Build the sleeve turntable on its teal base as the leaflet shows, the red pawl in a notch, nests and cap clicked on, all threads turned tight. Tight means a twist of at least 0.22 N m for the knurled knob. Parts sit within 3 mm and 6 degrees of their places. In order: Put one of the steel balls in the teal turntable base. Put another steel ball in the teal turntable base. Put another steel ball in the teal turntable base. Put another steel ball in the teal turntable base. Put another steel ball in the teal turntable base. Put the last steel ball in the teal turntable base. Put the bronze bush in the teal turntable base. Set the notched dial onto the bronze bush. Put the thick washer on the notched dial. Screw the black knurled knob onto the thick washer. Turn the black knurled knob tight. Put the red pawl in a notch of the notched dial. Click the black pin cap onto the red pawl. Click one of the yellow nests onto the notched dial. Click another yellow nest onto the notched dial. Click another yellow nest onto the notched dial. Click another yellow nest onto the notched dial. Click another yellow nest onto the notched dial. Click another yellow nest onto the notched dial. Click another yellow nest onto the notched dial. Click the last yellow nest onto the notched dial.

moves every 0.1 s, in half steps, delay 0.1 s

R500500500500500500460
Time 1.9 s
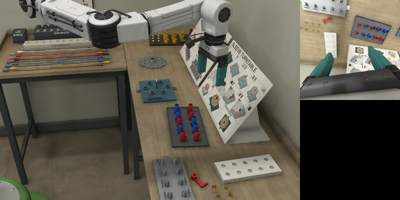C533 R552643507500600500454500589094e468593491

R491506511500500500460
R479516529500500500460
R460532553500502500500
R444548574500502500460e475534479
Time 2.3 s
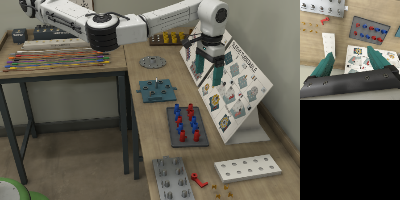C533 R549645511500600500455500589086e467594490

R433556588500504500460e472538480
R429560595500504500460
R427560599502504501461
R427560599502504501500
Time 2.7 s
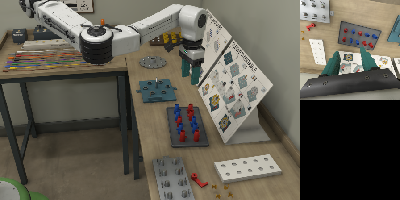C533 R536657529501600499457501590050e461603486

R426560596502504501500e493546508
R426562596502504501500e499542513
R427562599500504500500
R427562599500504500500
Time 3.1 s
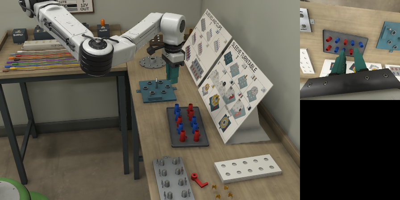C533 R520670549500600500460500592025e460613488

R428560597502504501500
R428560597502504501500
R431556592500504500500e515548543
R438550584e515542543
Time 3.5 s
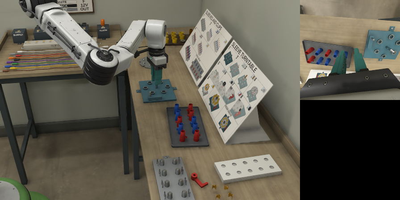C533 R505683570500600500462500593025e461625494

R451540566500502500500e511534536
R466530547
R481516526
R491506511
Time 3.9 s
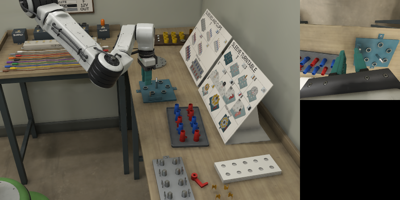C533 R496690582500600500464500593025e464632502

hold
hold
hold
B501501500
B503502502
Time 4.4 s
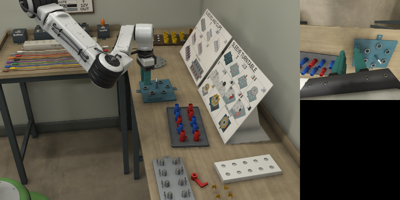C533 R496691583500600500464500593025e464633503

B506504503
B510506504
B513508506
B516510508
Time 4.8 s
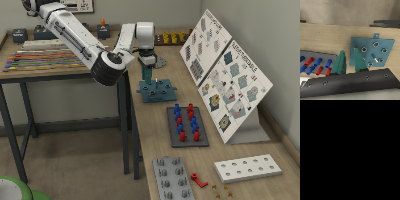C533 R497691588500600500463500593025e465633507

B519512509
B522514511
B525516512
B528517513
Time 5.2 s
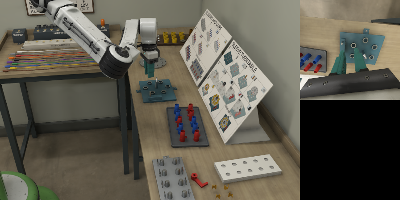C533 R500691602500600500460500592025e471633519

B530519514
B532520516
B534521517
B536523517
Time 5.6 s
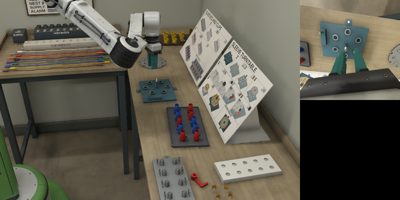C533 R504691624500600500456500590025e478633539

B538524518
B539525519
B539525519
B540526519
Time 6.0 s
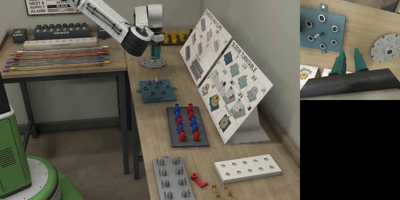C533 R508691650500600500451500587025e486633564

B541526520
B541526520
B541526520
B541526519
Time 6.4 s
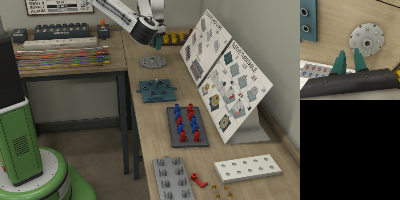C533 R510691679500600500446500584025e494633591

B541526519
B539525519
B538524519
B537524518
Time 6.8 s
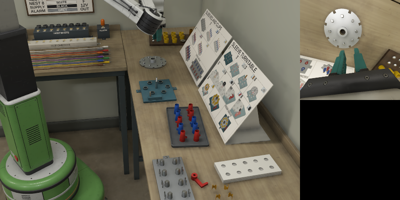C533 R510691708500600500441500581025e500633619

B535523517
B533521516
B532519515
B530518514
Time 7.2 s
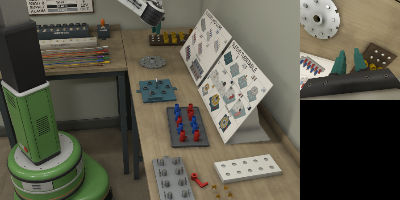C533 R509691732500600500437500578025e503633644

B527517513
B523515511
B521513510
B519512509
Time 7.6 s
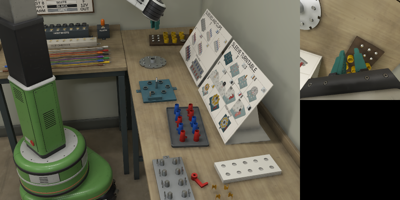C533 R508691751500600500434500575025e505633663

B515510507
B512508506
B509505504
B505503502
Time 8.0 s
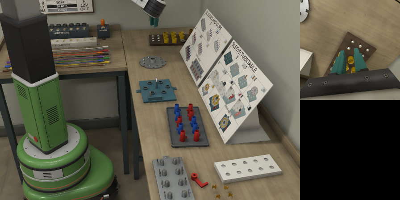C533 R507691761500600500432500574025e506633674

hold
hold
hold
R499522502
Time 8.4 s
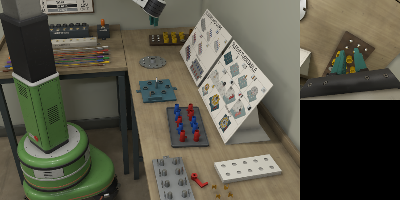C533 R507691762500600500432500574025e506633676

R497548501
R496576502
R496590502
R496590502
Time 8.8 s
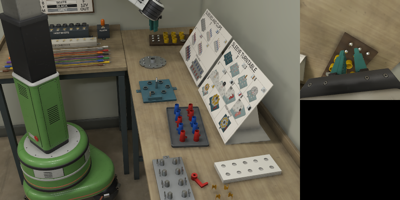C533 R506700762500600500432500574025e504637677

R496576502e484526507
R499554502
R500536500500500500485
R500518500
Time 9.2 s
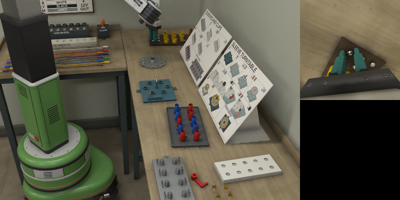C533 R506716763500600500432500574025e500643679

hold
hold
hold
hold
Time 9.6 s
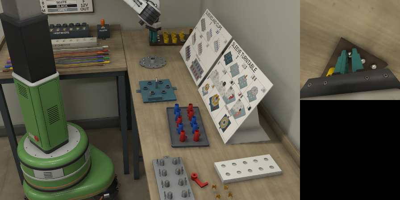C533 R506718763500600500432500574015e499644679

R500494500
R499474497500500500494
R502448489
R502428460
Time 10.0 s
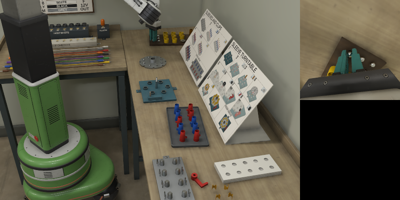C533 R506716763500600500432500574015e500644678

R505420427e499454421
R506434393e483448393
R507454375e465450381
R508474366e446454377
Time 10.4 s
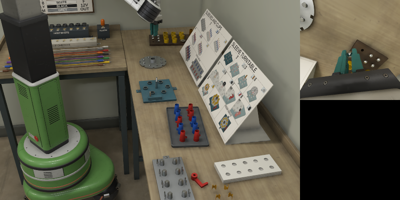C533 R507701746501600500432500574015e499635664

R507484363e434452382
R508492362e426448388
R508496362
R510498363
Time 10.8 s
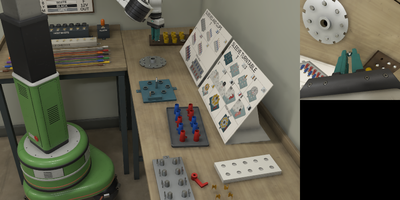C533 R509698717500600500432500574015e486625639

R507498363
R507498363
R507498363
R510498363
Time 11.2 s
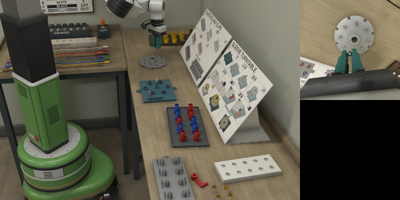C533 R510697689500600500432500573015e468614622

R510498363
R510498363
R507500363
R507506363
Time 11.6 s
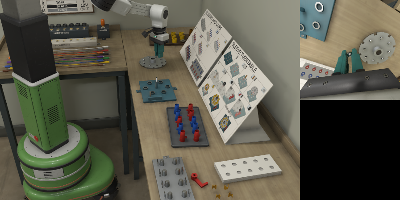C533 R513697660500600500432500574015e452604613

R509514367
R508532385e481494496
R505548411
R502552448
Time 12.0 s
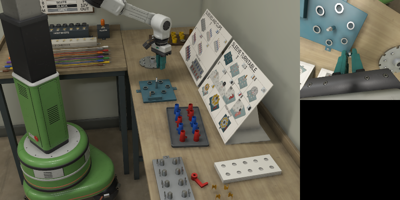C533 R514702635500600500432500574015e444599611

R502544480
R499526497
hold
R500500500
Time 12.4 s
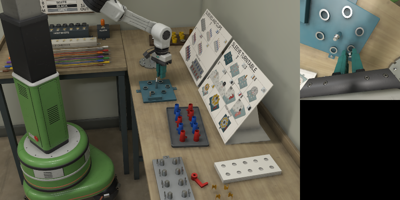C533 R514710630500600500432500574015e444604612

hold
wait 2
R498516503
R495532504
R496534502
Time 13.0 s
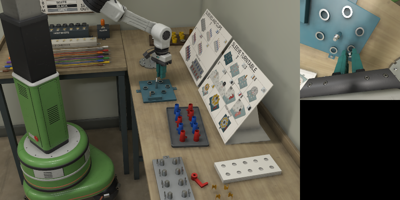C533 R514711630500600500432500574015e444605612

R497526501500500500510
R500514500
R500506500
hold
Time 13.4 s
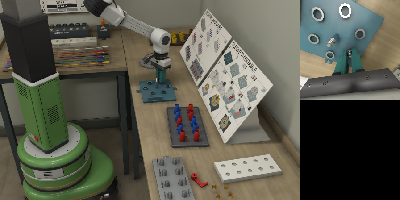C533 R514716631500600500432500574017e445610613

R500496500
R500476504
R500452512
R499432541
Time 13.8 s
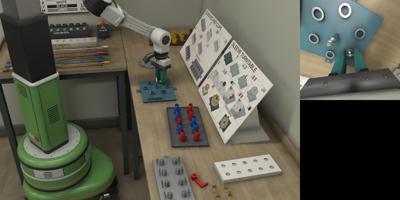C533 R514715631500600500432500574025e445609613

R500426576e510456494
R501440607
R501460623
R502476630
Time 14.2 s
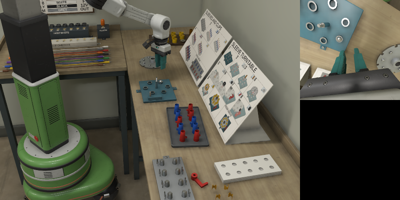C533 R514701645500600500432500574025e446601612

R502486633
R503496635
R502500637
R501500634
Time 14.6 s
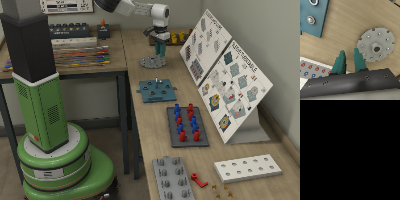C533 R514698672500600500432500574025e458607616

R501500634
R501502634e589546565
R500502636e591544575
R501502634e587542582
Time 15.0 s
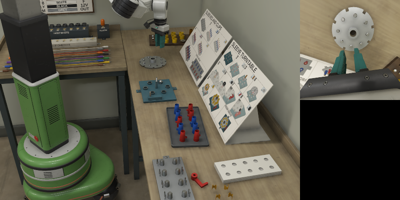C533 R514698700500600500432500574025e476617627

R501500634
R501500634
R501502634
R502508633
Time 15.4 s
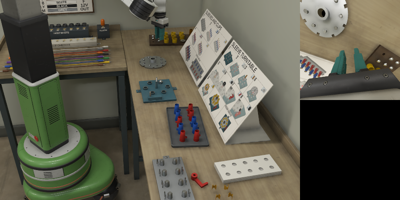C533 R515698728500600500432500574025e493626647

R502514630
R501526616e538528607
R500538592e523524589
R502544557e507524557
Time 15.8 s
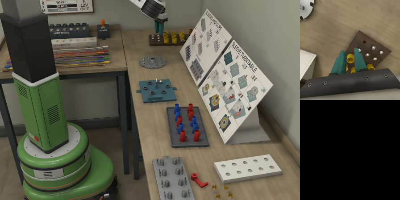C533 R515701755499600499432500574025e504633671

R500540528e497520529
R500524507
hold
hold
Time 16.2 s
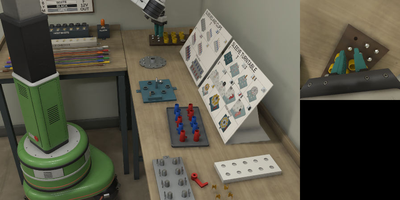C533 R514709763500600499432500574025e505637679

hold
R500522500
R503542499
R500546500
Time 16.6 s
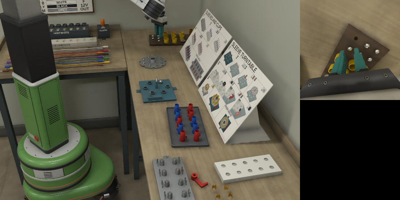C533 R515711763500600500432500574025e504638679

R500534500501500498485
R498520499
R501506498500500500500
hold
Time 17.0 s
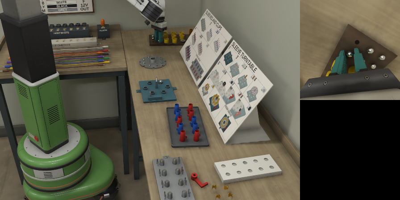C533 R515718763500600500432500574025e502641680

hold
hold
hold
hold
R500494500500500500494
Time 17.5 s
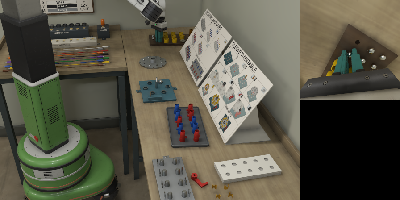C533 R515718763500600500432500574015e502641680

R500474496
R499450486
R496430451e504464445
R489426415e493454411
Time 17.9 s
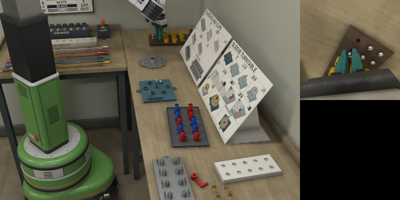C533 R515711761500600500432500574015e503639678

R486440384e473456386
R482460370e453460376
R484476364e439460377
R484486359e425458381
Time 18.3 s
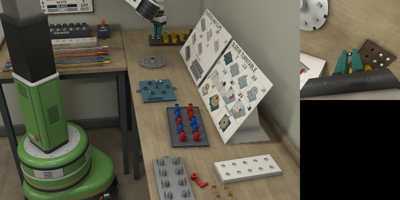C533 R512700737501600500432500574015e498630656

R484494359e415456387
R482496358e408450394
R483498361
R483498361
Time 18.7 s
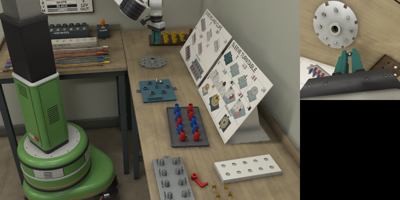C533 R509699708500600500432500574015e481621633

R483498361
R484498359
R484498359
R483498361
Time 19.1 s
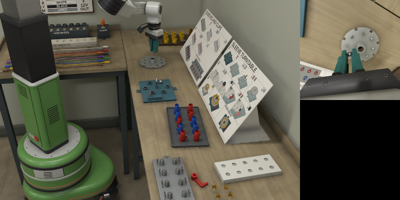C533 R506699679500600500432500573015e459609617

R485502362
R485510362
R484520364
R485532369
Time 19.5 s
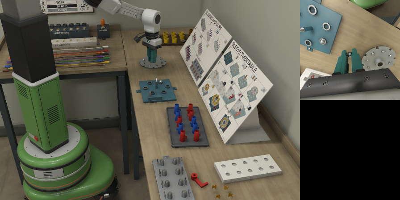C533 R502700650500600500432500573015e441599611

R488554392e478506499
R491568419
R494566458
R497550485
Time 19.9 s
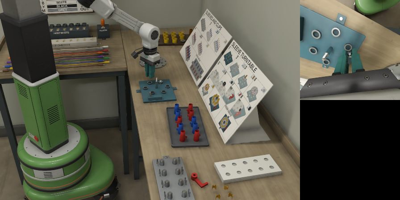C533 R500711629500600500432500574015e435599610

R499528497
hold
R500500500
hold
hold
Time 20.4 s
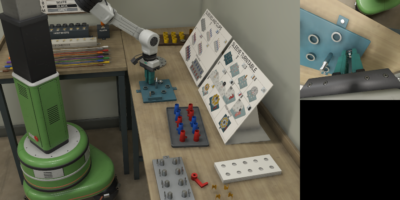C533 R500717629500600500432500574015e435604611

hold
R500500500500500500510
hold
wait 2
R499494502
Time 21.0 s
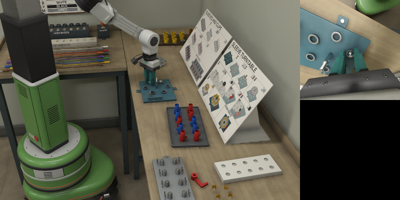C533 R500717629500600500432500574025e436604611

R500474504
R501452510
R505434540
R510428575
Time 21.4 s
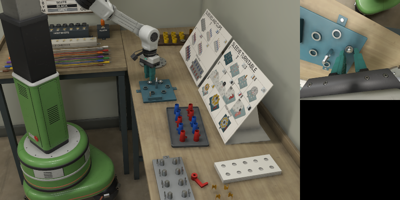C533 R500710630500600500432500574025e435600610

R514440605
R515460619
R514478628
R515488631
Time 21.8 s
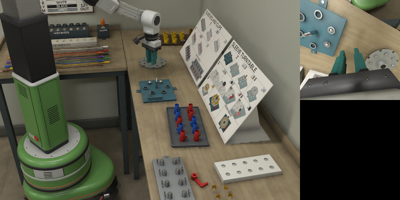C533 R503699652500600500432500574025e439597610

R513496634e581546523
R511500633e588550532
R511502633e592556541
R510502632e593560551
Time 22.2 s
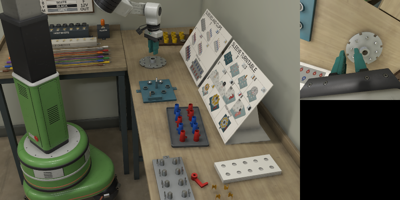C533 R505698680500600500432500574025e455606615

R507502633e594560561
R507502633e594556570
R505502632
R502502633
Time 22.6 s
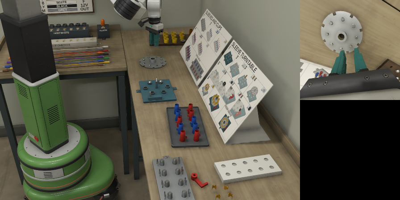C533 R507699708500600500432500574025e475618627

R501502632
R500502633
R500502633
R498502632
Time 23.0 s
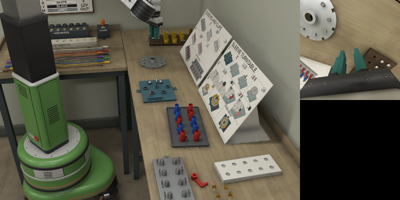C533 R507699735500600499432500574025e492629648

R496508631e552530622
R495516629e542526621
R495528613e525526609
R497538590e511526589
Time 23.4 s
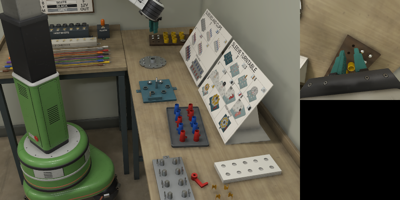C533 R506702762500600499432500574025e503636674

R498544556e500522556
R500538528
R500524507
hold
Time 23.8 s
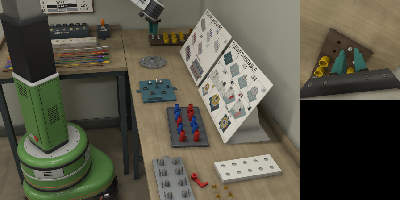C533 R505710773500600499432500574025e504641688

hold
hold
R500518500500506500500
R503536499500510500500
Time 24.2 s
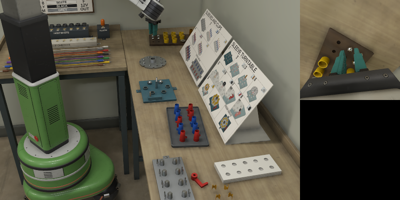C533 R505711773500600500432500574025e504641688

R500540500500508500500
R501530498501504498485
R500516500
hold
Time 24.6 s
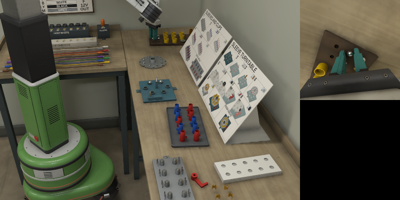C533 R506718773500600500436500577025e501645688

hold
hold
hold
R498496499
R499474497500500500494
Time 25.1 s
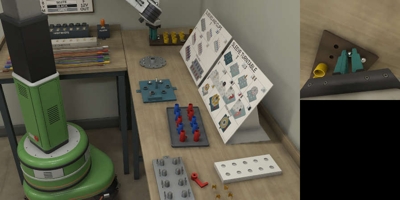C533 R506718773500600500436500577015e501645688

R502450489
R504428461e514466455
R505422427e509456424
R508434394499500502500
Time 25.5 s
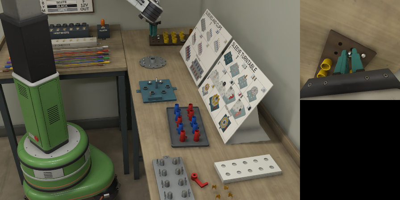C533 R506709770501600500436500577015e503642684

R506454377
R508472366
R505484362
R504494360e436456378
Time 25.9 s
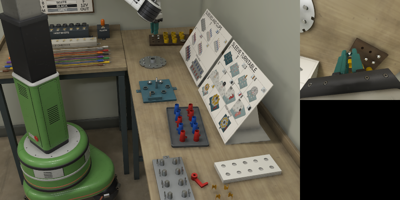C533 R507699749500600501436500577015e498634660

R502498360e428452385
R501500362e418450393
R498500363
R495500364
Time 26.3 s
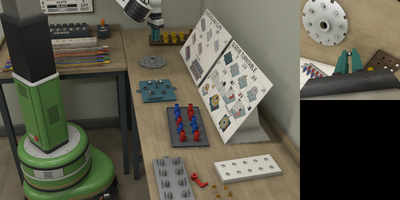C533 R508698717500600500436500577015e483625636

R491498363
R489498362
R486500363
R484500364
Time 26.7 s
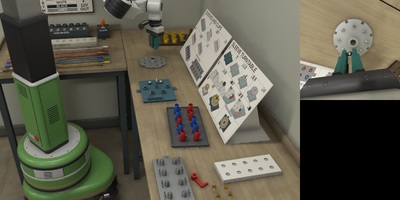C533 R507698688500600500436500577015e463613619

R483500366
R479500364
R476500364
R475504366
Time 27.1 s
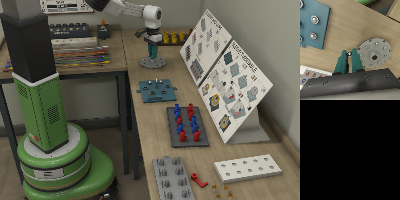C533 R504698660500600500436500577015e443602611

R474512368e442462492
R473524369e452472495
R472536376
R477554399
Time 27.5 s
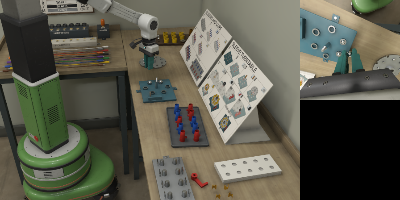C533 R498701632500600500436500577015e431594609

R483568428
R490564462
R496550486
R499526497
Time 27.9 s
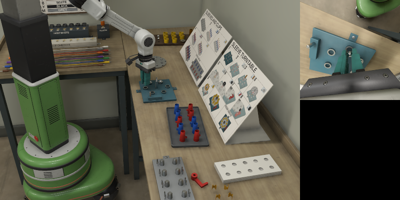C533 R495713616500600501436500577015e428600610

R502510501
hold
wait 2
R500498500500500500510
hold
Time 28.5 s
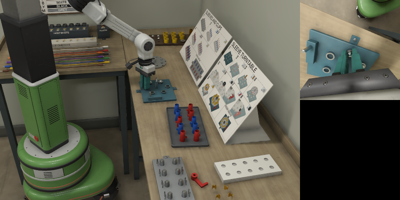C533 R495717616500600500436500577015e428603610

hold
hold
hold
hold
R501488503
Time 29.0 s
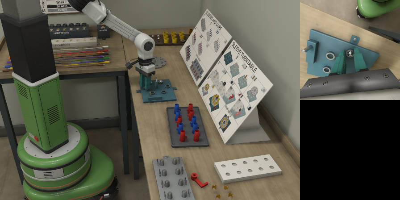C533 R495716616500600500436500577025e428603610

R500464504
R505442524
R511428557
R518432589
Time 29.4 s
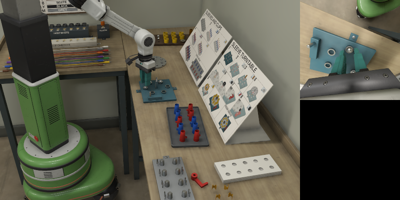C533 R495710618500600500436500577025e427599610

R521448611e531480499
R525468625
R527482631
R525492630
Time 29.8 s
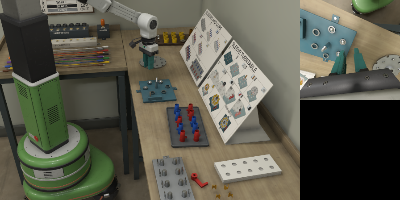C533 R499699639500600500436500577025e433594609

R524498631
R524500631
R523500633
R521500632
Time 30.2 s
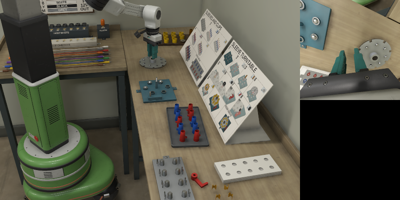C533 R504698666500600500436500577025e448604612

R519502631
R518502633
R517500632
R514500632
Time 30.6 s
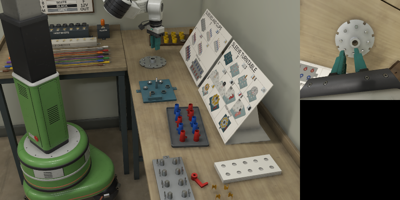C533 R508698694500600500436500577025e468616622

R514502632
R513502634e590540596
R512500631
R510500632
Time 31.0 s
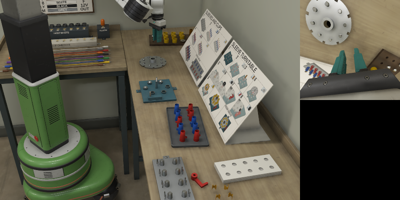C533 R511698722500600500436500577025e487626640

R510502632
R510504632
R510508632e549520623
R508520622e537518616
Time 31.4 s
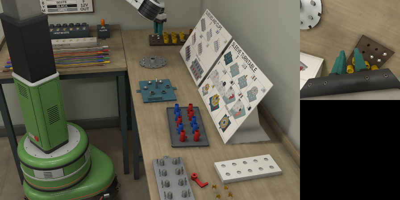C533 R513699749500600499436500577025e501633665

R507534605e520520601
R504542574e507522573
R502542540e498518540
R503532515
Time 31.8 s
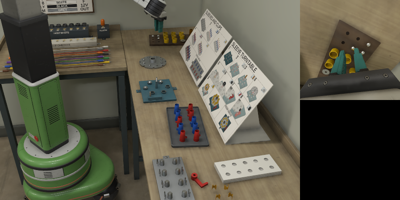C533 R514705771499600499436500577025e507637686

hold
hold
hold
hold
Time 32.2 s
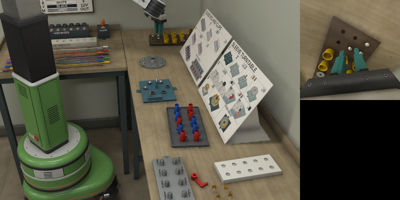C533 R514709773500600500436500577025e506638689

hold
R500522500
R500542500
R500546500
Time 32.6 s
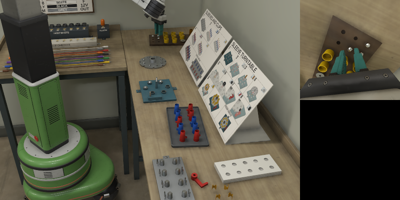C533 R515711773500600500436500577025e506639689

R501534498500500500485
R500520500
hold
hold
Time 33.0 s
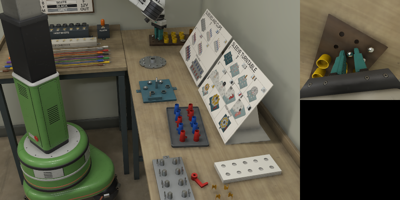C533 R515718773500600500436500577025e504642690

hold
hold
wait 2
R501494498500500500494
R499474497
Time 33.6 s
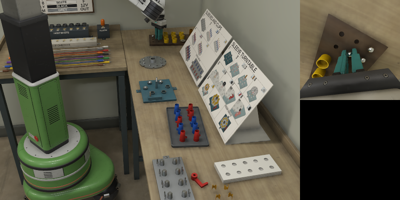C533 R515718773500600500436500577015e504642690

R499448490e513476482
R497424466e513464457
R496414435e507460428
R494434402e489468399
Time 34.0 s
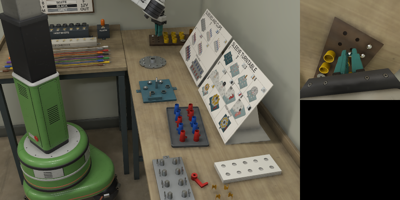C533 R514709770500600500436500577015e505638685

R492462378e471474382
R490484365e455476373
R489494362e443474375
R489500362e433470379
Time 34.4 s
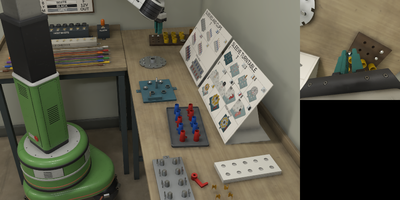C533 R513699747500600500436500577015e500632662

R489500362e425464386
R489498362e418458390
R489498362e413452399
R489500362
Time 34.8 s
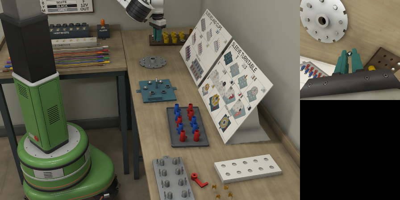C533 R511699718500600500436500577015e485625638

R488498364
R490498365
R491498363
R491498363
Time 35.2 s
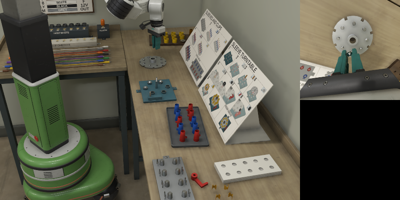C533 R509699690500600500436500577015e465614621

R489498362
R490498365
R490498365e430448478
R491498363e440448484
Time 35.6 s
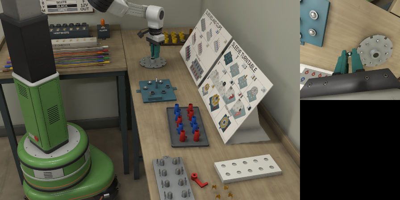C533 R507698661500600500436500577015e447603612

R491498363e449456489
R491498363e460466493
R490500365e468472495
R490514368e480488498
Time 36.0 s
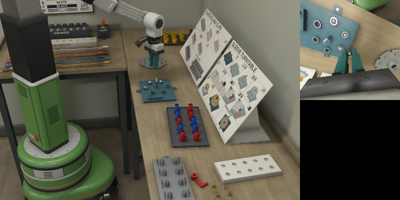C533 R505698633500600500436500577015e436594610

R490532377
R492558405
R495578440
R499574474
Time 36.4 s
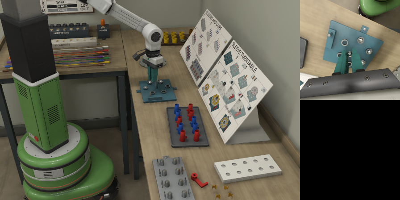C533 R503705608500600500436499577015e433596609

R500554493
R502528501
hold
R499500502
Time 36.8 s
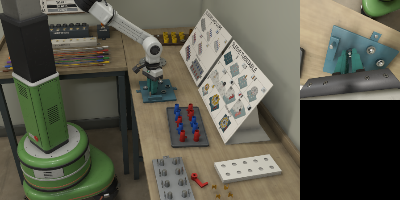C533 R503716604500600500436500577015e436605611

hold
hold
R500500500500500500510
hold
hold
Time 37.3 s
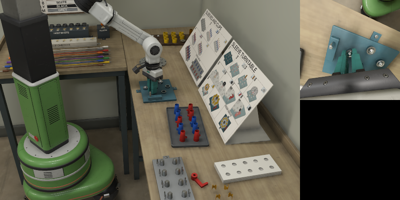C533 R503716605500600500436500577015e436605611

hold
hold
hold
R499486502
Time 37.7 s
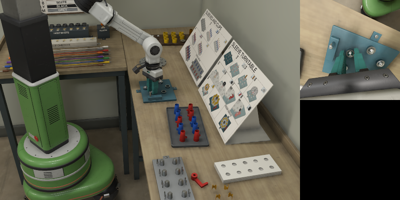C533 R503717605500600500436500577025e436605611

R500460504
R502434520e488448493
R504414549e488436493
R507422585e493446496
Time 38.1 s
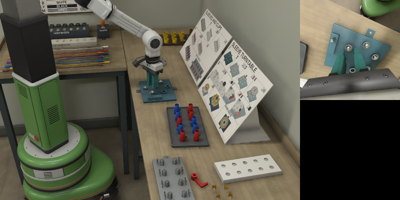C533 R504707608500600500436500577025e434600610

R509450613e510470499
R511478633
R510494639
R510500639
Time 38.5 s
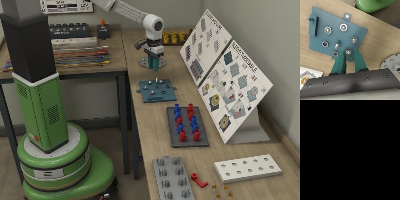C533 R505697631500600499436500577025e435593609

R510504639
R509502641
R507502640
R506502639
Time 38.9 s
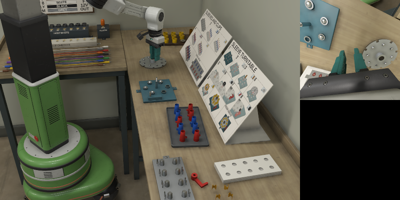C533 R507698661500600500436500577025e445601611

R506502639
R506502639
R503502640
R501502639
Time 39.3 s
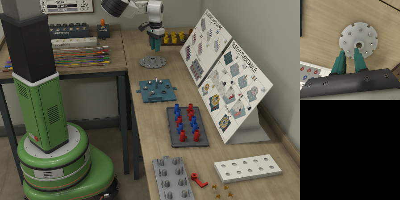C533 R508698690500600500436500577025e462612619

R501502639
R501502639
R498502640
R497502639e581544609
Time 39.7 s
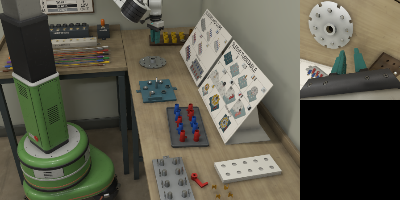C533 R508699719500600500436500577025e482625635

R497502639e574538616
R496502640e566536623
R494502639e556534627
R494502639e547526631
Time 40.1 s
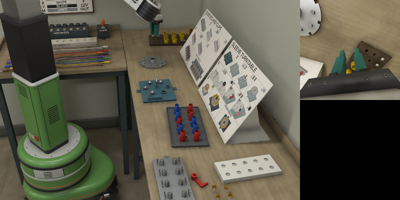C533 R507699744500600499436500577025e498633659

R494502639
R494514628
R494534607
R497546574
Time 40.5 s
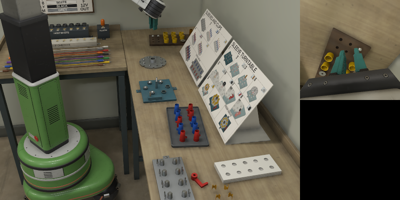C533 R505702775499600499436500577025e506638687

R499548538
R502536513
hold
hold
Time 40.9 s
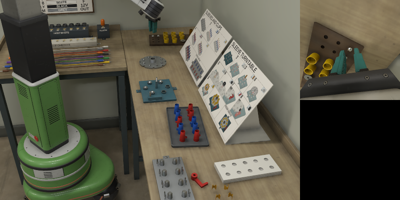C533 R505710783499600499436500577025e504643698

hold
R501500498
R501504498
R500518500e499502502
R502534501e495506504
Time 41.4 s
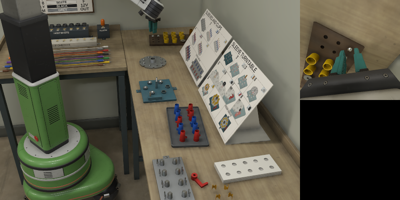C533 R505711783500600500436500577025e504643697

R502538501
R498530499500500500485
R498516499
hold
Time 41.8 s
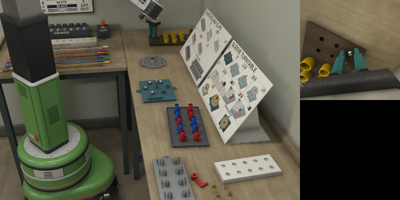C533 R505718783500600500436500577025e503645698

hold
R500500500
hold
R500496500
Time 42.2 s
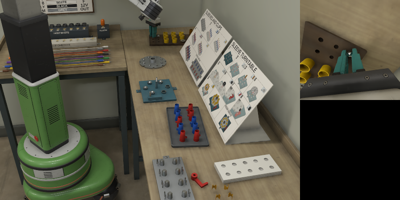C533 R505718783500600500436500577015e502645698

R501472498
R501444491501500498494
R503418467e519468458
R503408435e518460432
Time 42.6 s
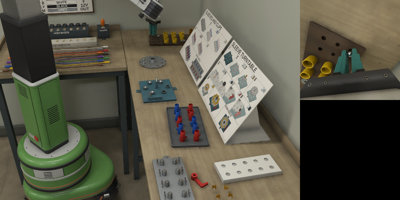C533 R505713782500600500436500577015e504643697

R507428400499500502500e503466398
R508460373e483474377
R507484359e466478366
R507494354e453474365
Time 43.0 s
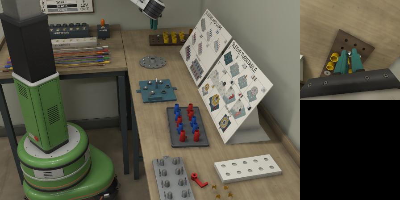C533 R507699764501600501436500577015e504637677

R507500354e444470369
R509502355e435462373
R507500354
R506500356
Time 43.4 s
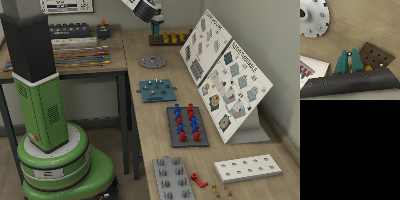C533 R509698734500600501436500577015e493631650

R508500357
R508500357
R508500357
R508500357
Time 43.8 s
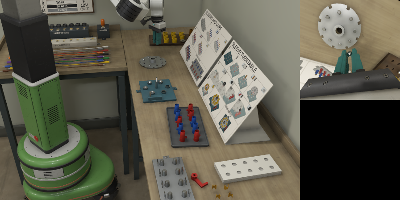C533 R511698704500600500436500577015e475621628

R510498358
R508498357
R508500357
R508500357e441446473
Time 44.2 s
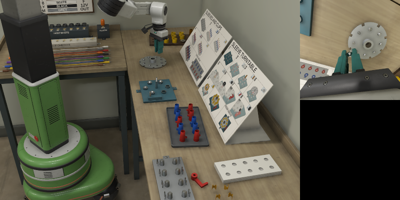C533 R512698678500600500436500577015e457609616

R510498358e449452480
R511498356e460460486
R508498357
R508502357
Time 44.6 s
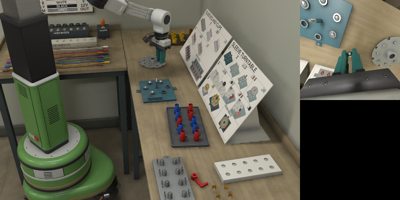C533 R515698645500600500436500577015e446600611

R509512360
R508530369
R505558399
R504580433
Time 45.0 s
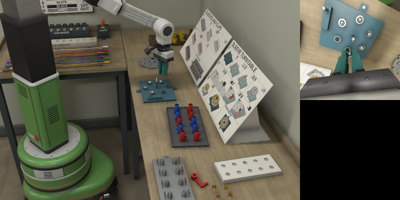C533 R516700619500600501436499577015e442599611

R502576469
R502556489e517534510
R500530500
hold
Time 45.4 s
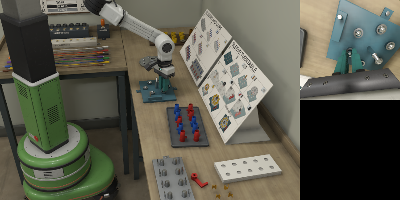C533 R517715606500600500436500577015e446609613

hold
hold
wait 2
R501500503
hold
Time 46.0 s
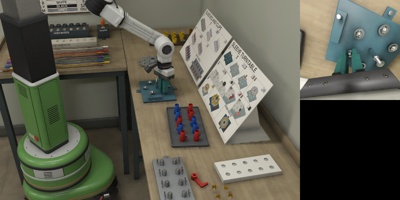C533 R517716606500600500436500577015e446609613

hold
hold
R500500500500500500510
hold
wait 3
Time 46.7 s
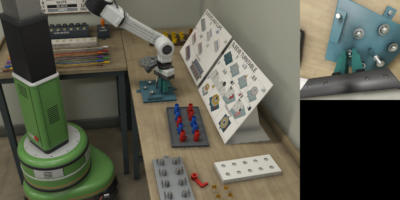C533 R517717607500600500436500577019e446609613

hold
R499486502
R500460504
R501434519
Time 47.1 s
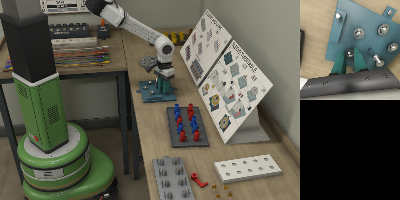C533 R517716607500600500436500577025e446609613

R499414546
R499422582
R497448614e502466497
R498476632e520488502
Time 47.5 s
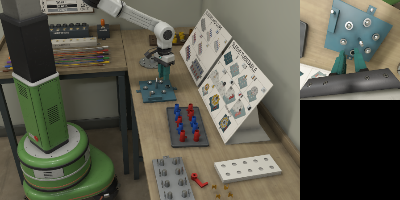C533 R517700616500600500436500577025e442599611

R498492637
R498500640
R498502640
R498502640
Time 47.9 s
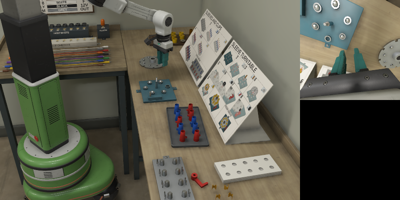C533 R516697644500600500436500577025e447599612

R498502640
R499500638
R499500638
R499502638e584540546
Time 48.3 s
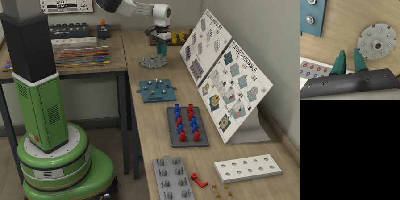C533 R516698673500600500436500577025e459608616

R498502637e589542558
R498500637
R498500640
R498502640
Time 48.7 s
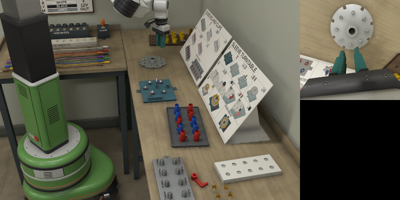C533 R516698702500600500436500577025e477617628

R499502638
R498500637
R497500639
R498500637e566526618
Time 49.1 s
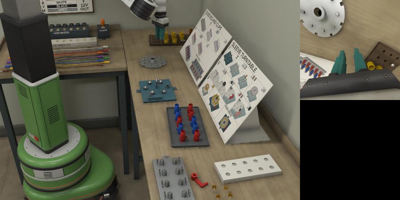C533 R515698730500600500436500577025e494627648

R499500638e558520623
R499500638e548518629
R498502637e537514629
R499514626e524514622
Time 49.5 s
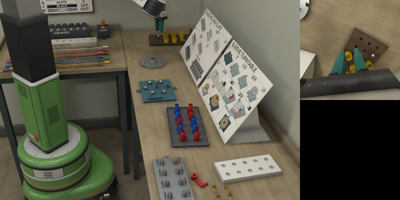C533 R515698759500600499436500577025e506632675

R498534607e509518604
R499548573
R500548537
R503536511
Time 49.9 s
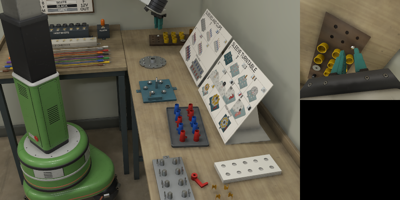C533 R514705782500600499436500577025e509635697

hold
hold
hold
R500500500
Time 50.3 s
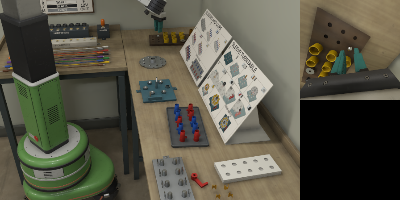C533 R514709783500600500436500577025e508638699

R500504500
R500522500
R500538500
R500542500
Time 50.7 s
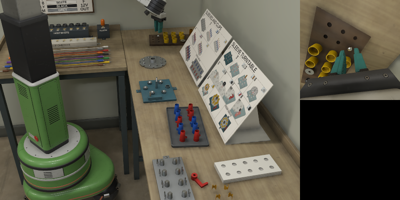C533 R514711783500600500436500577025e507638699

R500536500500500500485
R501520498
hold
hold
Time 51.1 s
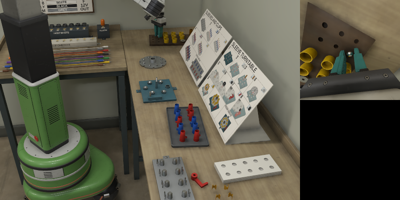C533 R514718783500600500436500577025e505642700

hold
hold
hold
hold
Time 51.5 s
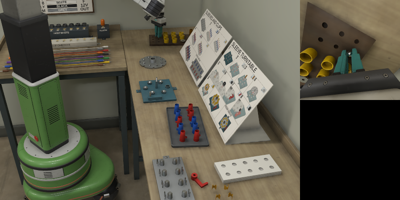C533 R514718783500600500436500577015e505642700

R500496500500500500494e504492500
R500474496e510484494
R499448486e515476478
R503430451
R505426415
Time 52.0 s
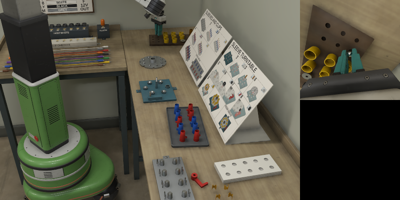C533 R514713782500600500436500577015e507639698

R506440386
R505460371e482470374
R505476362
R505486358
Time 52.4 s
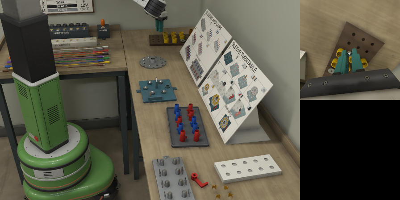C533 R516701761500600501436500577015e506633676

R505494358
R505498358
R505498358e432458390
R506498361
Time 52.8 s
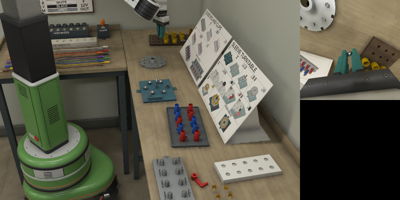C533 R517699732500600500436500577015e495628649

R506498361
R506498361
R507498359
R504500360
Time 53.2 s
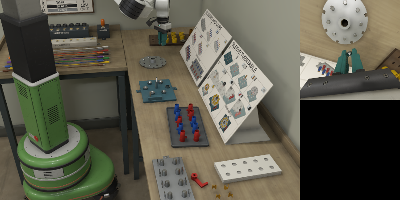C533 R518699703500600500436500577015e478618630

R504498360
R506496361e429448455
R506498361
R506500361
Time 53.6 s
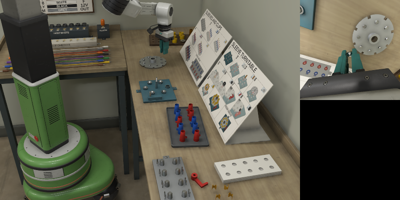C533 R520698673500600500436500577015e462609618

R506502361
R506508361
R507520363
R506534370
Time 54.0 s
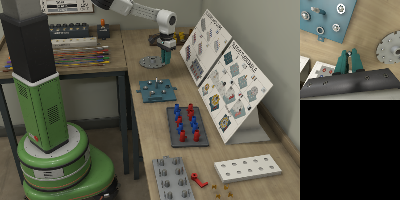C533 R521699648500600500436500577015e451602613

R503554394
R502568420e505534507
R502566457
R502550485
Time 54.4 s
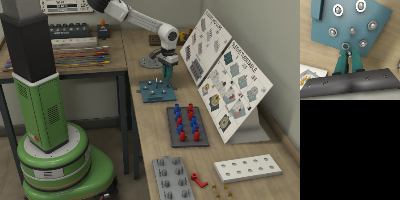C533 R522710622500600501436499577015e449606613

R502528501
hold
R500500500
hold
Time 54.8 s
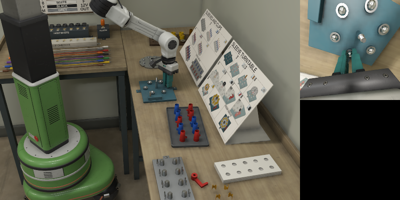C533 R522717620500600500436500577015e450611614

hold
R500500500500500500510
hold
hold
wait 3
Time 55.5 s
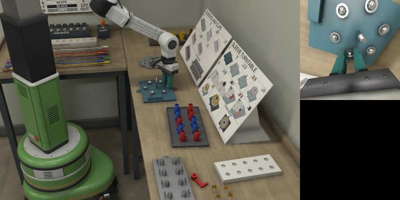C533 R522717620500600500436500577025e450611614

R499486502
R500462504
R502440524
R506428559
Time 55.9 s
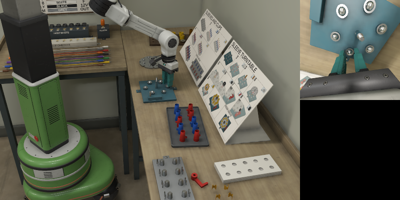C533 R522713620500600500436500577025e449609614

R509432593e514460496
R510450616e530474504
R511470629500500500510
R512482631
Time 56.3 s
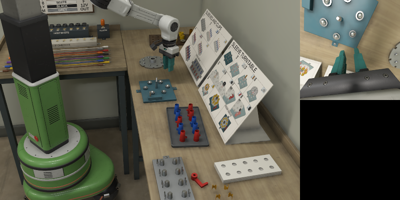C533 R524701634500600500436500577025e452601613

R511490633
R510498635
R510500635
R513502634e579528543
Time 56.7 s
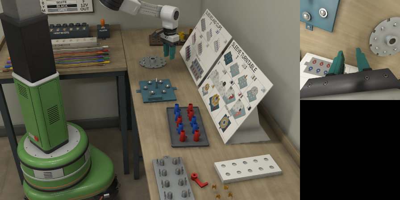C533 R526698665500600499436501577035e463606617

R514502632
R516502633
R518500633
R521500632
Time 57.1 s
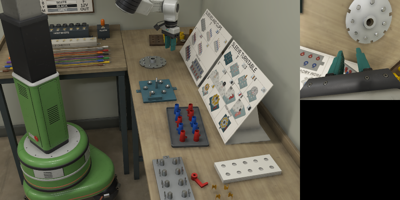C533 R529698693500600499436501577035e479612628

R524500631e582526586
R528502632e580520594
R535502628e575518603
R542500628e567516608
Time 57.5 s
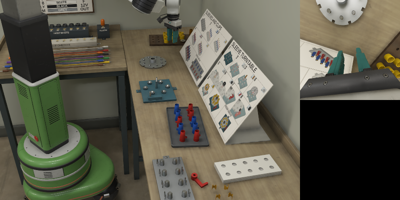C533 R534698720500600499436500577035e496618646

R546500625e560514613
R552500622e553508616
R559500619e546502621
R564500617e539498626
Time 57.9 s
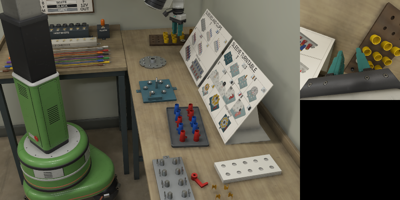C533 R543699746500600499436500577035e510621670

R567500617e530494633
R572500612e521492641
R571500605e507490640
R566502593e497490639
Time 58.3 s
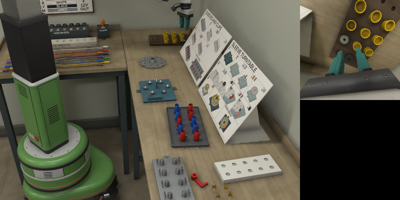C533 R557699771499600499436500577035e516620698

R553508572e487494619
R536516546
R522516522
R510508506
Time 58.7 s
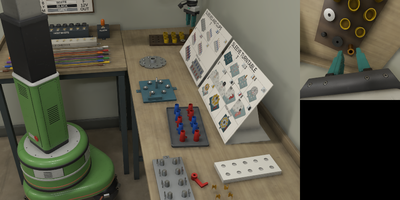C533 R567701787499600499436500577035e514619724

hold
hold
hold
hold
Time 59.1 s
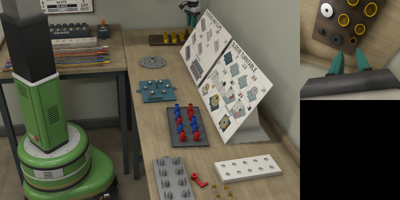C533 R568702788500600500436500577035e513619726

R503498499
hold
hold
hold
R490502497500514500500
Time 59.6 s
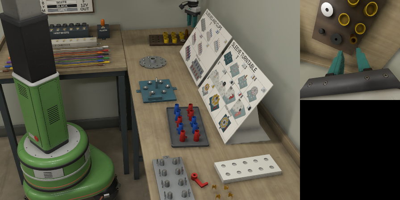C533 R569702788500600500436500577035e513619726

R482506495500530500500
R473510494500548500500
R471512495500560500500
R473526494502556501500e499518478
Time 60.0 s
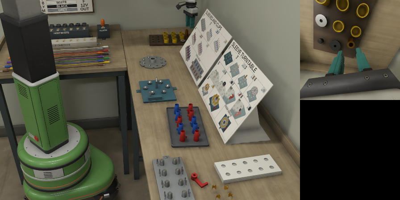C533 R565704787500600500458500591035e513621722

R480538495502544501500
R488542498500526500500
R494536499500510500465
R499522502
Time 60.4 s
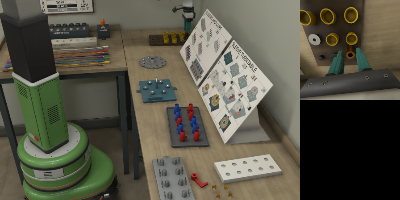C533 R561711786500600500484500599035e512625720

hold
hold
hold
hold
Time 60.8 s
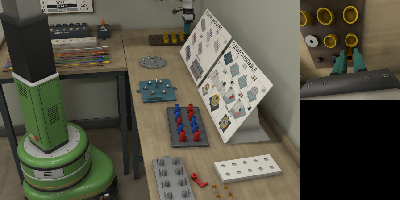C533 R561713786500600500484500599022e511627721

R499494497
R498474496
R494452487
R480434463e522474421
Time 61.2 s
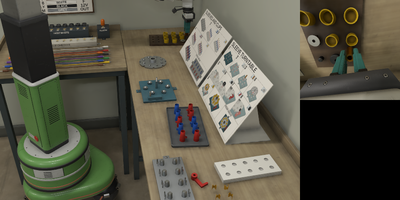C533 R561710785500600500484500599021e512626720

R463428435e521474387
R449438408e509482367
R442456393e495492364
R438474384e480500362
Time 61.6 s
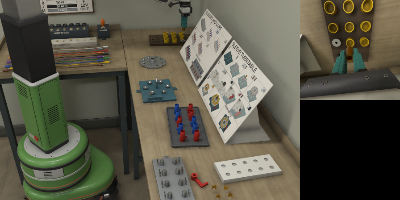C533 R553697771501600501483500599021e515622699

R438484379e469502369
R442492377e458502372
R444496376e450500379
R448498373e441496381
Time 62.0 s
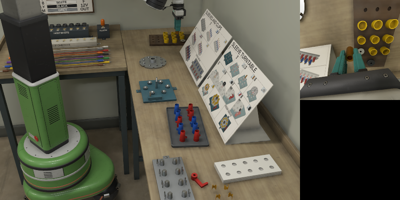C533 R541694746501600501484500599021e509622670

R454498372e434490386
R459500370e426486391
R462500370e420482399
R465498367e414478405
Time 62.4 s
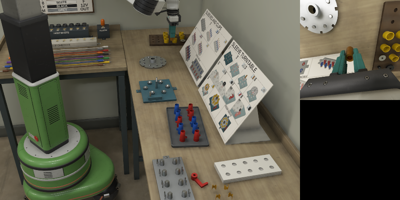C533 R532693720500600501483499599021e496620646

R468498366e410472412
R470498367e410470423
R472498368e406468430
R473498369e406466439
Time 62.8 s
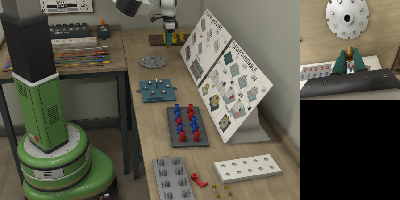C533 R525693692500600500483500599021e477615627

R473498369e408462447
R473498367
R472498368
R472498368
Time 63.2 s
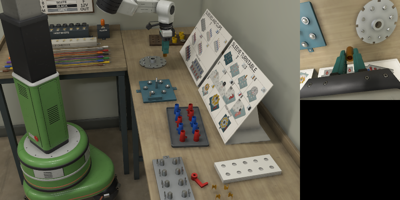C533 R520693665500600500483500599021e457608616

R472498368
R469498369e431468484
R468496371e438466488
R469498381e449472492
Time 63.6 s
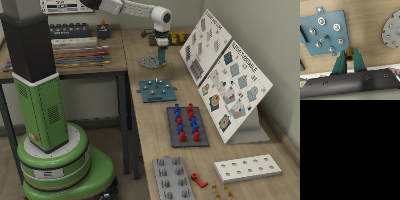C533 R514693637500600500483500599021e441602611

R472502396
R481512429
R489520459
R496518484
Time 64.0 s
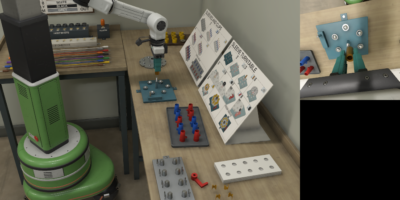C533 R509694619500600501483499599021e432598610

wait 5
R499500502
hold
R499500502
hold
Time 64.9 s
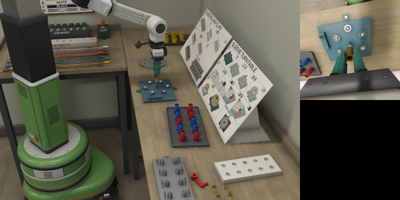C533 R509696618500600500484500599021e432600610

hold
R502502501
R502508501
R500516500
R500524500
R500524500
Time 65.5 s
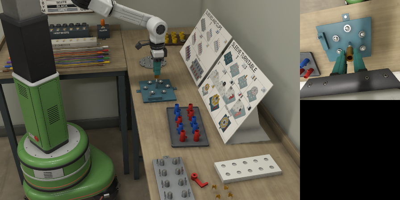C533 R509698618500600500484500599021e432601610

R500520500
R500518500
R500520500
R500528500
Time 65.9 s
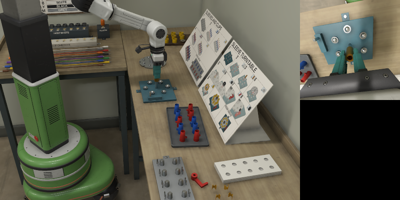C533 R509703618500600500484500599021e433604610

R500536500
R500536500
R499530502
R500520500
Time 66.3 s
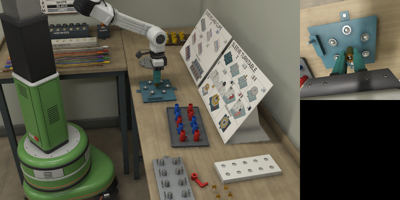C533 R509710618500600500483500599021e434609611

R500510500
R500504500
hold
hold
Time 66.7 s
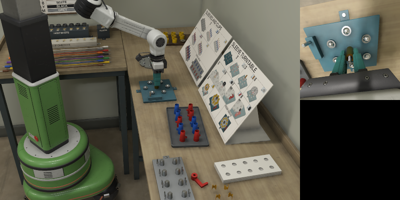C533 R509713618500600500483500599021e434611612

hold
R500498500500500500510
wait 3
R498500499
hold
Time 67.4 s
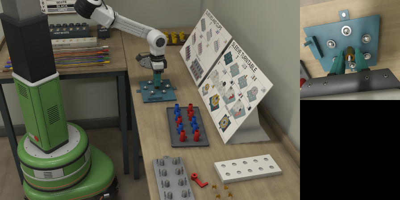C533 R509713618500600500483500599031e434611612

R500488500e502484497
R500464500
R498442511500500500521
R497430529
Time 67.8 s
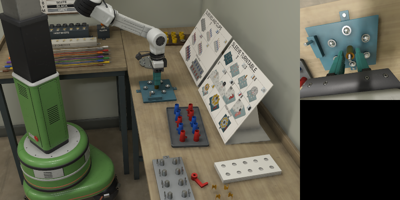C533 R509710618500600500484500599031e434608611

R498442556
R497472586
R496498604
R495506610
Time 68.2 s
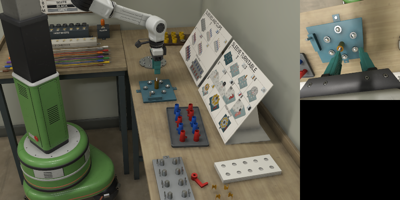C533 R508699628500600500484500599051e432603610

R495506610
R493508609
R496508608e541532512
R496506608
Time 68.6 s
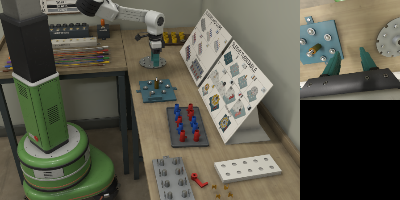C533 R507700648500600500484500599052e437610612

R493506609
R493506609
R495506605
R495506601
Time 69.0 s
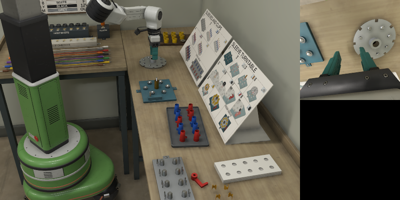C533 R505702674500600500484500599052e447618616

R497506586
R496504563
R499502538
hold
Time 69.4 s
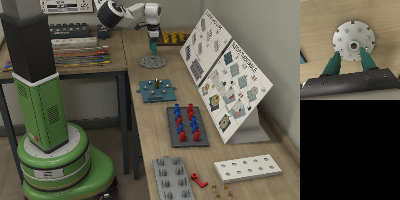C533 R505703691500600500484500599052e457627622

hold
hold
hold
R500522500
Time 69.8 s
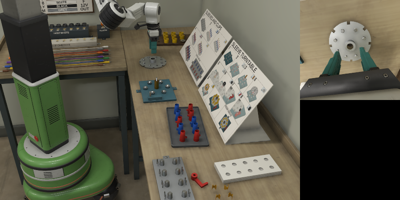C533 R504703694500600500484500599052e458628623

R500544500
R499560502
R499562502
R498552499
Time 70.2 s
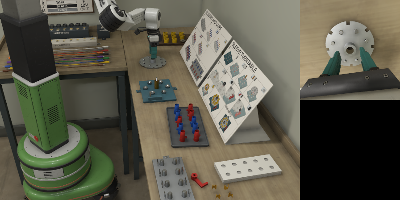C533 R504712694500600500484500599052e458631625

R498536499
R500516500
R500506500
R500500500
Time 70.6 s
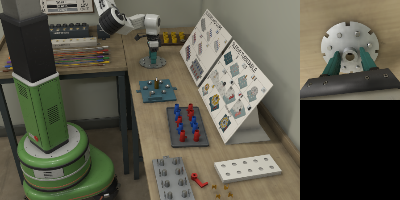C533 R504719694500600500484500599052e457635627

R500500500500500500460
R500498500500500500460
R500498500500500500460
hold
R500500500500500500460
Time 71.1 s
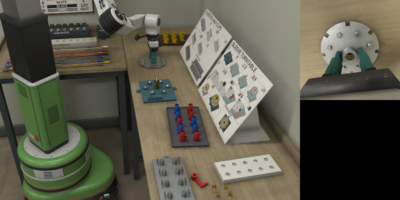C533 R504719694500600500484500599040e457635627

R500500500500500500462
R500496500
R500478493
R502456480
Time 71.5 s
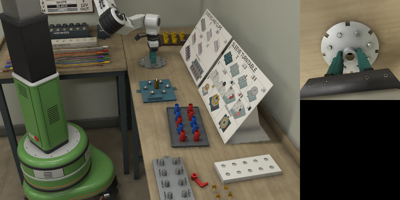C533 R504718694500600500484500599038e457635627

R503444451
R504444421500498500500
R504454401
R505466395500496500500
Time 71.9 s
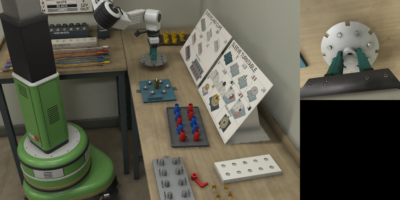C533 R505708682500600500483500598038e453626621

R506474393
R506474393498496499500
R506474393498494499500
R506474393e469438482
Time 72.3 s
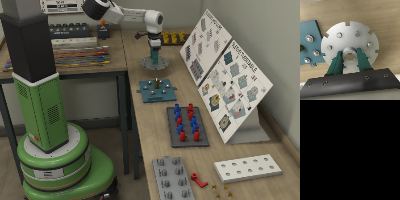C533 R506703660500600500480500598038e442613614

R506474393499496502500
R504474392499496502500
R506474393500496500500
R505480395498496499500
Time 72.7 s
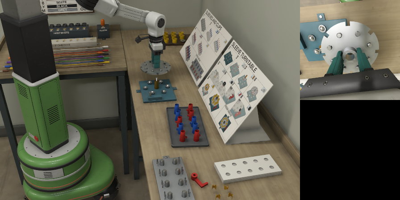C533 R508698637499600500476500597038e437602610

R505498404
R503518419
R503532451500500500500
R501534482
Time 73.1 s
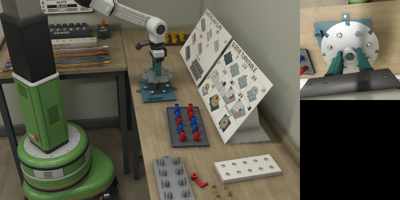C533 R509700619500600500475500597038e434599610

R500524500
hold
hold
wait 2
R500498500
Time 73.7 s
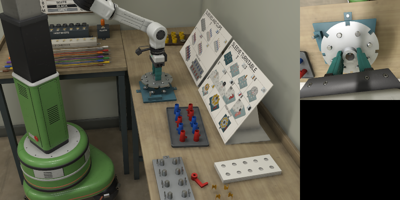C533 R509704618500600500475500597038e434602610

R500500500
R500504500
R499506502
R499508502
R500512500
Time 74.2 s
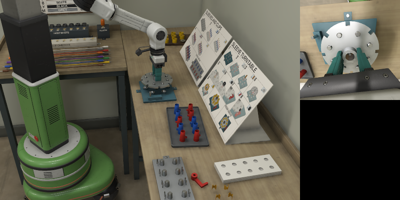C533 R509705618500600500475500597038e435603610

R500516500
R498512499
R498506499
R498506499
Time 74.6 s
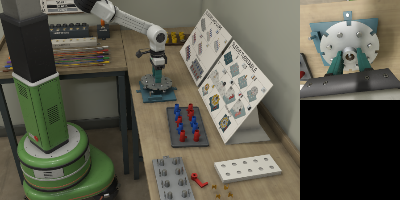C533 R509708618500600500475500597037e435605611

R497510501
R497512501
R500510500
R500506500
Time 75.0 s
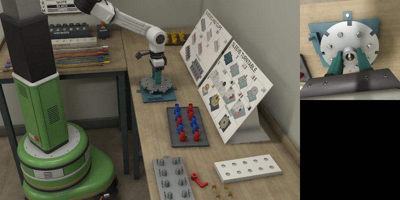C533 R509710618500600500475500597037e435607611

R500506500e509502501
R500506500e507498500
hold
hold
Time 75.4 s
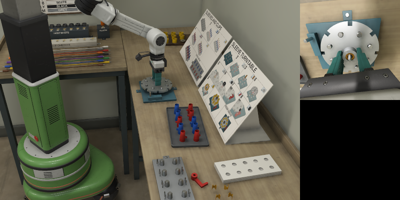C533 R509711618500600500475500597037e436607611

hold
R500500500500500500510
hold
hold
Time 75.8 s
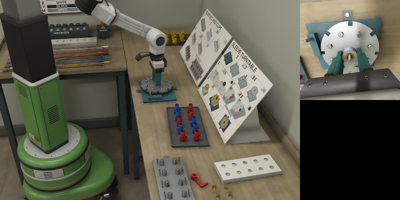C533 R509712618500600500475500597037e436607611

hold
hold
hold
R500486500
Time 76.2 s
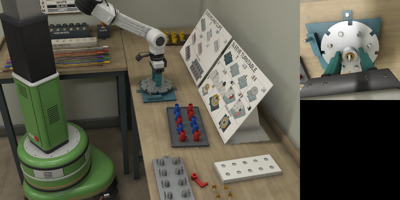C533 R509712618500600500475500597047e436607611

R500462500
R503436515
R512422544
R520434581502500501494
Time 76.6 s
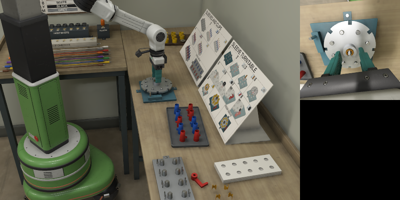C533 R509705619500600500475500597047e435603610

R529464611e542492503
R531490631e560512509
R531502635
R528504636500500500500
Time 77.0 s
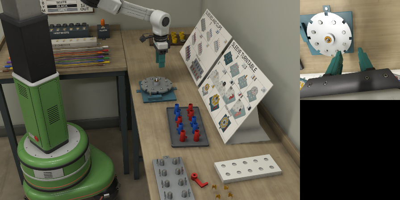C533 R514696640500600500475500597041e442600611

R528504636
R525504637
R523504637e590538540
R524504636
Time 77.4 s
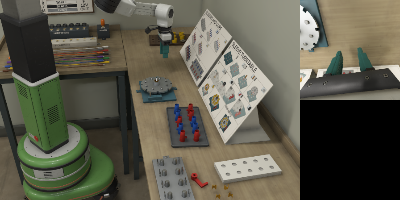C533 R520697668500600500475500597041e458608616

R526504635
R530504637
R531504635
R536504634e594528589
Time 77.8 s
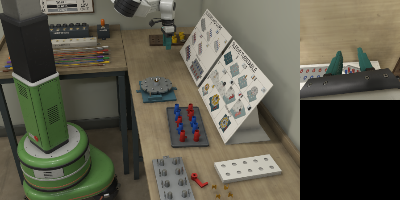C533 R525698697500600500475500597041e478617628

R542504632e590522596
R548504629e584520603
R554502628e577518611
R559502626e570510616
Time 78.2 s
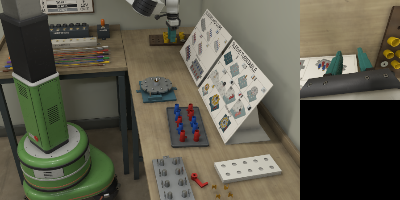C533 R533699724500600500475500597041e497622649

R564504622e562506621
R564508613e550504618
R561514602e538504611
R549522576e523506592
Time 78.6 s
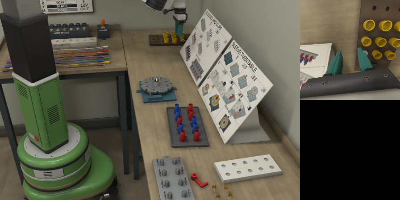C533 R546700749499600500475500597041e510624674

R531530546
R515528518
R507514504
hold
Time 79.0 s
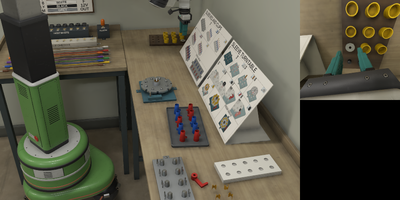C533 R553705761499600500475500597041e513626688

R501498498
hold
hold
hold
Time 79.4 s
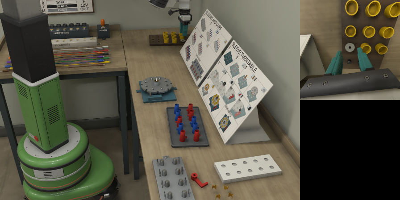C533 R553706761500600500475500597041e513626688

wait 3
R499516497
R498532499
R498542499
R500540500
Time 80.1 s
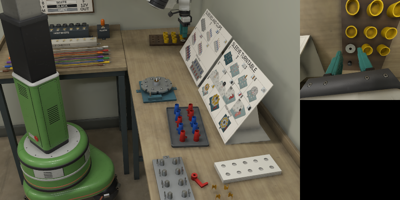C533 R553709761500600500475500597041e512628689

R500534500
R500524500500500500486
R500514500
hold
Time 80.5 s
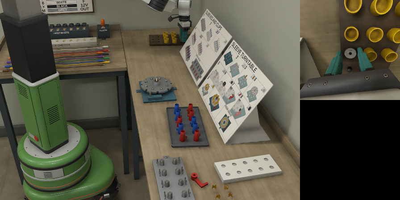C533 R553716761500600500475500597041e510631691

hold
hold
hold
R498494499500500500496e504492498
R498472496e506482485
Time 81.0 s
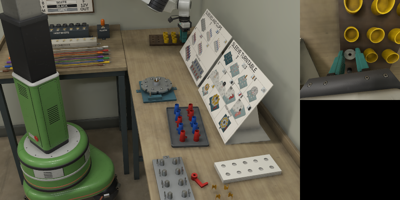C533 R553717761500600500475500597031e510632691

R493450489e508474470
R476432461e500472436
R456428431500500500500e488472403
R444442405e473478383
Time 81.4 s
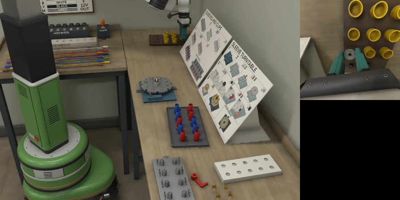C533 R551708758500600500475500597031e511627684

R436460390e458484379
R436476383e445488379
R439486377e436486383
R443496375e427486389
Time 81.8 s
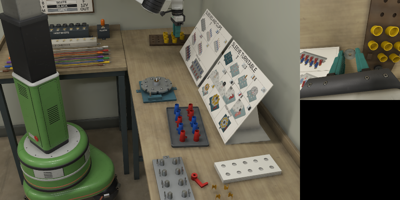C533 R539698736501600501475500597031e503623659

R448500373e418482393
R455500370e415478403
R460500369e412474413
R465500367e408468420
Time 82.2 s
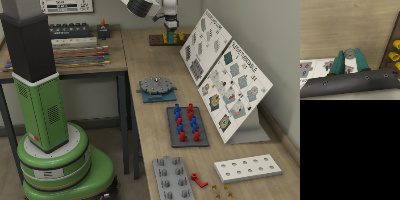C533 R528698710500600500475500597031e487620637

R470500367e407464428
R473500367
R475502366
R475500366
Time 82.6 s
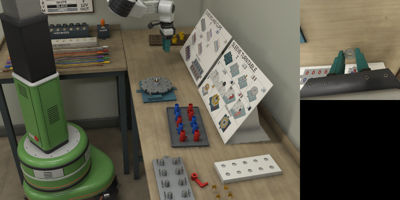C533 R522698682500600500475500597031e467613621

R475500366
R475500366e425460471
R474500368e432460477
R472500368e438464483
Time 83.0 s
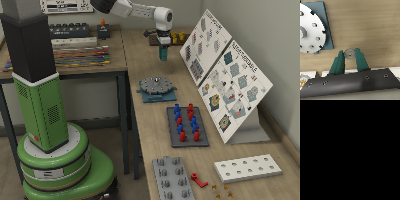C533 R518698658500600501475499597031e450605613

R471500370
R471502382
R474504397
R482514430
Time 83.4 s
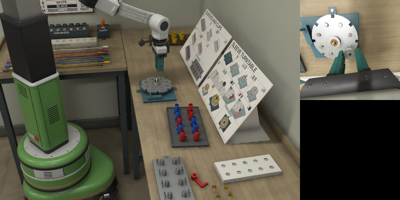C533 R511699628500600501475499597031e437599610

R491522460
R496518486
R498506496
hold
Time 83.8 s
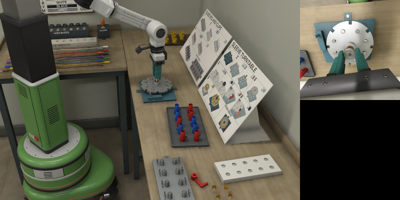C533 R509702618500600500475500597031e434601610

hold
R500500500
R500502500
R500504500
R500506500
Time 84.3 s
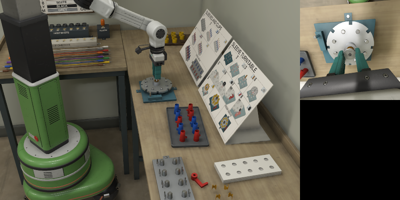C533 R508702617500600500475500597031e434601610

R500508500
R500510500
R500510500
R500510500
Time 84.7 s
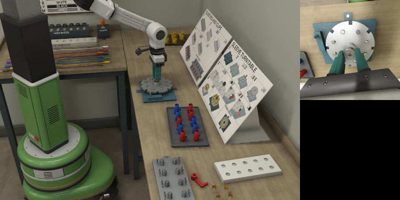C533 R509704618500600500475500597031e434602610

R500508500
R500510500
R500510500
R500510500
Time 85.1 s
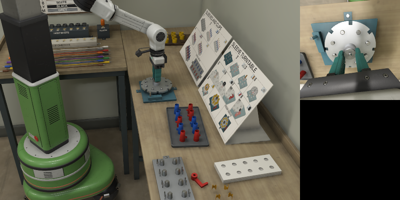C533 R509706618500600500475500597031e435603610

R500508500
hold
hold
hold
R500500500500500500515
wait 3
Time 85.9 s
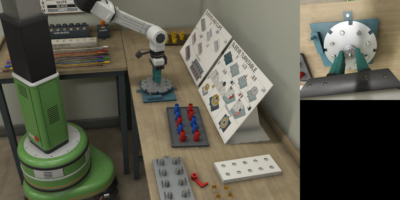C533 R509708618500600500475500597031e435605611

hold
hold
hold
hold
hold
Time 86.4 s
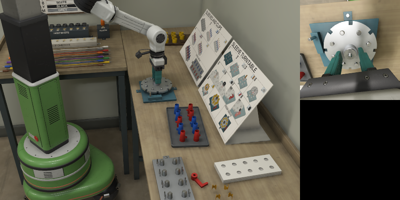C533 R509708618500600500475500597046e435605611

hold
R498504499
R498512499
R499518502
R499518502
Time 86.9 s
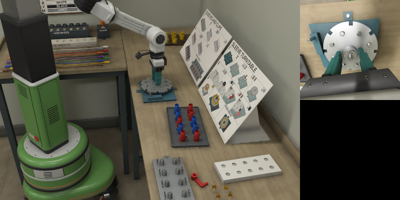C533 R508709617500600500475500597046e435606611

R500512500
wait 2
R500500500500500500460
R500500500500500500460
R500500500500500500460
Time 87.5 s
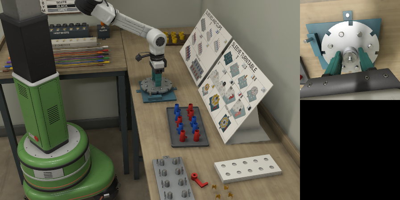C533 R508712618500600500475500597046e436608611

hold
R500498500500500500461
hold
hold
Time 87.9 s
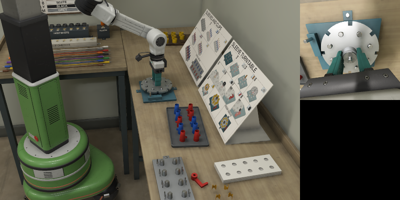C533 R509712618500600500475500597037e436608611

R500498500500494500500
R500498500500490500500e505490499
R500498500500490500500
R498498499500492500500
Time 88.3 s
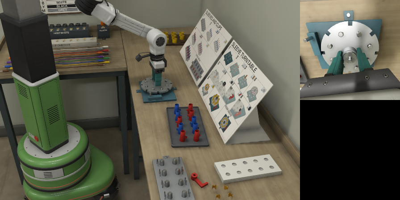C533 R509712618500600500472500596037e436607611

R498498499500494500500
hold
R500498500
hold
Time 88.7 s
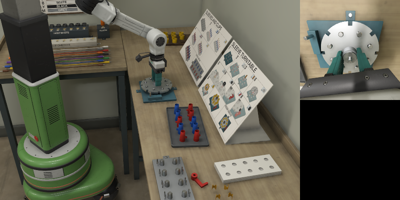C533 R508712618500600500468500595037e436606611

hold
hold
hold
hold
hold
R500498500500500500511
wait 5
R499486502
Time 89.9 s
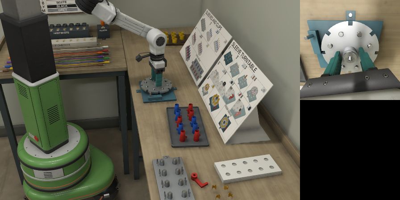C533 R509711617500600500468500595048e436606611

R499464502
R506440517
R517426547
R529436581e531468499
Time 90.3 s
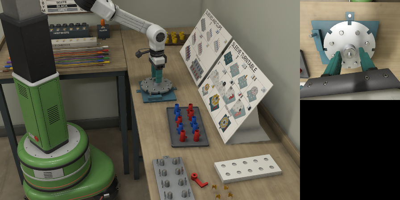C533 R509705619500600500468500595048e435602610

R537466609e548492505
R539490621e563516511
R539500629e572526516
R537502629e576528520
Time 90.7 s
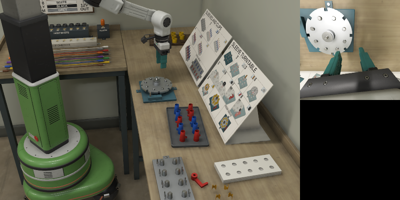C533 R516696639500600500468500595048e444599611

R533502632
R528502632
R524504631
R522502630
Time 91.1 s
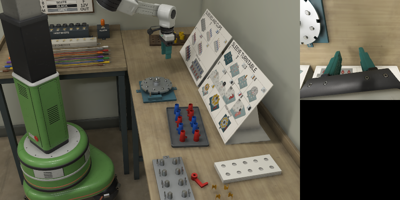C533 R522697666500600500468500595048e460606616

R522502630
R524502631e590532563
R523502633e592530573
R527502631e589528581
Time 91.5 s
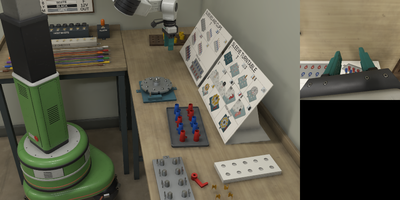C533 R527697694500600500468500595048e478614628

R529502630
R538502628
R546502625
R552502622e571510610
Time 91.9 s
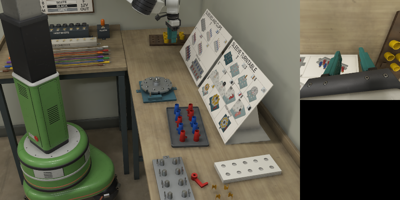C533 R533698721500600500468500595048e496620646

R559502619e565502616
R568502615e556500620
R574502612e547500624
R582502607e540494627
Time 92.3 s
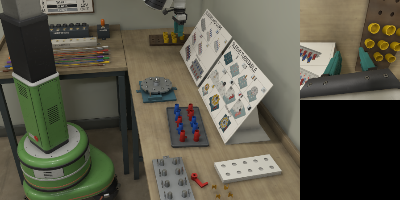C533 R545699746499600500468500595048e509621670

R586502603e530492633
R582514591e517496632
R568534574
R548546548
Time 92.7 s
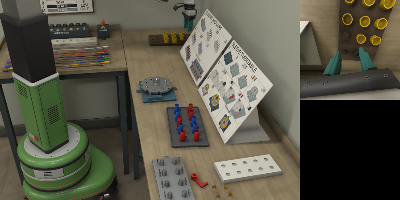C533 R562700768499600500468500595048e516620698

R527546522
R511534504
hold
hold
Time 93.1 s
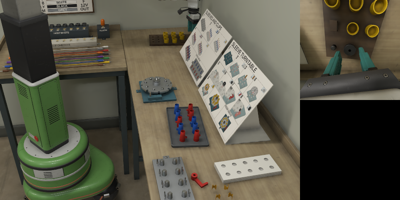C533 R568709775499600500468500595048e514624714

R501500498
hold
R500502500
R500518500
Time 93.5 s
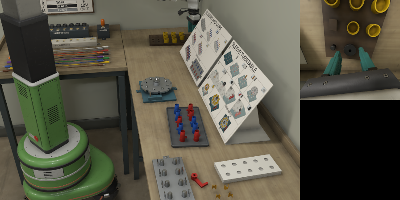C533 R568710774500600500468500595048e514624714

R500538500
R500542500
R501532498498500499460
R500516500500500500460
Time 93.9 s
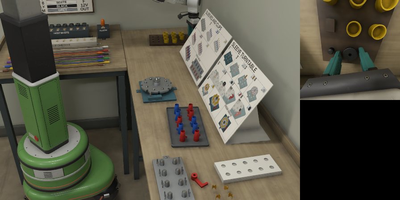C533 R569716774500600500468500595048e512627717

R500506500500500500460
hold
R500500500500500500461
hold
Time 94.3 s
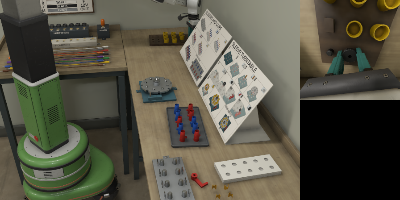C533 R569718774500600500468500595035e511628719

R498494499
R495474497e512484475
R492450491e517474450
R474436469e520472412
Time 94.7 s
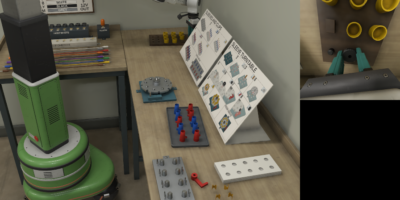C533 R568715774500600500468500595035e512627717

R452434447500500500500e515476382
R434444425500498500500e501484365
R423456410499494502500e487490361
R415472396499484502500e474494361
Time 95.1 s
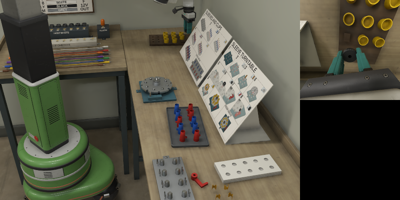C533 R558702762501600500466500594035e515622694

R415482387499470502500e465490365
R422490384499460502500e456482371
R429496379499452502500e451476380
R436498374498446503500e444472385
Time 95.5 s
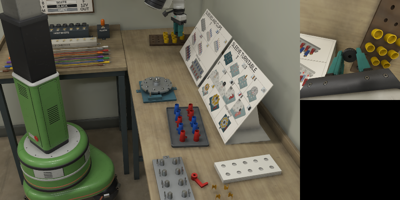C533 R541699739501600500446501584035e508620666

R446500370499444502500e437462388
R455500366499440502500e433452395
R463500364499438502500e432444406
R467498364499436502500
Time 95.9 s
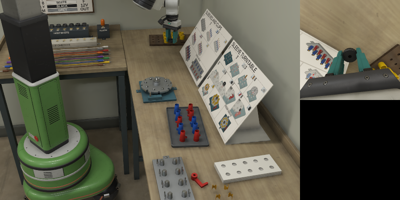C533 R531699712501600500417501556035e495612642

R473498362499436502500
R476498362500436500500
R477498363500436500500
R476498362500436500500
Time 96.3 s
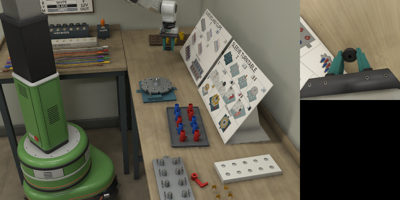C533 R525698683500600500401500513035e480600626

R476498362499438502500
R472498364499440502500e424464463
R468498366500442500500e416478466
R464498366500448500500e409490466
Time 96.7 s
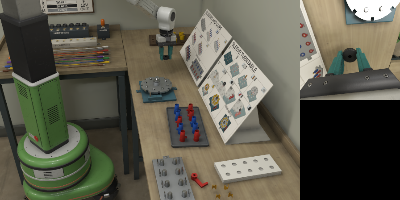C533 R520698655500600500405500469035e465589617

R460496364498452499500e419482477
R460500373500458500500
R461502388500468500500
R471508414500480500500
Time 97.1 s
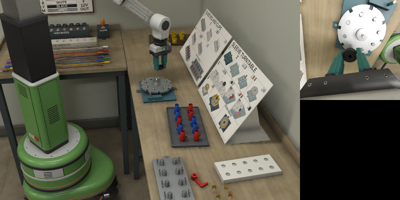C533 R512698628500600500419500441035e448585611

R480520447e477516492
R492520477e486526497
R498510492
hold
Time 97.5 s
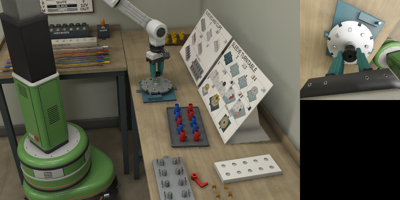C533 R509701618500600501423500436035e443587610

hold
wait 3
R500502500
hold
hold
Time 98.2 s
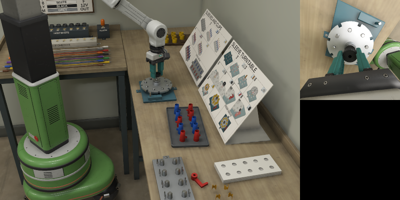C533 R509702618500600500423500436035e443588610

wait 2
R499500502
R499502502
R499506502
R500510500
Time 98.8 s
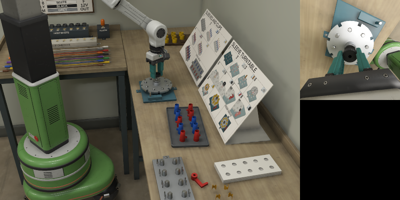C533 R508702618500600500423500436035e443588610

R500510500
R500508500
R502508501
R502508501
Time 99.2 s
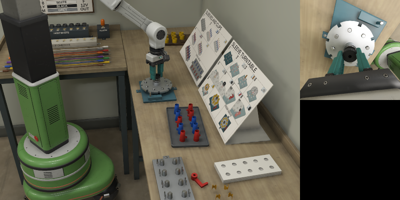C533 R508704618500600500423500436035e443589610

R500506500
hold
R500502500500498500500
hold
hold
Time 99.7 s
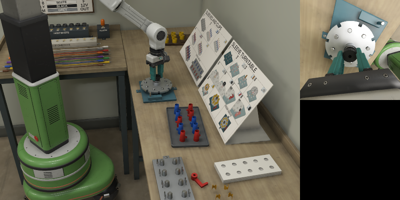C533 R509705618500600500423500436035e443590610

R500502500500530500500
R500502500500574500500
R500500500500606500500
R500500500500618500500
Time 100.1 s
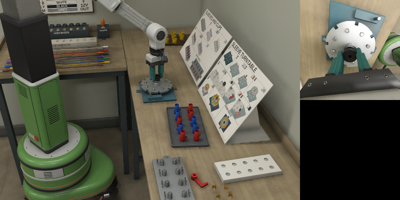C533 R509705618500600500411500455035e442592610

R500500500500618500500
R500500500500616500500e481530501
R500500500500618500500
R500500500500618500500
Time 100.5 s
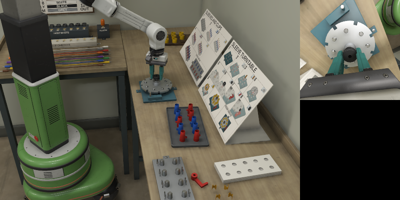C533 R509705618500600500407500536035e437599610

R500500500500618500500e482534503
R500500500500616500500
R500500500500616500500
R500500500500618500500e480536507
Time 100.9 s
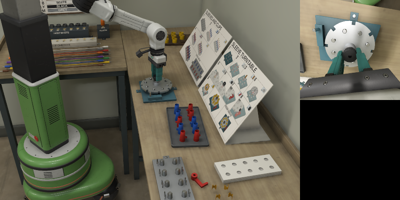C533 R509705618500600500465500594035e433606611

R500500500500618500500
R500500500500616500500
R500500500500616500500e484540512
R500500500500618500500
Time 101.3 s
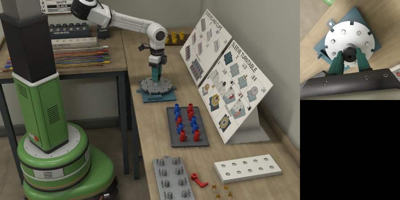C533 R509705618500600500547500588035e429614612

R500500500500618500500
R500500500500616500500e484544516
R500500500500616500500
R500500500500618500500e489546519
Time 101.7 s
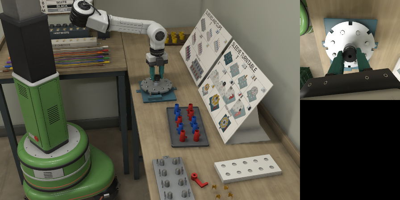C533 R509705618500600500597500524035e426623616

R500500500498618499500
R500500500498616499510e492548526
R500500500500588500500
R500500500500542500500
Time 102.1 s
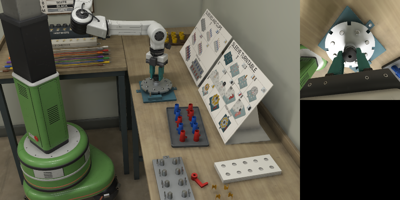C533 R509705618500600500583500444035e424633620

hold
hold
R501500503501470498500
R502500501500422500500e502464480
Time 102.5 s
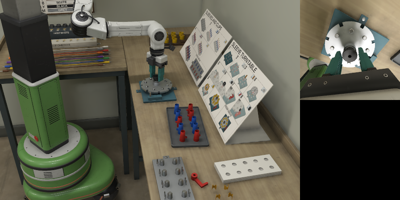C533 R509705618500600500571500429045e424636622

R500498500500388500500
R500500500500378500500e509444473
R499500502500378500500
R500498500500378500500
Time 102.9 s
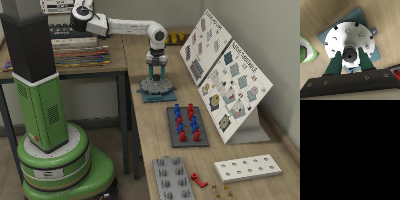C533 R509705618500600500600500490045e425627617

R500498500502378501500e515450481
R498500499500378500500
R498500499500378500500
R500500500500378500500e521452487
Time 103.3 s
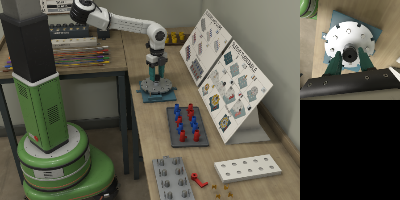C533 R509705618500600500571500570045e428617613

R502498501500378500500
R500498500500378500500
R499498502502378501500
R500500500500376500500e526462494
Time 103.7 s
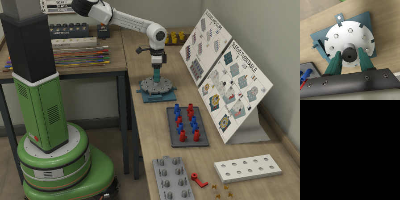C533 R509705618500600500491500600045e432608611

R501500498500376500500
R500500500500378500500
R500498500500378500500
R500498500500378500500e526462499
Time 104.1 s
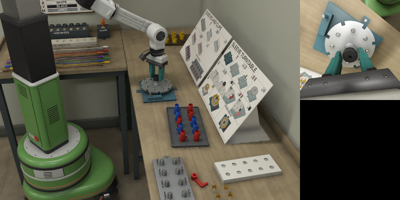C533 R509705618500600500424500565045e436600610

R498498499500378500500
R499500502500378500500
R500500500500378500500
R500500500500378500500
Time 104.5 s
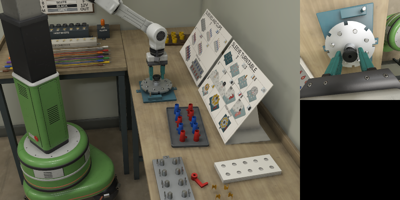C533 R509705618500600500404500472045e441593610

R500498500500378500500e524468502
R500498500500376500500
R500500500500376500500
R500500500500378500460
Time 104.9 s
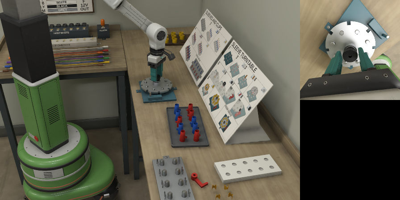C533 R509705618500600500450500413045e446587611

R500498500500408500460
R500500500500456500460
R500500500
hold
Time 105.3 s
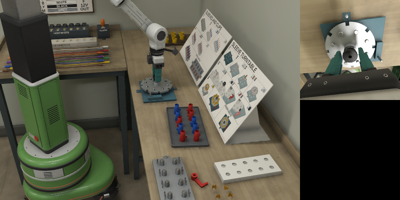C533 R509705618500600500522500403045e449584612

R500498500500500500463
hold
hold
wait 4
R498498499500548500500e473528494
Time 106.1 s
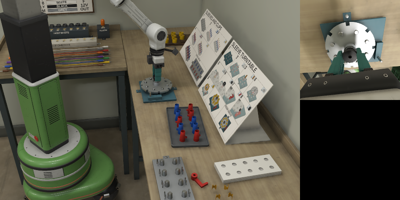C533 R509705618500600500523500403036e449584612

R498498499500598500500
R498498499500620500500
R500498500500622500500
R500498500500622500500
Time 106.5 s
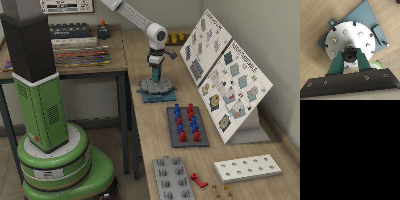C533 R509705618500600500459500409036e444590610

R500498500500622500500
R500498500500622500500
R500498500500622500500
R500498500500622500500
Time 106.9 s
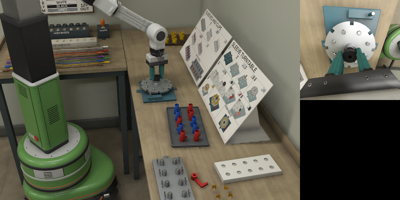C533 R509705618500600500404500474036e439597610

R500498500500622500500
R500498500500622500500e479532504
R500498500500622500500
R502498501500622500500
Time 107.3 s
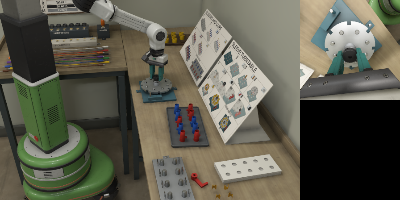C533 R508705618500600500418500557036e434604610

R502498501500622500500e483536506
R502498501500618500500e491522504
R502498501500614500500
R502498501500614500500e486530508
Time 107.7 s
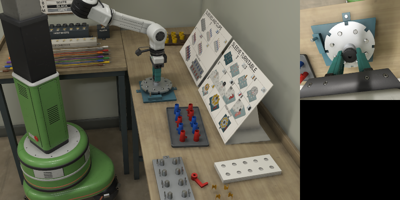C533 R508705618500600500490500599036e430611612

R503498499500618500500
R501498498498620499500
R501498498498622499500e484546516
R501498498498622499500
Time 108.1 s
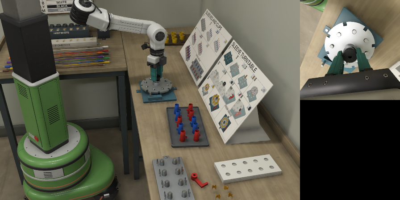C533 R508705618500600500568500574036e427619614

R501498498498622499500e486546520
R501498498498622499500
R501498498500622500500e491550525
R501498498500616500500
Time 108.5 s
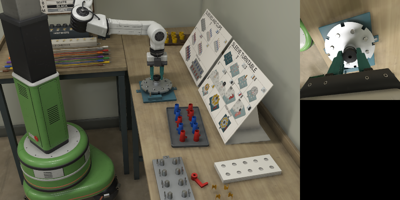C533 R509705618500600500600500495036e425629618

R501498498498610499500
R501498498498584499510
R499498497500544500509
hold
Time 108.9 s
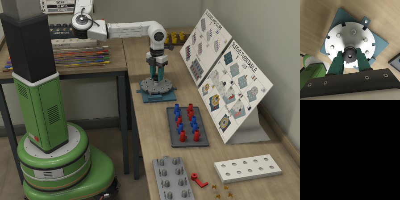C533 R509705618500600500574500433036e423640624

hold
hold
hold
R501500503500472500500
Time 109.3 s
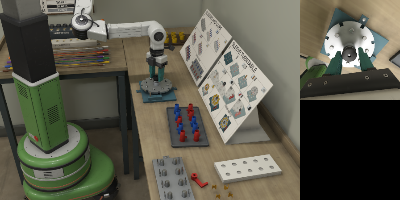C533 R509705617500600500573500431045e423640625

R501500503500426500500
R499500502500392500500
R500498500500380500500e504446470
R500498500500378500500
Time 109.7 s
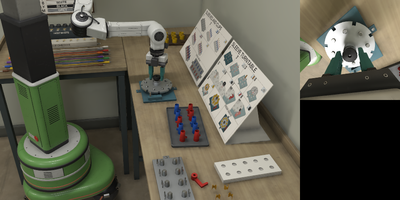C533 R509705618500600500598500480045e424636622

R500498500500376500500e510446474
R499500502500376500500
R500500500500378500500e515448478
R500500500500378500500
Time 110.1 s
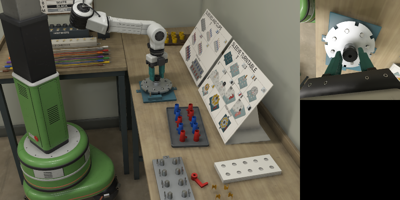C533 R509705618500600500577500563045e425625616

R500498500500378500500
R499498502502378501500e518452485
R500500500502378501500
R501500498500378500500
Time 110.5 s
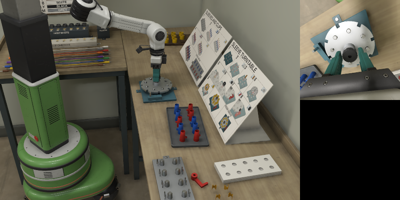C533 R509705618500600500501500600045e429615613

R500498500500378500500e519454490
R499498502500378500500
R500498500500378500500
R500500500500376500500
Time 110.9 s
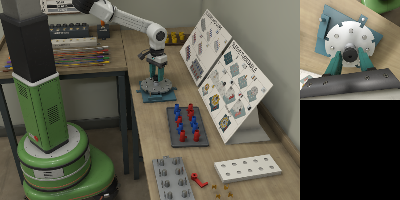C533 R509705618500600500424500564045e433606611

R500500500500376500500
R500500500500378500500e524462498
R500498500500378500500
R500498500500378500500
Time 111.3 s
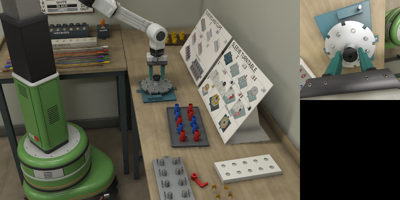C533 R509705618500600500402500482045e437599610

R499500502500378500500
R500498500500378500500
R500498500500378500500
R500500500500378500500e526468503
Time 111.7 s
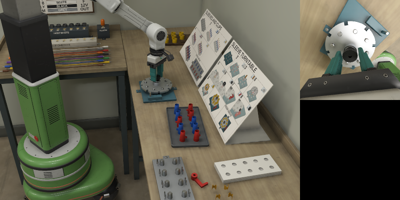C533 R509705618500600500451500413045e442592610

R500500500500378500500
R500500500500404500460
R500498500500450500460
R500498500500486500460
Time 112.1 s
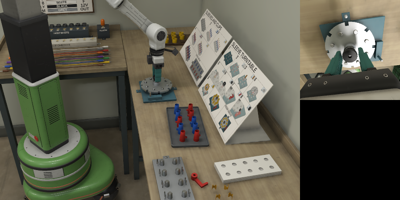C533 R509705618500600500524500403045e447587611

hold
R498500499500500500461
hold
hold
hold
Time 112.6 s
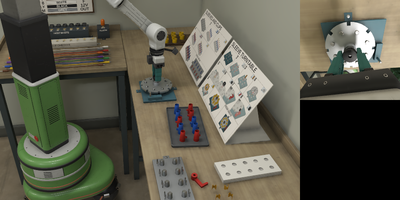C533 R509705618500600500526500404037e447586611

R500500500500550500500
R500502500500598500500e471538495
R500502500500620500500e457554494
R500502500500622500500
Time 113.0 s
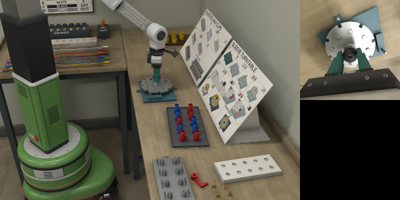C533 R509705618500600500483500402037e444589611

R500502500500624500500
R500502500500624500500
R500502500500624500500
R500502500500622500500
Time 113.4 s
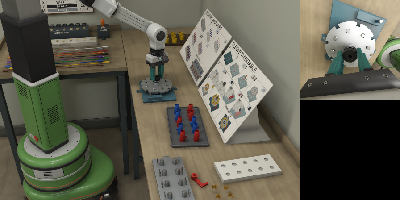C533 R509705618500600500413500451037e438598610

R500502500500622500500e477534503
R500502500500622500500
R500502500500624500500
R500502500500622500500
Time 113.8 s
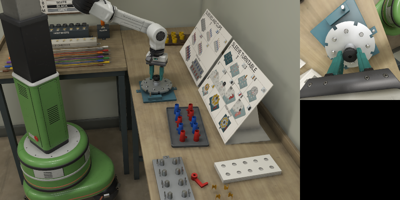C533 R509705618500600500407500536037e433606611

R502502501500618500500e490526506
R502502501500614500500
R502502501498616499500e486530508
R502502501498620499500
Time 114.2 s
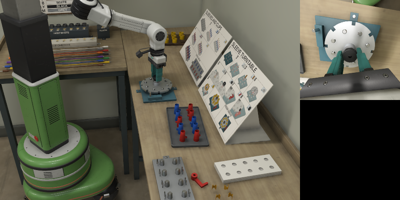C533 R508705618500600500465500594037e430613612

R502502501500622500500
R501502498500624500500e484548516
R501502498498624499500
R501502498498622499500
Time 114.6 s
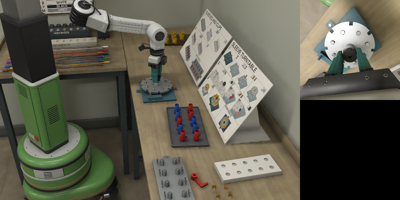C533 R508705618500600500550500587037e426622615

R501502498498622499500e491552525
R501502498500624500500
R501502498500624500500
R501502498500622500500e496554530
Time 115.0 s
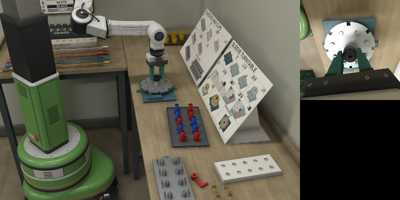C533 R509705618500600500599500516037e424632620

R501502498500622500500
R501502498499620502510e502552536
R499502497499584502508
R499502497500538500500
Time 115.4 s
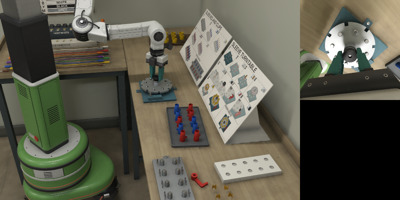C533 R509705618500600500578500437037e423644627

hold
hold
hold
R501498503500494500500
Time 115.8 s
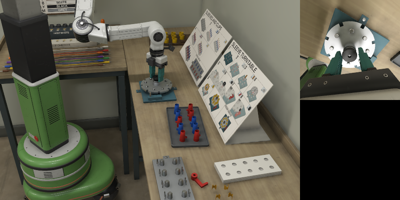C533 R509706617500600500572500431045e423646628

R501498503500460500500e500478484
R500498500500414500500
R501498498500386500500e500446463
R500500500500378500500
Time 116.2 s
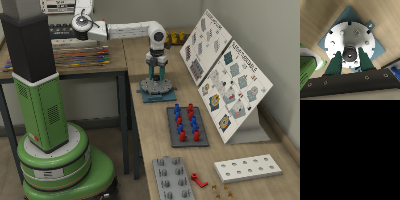C533 R509706618500600500593500465045e423642626

R500500500500376500500e505444468
R499498502500376500500
R500498500500378500500e509444473
R500500500500378500500
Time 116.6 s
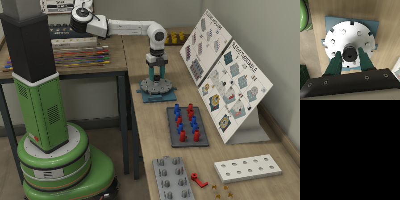C533 R509706618500600500587500550045e424630619

R500500500502378501500
R500498500502378501500e515452481
R500498500500378500500
R500498500500378500500e516450484
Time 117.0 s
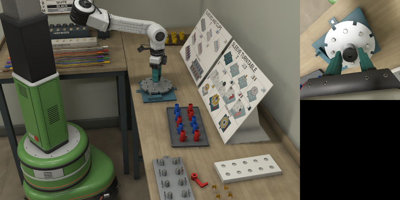C533 R509706618500600500517500599045e427620614

R500500500500378500500
R500500500500378500500
R500500500500378500500
R500498500500378500500e523458492
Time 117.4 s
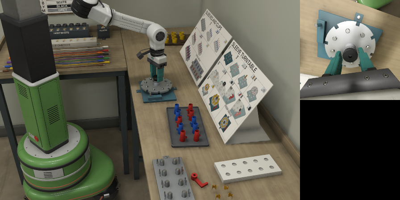C533 R509706618500600500435500576045e431611612

R500498500500378500500
R500498500500376500500
R499500502502378501500
R500500500500378500500
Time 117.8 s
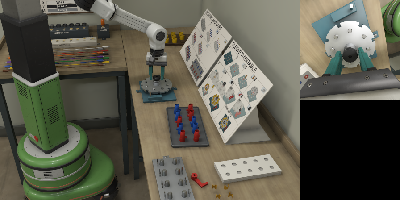C533 R509705618500600500400500498045e435603610

R500500500500378500500e526464499
R498500499500378500500
R500498500500378500500
R500498500500378500500
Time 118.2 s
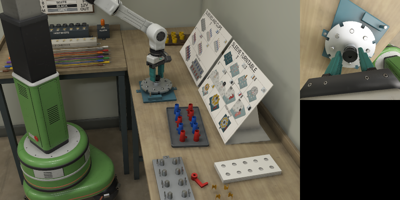C533 R509706618500600500438500422045e440595610

R500498500500376500500
R500500500500380500460
R500500500500418500460
R500500500500464500460
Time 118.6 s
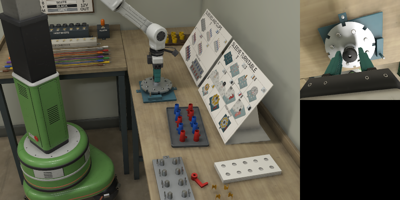C533 R509705618500600500509500400045e444590611

hold
hold
R500498500500500500461
hold
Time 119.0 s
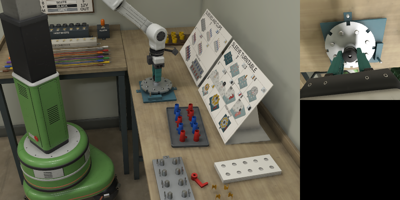C533 R509706618500600500525500403037e445589611

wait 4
R500500500500550500500e498506499
R500500500500598500500
R500500500500620500500
R500500500500622500500
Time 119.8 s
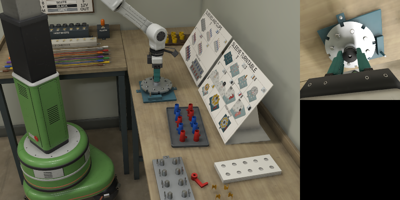C533 R509706618500600500492500400036e444590610

R500500500500624500500
R500500500500624500500
R500500500500624500500e481532501
R500500500500622500500
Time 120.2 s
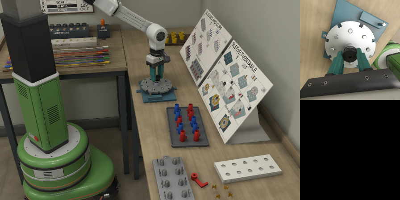C533 R509706618500600500418500443036e439597610

R500500500500622500500
R500500500500624500500
R500500500500624500500e484534504
R500500500500622500500
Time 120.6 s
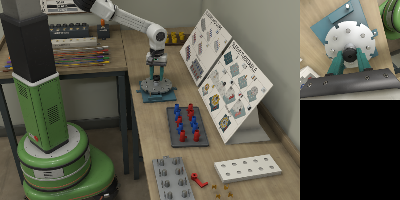C533 R509706618500600500404500527036e434605611

R500500500500622500500
R500500500500624500500
R500500500500624500500
R500500500500622500500e484542512
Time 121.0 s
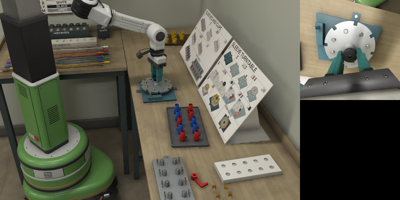C533 R509706618500600500460500592036e430613612

R500500500500622500500
R500500500498622499500
R500500500498624499500e486548520
R500500500500624500500
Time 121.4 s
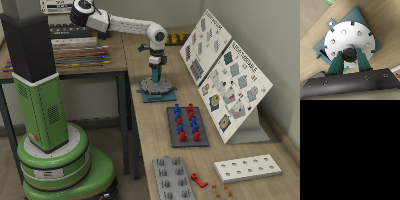C533 R509706618500600500545500589036e426623615

R500500500500622500500
R500500500500622500500e492550526
R500500500500622500500
R500500500500624500500
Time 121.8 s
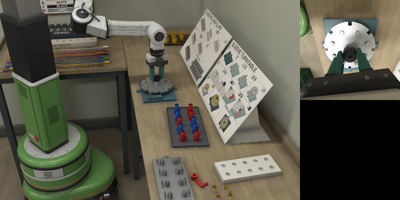C533 R509706618500600500598500522036e424633620

R500500500500624500500e499554534
R500500500500614500510
R500500500500574500509
hold
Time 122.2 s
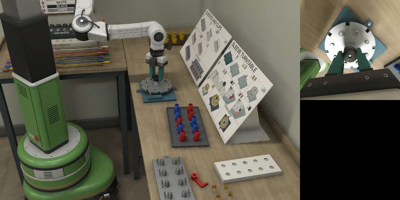C533 R509706618500600500580500440036e423644627

hold
R500500500
R500500500500500500500
R500500500500492500500
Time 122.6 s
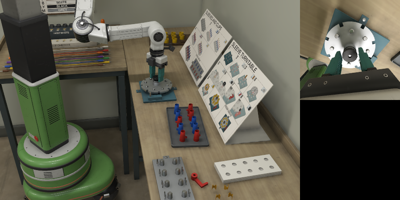C533 R509706618500600500572500430045e424646629

R500498500500450500500e498474480
R500498500500406500500
R500498500500384500500e500444463
R501500503500378500500
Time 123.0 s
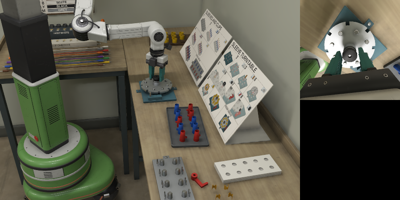C533 R509706617500600500591500458045e423641625

R500500500500378500500e506442466
R500500500502378501500
R500498500502378501500
R500498500501378498500e511448476
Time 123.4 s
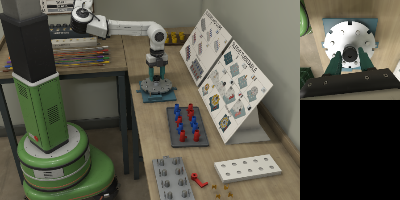C533 R509706618500600500591501542045e425630618

R500498500501376498500
R500498500500376500500
R500500500500378500500
R500500500500378500500e520452486
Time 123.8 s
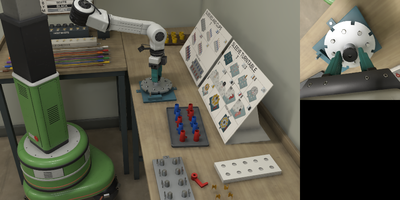C533 R509706618500600500524500597045e427620614

R500498500500378500500
R500498500500378500500
R500500500500378500500
R500500500500378500500e523458492
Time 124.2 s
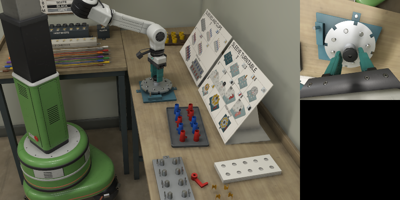C533 R509706618500600500441500581045e431610612

R498498499500378500500
R500498500500378500500
R500498500500378500500
R500500500500378500500
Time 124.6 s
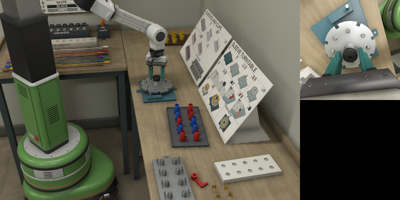C533 R509706618500600500400500506045e435602610

R500500500500378500500e526460499
R500500500500376500500
R500498500500376500500
R500498500500378500500
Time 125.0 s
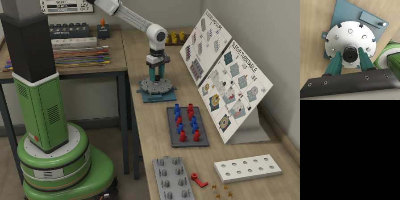C533 R509706618500600500432500427045e441595610

R500498500500378500500
R499500502500386500460
R500500500500426500460
R500500500500470500460
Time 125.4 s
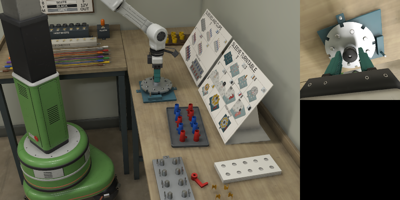C533 R509706618500600500511500401045e445589611

hold
R498498499500500500463
hold
hold
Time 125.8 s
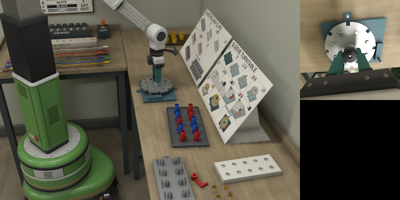C533 R509706618500600500524500403035e446589611

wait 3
R498500499500550500500
R498500499500600500500e488518498
R500500500500624500500
R500500500500624500500
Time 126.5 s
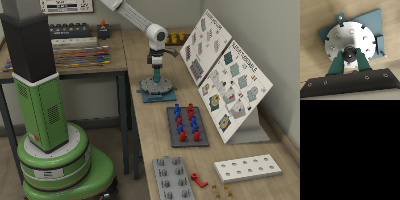C533 R509706618500600500490500400035e444591610

R500500500500624500500
R500500500500624500500
R500500500500624500500
R500500500500624500500e478532501
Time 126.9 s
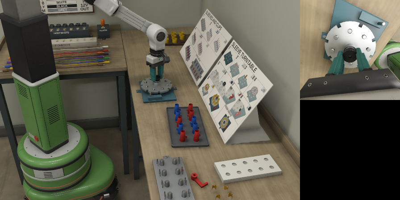C533 R509706618500600500417500445035e439597610

R500500500500624500500
R500500500500624500500
R500500500500624500500
R500500500500624500500e478536506
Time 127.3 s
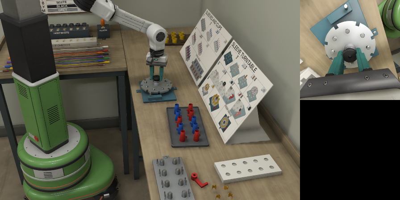C533 R509706618500600500405500530035e434605611

R500500500500624500500
R500500500500624500500
R500500500500624500500
R500500500500624500500e484540512
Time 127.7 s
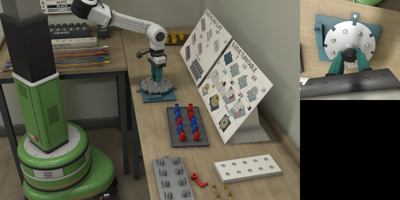C533 R508706618500600500464500593035e430613612

R500500500500624500500
R500500500500622500500
R501500498500606500500
R501500498500584500500
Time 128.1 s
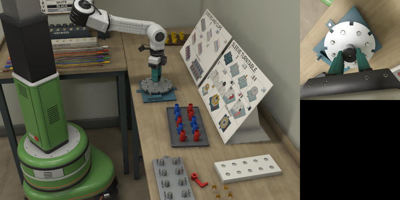C533 R508706618500600500548500587035e426623615

R501500498500560500500e495520509
R501498498498542499500
R501498498498524499500
hold
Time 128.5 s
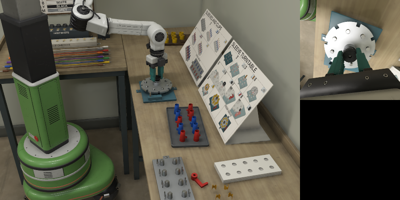C533 R509706618500600500582500557035e425628617

hold
R500498500500502500511
hold
hold
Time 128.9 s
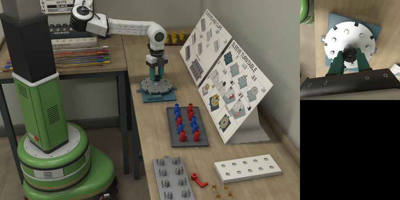C533 R509706618500600500585500553034e425628618

R500500500
R500498500
R502478501
R508458502500496500487
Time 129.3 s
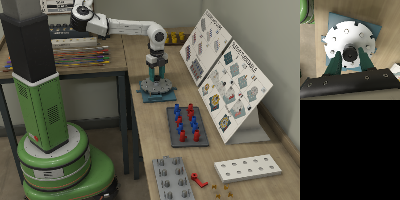C533 R509705618500600500585500553046e425628618

R539454504500480500500
R571464509500462500500
R588476511500446500500e590466492
R585484512500434500500e590464496
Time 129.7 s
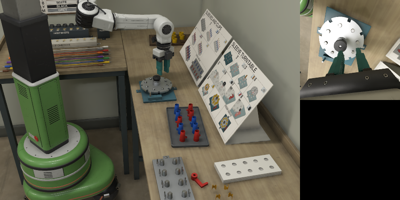C533 R519697619500600500574500568033e432624616

R581486512500428500500
R577488510500428500500
R576488509500428500500
R577488510500428500500
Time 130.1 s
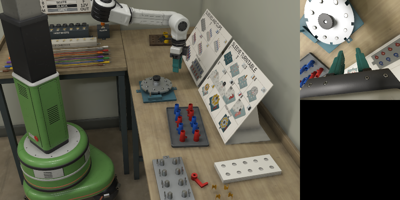C533 R535695621499600500531500595033e450617616

R579486511501432498500e578478521
R577488510501438498500e576478525
R562490508498454499500
R545492505498470499500
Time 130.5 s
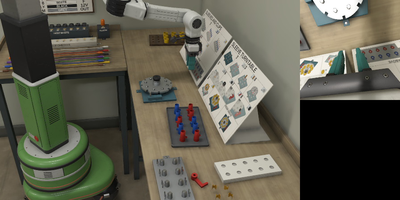C533 R551692623500600501485499599033e466613621

R522494501
R507498500500496500500
hold
hold
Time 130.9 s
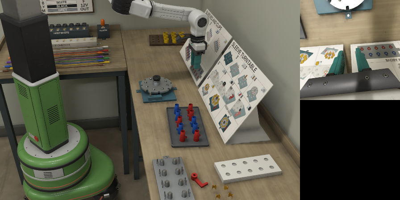C533 R556692624500600500476500597033e472612623

hold
hold
hold
R499502502
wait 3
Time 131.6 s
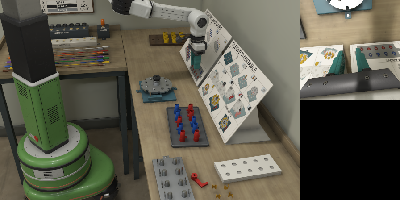C533 R556692624500600500476500597033e472612623

hold
B497498500
B493495499
B490492498
R499500497 B487490498
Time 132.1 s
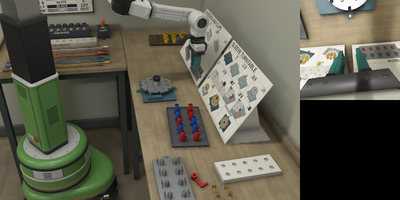C533 R555692621500600500476500597033e472612622

B484488497
B481486496
B478483496
B475481496
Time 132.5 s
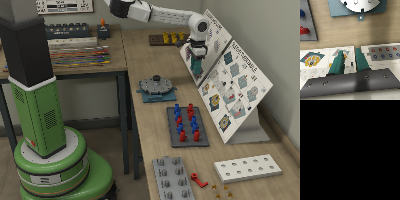C533 R554692611500600500477500597033e471612612

B473479495
B470478494
B468476494
B466474494
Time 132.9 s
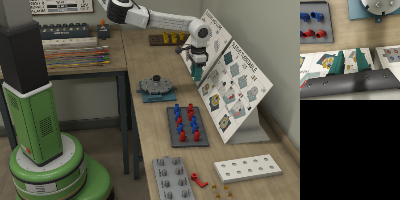C533 R553692591500600500479500598033e469612596

B464473494
B462472494
B461471493
B461470493
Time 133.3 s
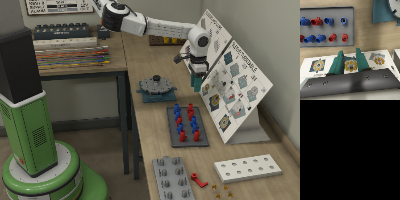C533 R550692568500600500481500598033e467612575

B460470493
B460470493
B460470493
B460470492
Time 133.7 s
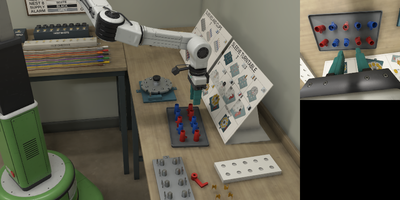C533 R547692546500600500482500598033e464612551

B460470492
B461471493
B463472494
B464473494
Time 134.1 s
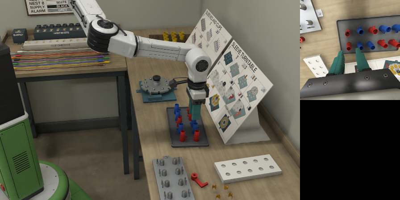C533 R542692517500600500485500599033e460612527

B466474494
B468476494
B470477494
B472479495
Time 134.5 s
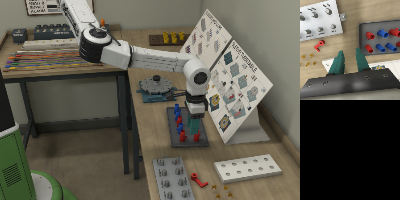C533 R539692496500600500487500599033e456612507

B475481496
R499498502 B478483496
B480485496
B483488497
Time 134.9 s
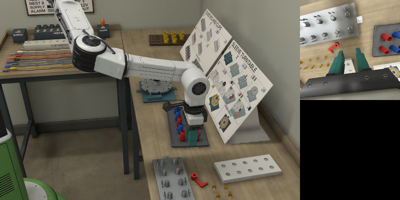C533 R536692480500600500488500599033e453612492

B487490498
B490492498
B493495499
hold
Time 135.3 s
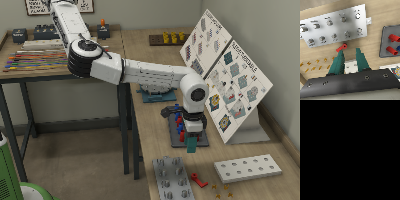C533 R534692472500600500489500599033e451612484

hold
hold
hold
R507516492
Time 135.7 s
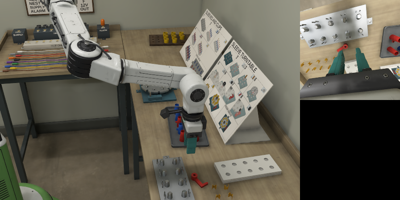C533 R534692472500600500489500599033e451612483

R516536484
R523556476
R526562475
R518554480
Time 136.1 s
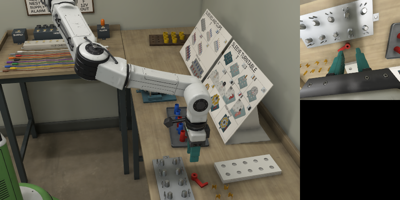C533 R537700469499600500489500599033e456616486

R510540490
R503520495
hold
R500500500
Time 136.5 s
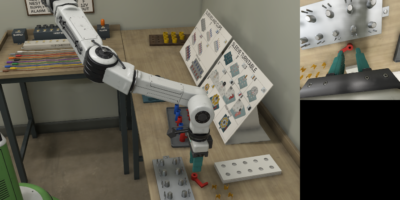C533 R539707467500600500489500599033e462621491

hold
R500500500
R500508500
R500524500
R500540500e512516516
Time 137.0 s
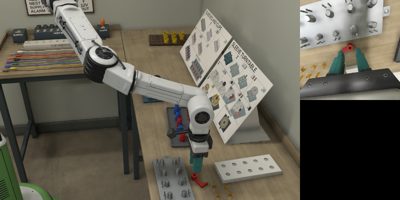C533 R539709467500600500489500599033e462621491

R500546500e514518520
R500542500e514520520
R500532500e511516518
R500518500499500497467
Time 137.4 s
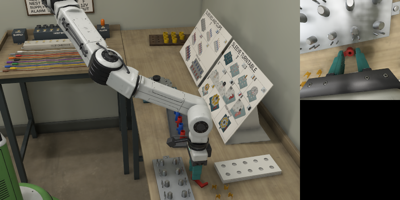C533 R539718467500600500489500599033e465625495

R500508500
R500502500500500500500
hold
hold
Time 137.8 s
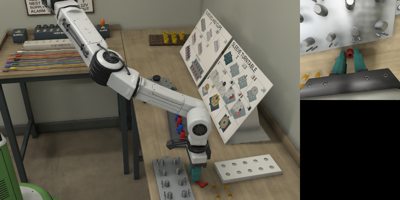C533 R539719467500600500489500599020e466627496

hold
R500484500
R500460500
R496434511
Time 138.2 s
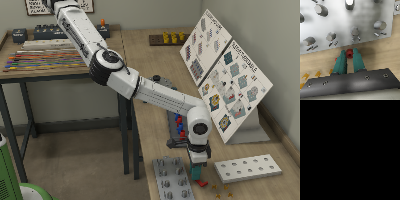C533 R540717467500600500489500599020e465626496

R488414537e449454452
R480412567500498500500e440454452
R470432596500494500500e444468461
R464456620502488501500e453484473
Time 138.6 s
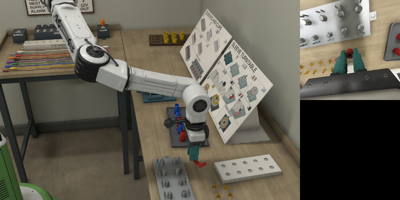C533 R537701476501600499488501599020e456618487

R462474630502478501500e465494485
R460486634502468501500e479500493
R462494635502460501500e492504498
R462500635502456501500e503506502
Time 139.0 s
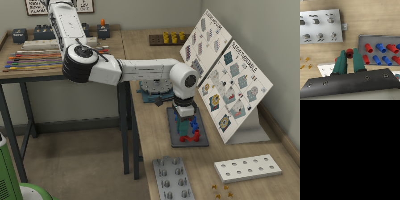C533 R529696503501600499470501596020e448616483

R462500635502454501500e512508507
R462500635502452501500e525506512
R463502633500452500500
R463502633500450500500
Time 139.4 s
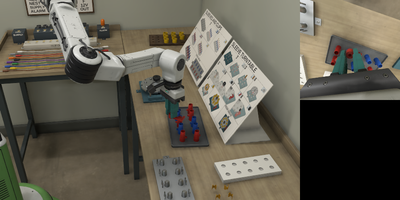C533 R521696531501600500441500580020e450617484

R461502632500450500500
R461502632500452500500
R461502632500456500500
R463500633502458501500e575514554
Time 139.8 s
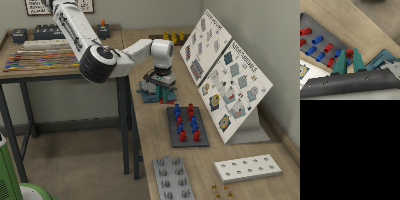C533 R513697558501600500416501555020e460620490

R463500633502460501500
R462502626500466500500
R466504616500474500500
R473508591500484500500
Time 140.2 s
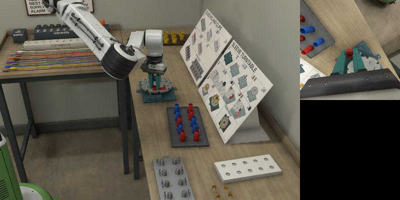C533 R505697585501600500405501531020e475624503

R483518557500492500500
R493520528
R497512510
R499504502
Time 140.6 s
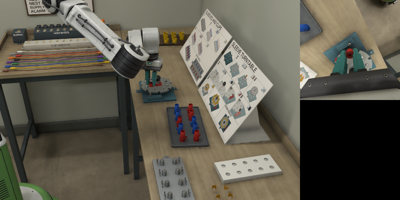C533 R502700596500600500403501526020e482629513

hold
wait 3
R501498498
hold
hold
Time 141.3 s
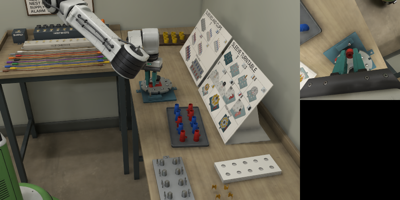C533 R502701596500600500403501526020e482630513

hold
R495506488
R492514477
R495518481
R498518492
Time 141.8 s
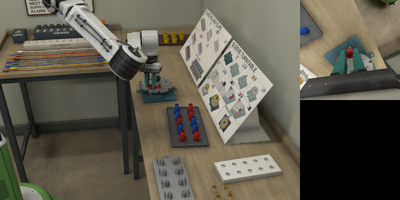C533 R501703593501600500403501526020e480630511

R498512499
R500504500
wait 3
R498502499
R498506499
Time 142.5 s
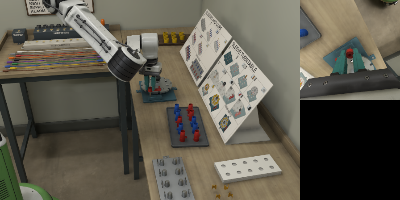C533 R501705592500600500403501526020e479631511

R500510500
R500510500
R500510500
R500510500
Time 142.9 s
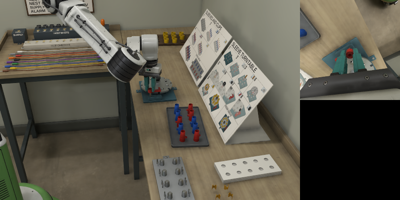C533 R501707592500600500403500526020e479632511

R500510500
R500510500
R500510500
R500512500
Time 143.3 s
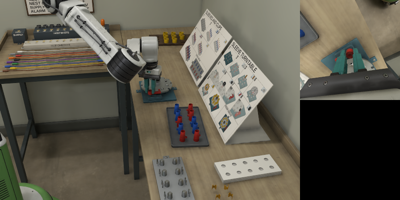C533 R501709592500600500403500526020e479633511

R500512500
R498510499
R498508499
hold
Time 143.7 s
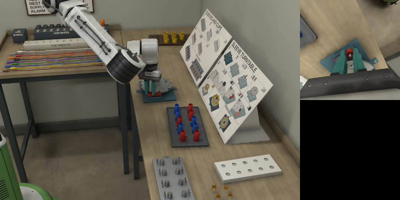C533 R501712592500600500403501526020e478634512

hold
hold
R501498498500500500510
R501498498500500500509
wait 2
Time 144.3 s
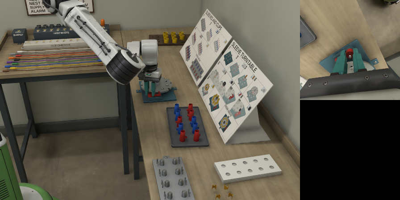C533 R501712592501600500403500526020e478634512

hold
R499500502
R501488503
R504468505
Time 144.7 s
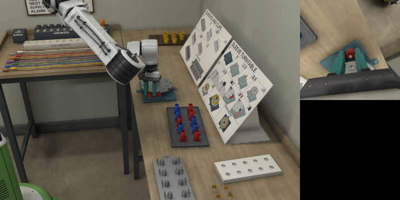C533 R501712592501600500403501526029e478634512

R521450519500502500496
R543446541500506500500
R561446558501508503500e555478552
R568448562499510502500e557476561
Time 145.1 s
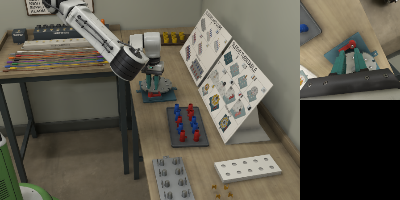C533 R505704597501600500404501528025e482631515

R570450563500512500500e555476564
R570452563500512500500e550476566
R572450564501514498500e546474568
R572448564501514498500e543472571
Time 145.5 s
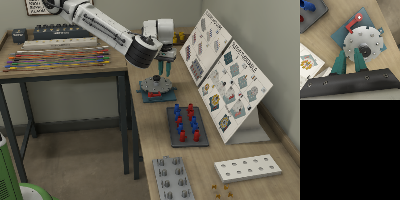C533 R520693610500600500406500535025e494626528

R568452562500512500500e539470569
R564454557500510500500e535468568
R553462549500508500500
R539470536
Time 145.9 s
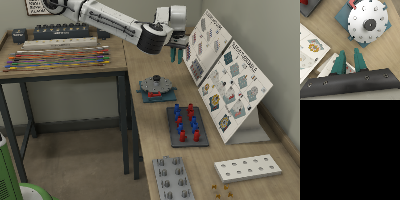C533 R534683623500600500410500543025e502620543

R524482523501502498500
R510492510
hold
hold
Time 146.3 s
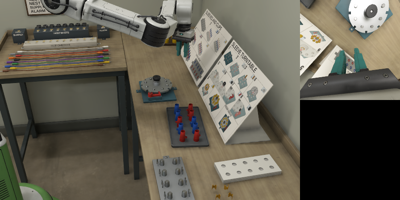C533 R539679628500600500411500545025e505617550

hold
B501501500
B503503500
B507507500
B511512500
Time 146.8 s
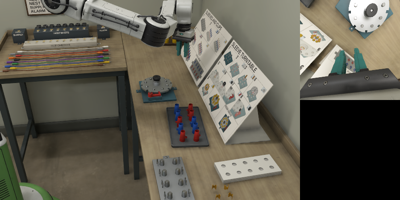C533 R540679629500600500411500545025e505617550

B514516500
B518519500
B522522500
B525526501
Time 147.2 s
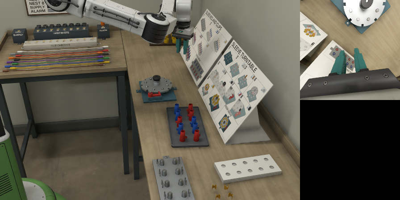C533 R540679638500600500411500545025e505617559

B527529501
B530532500
B532534500
B534536501
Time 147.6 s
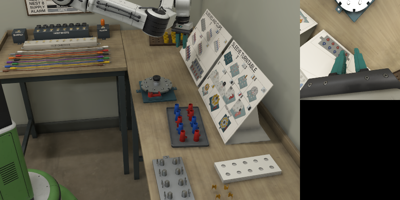C533 R540679655500600500411500545025e506617577

B536538501
B538539500
B538540500
B538541501
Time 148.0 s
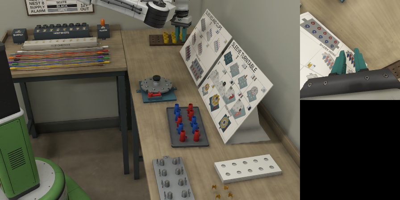C533 R541679678500600500411500545025e507617599

B539541501
B539541501
B538540501
B536539500
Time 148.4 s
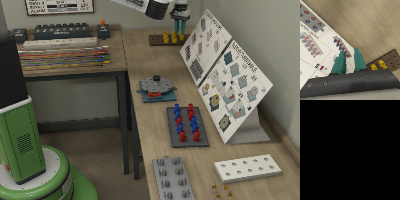C533 R542679703500600500411500545025e507617624

B535537500
B534535501
B531533501
B528530500
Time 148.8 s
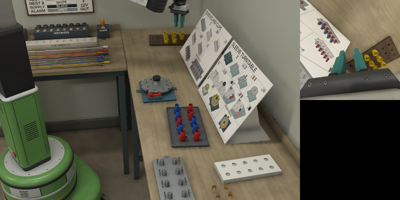C533 R542679726500600500411500545025e508617647

B526528500
B524525500
B520521501
B516517501
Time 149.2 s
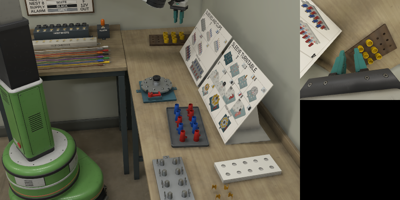C533 R543679743500600500411500545025e509617664

B513513500
B509509500
B505505500
hold
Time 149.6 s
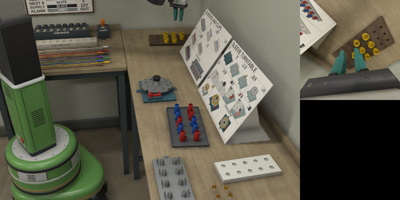C533 R543679752500600500410500545025e509617673

hold
hold
R516514504
R534532513
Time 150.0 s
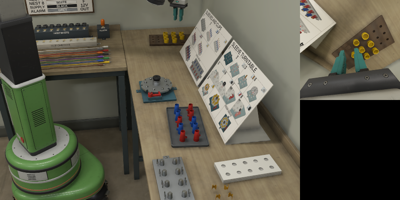C533 R543679752500600500410500545025e509617673

R554552519
R565562523500502500500
R571568525
R573570526
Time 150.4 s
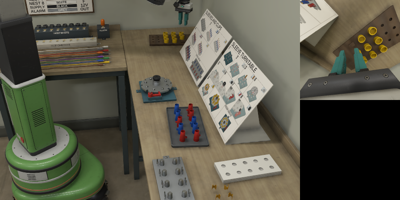C533 R553689756499600500411500545025e509620683

R566572522
R555570517
R535558511
R518544508
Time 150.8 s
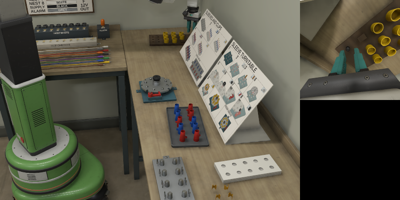C533 R566704760499600500411499545025e507624702

R508524502
hold
hold
hold
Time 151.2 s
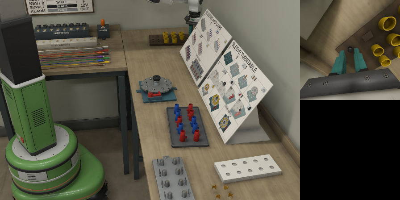C533 R569710761500600500411500545025e505626709

hold
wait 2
R501498503
hold
hold
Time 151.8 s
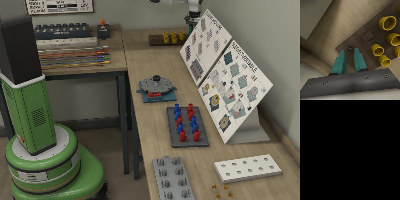C533 R569710761500600500411500545025e505626709

hold
R500520500
R498538499
R497544501
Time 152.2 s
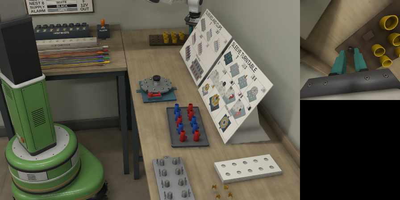C533 R569712762500600500411500545025e505626711

R500532500500502500475
R500516500
hold
hold
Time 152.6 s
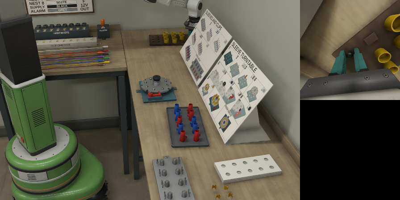C533 R569718762500600500411500546025e501628718

R500500500
hold
R498496499
R495476497e520490449
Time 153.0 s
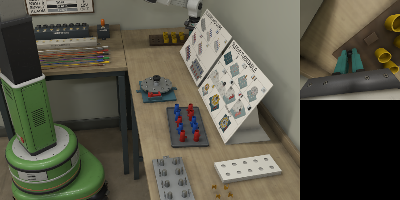C533 R569718762500600500411500546015e501628719

R489454491
R471444479
R452448470
R445454464
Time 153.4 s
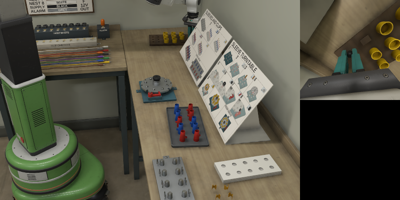C533 R565709759501600500411501546015e506626703

R430460453
R414468437
R402474421
R400482408
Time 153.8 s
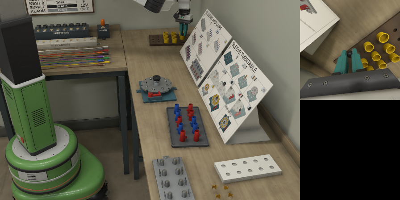C533 R550701748501600500411501546015e505629679

R405490397e445522374
R415496387e439514377
R424498378e431506380
R434500374e423500385
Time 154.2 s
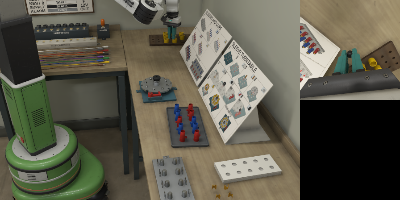C533 R531699726501600500411501546015e495633652

R443500370
R449502367e402500398
R453502365
R459500363
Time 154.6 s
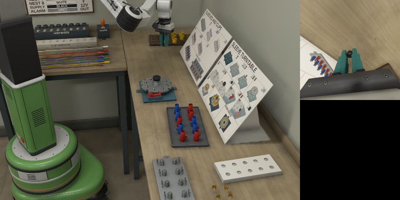C533 R520699699500600501411500546015e477633629

R464500362
R467500361
R468500362
R471500361
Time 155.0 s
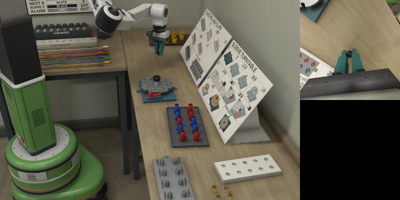C533 R512699671500600500411500546015e455628612

R474500361
R477500360
R480498362
R481498360
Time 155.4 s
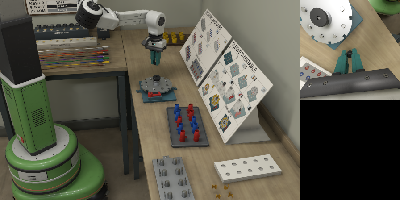C533 R507699642500600500411500546015e436619603

R481498360
R481500360
R483500368
R485500378
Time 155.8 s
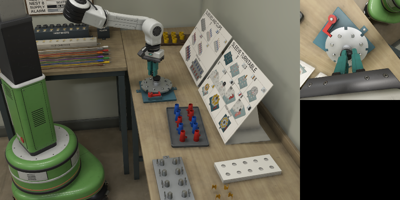C533 R504699616500600500411500546015e424612599

R489508406e490484497
R493520440
R498522471
R499512490
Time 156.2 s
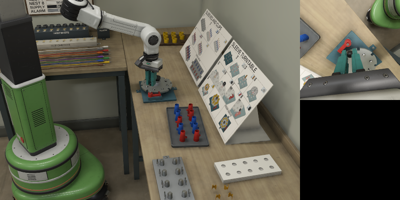C533 R501702596500600500411500546015e422609599

hold
hold
hold
R498508492
R495518485
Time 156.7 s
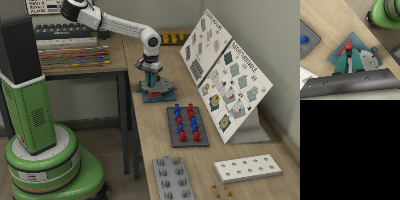C533 R501702595500600500411500546015e422610599

R495522488
R499518495
hold
hold
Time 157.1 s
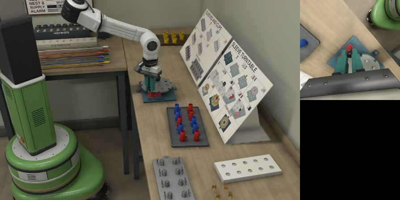C533 R501706593500600500411500546015e422612599

R500500500
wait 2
R498506499
R498512499
R500514500
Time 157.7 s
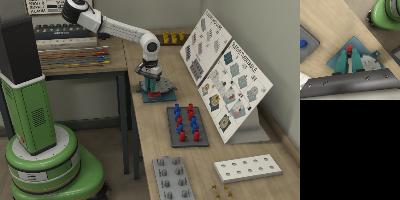C533 R501707592500600500411500546015e423613600

R500514500
R500514500
R500514500
hold
hold
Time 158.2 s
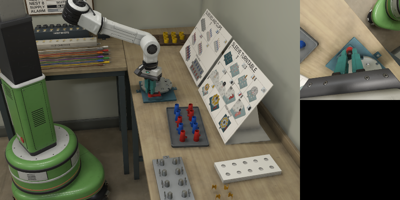C533 R501709592500600500411500546015e423615600

R499506502
R499500502
R499498502
hold
R500498500
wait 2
R500498500500498500510
R500498500500498500508
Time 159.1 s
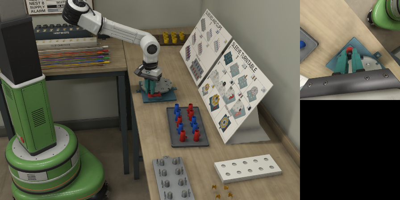C533 R501709592500600500411500546015e423615600

hold
hold
hold
hold
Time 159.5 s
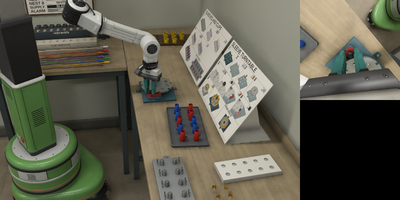C533 R501709592500600500411500545025e423614600

R500486504
R499464509
R505450535500502500516
R513454579
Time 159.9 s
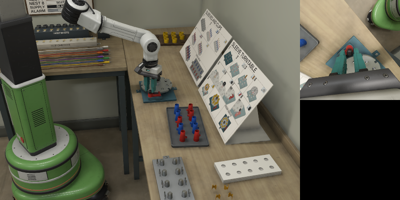C533 R501706593500600500411500545023e422613599

R519468615e513492498
R519484631e527506502
R522496635e538520506
R523500637
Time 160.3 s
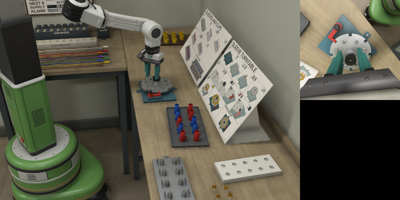C533 R504699614500600500411500546039e424611599

R521500636
R520500638
R521500636
R521498636
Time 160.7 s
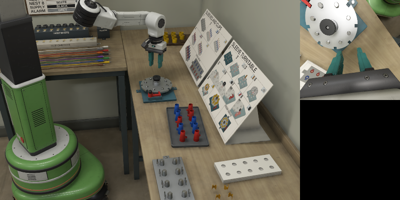C533 R508699642500600500411500546039e436618602

R521498636
R521498636
R521500636
R521500636
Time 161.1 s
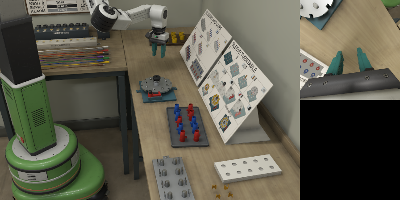C533 R512699667500600500411500546039e453626610

R521500636
R521500636
R521498636
R521498636e582520598
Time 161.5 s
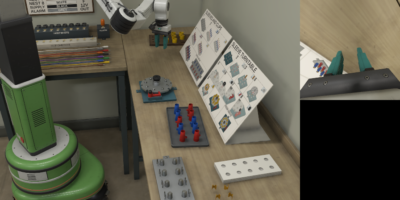C533 R517699699500600500411500546039e473635626

R521498636501498498500e578514605
R521498636e571510610
R521502636e563510615
R521506636e555506621
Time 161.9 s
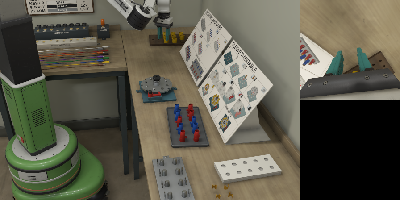C533 R521698728500600500411500545039e489638648

R521516628e542504616
R520530610e527504605
R514542580e513508579
R509544544
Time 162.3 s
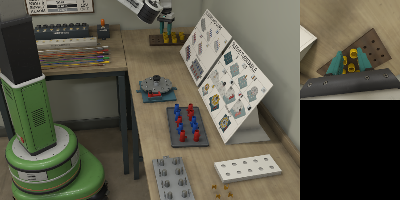C533 R525702754500600499411500546039e499639673

R506532517
R502516504
hold
hold
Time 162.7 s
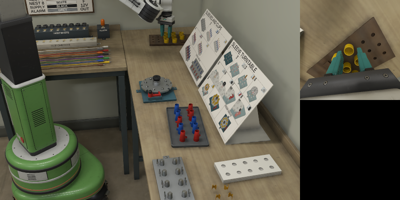C533 R526709761500600500411500545039e498641680

hold
R504518498
R506538497
R505544499
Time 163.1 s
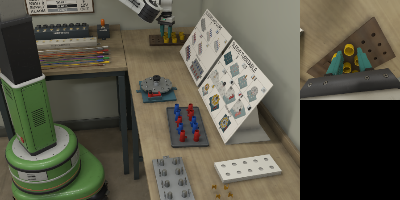C533 R526710760500600500411500545039e498641680

R502534501500500500461
R500518500
hold
hold
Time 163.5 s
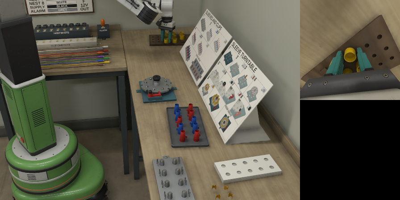C533 R527717760500600500411500545039e496644681

hold
hold
R498496499
R499474495
R499450486e509480475
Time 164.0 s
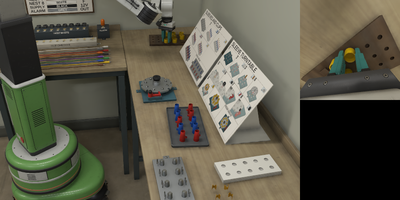C533 R527717760500600500411500545029e496644681

R499432453e509474445
R496428419e499476414
R495440389e482482391
R492458373e465486383
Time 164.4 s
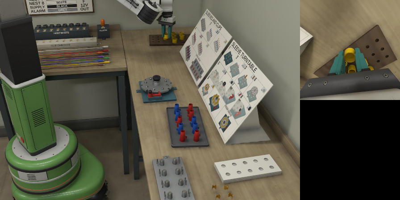C533 R526705751501600500411501546029e497640670

R492476364e454488384
R492486362e446486386
R492494362e438484391
R492496362e432480397
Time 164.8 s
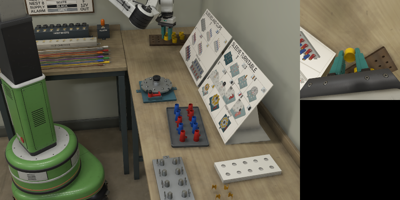C533 R525698724501600501411500546029e488637646

R492498362e426478404
R492500362e422474411
R492500362e422470419
R492498362
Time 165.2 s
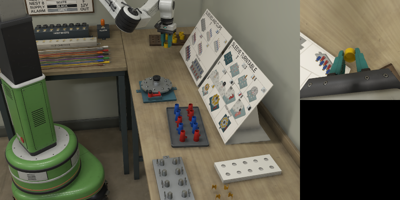C533 R524698699500600500411500545029e473633626

R493498363
R493498363
R492500362
R492500362
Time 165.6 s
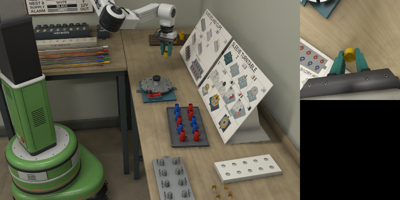C533 R522698670500600500411500545029e457626612

R493504363
R493510367
R493526383
R495540405e478498494
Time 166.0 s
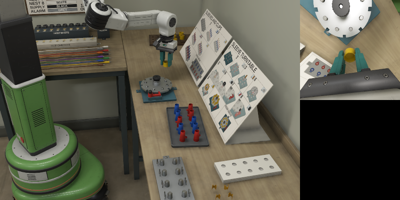C533 R521699638500600500411500545029e444621605

R496546442
R500540472
R500526493
hold
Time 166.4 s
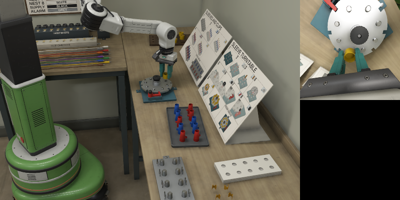C533 R520707624500600500411500545029e441622605

hold
hold
R502498501
hold
R502504501
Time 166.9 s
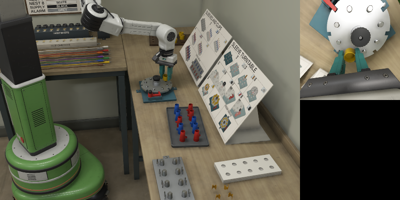C533 R520709624500600500411500545029e441623605

R502512501
R500516500
R500514500
R499514502
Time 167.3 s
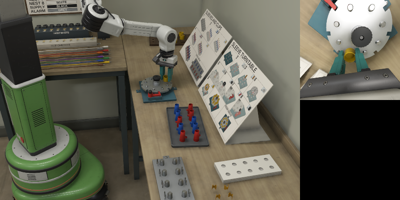C533 R521711624500600500411500545029e441624605

R499516502
hold
hold
R499506502
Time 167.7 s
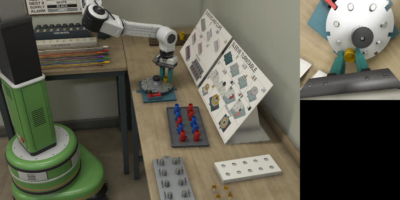C533 R521711624500600500411500545029e442624606

R499498502
R497496501
hold
hold
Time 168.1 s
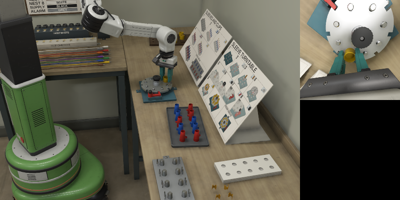C533 R520711624500600500411500545029e441625606

hold
hold
R500498500499500502510
hold
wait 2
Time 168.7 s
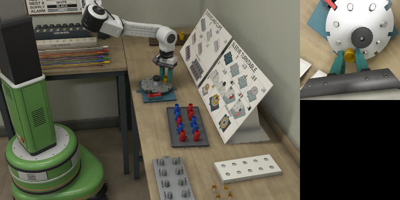C533 R520711624500600500411500545029e441624606

hold
hold
R499486502
R501462503
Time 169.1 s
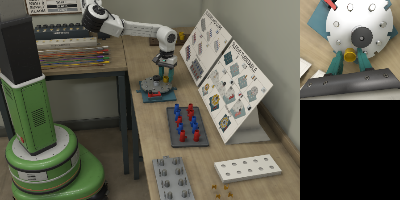C533 R520711624500600500411500545039e441624606

R506446526
R511444569
R516458608e539494508
R517478627e554510519
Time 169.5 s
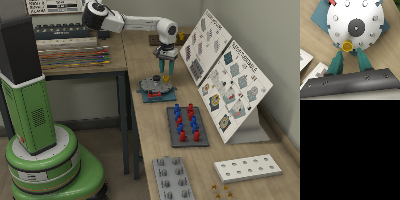C533 R522702631500600500411500545039e443621605

R518494633e564522530
R519500635e570528538
R521498636e575528545
R521500636e579530555
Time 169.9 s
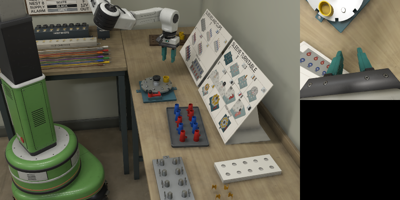C533 R525699658500600499411500545039e456624610

R521498636e579526559
R519498635e580524566
R519500635e579522575
R520500634e577520583
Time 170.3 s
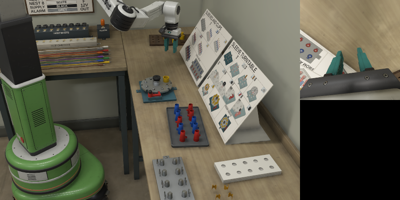C533 R529699683500600499411500545039e473630623

R520498634e573518590
R519498635e570514595
R519498635e566508602
R519500635e560504608
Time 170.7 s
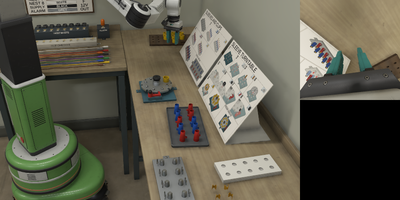C533 R533699715499600499411500545039e489633642

R519502635e553502613
R520506634e545500618
R521516625e534500614
R518530609e520504606
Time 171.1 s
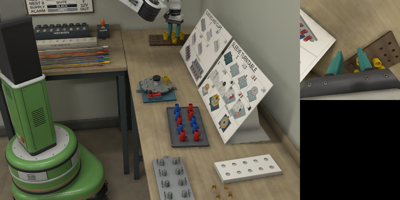C533 R537699743499600499411500545039e500634666

R513540579e507508580
R507542543e496512546
R504534516e495510520
hold
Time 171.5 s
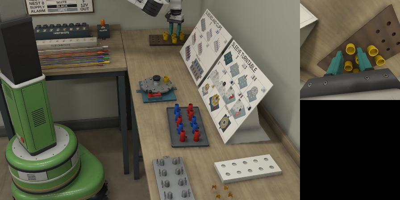C533 R539706760499600499411500545039e503635684

hold
hold
R501500498
R500504500
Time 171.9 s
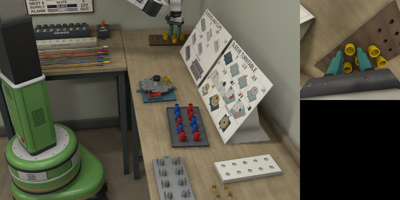C533 R540709761500600500411500545039e502636685

R500520500
R500538500
R500540500
R500532500501500498461
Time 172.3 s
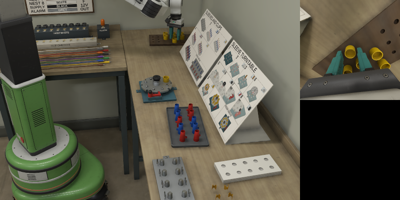C533 R540714761500600500411500545039e501637686

R500518500
hold
hold
hold
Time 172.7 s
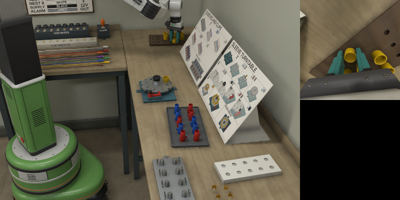C533 R540718761500600500411500545030e500639687

hold
R498496499
R499474497
R498448492
R491422467e513472450
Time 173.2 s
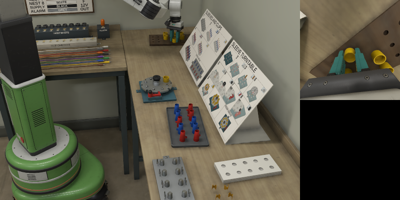C533 R540716760500600500411500545029e500639686

R482412439e507470419
R471430405e490482393
R465456383e471496382
R462478370e455502377
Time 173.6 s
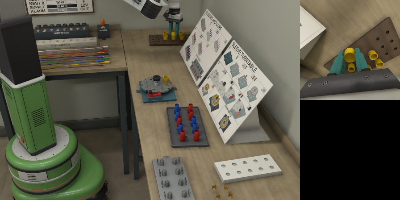C533 R537701752501600500411501545029e501634671

R461488367e444502380
R459494366e436498383
R459496366e428492388
R459494366
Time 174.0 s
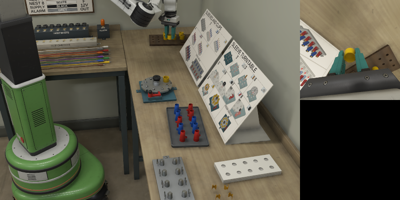C533 R529697722501600501411501545029e490635645

R459494366
R458494368
R461494367
R461494367
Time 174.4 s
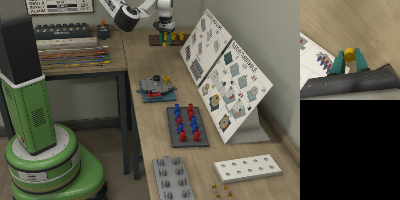C533 R521695695501600500411501546029e472632624

R461494367e401458427
R460494369
R461494367
R460494369
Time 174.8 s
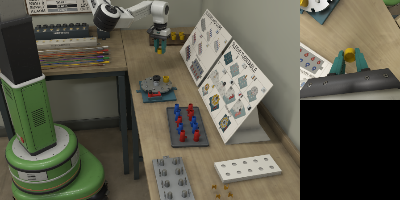C533 R513694667501600500411500545029e451624608

R460492369
R462492370
R462496370
R462506370
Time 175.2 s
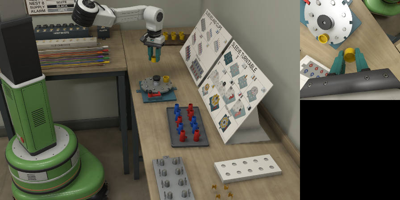C533 R505693640501600500411500545029e430616601

R463520375
R471548402
R480570433
R491568467
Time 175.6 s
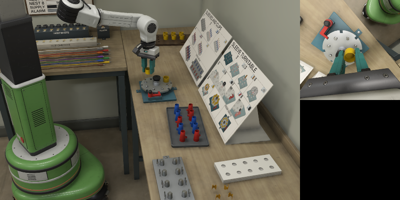C533 R498697615500600501411500545029e417612599

R495550488
R499526497
hold
R502500501
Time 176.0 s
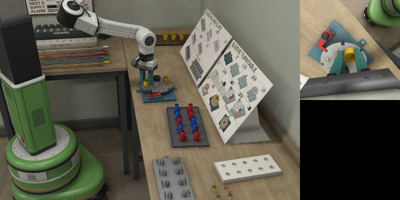C533 R496708610500600500411500545029e417618601

hold
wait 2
R501502503
R501504503
R501508503
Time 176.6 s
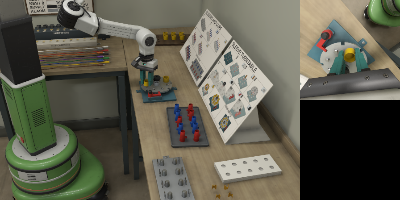C533 R497709611500600500411500545029e417618601

R500510500
R500514500
R500514500
R500516500
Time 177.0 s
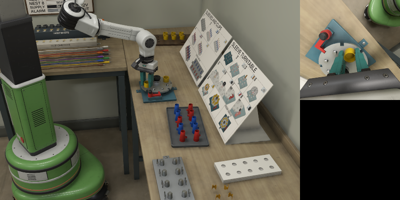C533 R497711611500600500411500545029e417620602

R498516499
R499516502
R499514502
R499506502
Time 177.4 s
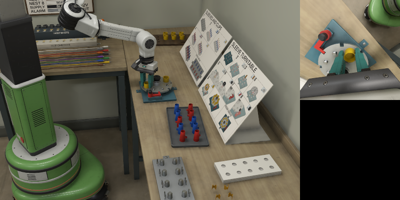C533 R497712611500600500411500545029e418620602

R499498502
R499496502
hold
hold
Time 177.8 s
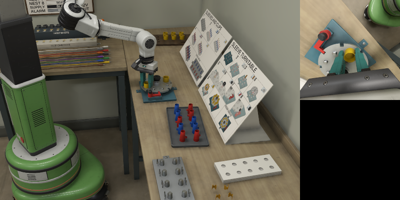C533 R497711611500600500411500546029e417620602

R500496500500500500500
hold
R500498500500500500510
hold
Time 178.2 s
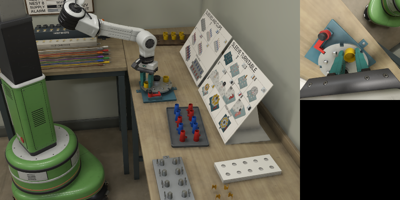C533 R497711611500600500411500546029e418620602

hold
R500498500
hold
hold
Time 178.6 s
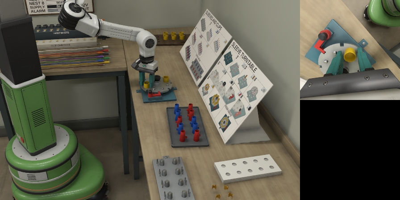C533 R497711611500600500411500546039e418620602

R500486500
R500460500
R502430513
R508408534e502446485
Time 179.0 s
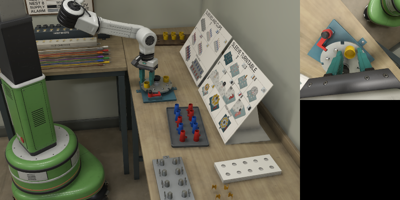C533 R497706611500600500411500546039e417618601

R513414570
R520444606
R524476631
R526496639
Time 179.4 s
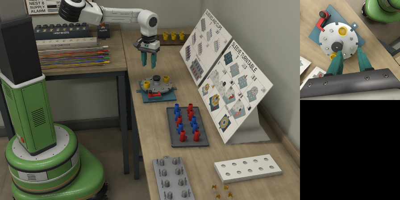C533 R500691628500600499411500546039e420611599

R526504639
R525508641
R525508641
R526508639
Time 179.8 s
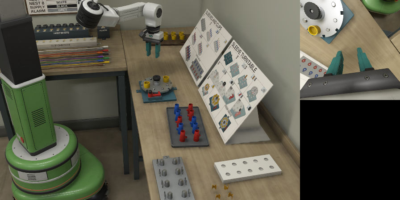C533 R505692657500600499411500546039e437619603

R527508638
R526508639
R526508639
R526508639
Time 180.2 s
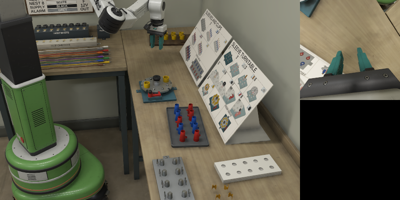C533 R510693682500600500411500546039e459629614

R526506639
R526506639e592528601
R527508638e586520607
R525508637e576516613
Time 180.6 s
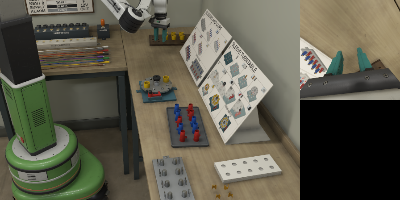C533 R515695711500600499411500546039e479637634

R524508638e568512619
R526508639e560508624
R527510638e552502627
R527512638e542496628
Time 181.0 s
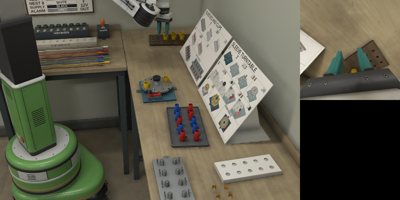C533 R521697744499600499411500546039e494639659

R526522628e529494623
R523538612e516498613
R519546583e502504584
R513546546e494508550
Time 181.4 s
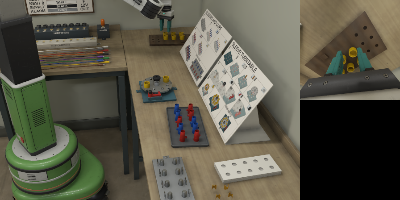C533 R525704769499600499411500546039e501638685

R509534517
hold
hold
hold
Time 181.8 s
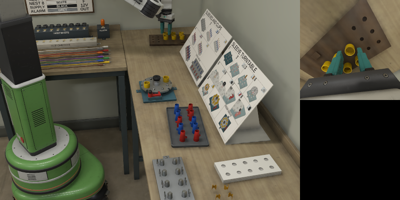C533 R526709773500600499411500546039e500640693

hold
hold
R500500500
R500510500
R500530500
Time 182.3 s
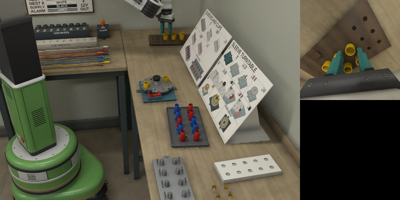C533 R526709773500600500411500546039e500640692

R500540500
R500536500
R498524499500500500461
R498512499
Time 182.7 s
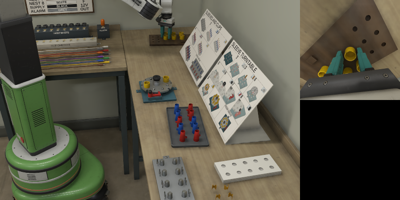C533 R526717773500600500411500546039e498642694

hold
hold
hold
hold
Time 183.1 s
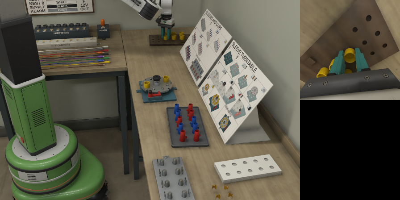C533 R526718773500600500411500546030e497643694

hold
hold
R499486497
R499462495
R500438472e514480460
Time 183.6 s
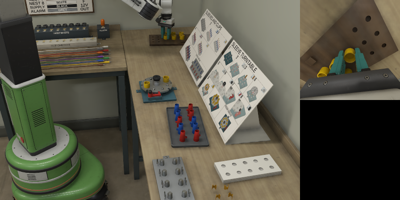C533 R526716773500600500411500546029e497643694

R499426437e513478425
R498432402e504484396
R495448380499496502500e489492383
R494466370499490502500e477492376
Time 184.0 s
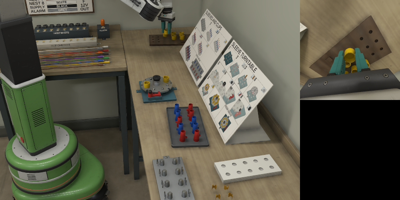C533 R526702759500600500411500545029e500639680

R495480364499484502500e468488375
R494490361499476502500e461482379
R494494361499472502500e453476381
R493496363499470502500e447472387
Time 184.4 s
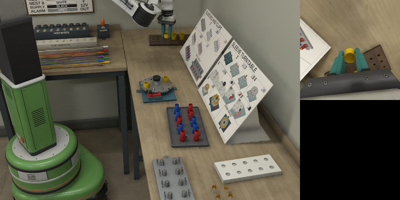C533 R525698731500600500406500533029e493637654

R494498361499468502500e443466394
R495498364500466500500e439460398
R495498364500464500500
R493498363498462499500
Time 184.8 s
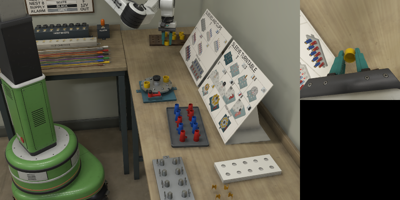C533 R524698702500600501400500510029e482630631

R493498363497462501500
R495496364499464502500
R497496365500464500500
R495496364500464500500
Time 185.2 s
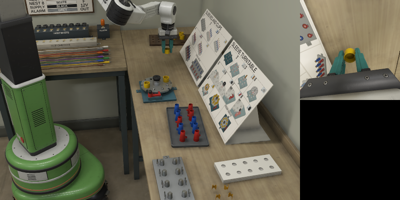C533 R524697674500600500401500483029e468620615

R495498364500466500500
R495498364500468500500
R495496364500470500500
R495496364500472500500
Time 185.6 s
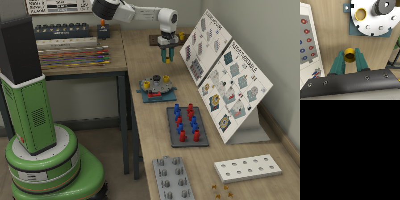C533 R523697645500600500408500460029e454611605

R495500364500474500500
R497516381498482499500
R497540408498490499500e489508498
R498556443e500522504
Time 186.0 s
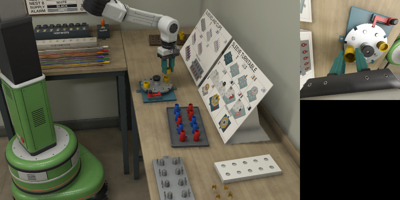C533 R522699619500600500416500446029e445605601

R498552476
R500536496
R499518502
R500504500
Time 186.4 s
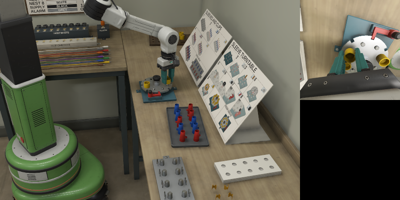C533 R522708614500600500416500446029e446610602

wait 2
R502500501
R502504501
R501508503
R499512502
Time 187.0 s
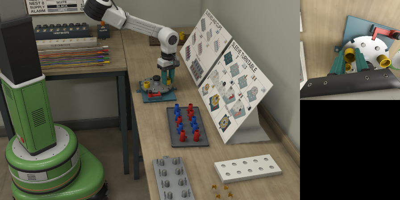C533 R522709614500600500416500446029e446611602

R500514500
R500514500
R500514500
R500514500
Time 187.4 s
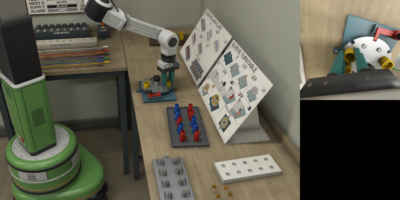C533 R522711614500600500416500446029e446613603

R500516500
R499514502
R500504500
R500498500
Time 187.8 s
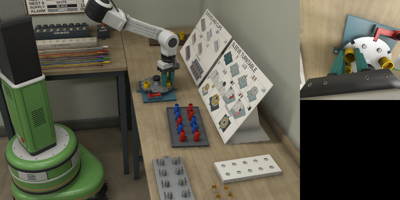C533 R522712614500600500416500446029e447613603

R500496500
hold
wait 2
R500496500500500500510
hold
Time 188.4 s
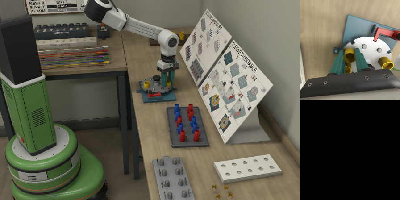C533 R522712614500600500416500446029e446613603

hold
hold
hold
hold
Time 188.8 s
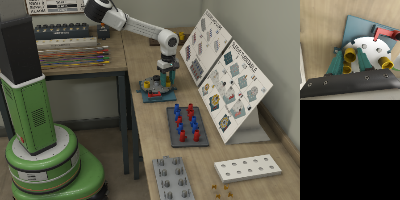C533 R522711614501600500416500446039e446613603

R500486500
R500462500
R501436514
R503420539
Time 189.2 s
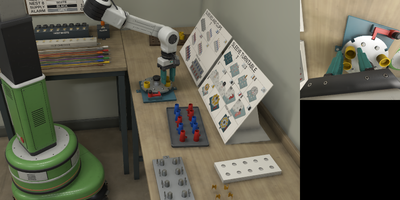C533 R522706614501600500416500446039e446611602

R508430574e518458497
R512460608
R515488631
R516500636
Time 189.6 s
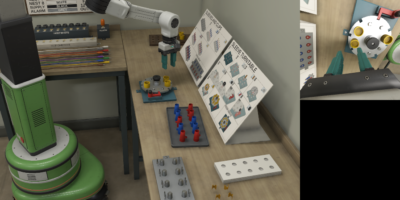C533 R524694632500600499416500446039e448603601

R515504638
R515504638502500501500
R515504635
R515504635
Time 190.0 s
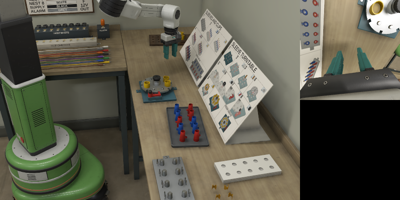C533 R527695660500600500416500446039e461609608

R515504638
R516504636e583524568
R515504635
R515504635
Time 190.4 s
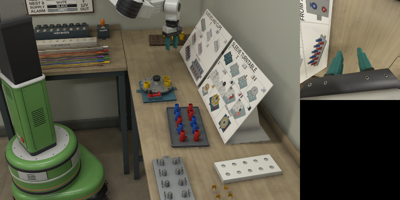C533 R530696688500600500416500446039e478615620

R515504638
R516504636
R515504635
R515504635
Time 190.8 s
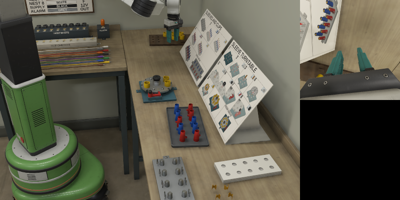C533 R533697717500600500416500446039e494620639

R516504636e553508616
R516502636e546504621
R515504635e537504625
R515510635e525506630
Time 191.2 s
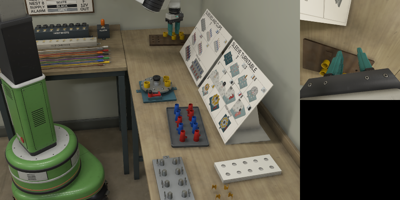C533 R536698745499600500416499446039e505623664

R513522625e513510625
R512536608e502514617
R509544577
R507544543
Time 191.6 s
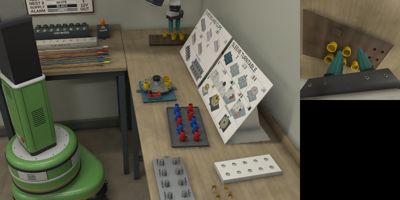C533 R539704770499600500416499446039e508625690

R504534516
hold
hold
hold
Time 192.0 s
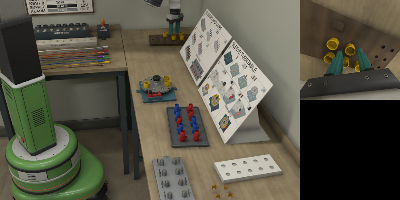C533 R539709774500600500416500446039e506628698

hold
R500520500
R500538500
R498542499
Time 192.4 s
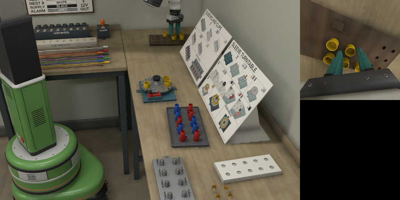C533 R539712774500600500416500446039e506628698

R501530498500500500461
R500518500
hold
hold
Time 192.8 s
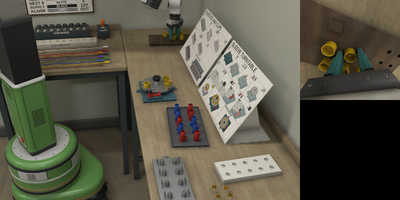C533 R539718774500600500416500446039e504632700

hold
hold
hold
hold
R499496497
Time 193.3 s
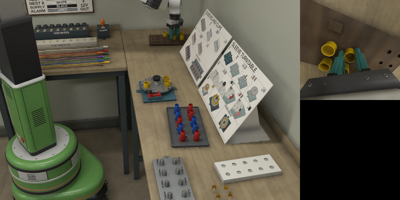C533 R539717774500600500416500446029e504632700

R499476495
R496452486e516474472
R488432461
R477428427
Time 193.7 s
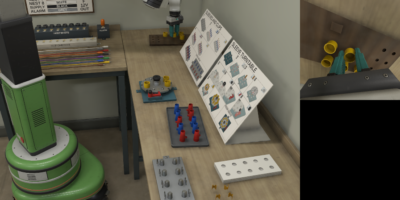C533 R539711772500600500416500446029e505629697

R471440398
R465458383e491484370
R463474375
R461484371
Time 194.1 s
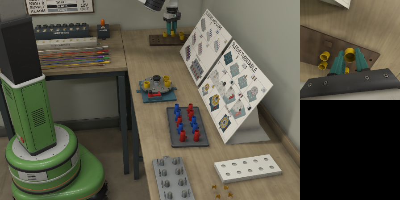C533 R533700751500600501416501446029e506625674

R462492370
R462496370e447488380
R462498370e439482385
R461498371
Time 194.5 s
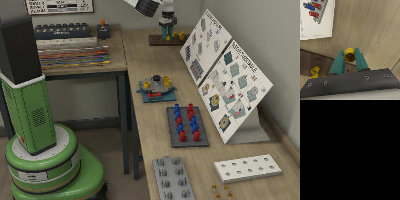C533 R525698724500600500416500446029e497624647

R461500371
R461500371
R461498371
R462496372
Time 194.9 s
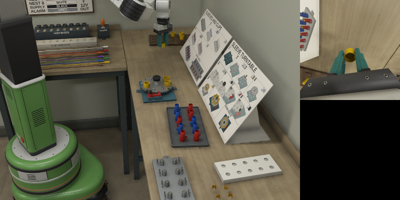C533 R517698697500600500416500446029e481620625

R462498372
R462500372
R461498371
R461498371
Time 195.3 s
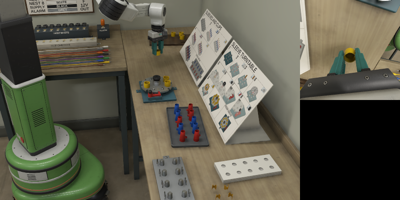C533 R510698670500600500416500446029e461612608

R462498372
R462500372
R462504372
R463512375
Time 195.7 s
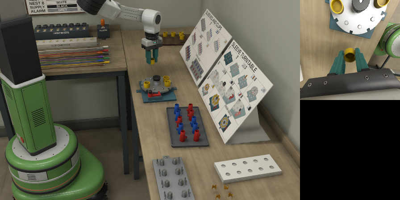C533 R502698644500600500416500446029e441603599

R468528392
R474540413
R484544447
R493540475
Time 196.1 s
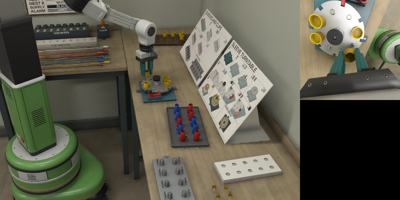C533 R496704623499600500416500446029e428600597

R499524495498500499500
R500508500
hold
hold
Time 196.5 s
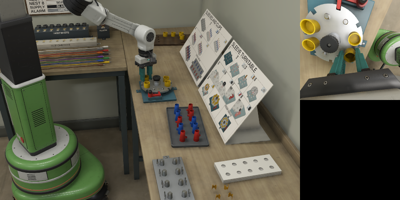C533 R495708621500600500416500446029e427603598

R500500500
R500504500
R500508500
R500512500
R500514500
R499514502
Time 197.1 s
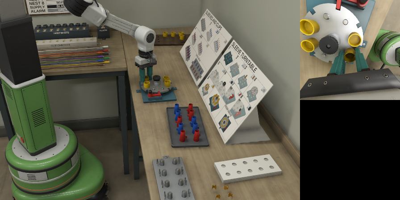C533 R495710621500600500416500446029e427604598

R499516502
R500514500
R500516500
R500512500
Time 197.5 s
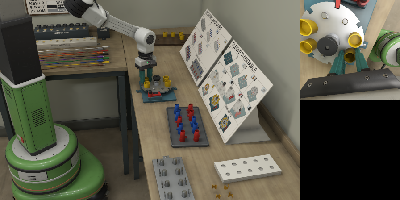C533 R495712621500600500416500446029e428605598

R500504500
R500496500
hold
R500496500
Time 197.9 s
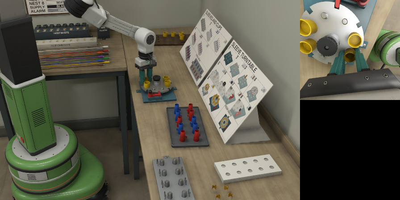C533 R495711621500600500416500446029e428605598

hold
hold
hold
R501496498500500500510
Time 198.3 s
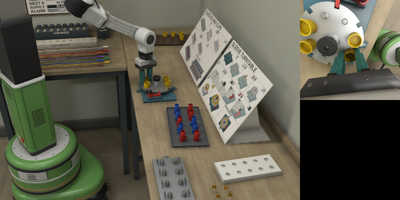C533 R495711621499600500416499446029e428605598

hold
hold
R500498500499500497500
hold
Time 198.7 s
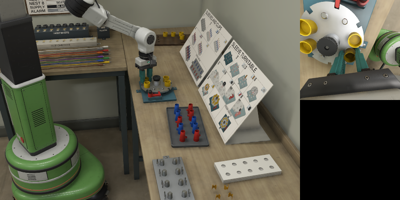C533 R495711621499600500416499446032e428605598

hold
R499486502
R501462503
R508446526
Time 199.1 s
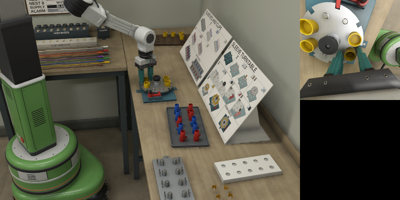C533 R495709621500600500416500446039e427604598

R521446565
R532460601
R537478620
R539492629
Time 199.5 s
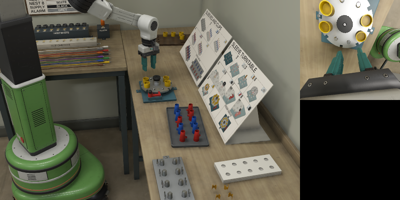C533 R500699636500600500416500446039e432600598

R541498630
R541500630
R541500630
R542500628
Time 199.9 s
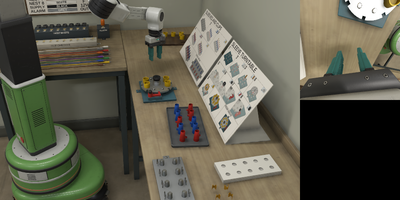C533 R508699663500600500416500446039e451609603

R545500627
R545500627
R546498628
R547498626
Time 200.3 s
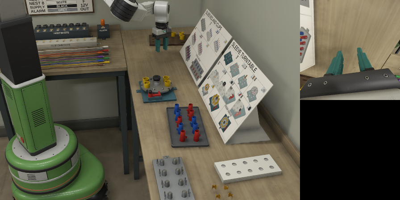C533 R517699690500600499416500446039e472617617

R548500625
R548500625e582516602
R550498626e576510608
R553498625e569506613
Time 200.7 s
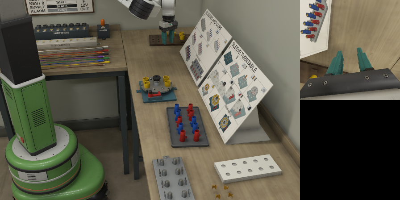C533 R527699716500600499416499446039e491622637

R553500625e560506617
R554498623e550502621
R554498623e541498625
R555500621e534494630
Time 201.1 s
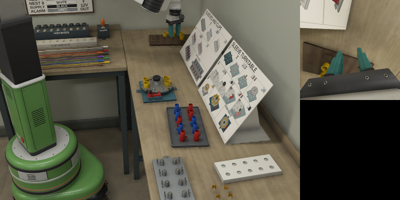C533 R538699742499600499416499446039e504623662

R557508622e523494637
R554518611
R546532598
R535540568
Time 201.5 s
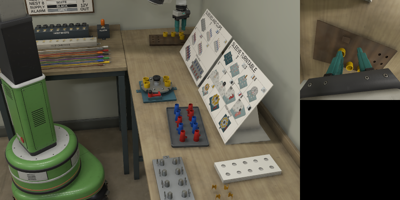C533 R549702767499600499416499446039e509622691

R522542538
R512532511
hold
R503502499
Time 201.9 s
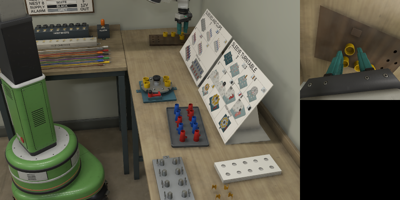C533 R552709774499600500416499446039e506625707

hold
hold
R501518498
R501538498
R497542501
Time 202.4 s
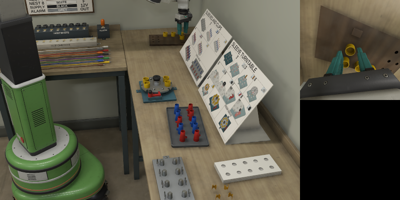C533 R553710774500600500416500446039e505626707

R498532499500500500461
R500516500
hold
hold
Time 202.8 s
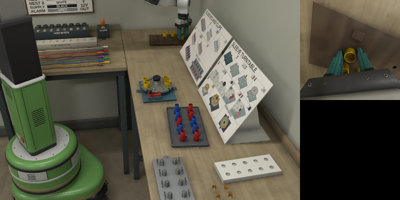C533 R553717774500600500416500446039e503629710

hold
hold
R499496497
R499476495e513484482
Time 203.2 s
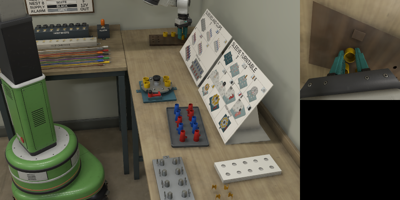C533 R553717774500600500416500446030e503629710

R495450488
R482432460
R466428430
R457438402e511482361
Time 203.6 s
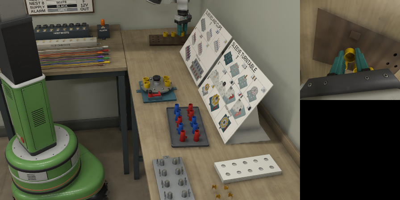C533 R551709771500600500416500446029e507626701

R447456387499502502500e495488356
R444474376499504502500e480496357
R444484373499506502500e467500361
R447492371499508502500e456502368
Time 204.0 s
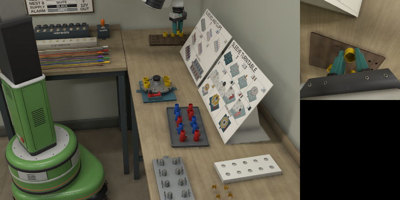C533 R541699748501600500415501447029e506623671

R450496370499510502500e445500374
R451498368499510502500e438496379
R453498369499510502500e430492384
R457498367499510502500e422490391
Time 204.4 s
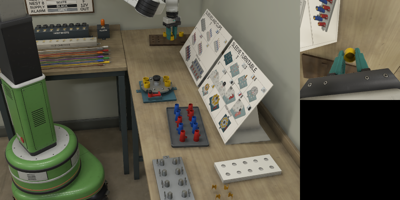C533 R531698722501600500412501452029e496623644

R461498367499510502500e416484397
R465498365499510502500e411476403
R466498366500510500500e407472412
R469498365500510500500e404472422
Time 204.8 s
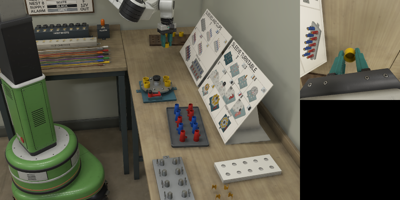C533 R523697694500600500409500459029e479620623

R471498366499510502500
R476498364499510502500
R479498364500508500500
R479502364500508500500
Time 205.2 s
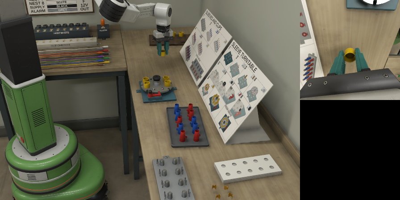C533 R517697666500600500406500466029e459614608

R480510366
R484528383
R488544403
R494550441
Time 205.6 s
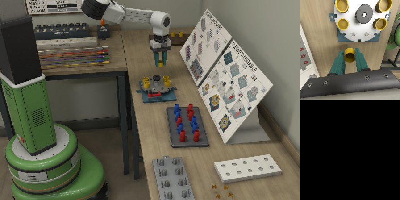C533 R513699639500600500405500469029e443609601

R496544475
R499528495
hold
hold
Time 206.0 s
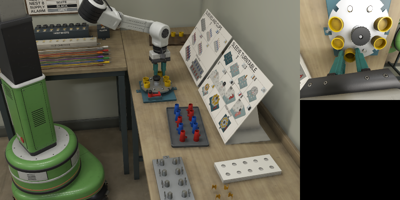C533 R512708631500600500405500469029e440613601

R499498502500502500500
hold
R500500500
hold
R500502500
R499504502
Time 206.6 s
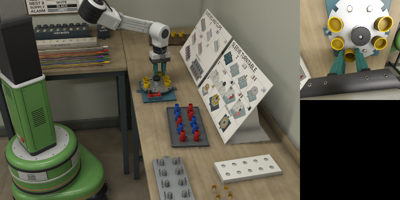C533 R512708631500600500405500470029e440613601

R499510502
R500512500
R500514500
R500514500
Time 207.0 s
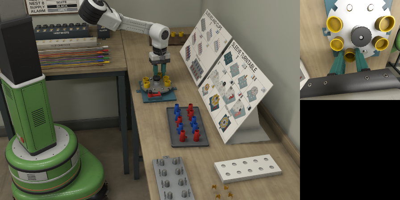C533 R512710631500600500405500470029e440614602

R500514500
R500516500
hold
R499510502
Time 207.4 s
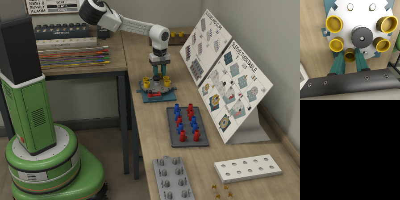C533 R512712631500600500405500470029e441615602

R499500502
R497496501
hold
R500496500
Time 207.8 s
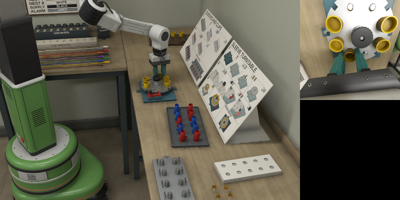C533 R512711631500600500405500470029e440615602

hold
hold
hold
R500496500500500500510
hold
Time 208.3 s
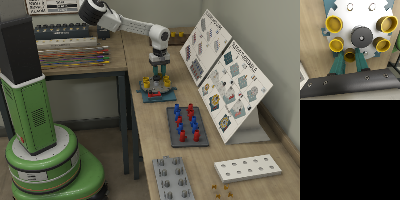C533 R512711631500600500405500470029e440615602

hold
hold
hold
hold
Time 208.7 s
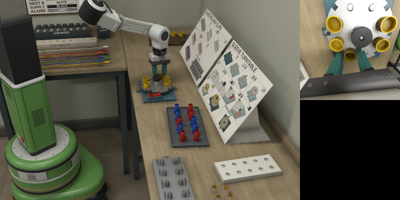C533 R512711631500600500405500470039e440615602

R500498500
R500478500
R500452507
R504444546
R508450590
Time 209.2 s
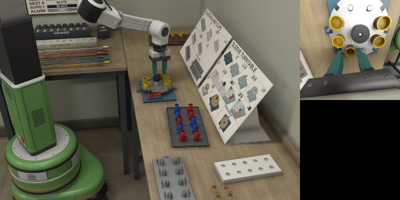C533 R512705632500600500405500470039e440612601

R512468624
R513486634
R513498641
R513500641
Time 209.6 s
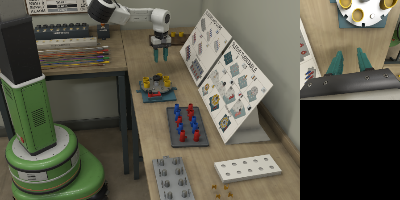C533 R515699658500600500405500470039e450614604

R513500639
R513498639e592532564
R513498639
R513500639
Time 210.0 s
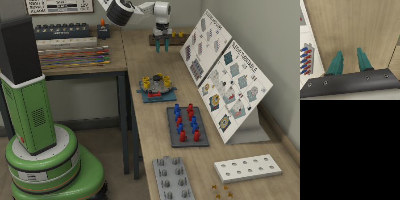C533 R517699687500600500405500470039e468621615

R513502639
R513498639
R513498639
R512498640
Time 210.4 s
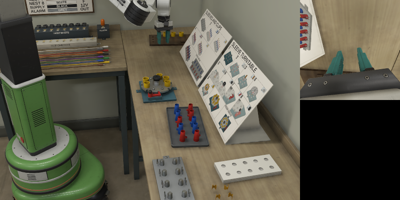C533 R520699712500600500405500470039e486628634

R512500640
R513500639
R513500639e549500627
R513498639
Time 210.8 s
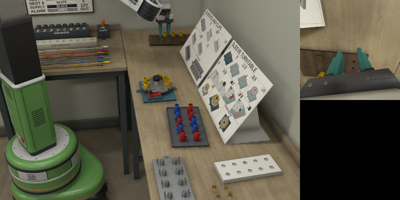C533 R522699742499600500405499470039e498632659

R514500640
R514508637
R513522623
R510536603
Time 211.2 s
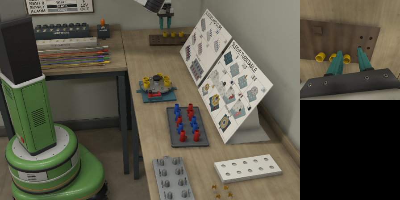C533 R525700774499600500405499470039e505632688

R508542567
R506542533e491506541
R506528510
hold
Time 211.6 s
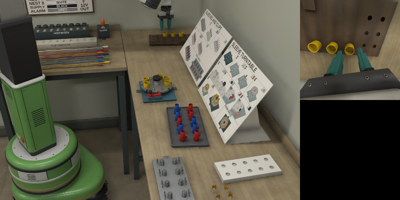C533 R526709786499600500405499470039e503633705

hold
hold
hold
R501518498
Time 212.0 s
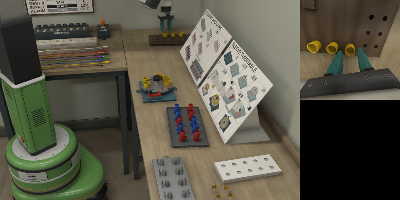C533 R526709786500600500405500470039e502633705

R500538500
R500542500
R500530500500498500461
R498516499
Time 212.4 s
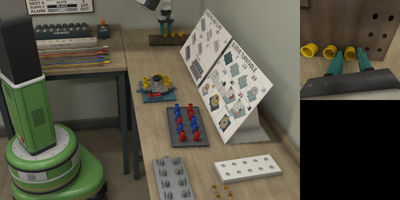C533 R526716786500600500405500470039e501636707

R500506500
hold
hold
hold
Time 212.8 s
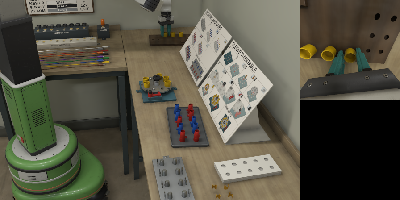C533 R526718786500600500405500469029e500636707

hold
hold
R500494500
R499474497
R499448490
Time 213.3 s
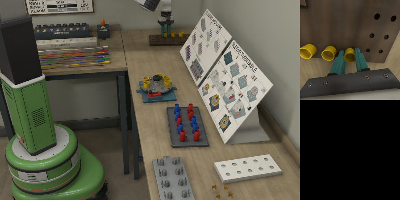C533 R526717786500600500405500469029e500636707

R497424466e524472449
R492414438e525470420
R488430403e516482392
R484456380e501496374
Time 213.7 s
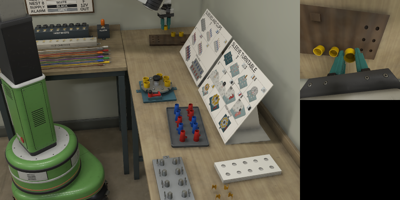C533 R525701777501600501405501469029e504632697

R483478366e488502369
R484488364e476502369
R483494361e465500372
R483496361e457496374
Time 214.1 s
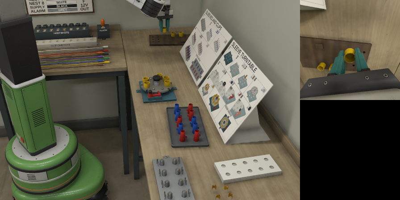C533 R522697750500600501405501469029e502631670

R482494363e449490376
R482494363e441486381
R482494363e434480386
R483496361e426474391
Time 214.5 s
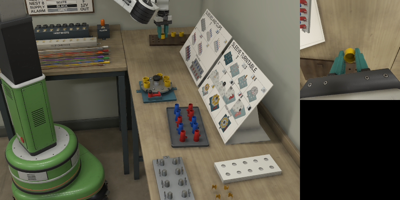C533 R519695722500600501405500469029e492630644

R482496363
R484494364
R484494364
R484494364
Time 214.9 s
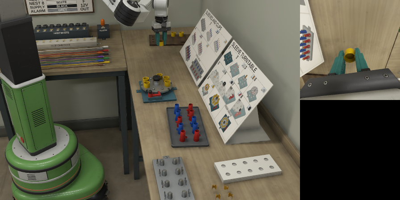C533 R516694697500600500405500469029e475624622

R484492364
R484492364
R484492364
R483494366
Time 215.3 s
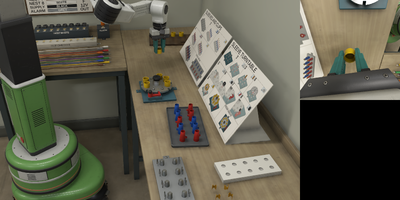C533 R512693665500600500405500469029e456615607

R484494364
R484494364
R484492364498502499500
R484494367
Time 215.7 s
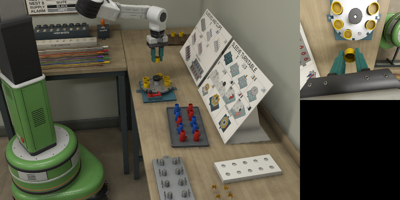C533 R509692637500600500405500469029e438607600

R484508367
R485526374
R488554403
R492574438e501532505
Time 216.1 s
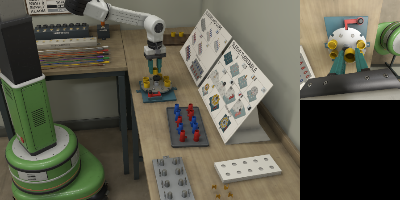C533 R506695610500600500405500470029e427603598

R495570472
R499550490
R500526500
hold
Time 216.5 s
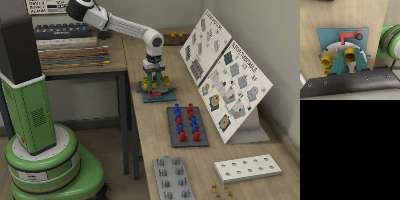C533 R505708604500600500405500470029e428610599

hold
R500500500
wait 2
R500502500
R500506500
R499512502
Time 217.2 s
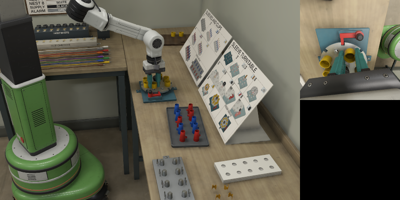C533 R505708604500600500405500470029e428611599

R499514502
R500514500
R502514501
R502514501
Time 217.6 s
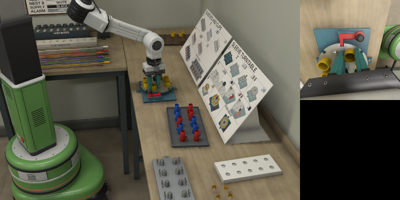C533 R505711604500600500405500470029e429612600

R499516502
hold
R499510502
R499500502
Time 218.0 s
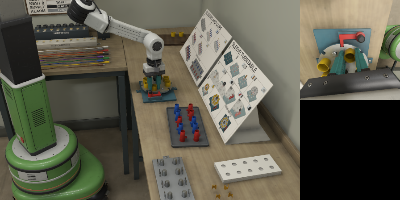C533 R505712604500600500405500470029e429613600

R499496502
hold
hold
hold
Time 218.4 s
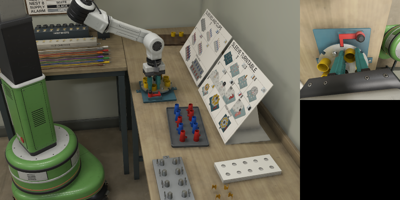C533 R505712604500600499405500470029e429613600

R500496500502498501510
hold
R500496500500500500500
hold
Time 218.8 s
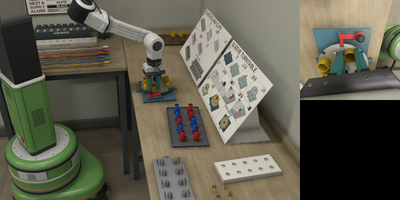C533 R505712604500600500405500469029e429613600

hold
hold
R500496500
R500476500
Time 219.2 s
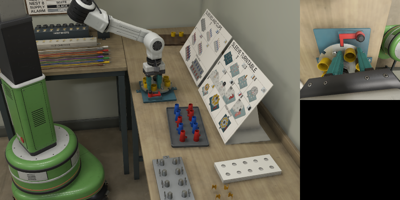C533 R505711604500600500405500469039e429612600

R500448504
R503420523
R509406549
R517424583
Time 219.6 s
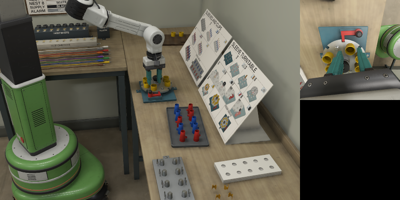C533 R505701606500600500405500469039e427607598

R522456614
R526484632e558508508
R526500635
R525508634
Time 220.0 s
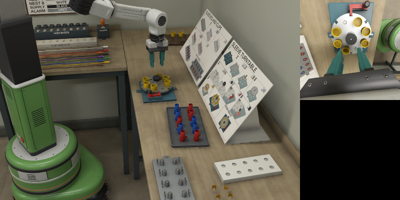C533 R509690624500600500405500469039e434603598

R526508635
R526506635
R526506635
R526506632
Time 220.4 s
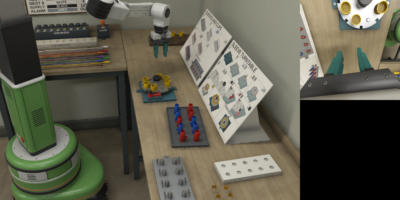C533 R515692656500600500405500469039e451610604

R525508634
R525508634
R526506635
R527506633
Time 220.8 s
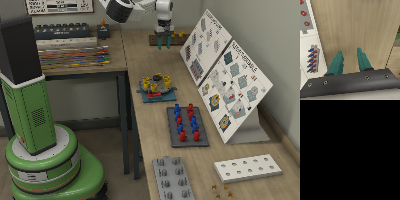C533 R520693684500600500405499469039e470618616

R526506632
R526506632e580522597
R526506635e576516606
R525508634e568514610
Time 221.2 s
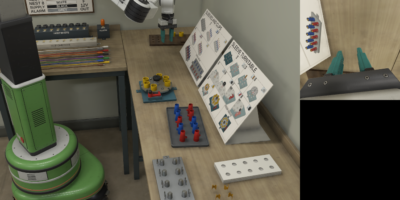C533 R525695711499600499405499469039e488624635

R525506634
R525506634
R527506633
R527506633
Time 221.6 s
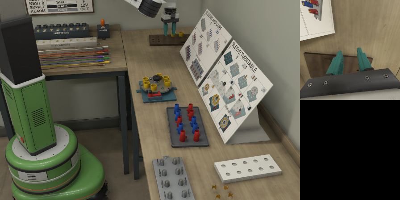C533 R530696740499600499405499469039e501627660

R527506633e527492631
R526506632e517488634
R528510629e508488636
R523528612e493498625
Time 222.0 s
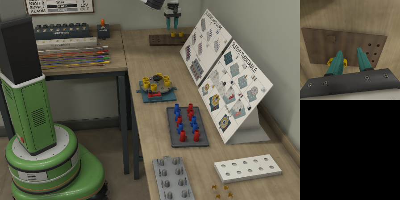C533 R535698767499600499405499469039e507626688

R519544587e482508607
R512550551e478512566
R507544520
R505526503
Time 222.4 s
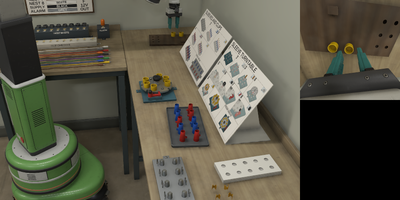C533 R539706786499600499405499469039e504627711

hold
hold
hold
R501518498
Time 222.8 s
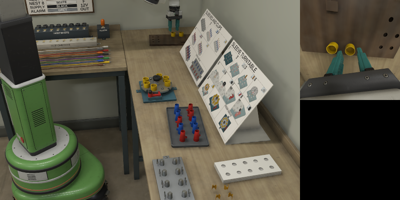C533 R539709787500600500405500469039e503628712

R500538500
R498542499
R498532499501500498461
R501516498
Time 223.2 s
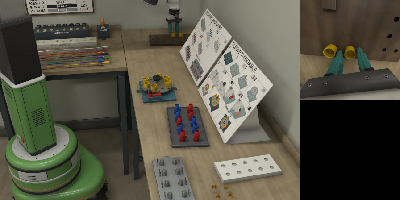C533 R539715787499600500405499469039e501631714

R500506500
hold
hold
hold
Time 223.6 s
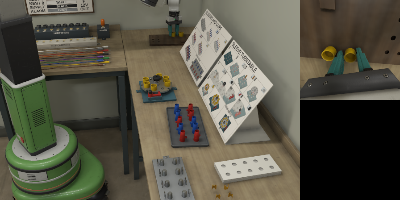C533 R539717787500600500405500469031e500632714

R498494499
R499474495
R499448486
R494430450e530474423
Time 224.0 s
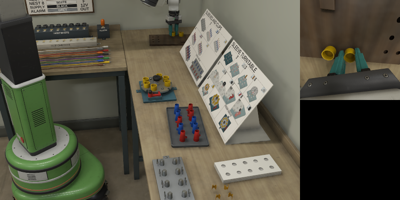C533 R539716786500600500405500469029e501632713

R490424413
R485440381499504502500
R481460369499508502500
R478476361499516502500e487504359
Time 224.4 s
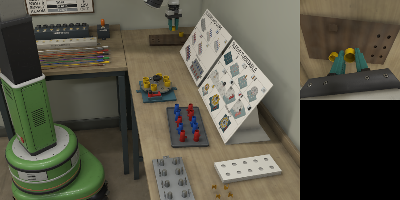C533 R537702771501600500405501470029e506628691

R480486357499524502500e475504363
R481494356499530502500e461508367
R480498357499532502500
R480498357499536502500
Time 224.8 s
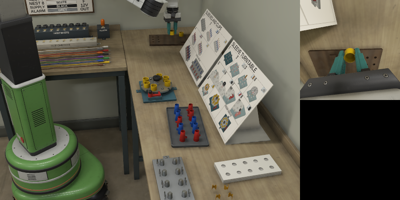C533 R533698742501600500401501485029e501629662

R480498357499538502500
R479498356499540502500
R479498356499542502500e417498399
R479498359499542502500e412496408
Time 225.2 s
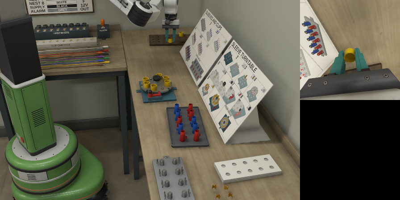C533 R530697712501600500401500512029e487632638

R481500360499544502500e409494418
R479500359500544500500e407492426
R480498357500542500500e404490434
R480496357499542502500
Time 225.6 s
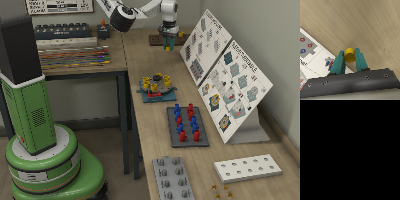C533 R526697683500600500409500542029e467631620

R481498360499542502500
R481498360498540499500
R481496360498538499500
R482496358500536500500
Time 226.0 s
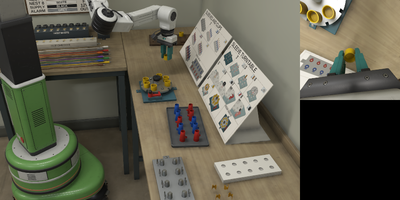C533 R522697654500600500426500567029e448629610

R479498359500534500500
R479500359499530502500e449478480
R481504365499526502500e462478485
R485526385500516500500e475494495
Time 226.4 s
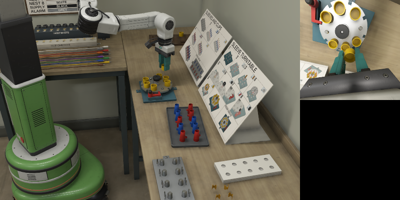C533 R518697624500600500444500583029e435625605

R489548415e485510503
R494556455
R497548485
R500530500
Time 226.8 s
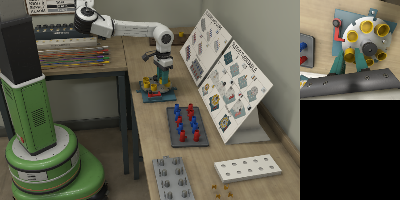C533 R515705606500600501450499587029e432626605

hold
hold
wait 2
R499500502
R501504503
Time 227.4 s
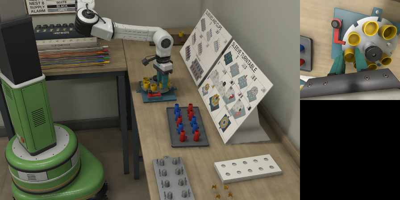C533 R515708606500600500450500587029e432628606

R500508500
R500512500
R500514500
R500514500
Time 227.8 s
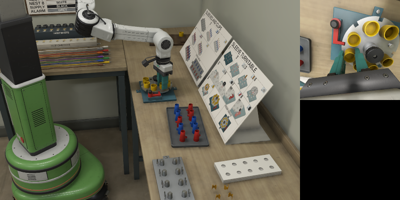C533 R515710606500600500450500587029e432629606

R500514500
R499516502
R499516502
R499514502
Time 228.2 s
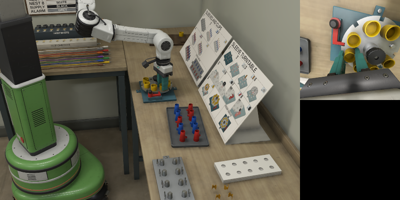C533 R516712606500600500450500587029e433630607

R499506502
R499498502
R499496502
hold
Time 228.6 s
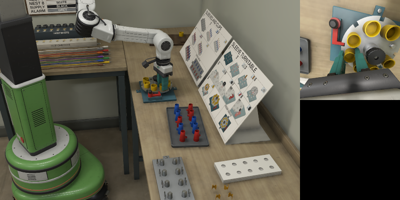C533 R515712606500600500450500587029e432630607

hold
R498496499500500500510
hold
hold
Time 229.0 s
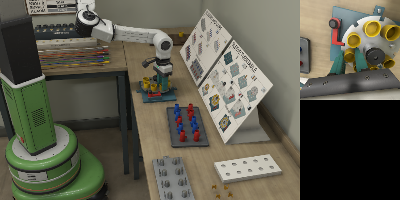C533 R515711606500600500450500587029e432630607

hold
R500500500
hold
R500496500
R500474500
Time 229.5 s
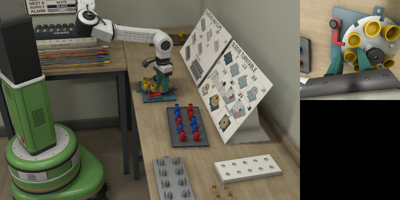C533 R515711606500600500450500587039e432630607

R500448504
R502424524e496464484
R505414551e500462484
R508432587e511478493
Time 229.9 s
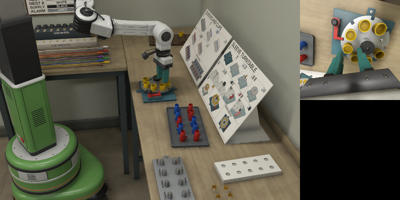C533 R516699609500600500450500587039e431626604

R510460616
R511486633
R512498636
R514504637
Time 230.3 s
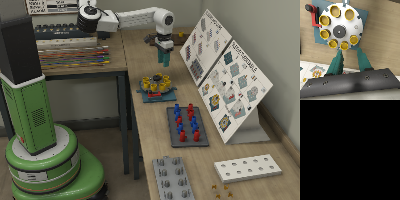C533 R518692633500600500450500587039e435625605

R514506637
R517506634e572528535
R517506634
R518506633
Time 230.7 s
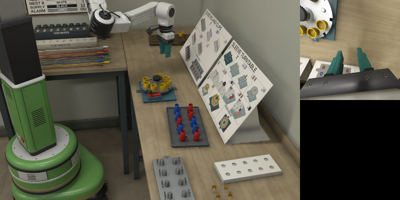C533 R520693658500600500450500587039e448631611

R520506634
R523506633
R525506634e586522575
R527504633e587516582
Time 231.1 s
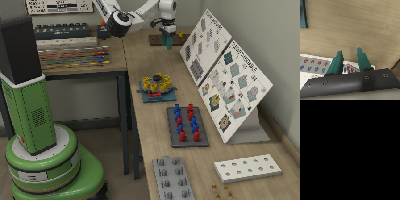C533 R525694689500600500450500587039e465638623

R528504632e583512589
R531506631e577510595
R534506630e574504600
R534506630e568500606
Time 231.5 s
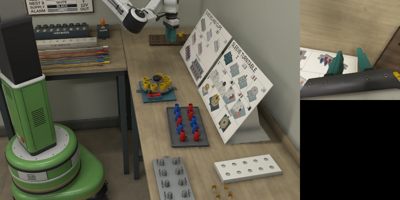C533 R531695717500600500450500587039e483640642

R537504629e564492610
R538504630e556488615
R541504630e550482621
R542506628e541476625
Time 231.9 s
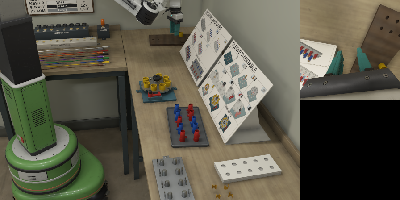C533 R538697744499600499450500587039e497639665

R545506627e534470630
R545510627e523468637
R544516624e510468644
R540528608e496472640
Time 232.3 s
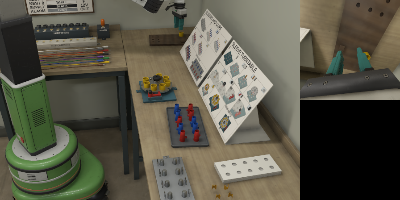C533 R547699771499600499450500587039e504633693

R534540586e481478630
R522544554e476490594
R515538527
R510522506
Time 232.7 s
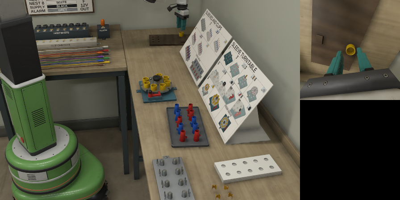C533 R551707787499600499450500587039e500629720

hold
hold
hold
hold
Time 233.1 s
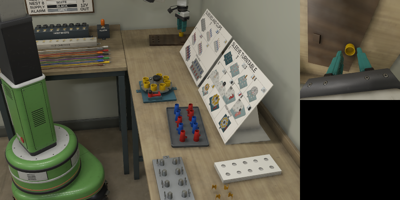C533 R552709787500600500450500587039e499629723

R500518500
R500538500
R498542499
R500532500500500500461
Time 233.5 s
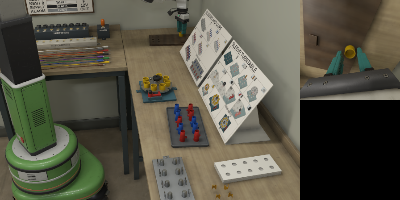C533 R552714787500600500450500587039e497630726

R500518500
hold
hold
hold
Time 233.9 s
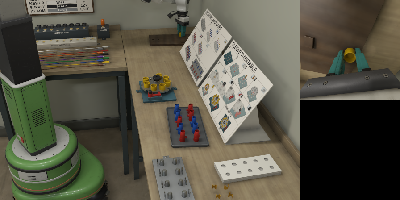C533 R552718787500600500450500587030e495631730

hold
R498494499
R499474495
R496452486
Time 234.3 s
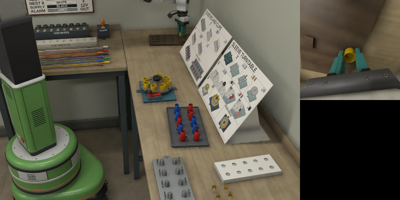C533 R552717787500600500450500587029e495631729

R489440466
R482440443
R474444421
R466456398
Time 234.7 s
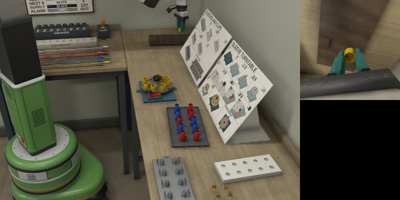C533 R550705779501600500450500587029e501632711

R458468379e492534357
R456480368e477534360
R456490368e464532369
R456496368e453530376
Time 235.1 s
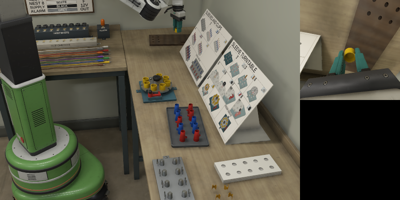C533 R542698754501600501450500587029e500639682

R455498366e444526380
R455500366e437522385
R456500368e431516391
R456502368e424510394
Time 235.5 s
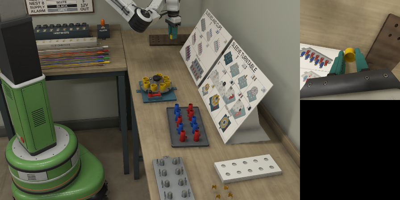C533 R533698726501600501450500587029e489645657

R457500367e419502400
R455500366e412496404
R455500366e409490409
R457500367e405484416
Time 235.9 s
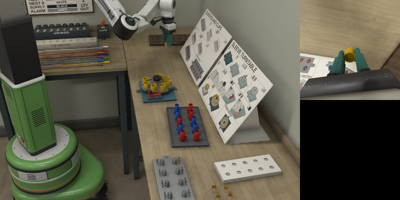C533 R524698699501600500450500587029e472646635

R457500367e403478424
R457500367e402472430
R457500367e401470436
R457498367e400466445
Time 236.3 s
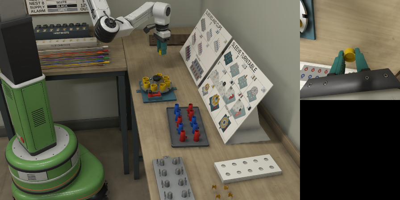C533 R515697672500600500450500587029e451642619

R456500368e401464455
R457506369e405464464
R459516375e415470475
R463532391e432482486
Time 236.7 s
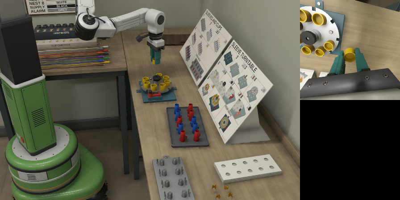C533 R506698644500600500450500587029e431635609

R472542420
R485546454
R493538480
R499520495
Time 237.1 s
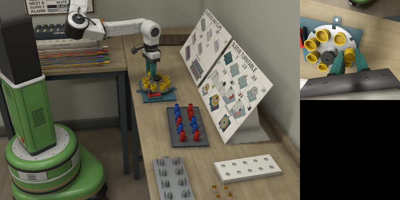C533 R502707630500600500450500587029e420633608

hold
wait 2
R500500500
R502504501
R502508501
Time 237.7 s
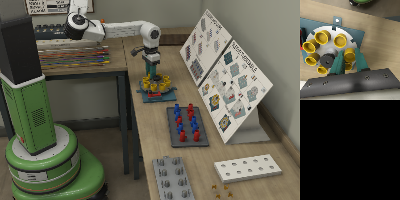C533 R502709630500600500450500587029e420634608

R500512500
R500514500
R500514500
R500514500
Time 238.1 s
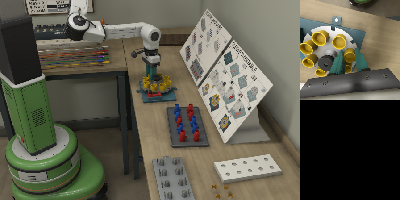C533 R502711630500600500450500587029e420635609

R497514501
R497516501
R497514501
R497504501
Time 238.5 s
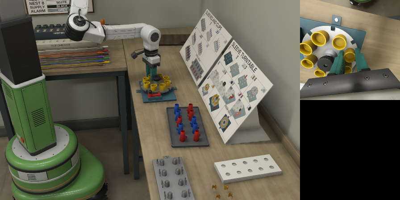C533 R502712630500600500450500587029e420636609

R497496501
hold
R500496500
hold
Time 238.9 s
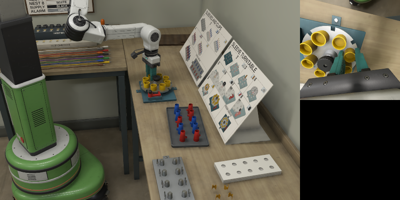C533 R502712630500600500450500587029e420636609

hold
hold
R500496500500500500510
R500496500500500500508
hold
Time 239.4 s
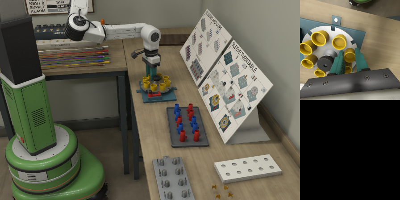C533 R502711630500600500450499587029e420636609

hold
hold
hold
R500486500
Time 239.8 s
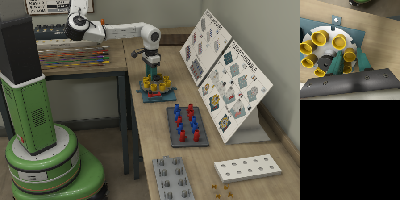C533 R502711630500600500450500587037e420635609

R500462500
R506432497500500500533
R518408492
R529396489
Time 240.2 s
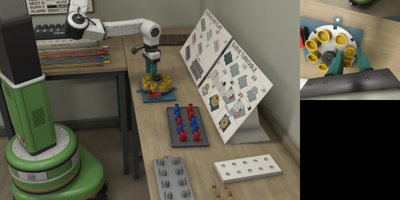C533 R502704630500600500450500587037e420632607

R532396488
R529412489
R521434491e522460485
R512460495
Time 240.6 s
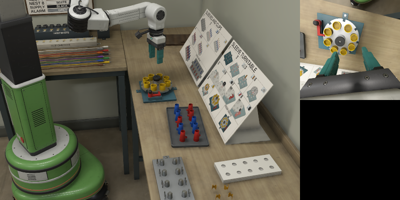C533 R508683627500600500450500587068e426622603

R506482497
R503496499
hold
hold
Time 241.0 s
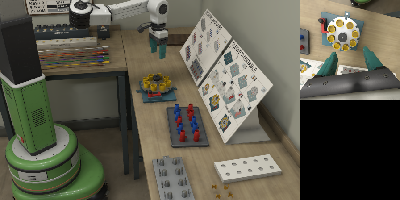C533 R510678626500600500450500587070e428619601

hold
hold
hold
hold
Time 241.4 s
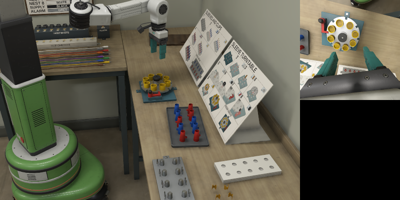C533 R510678626500600500450500587070e428619602

hold
hold
hold
hold
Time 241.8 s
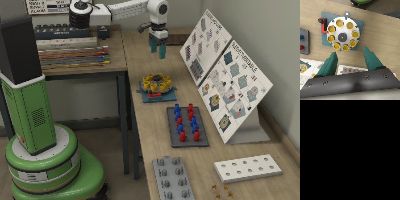C533 R510678626500600500450500587070e428619602

done
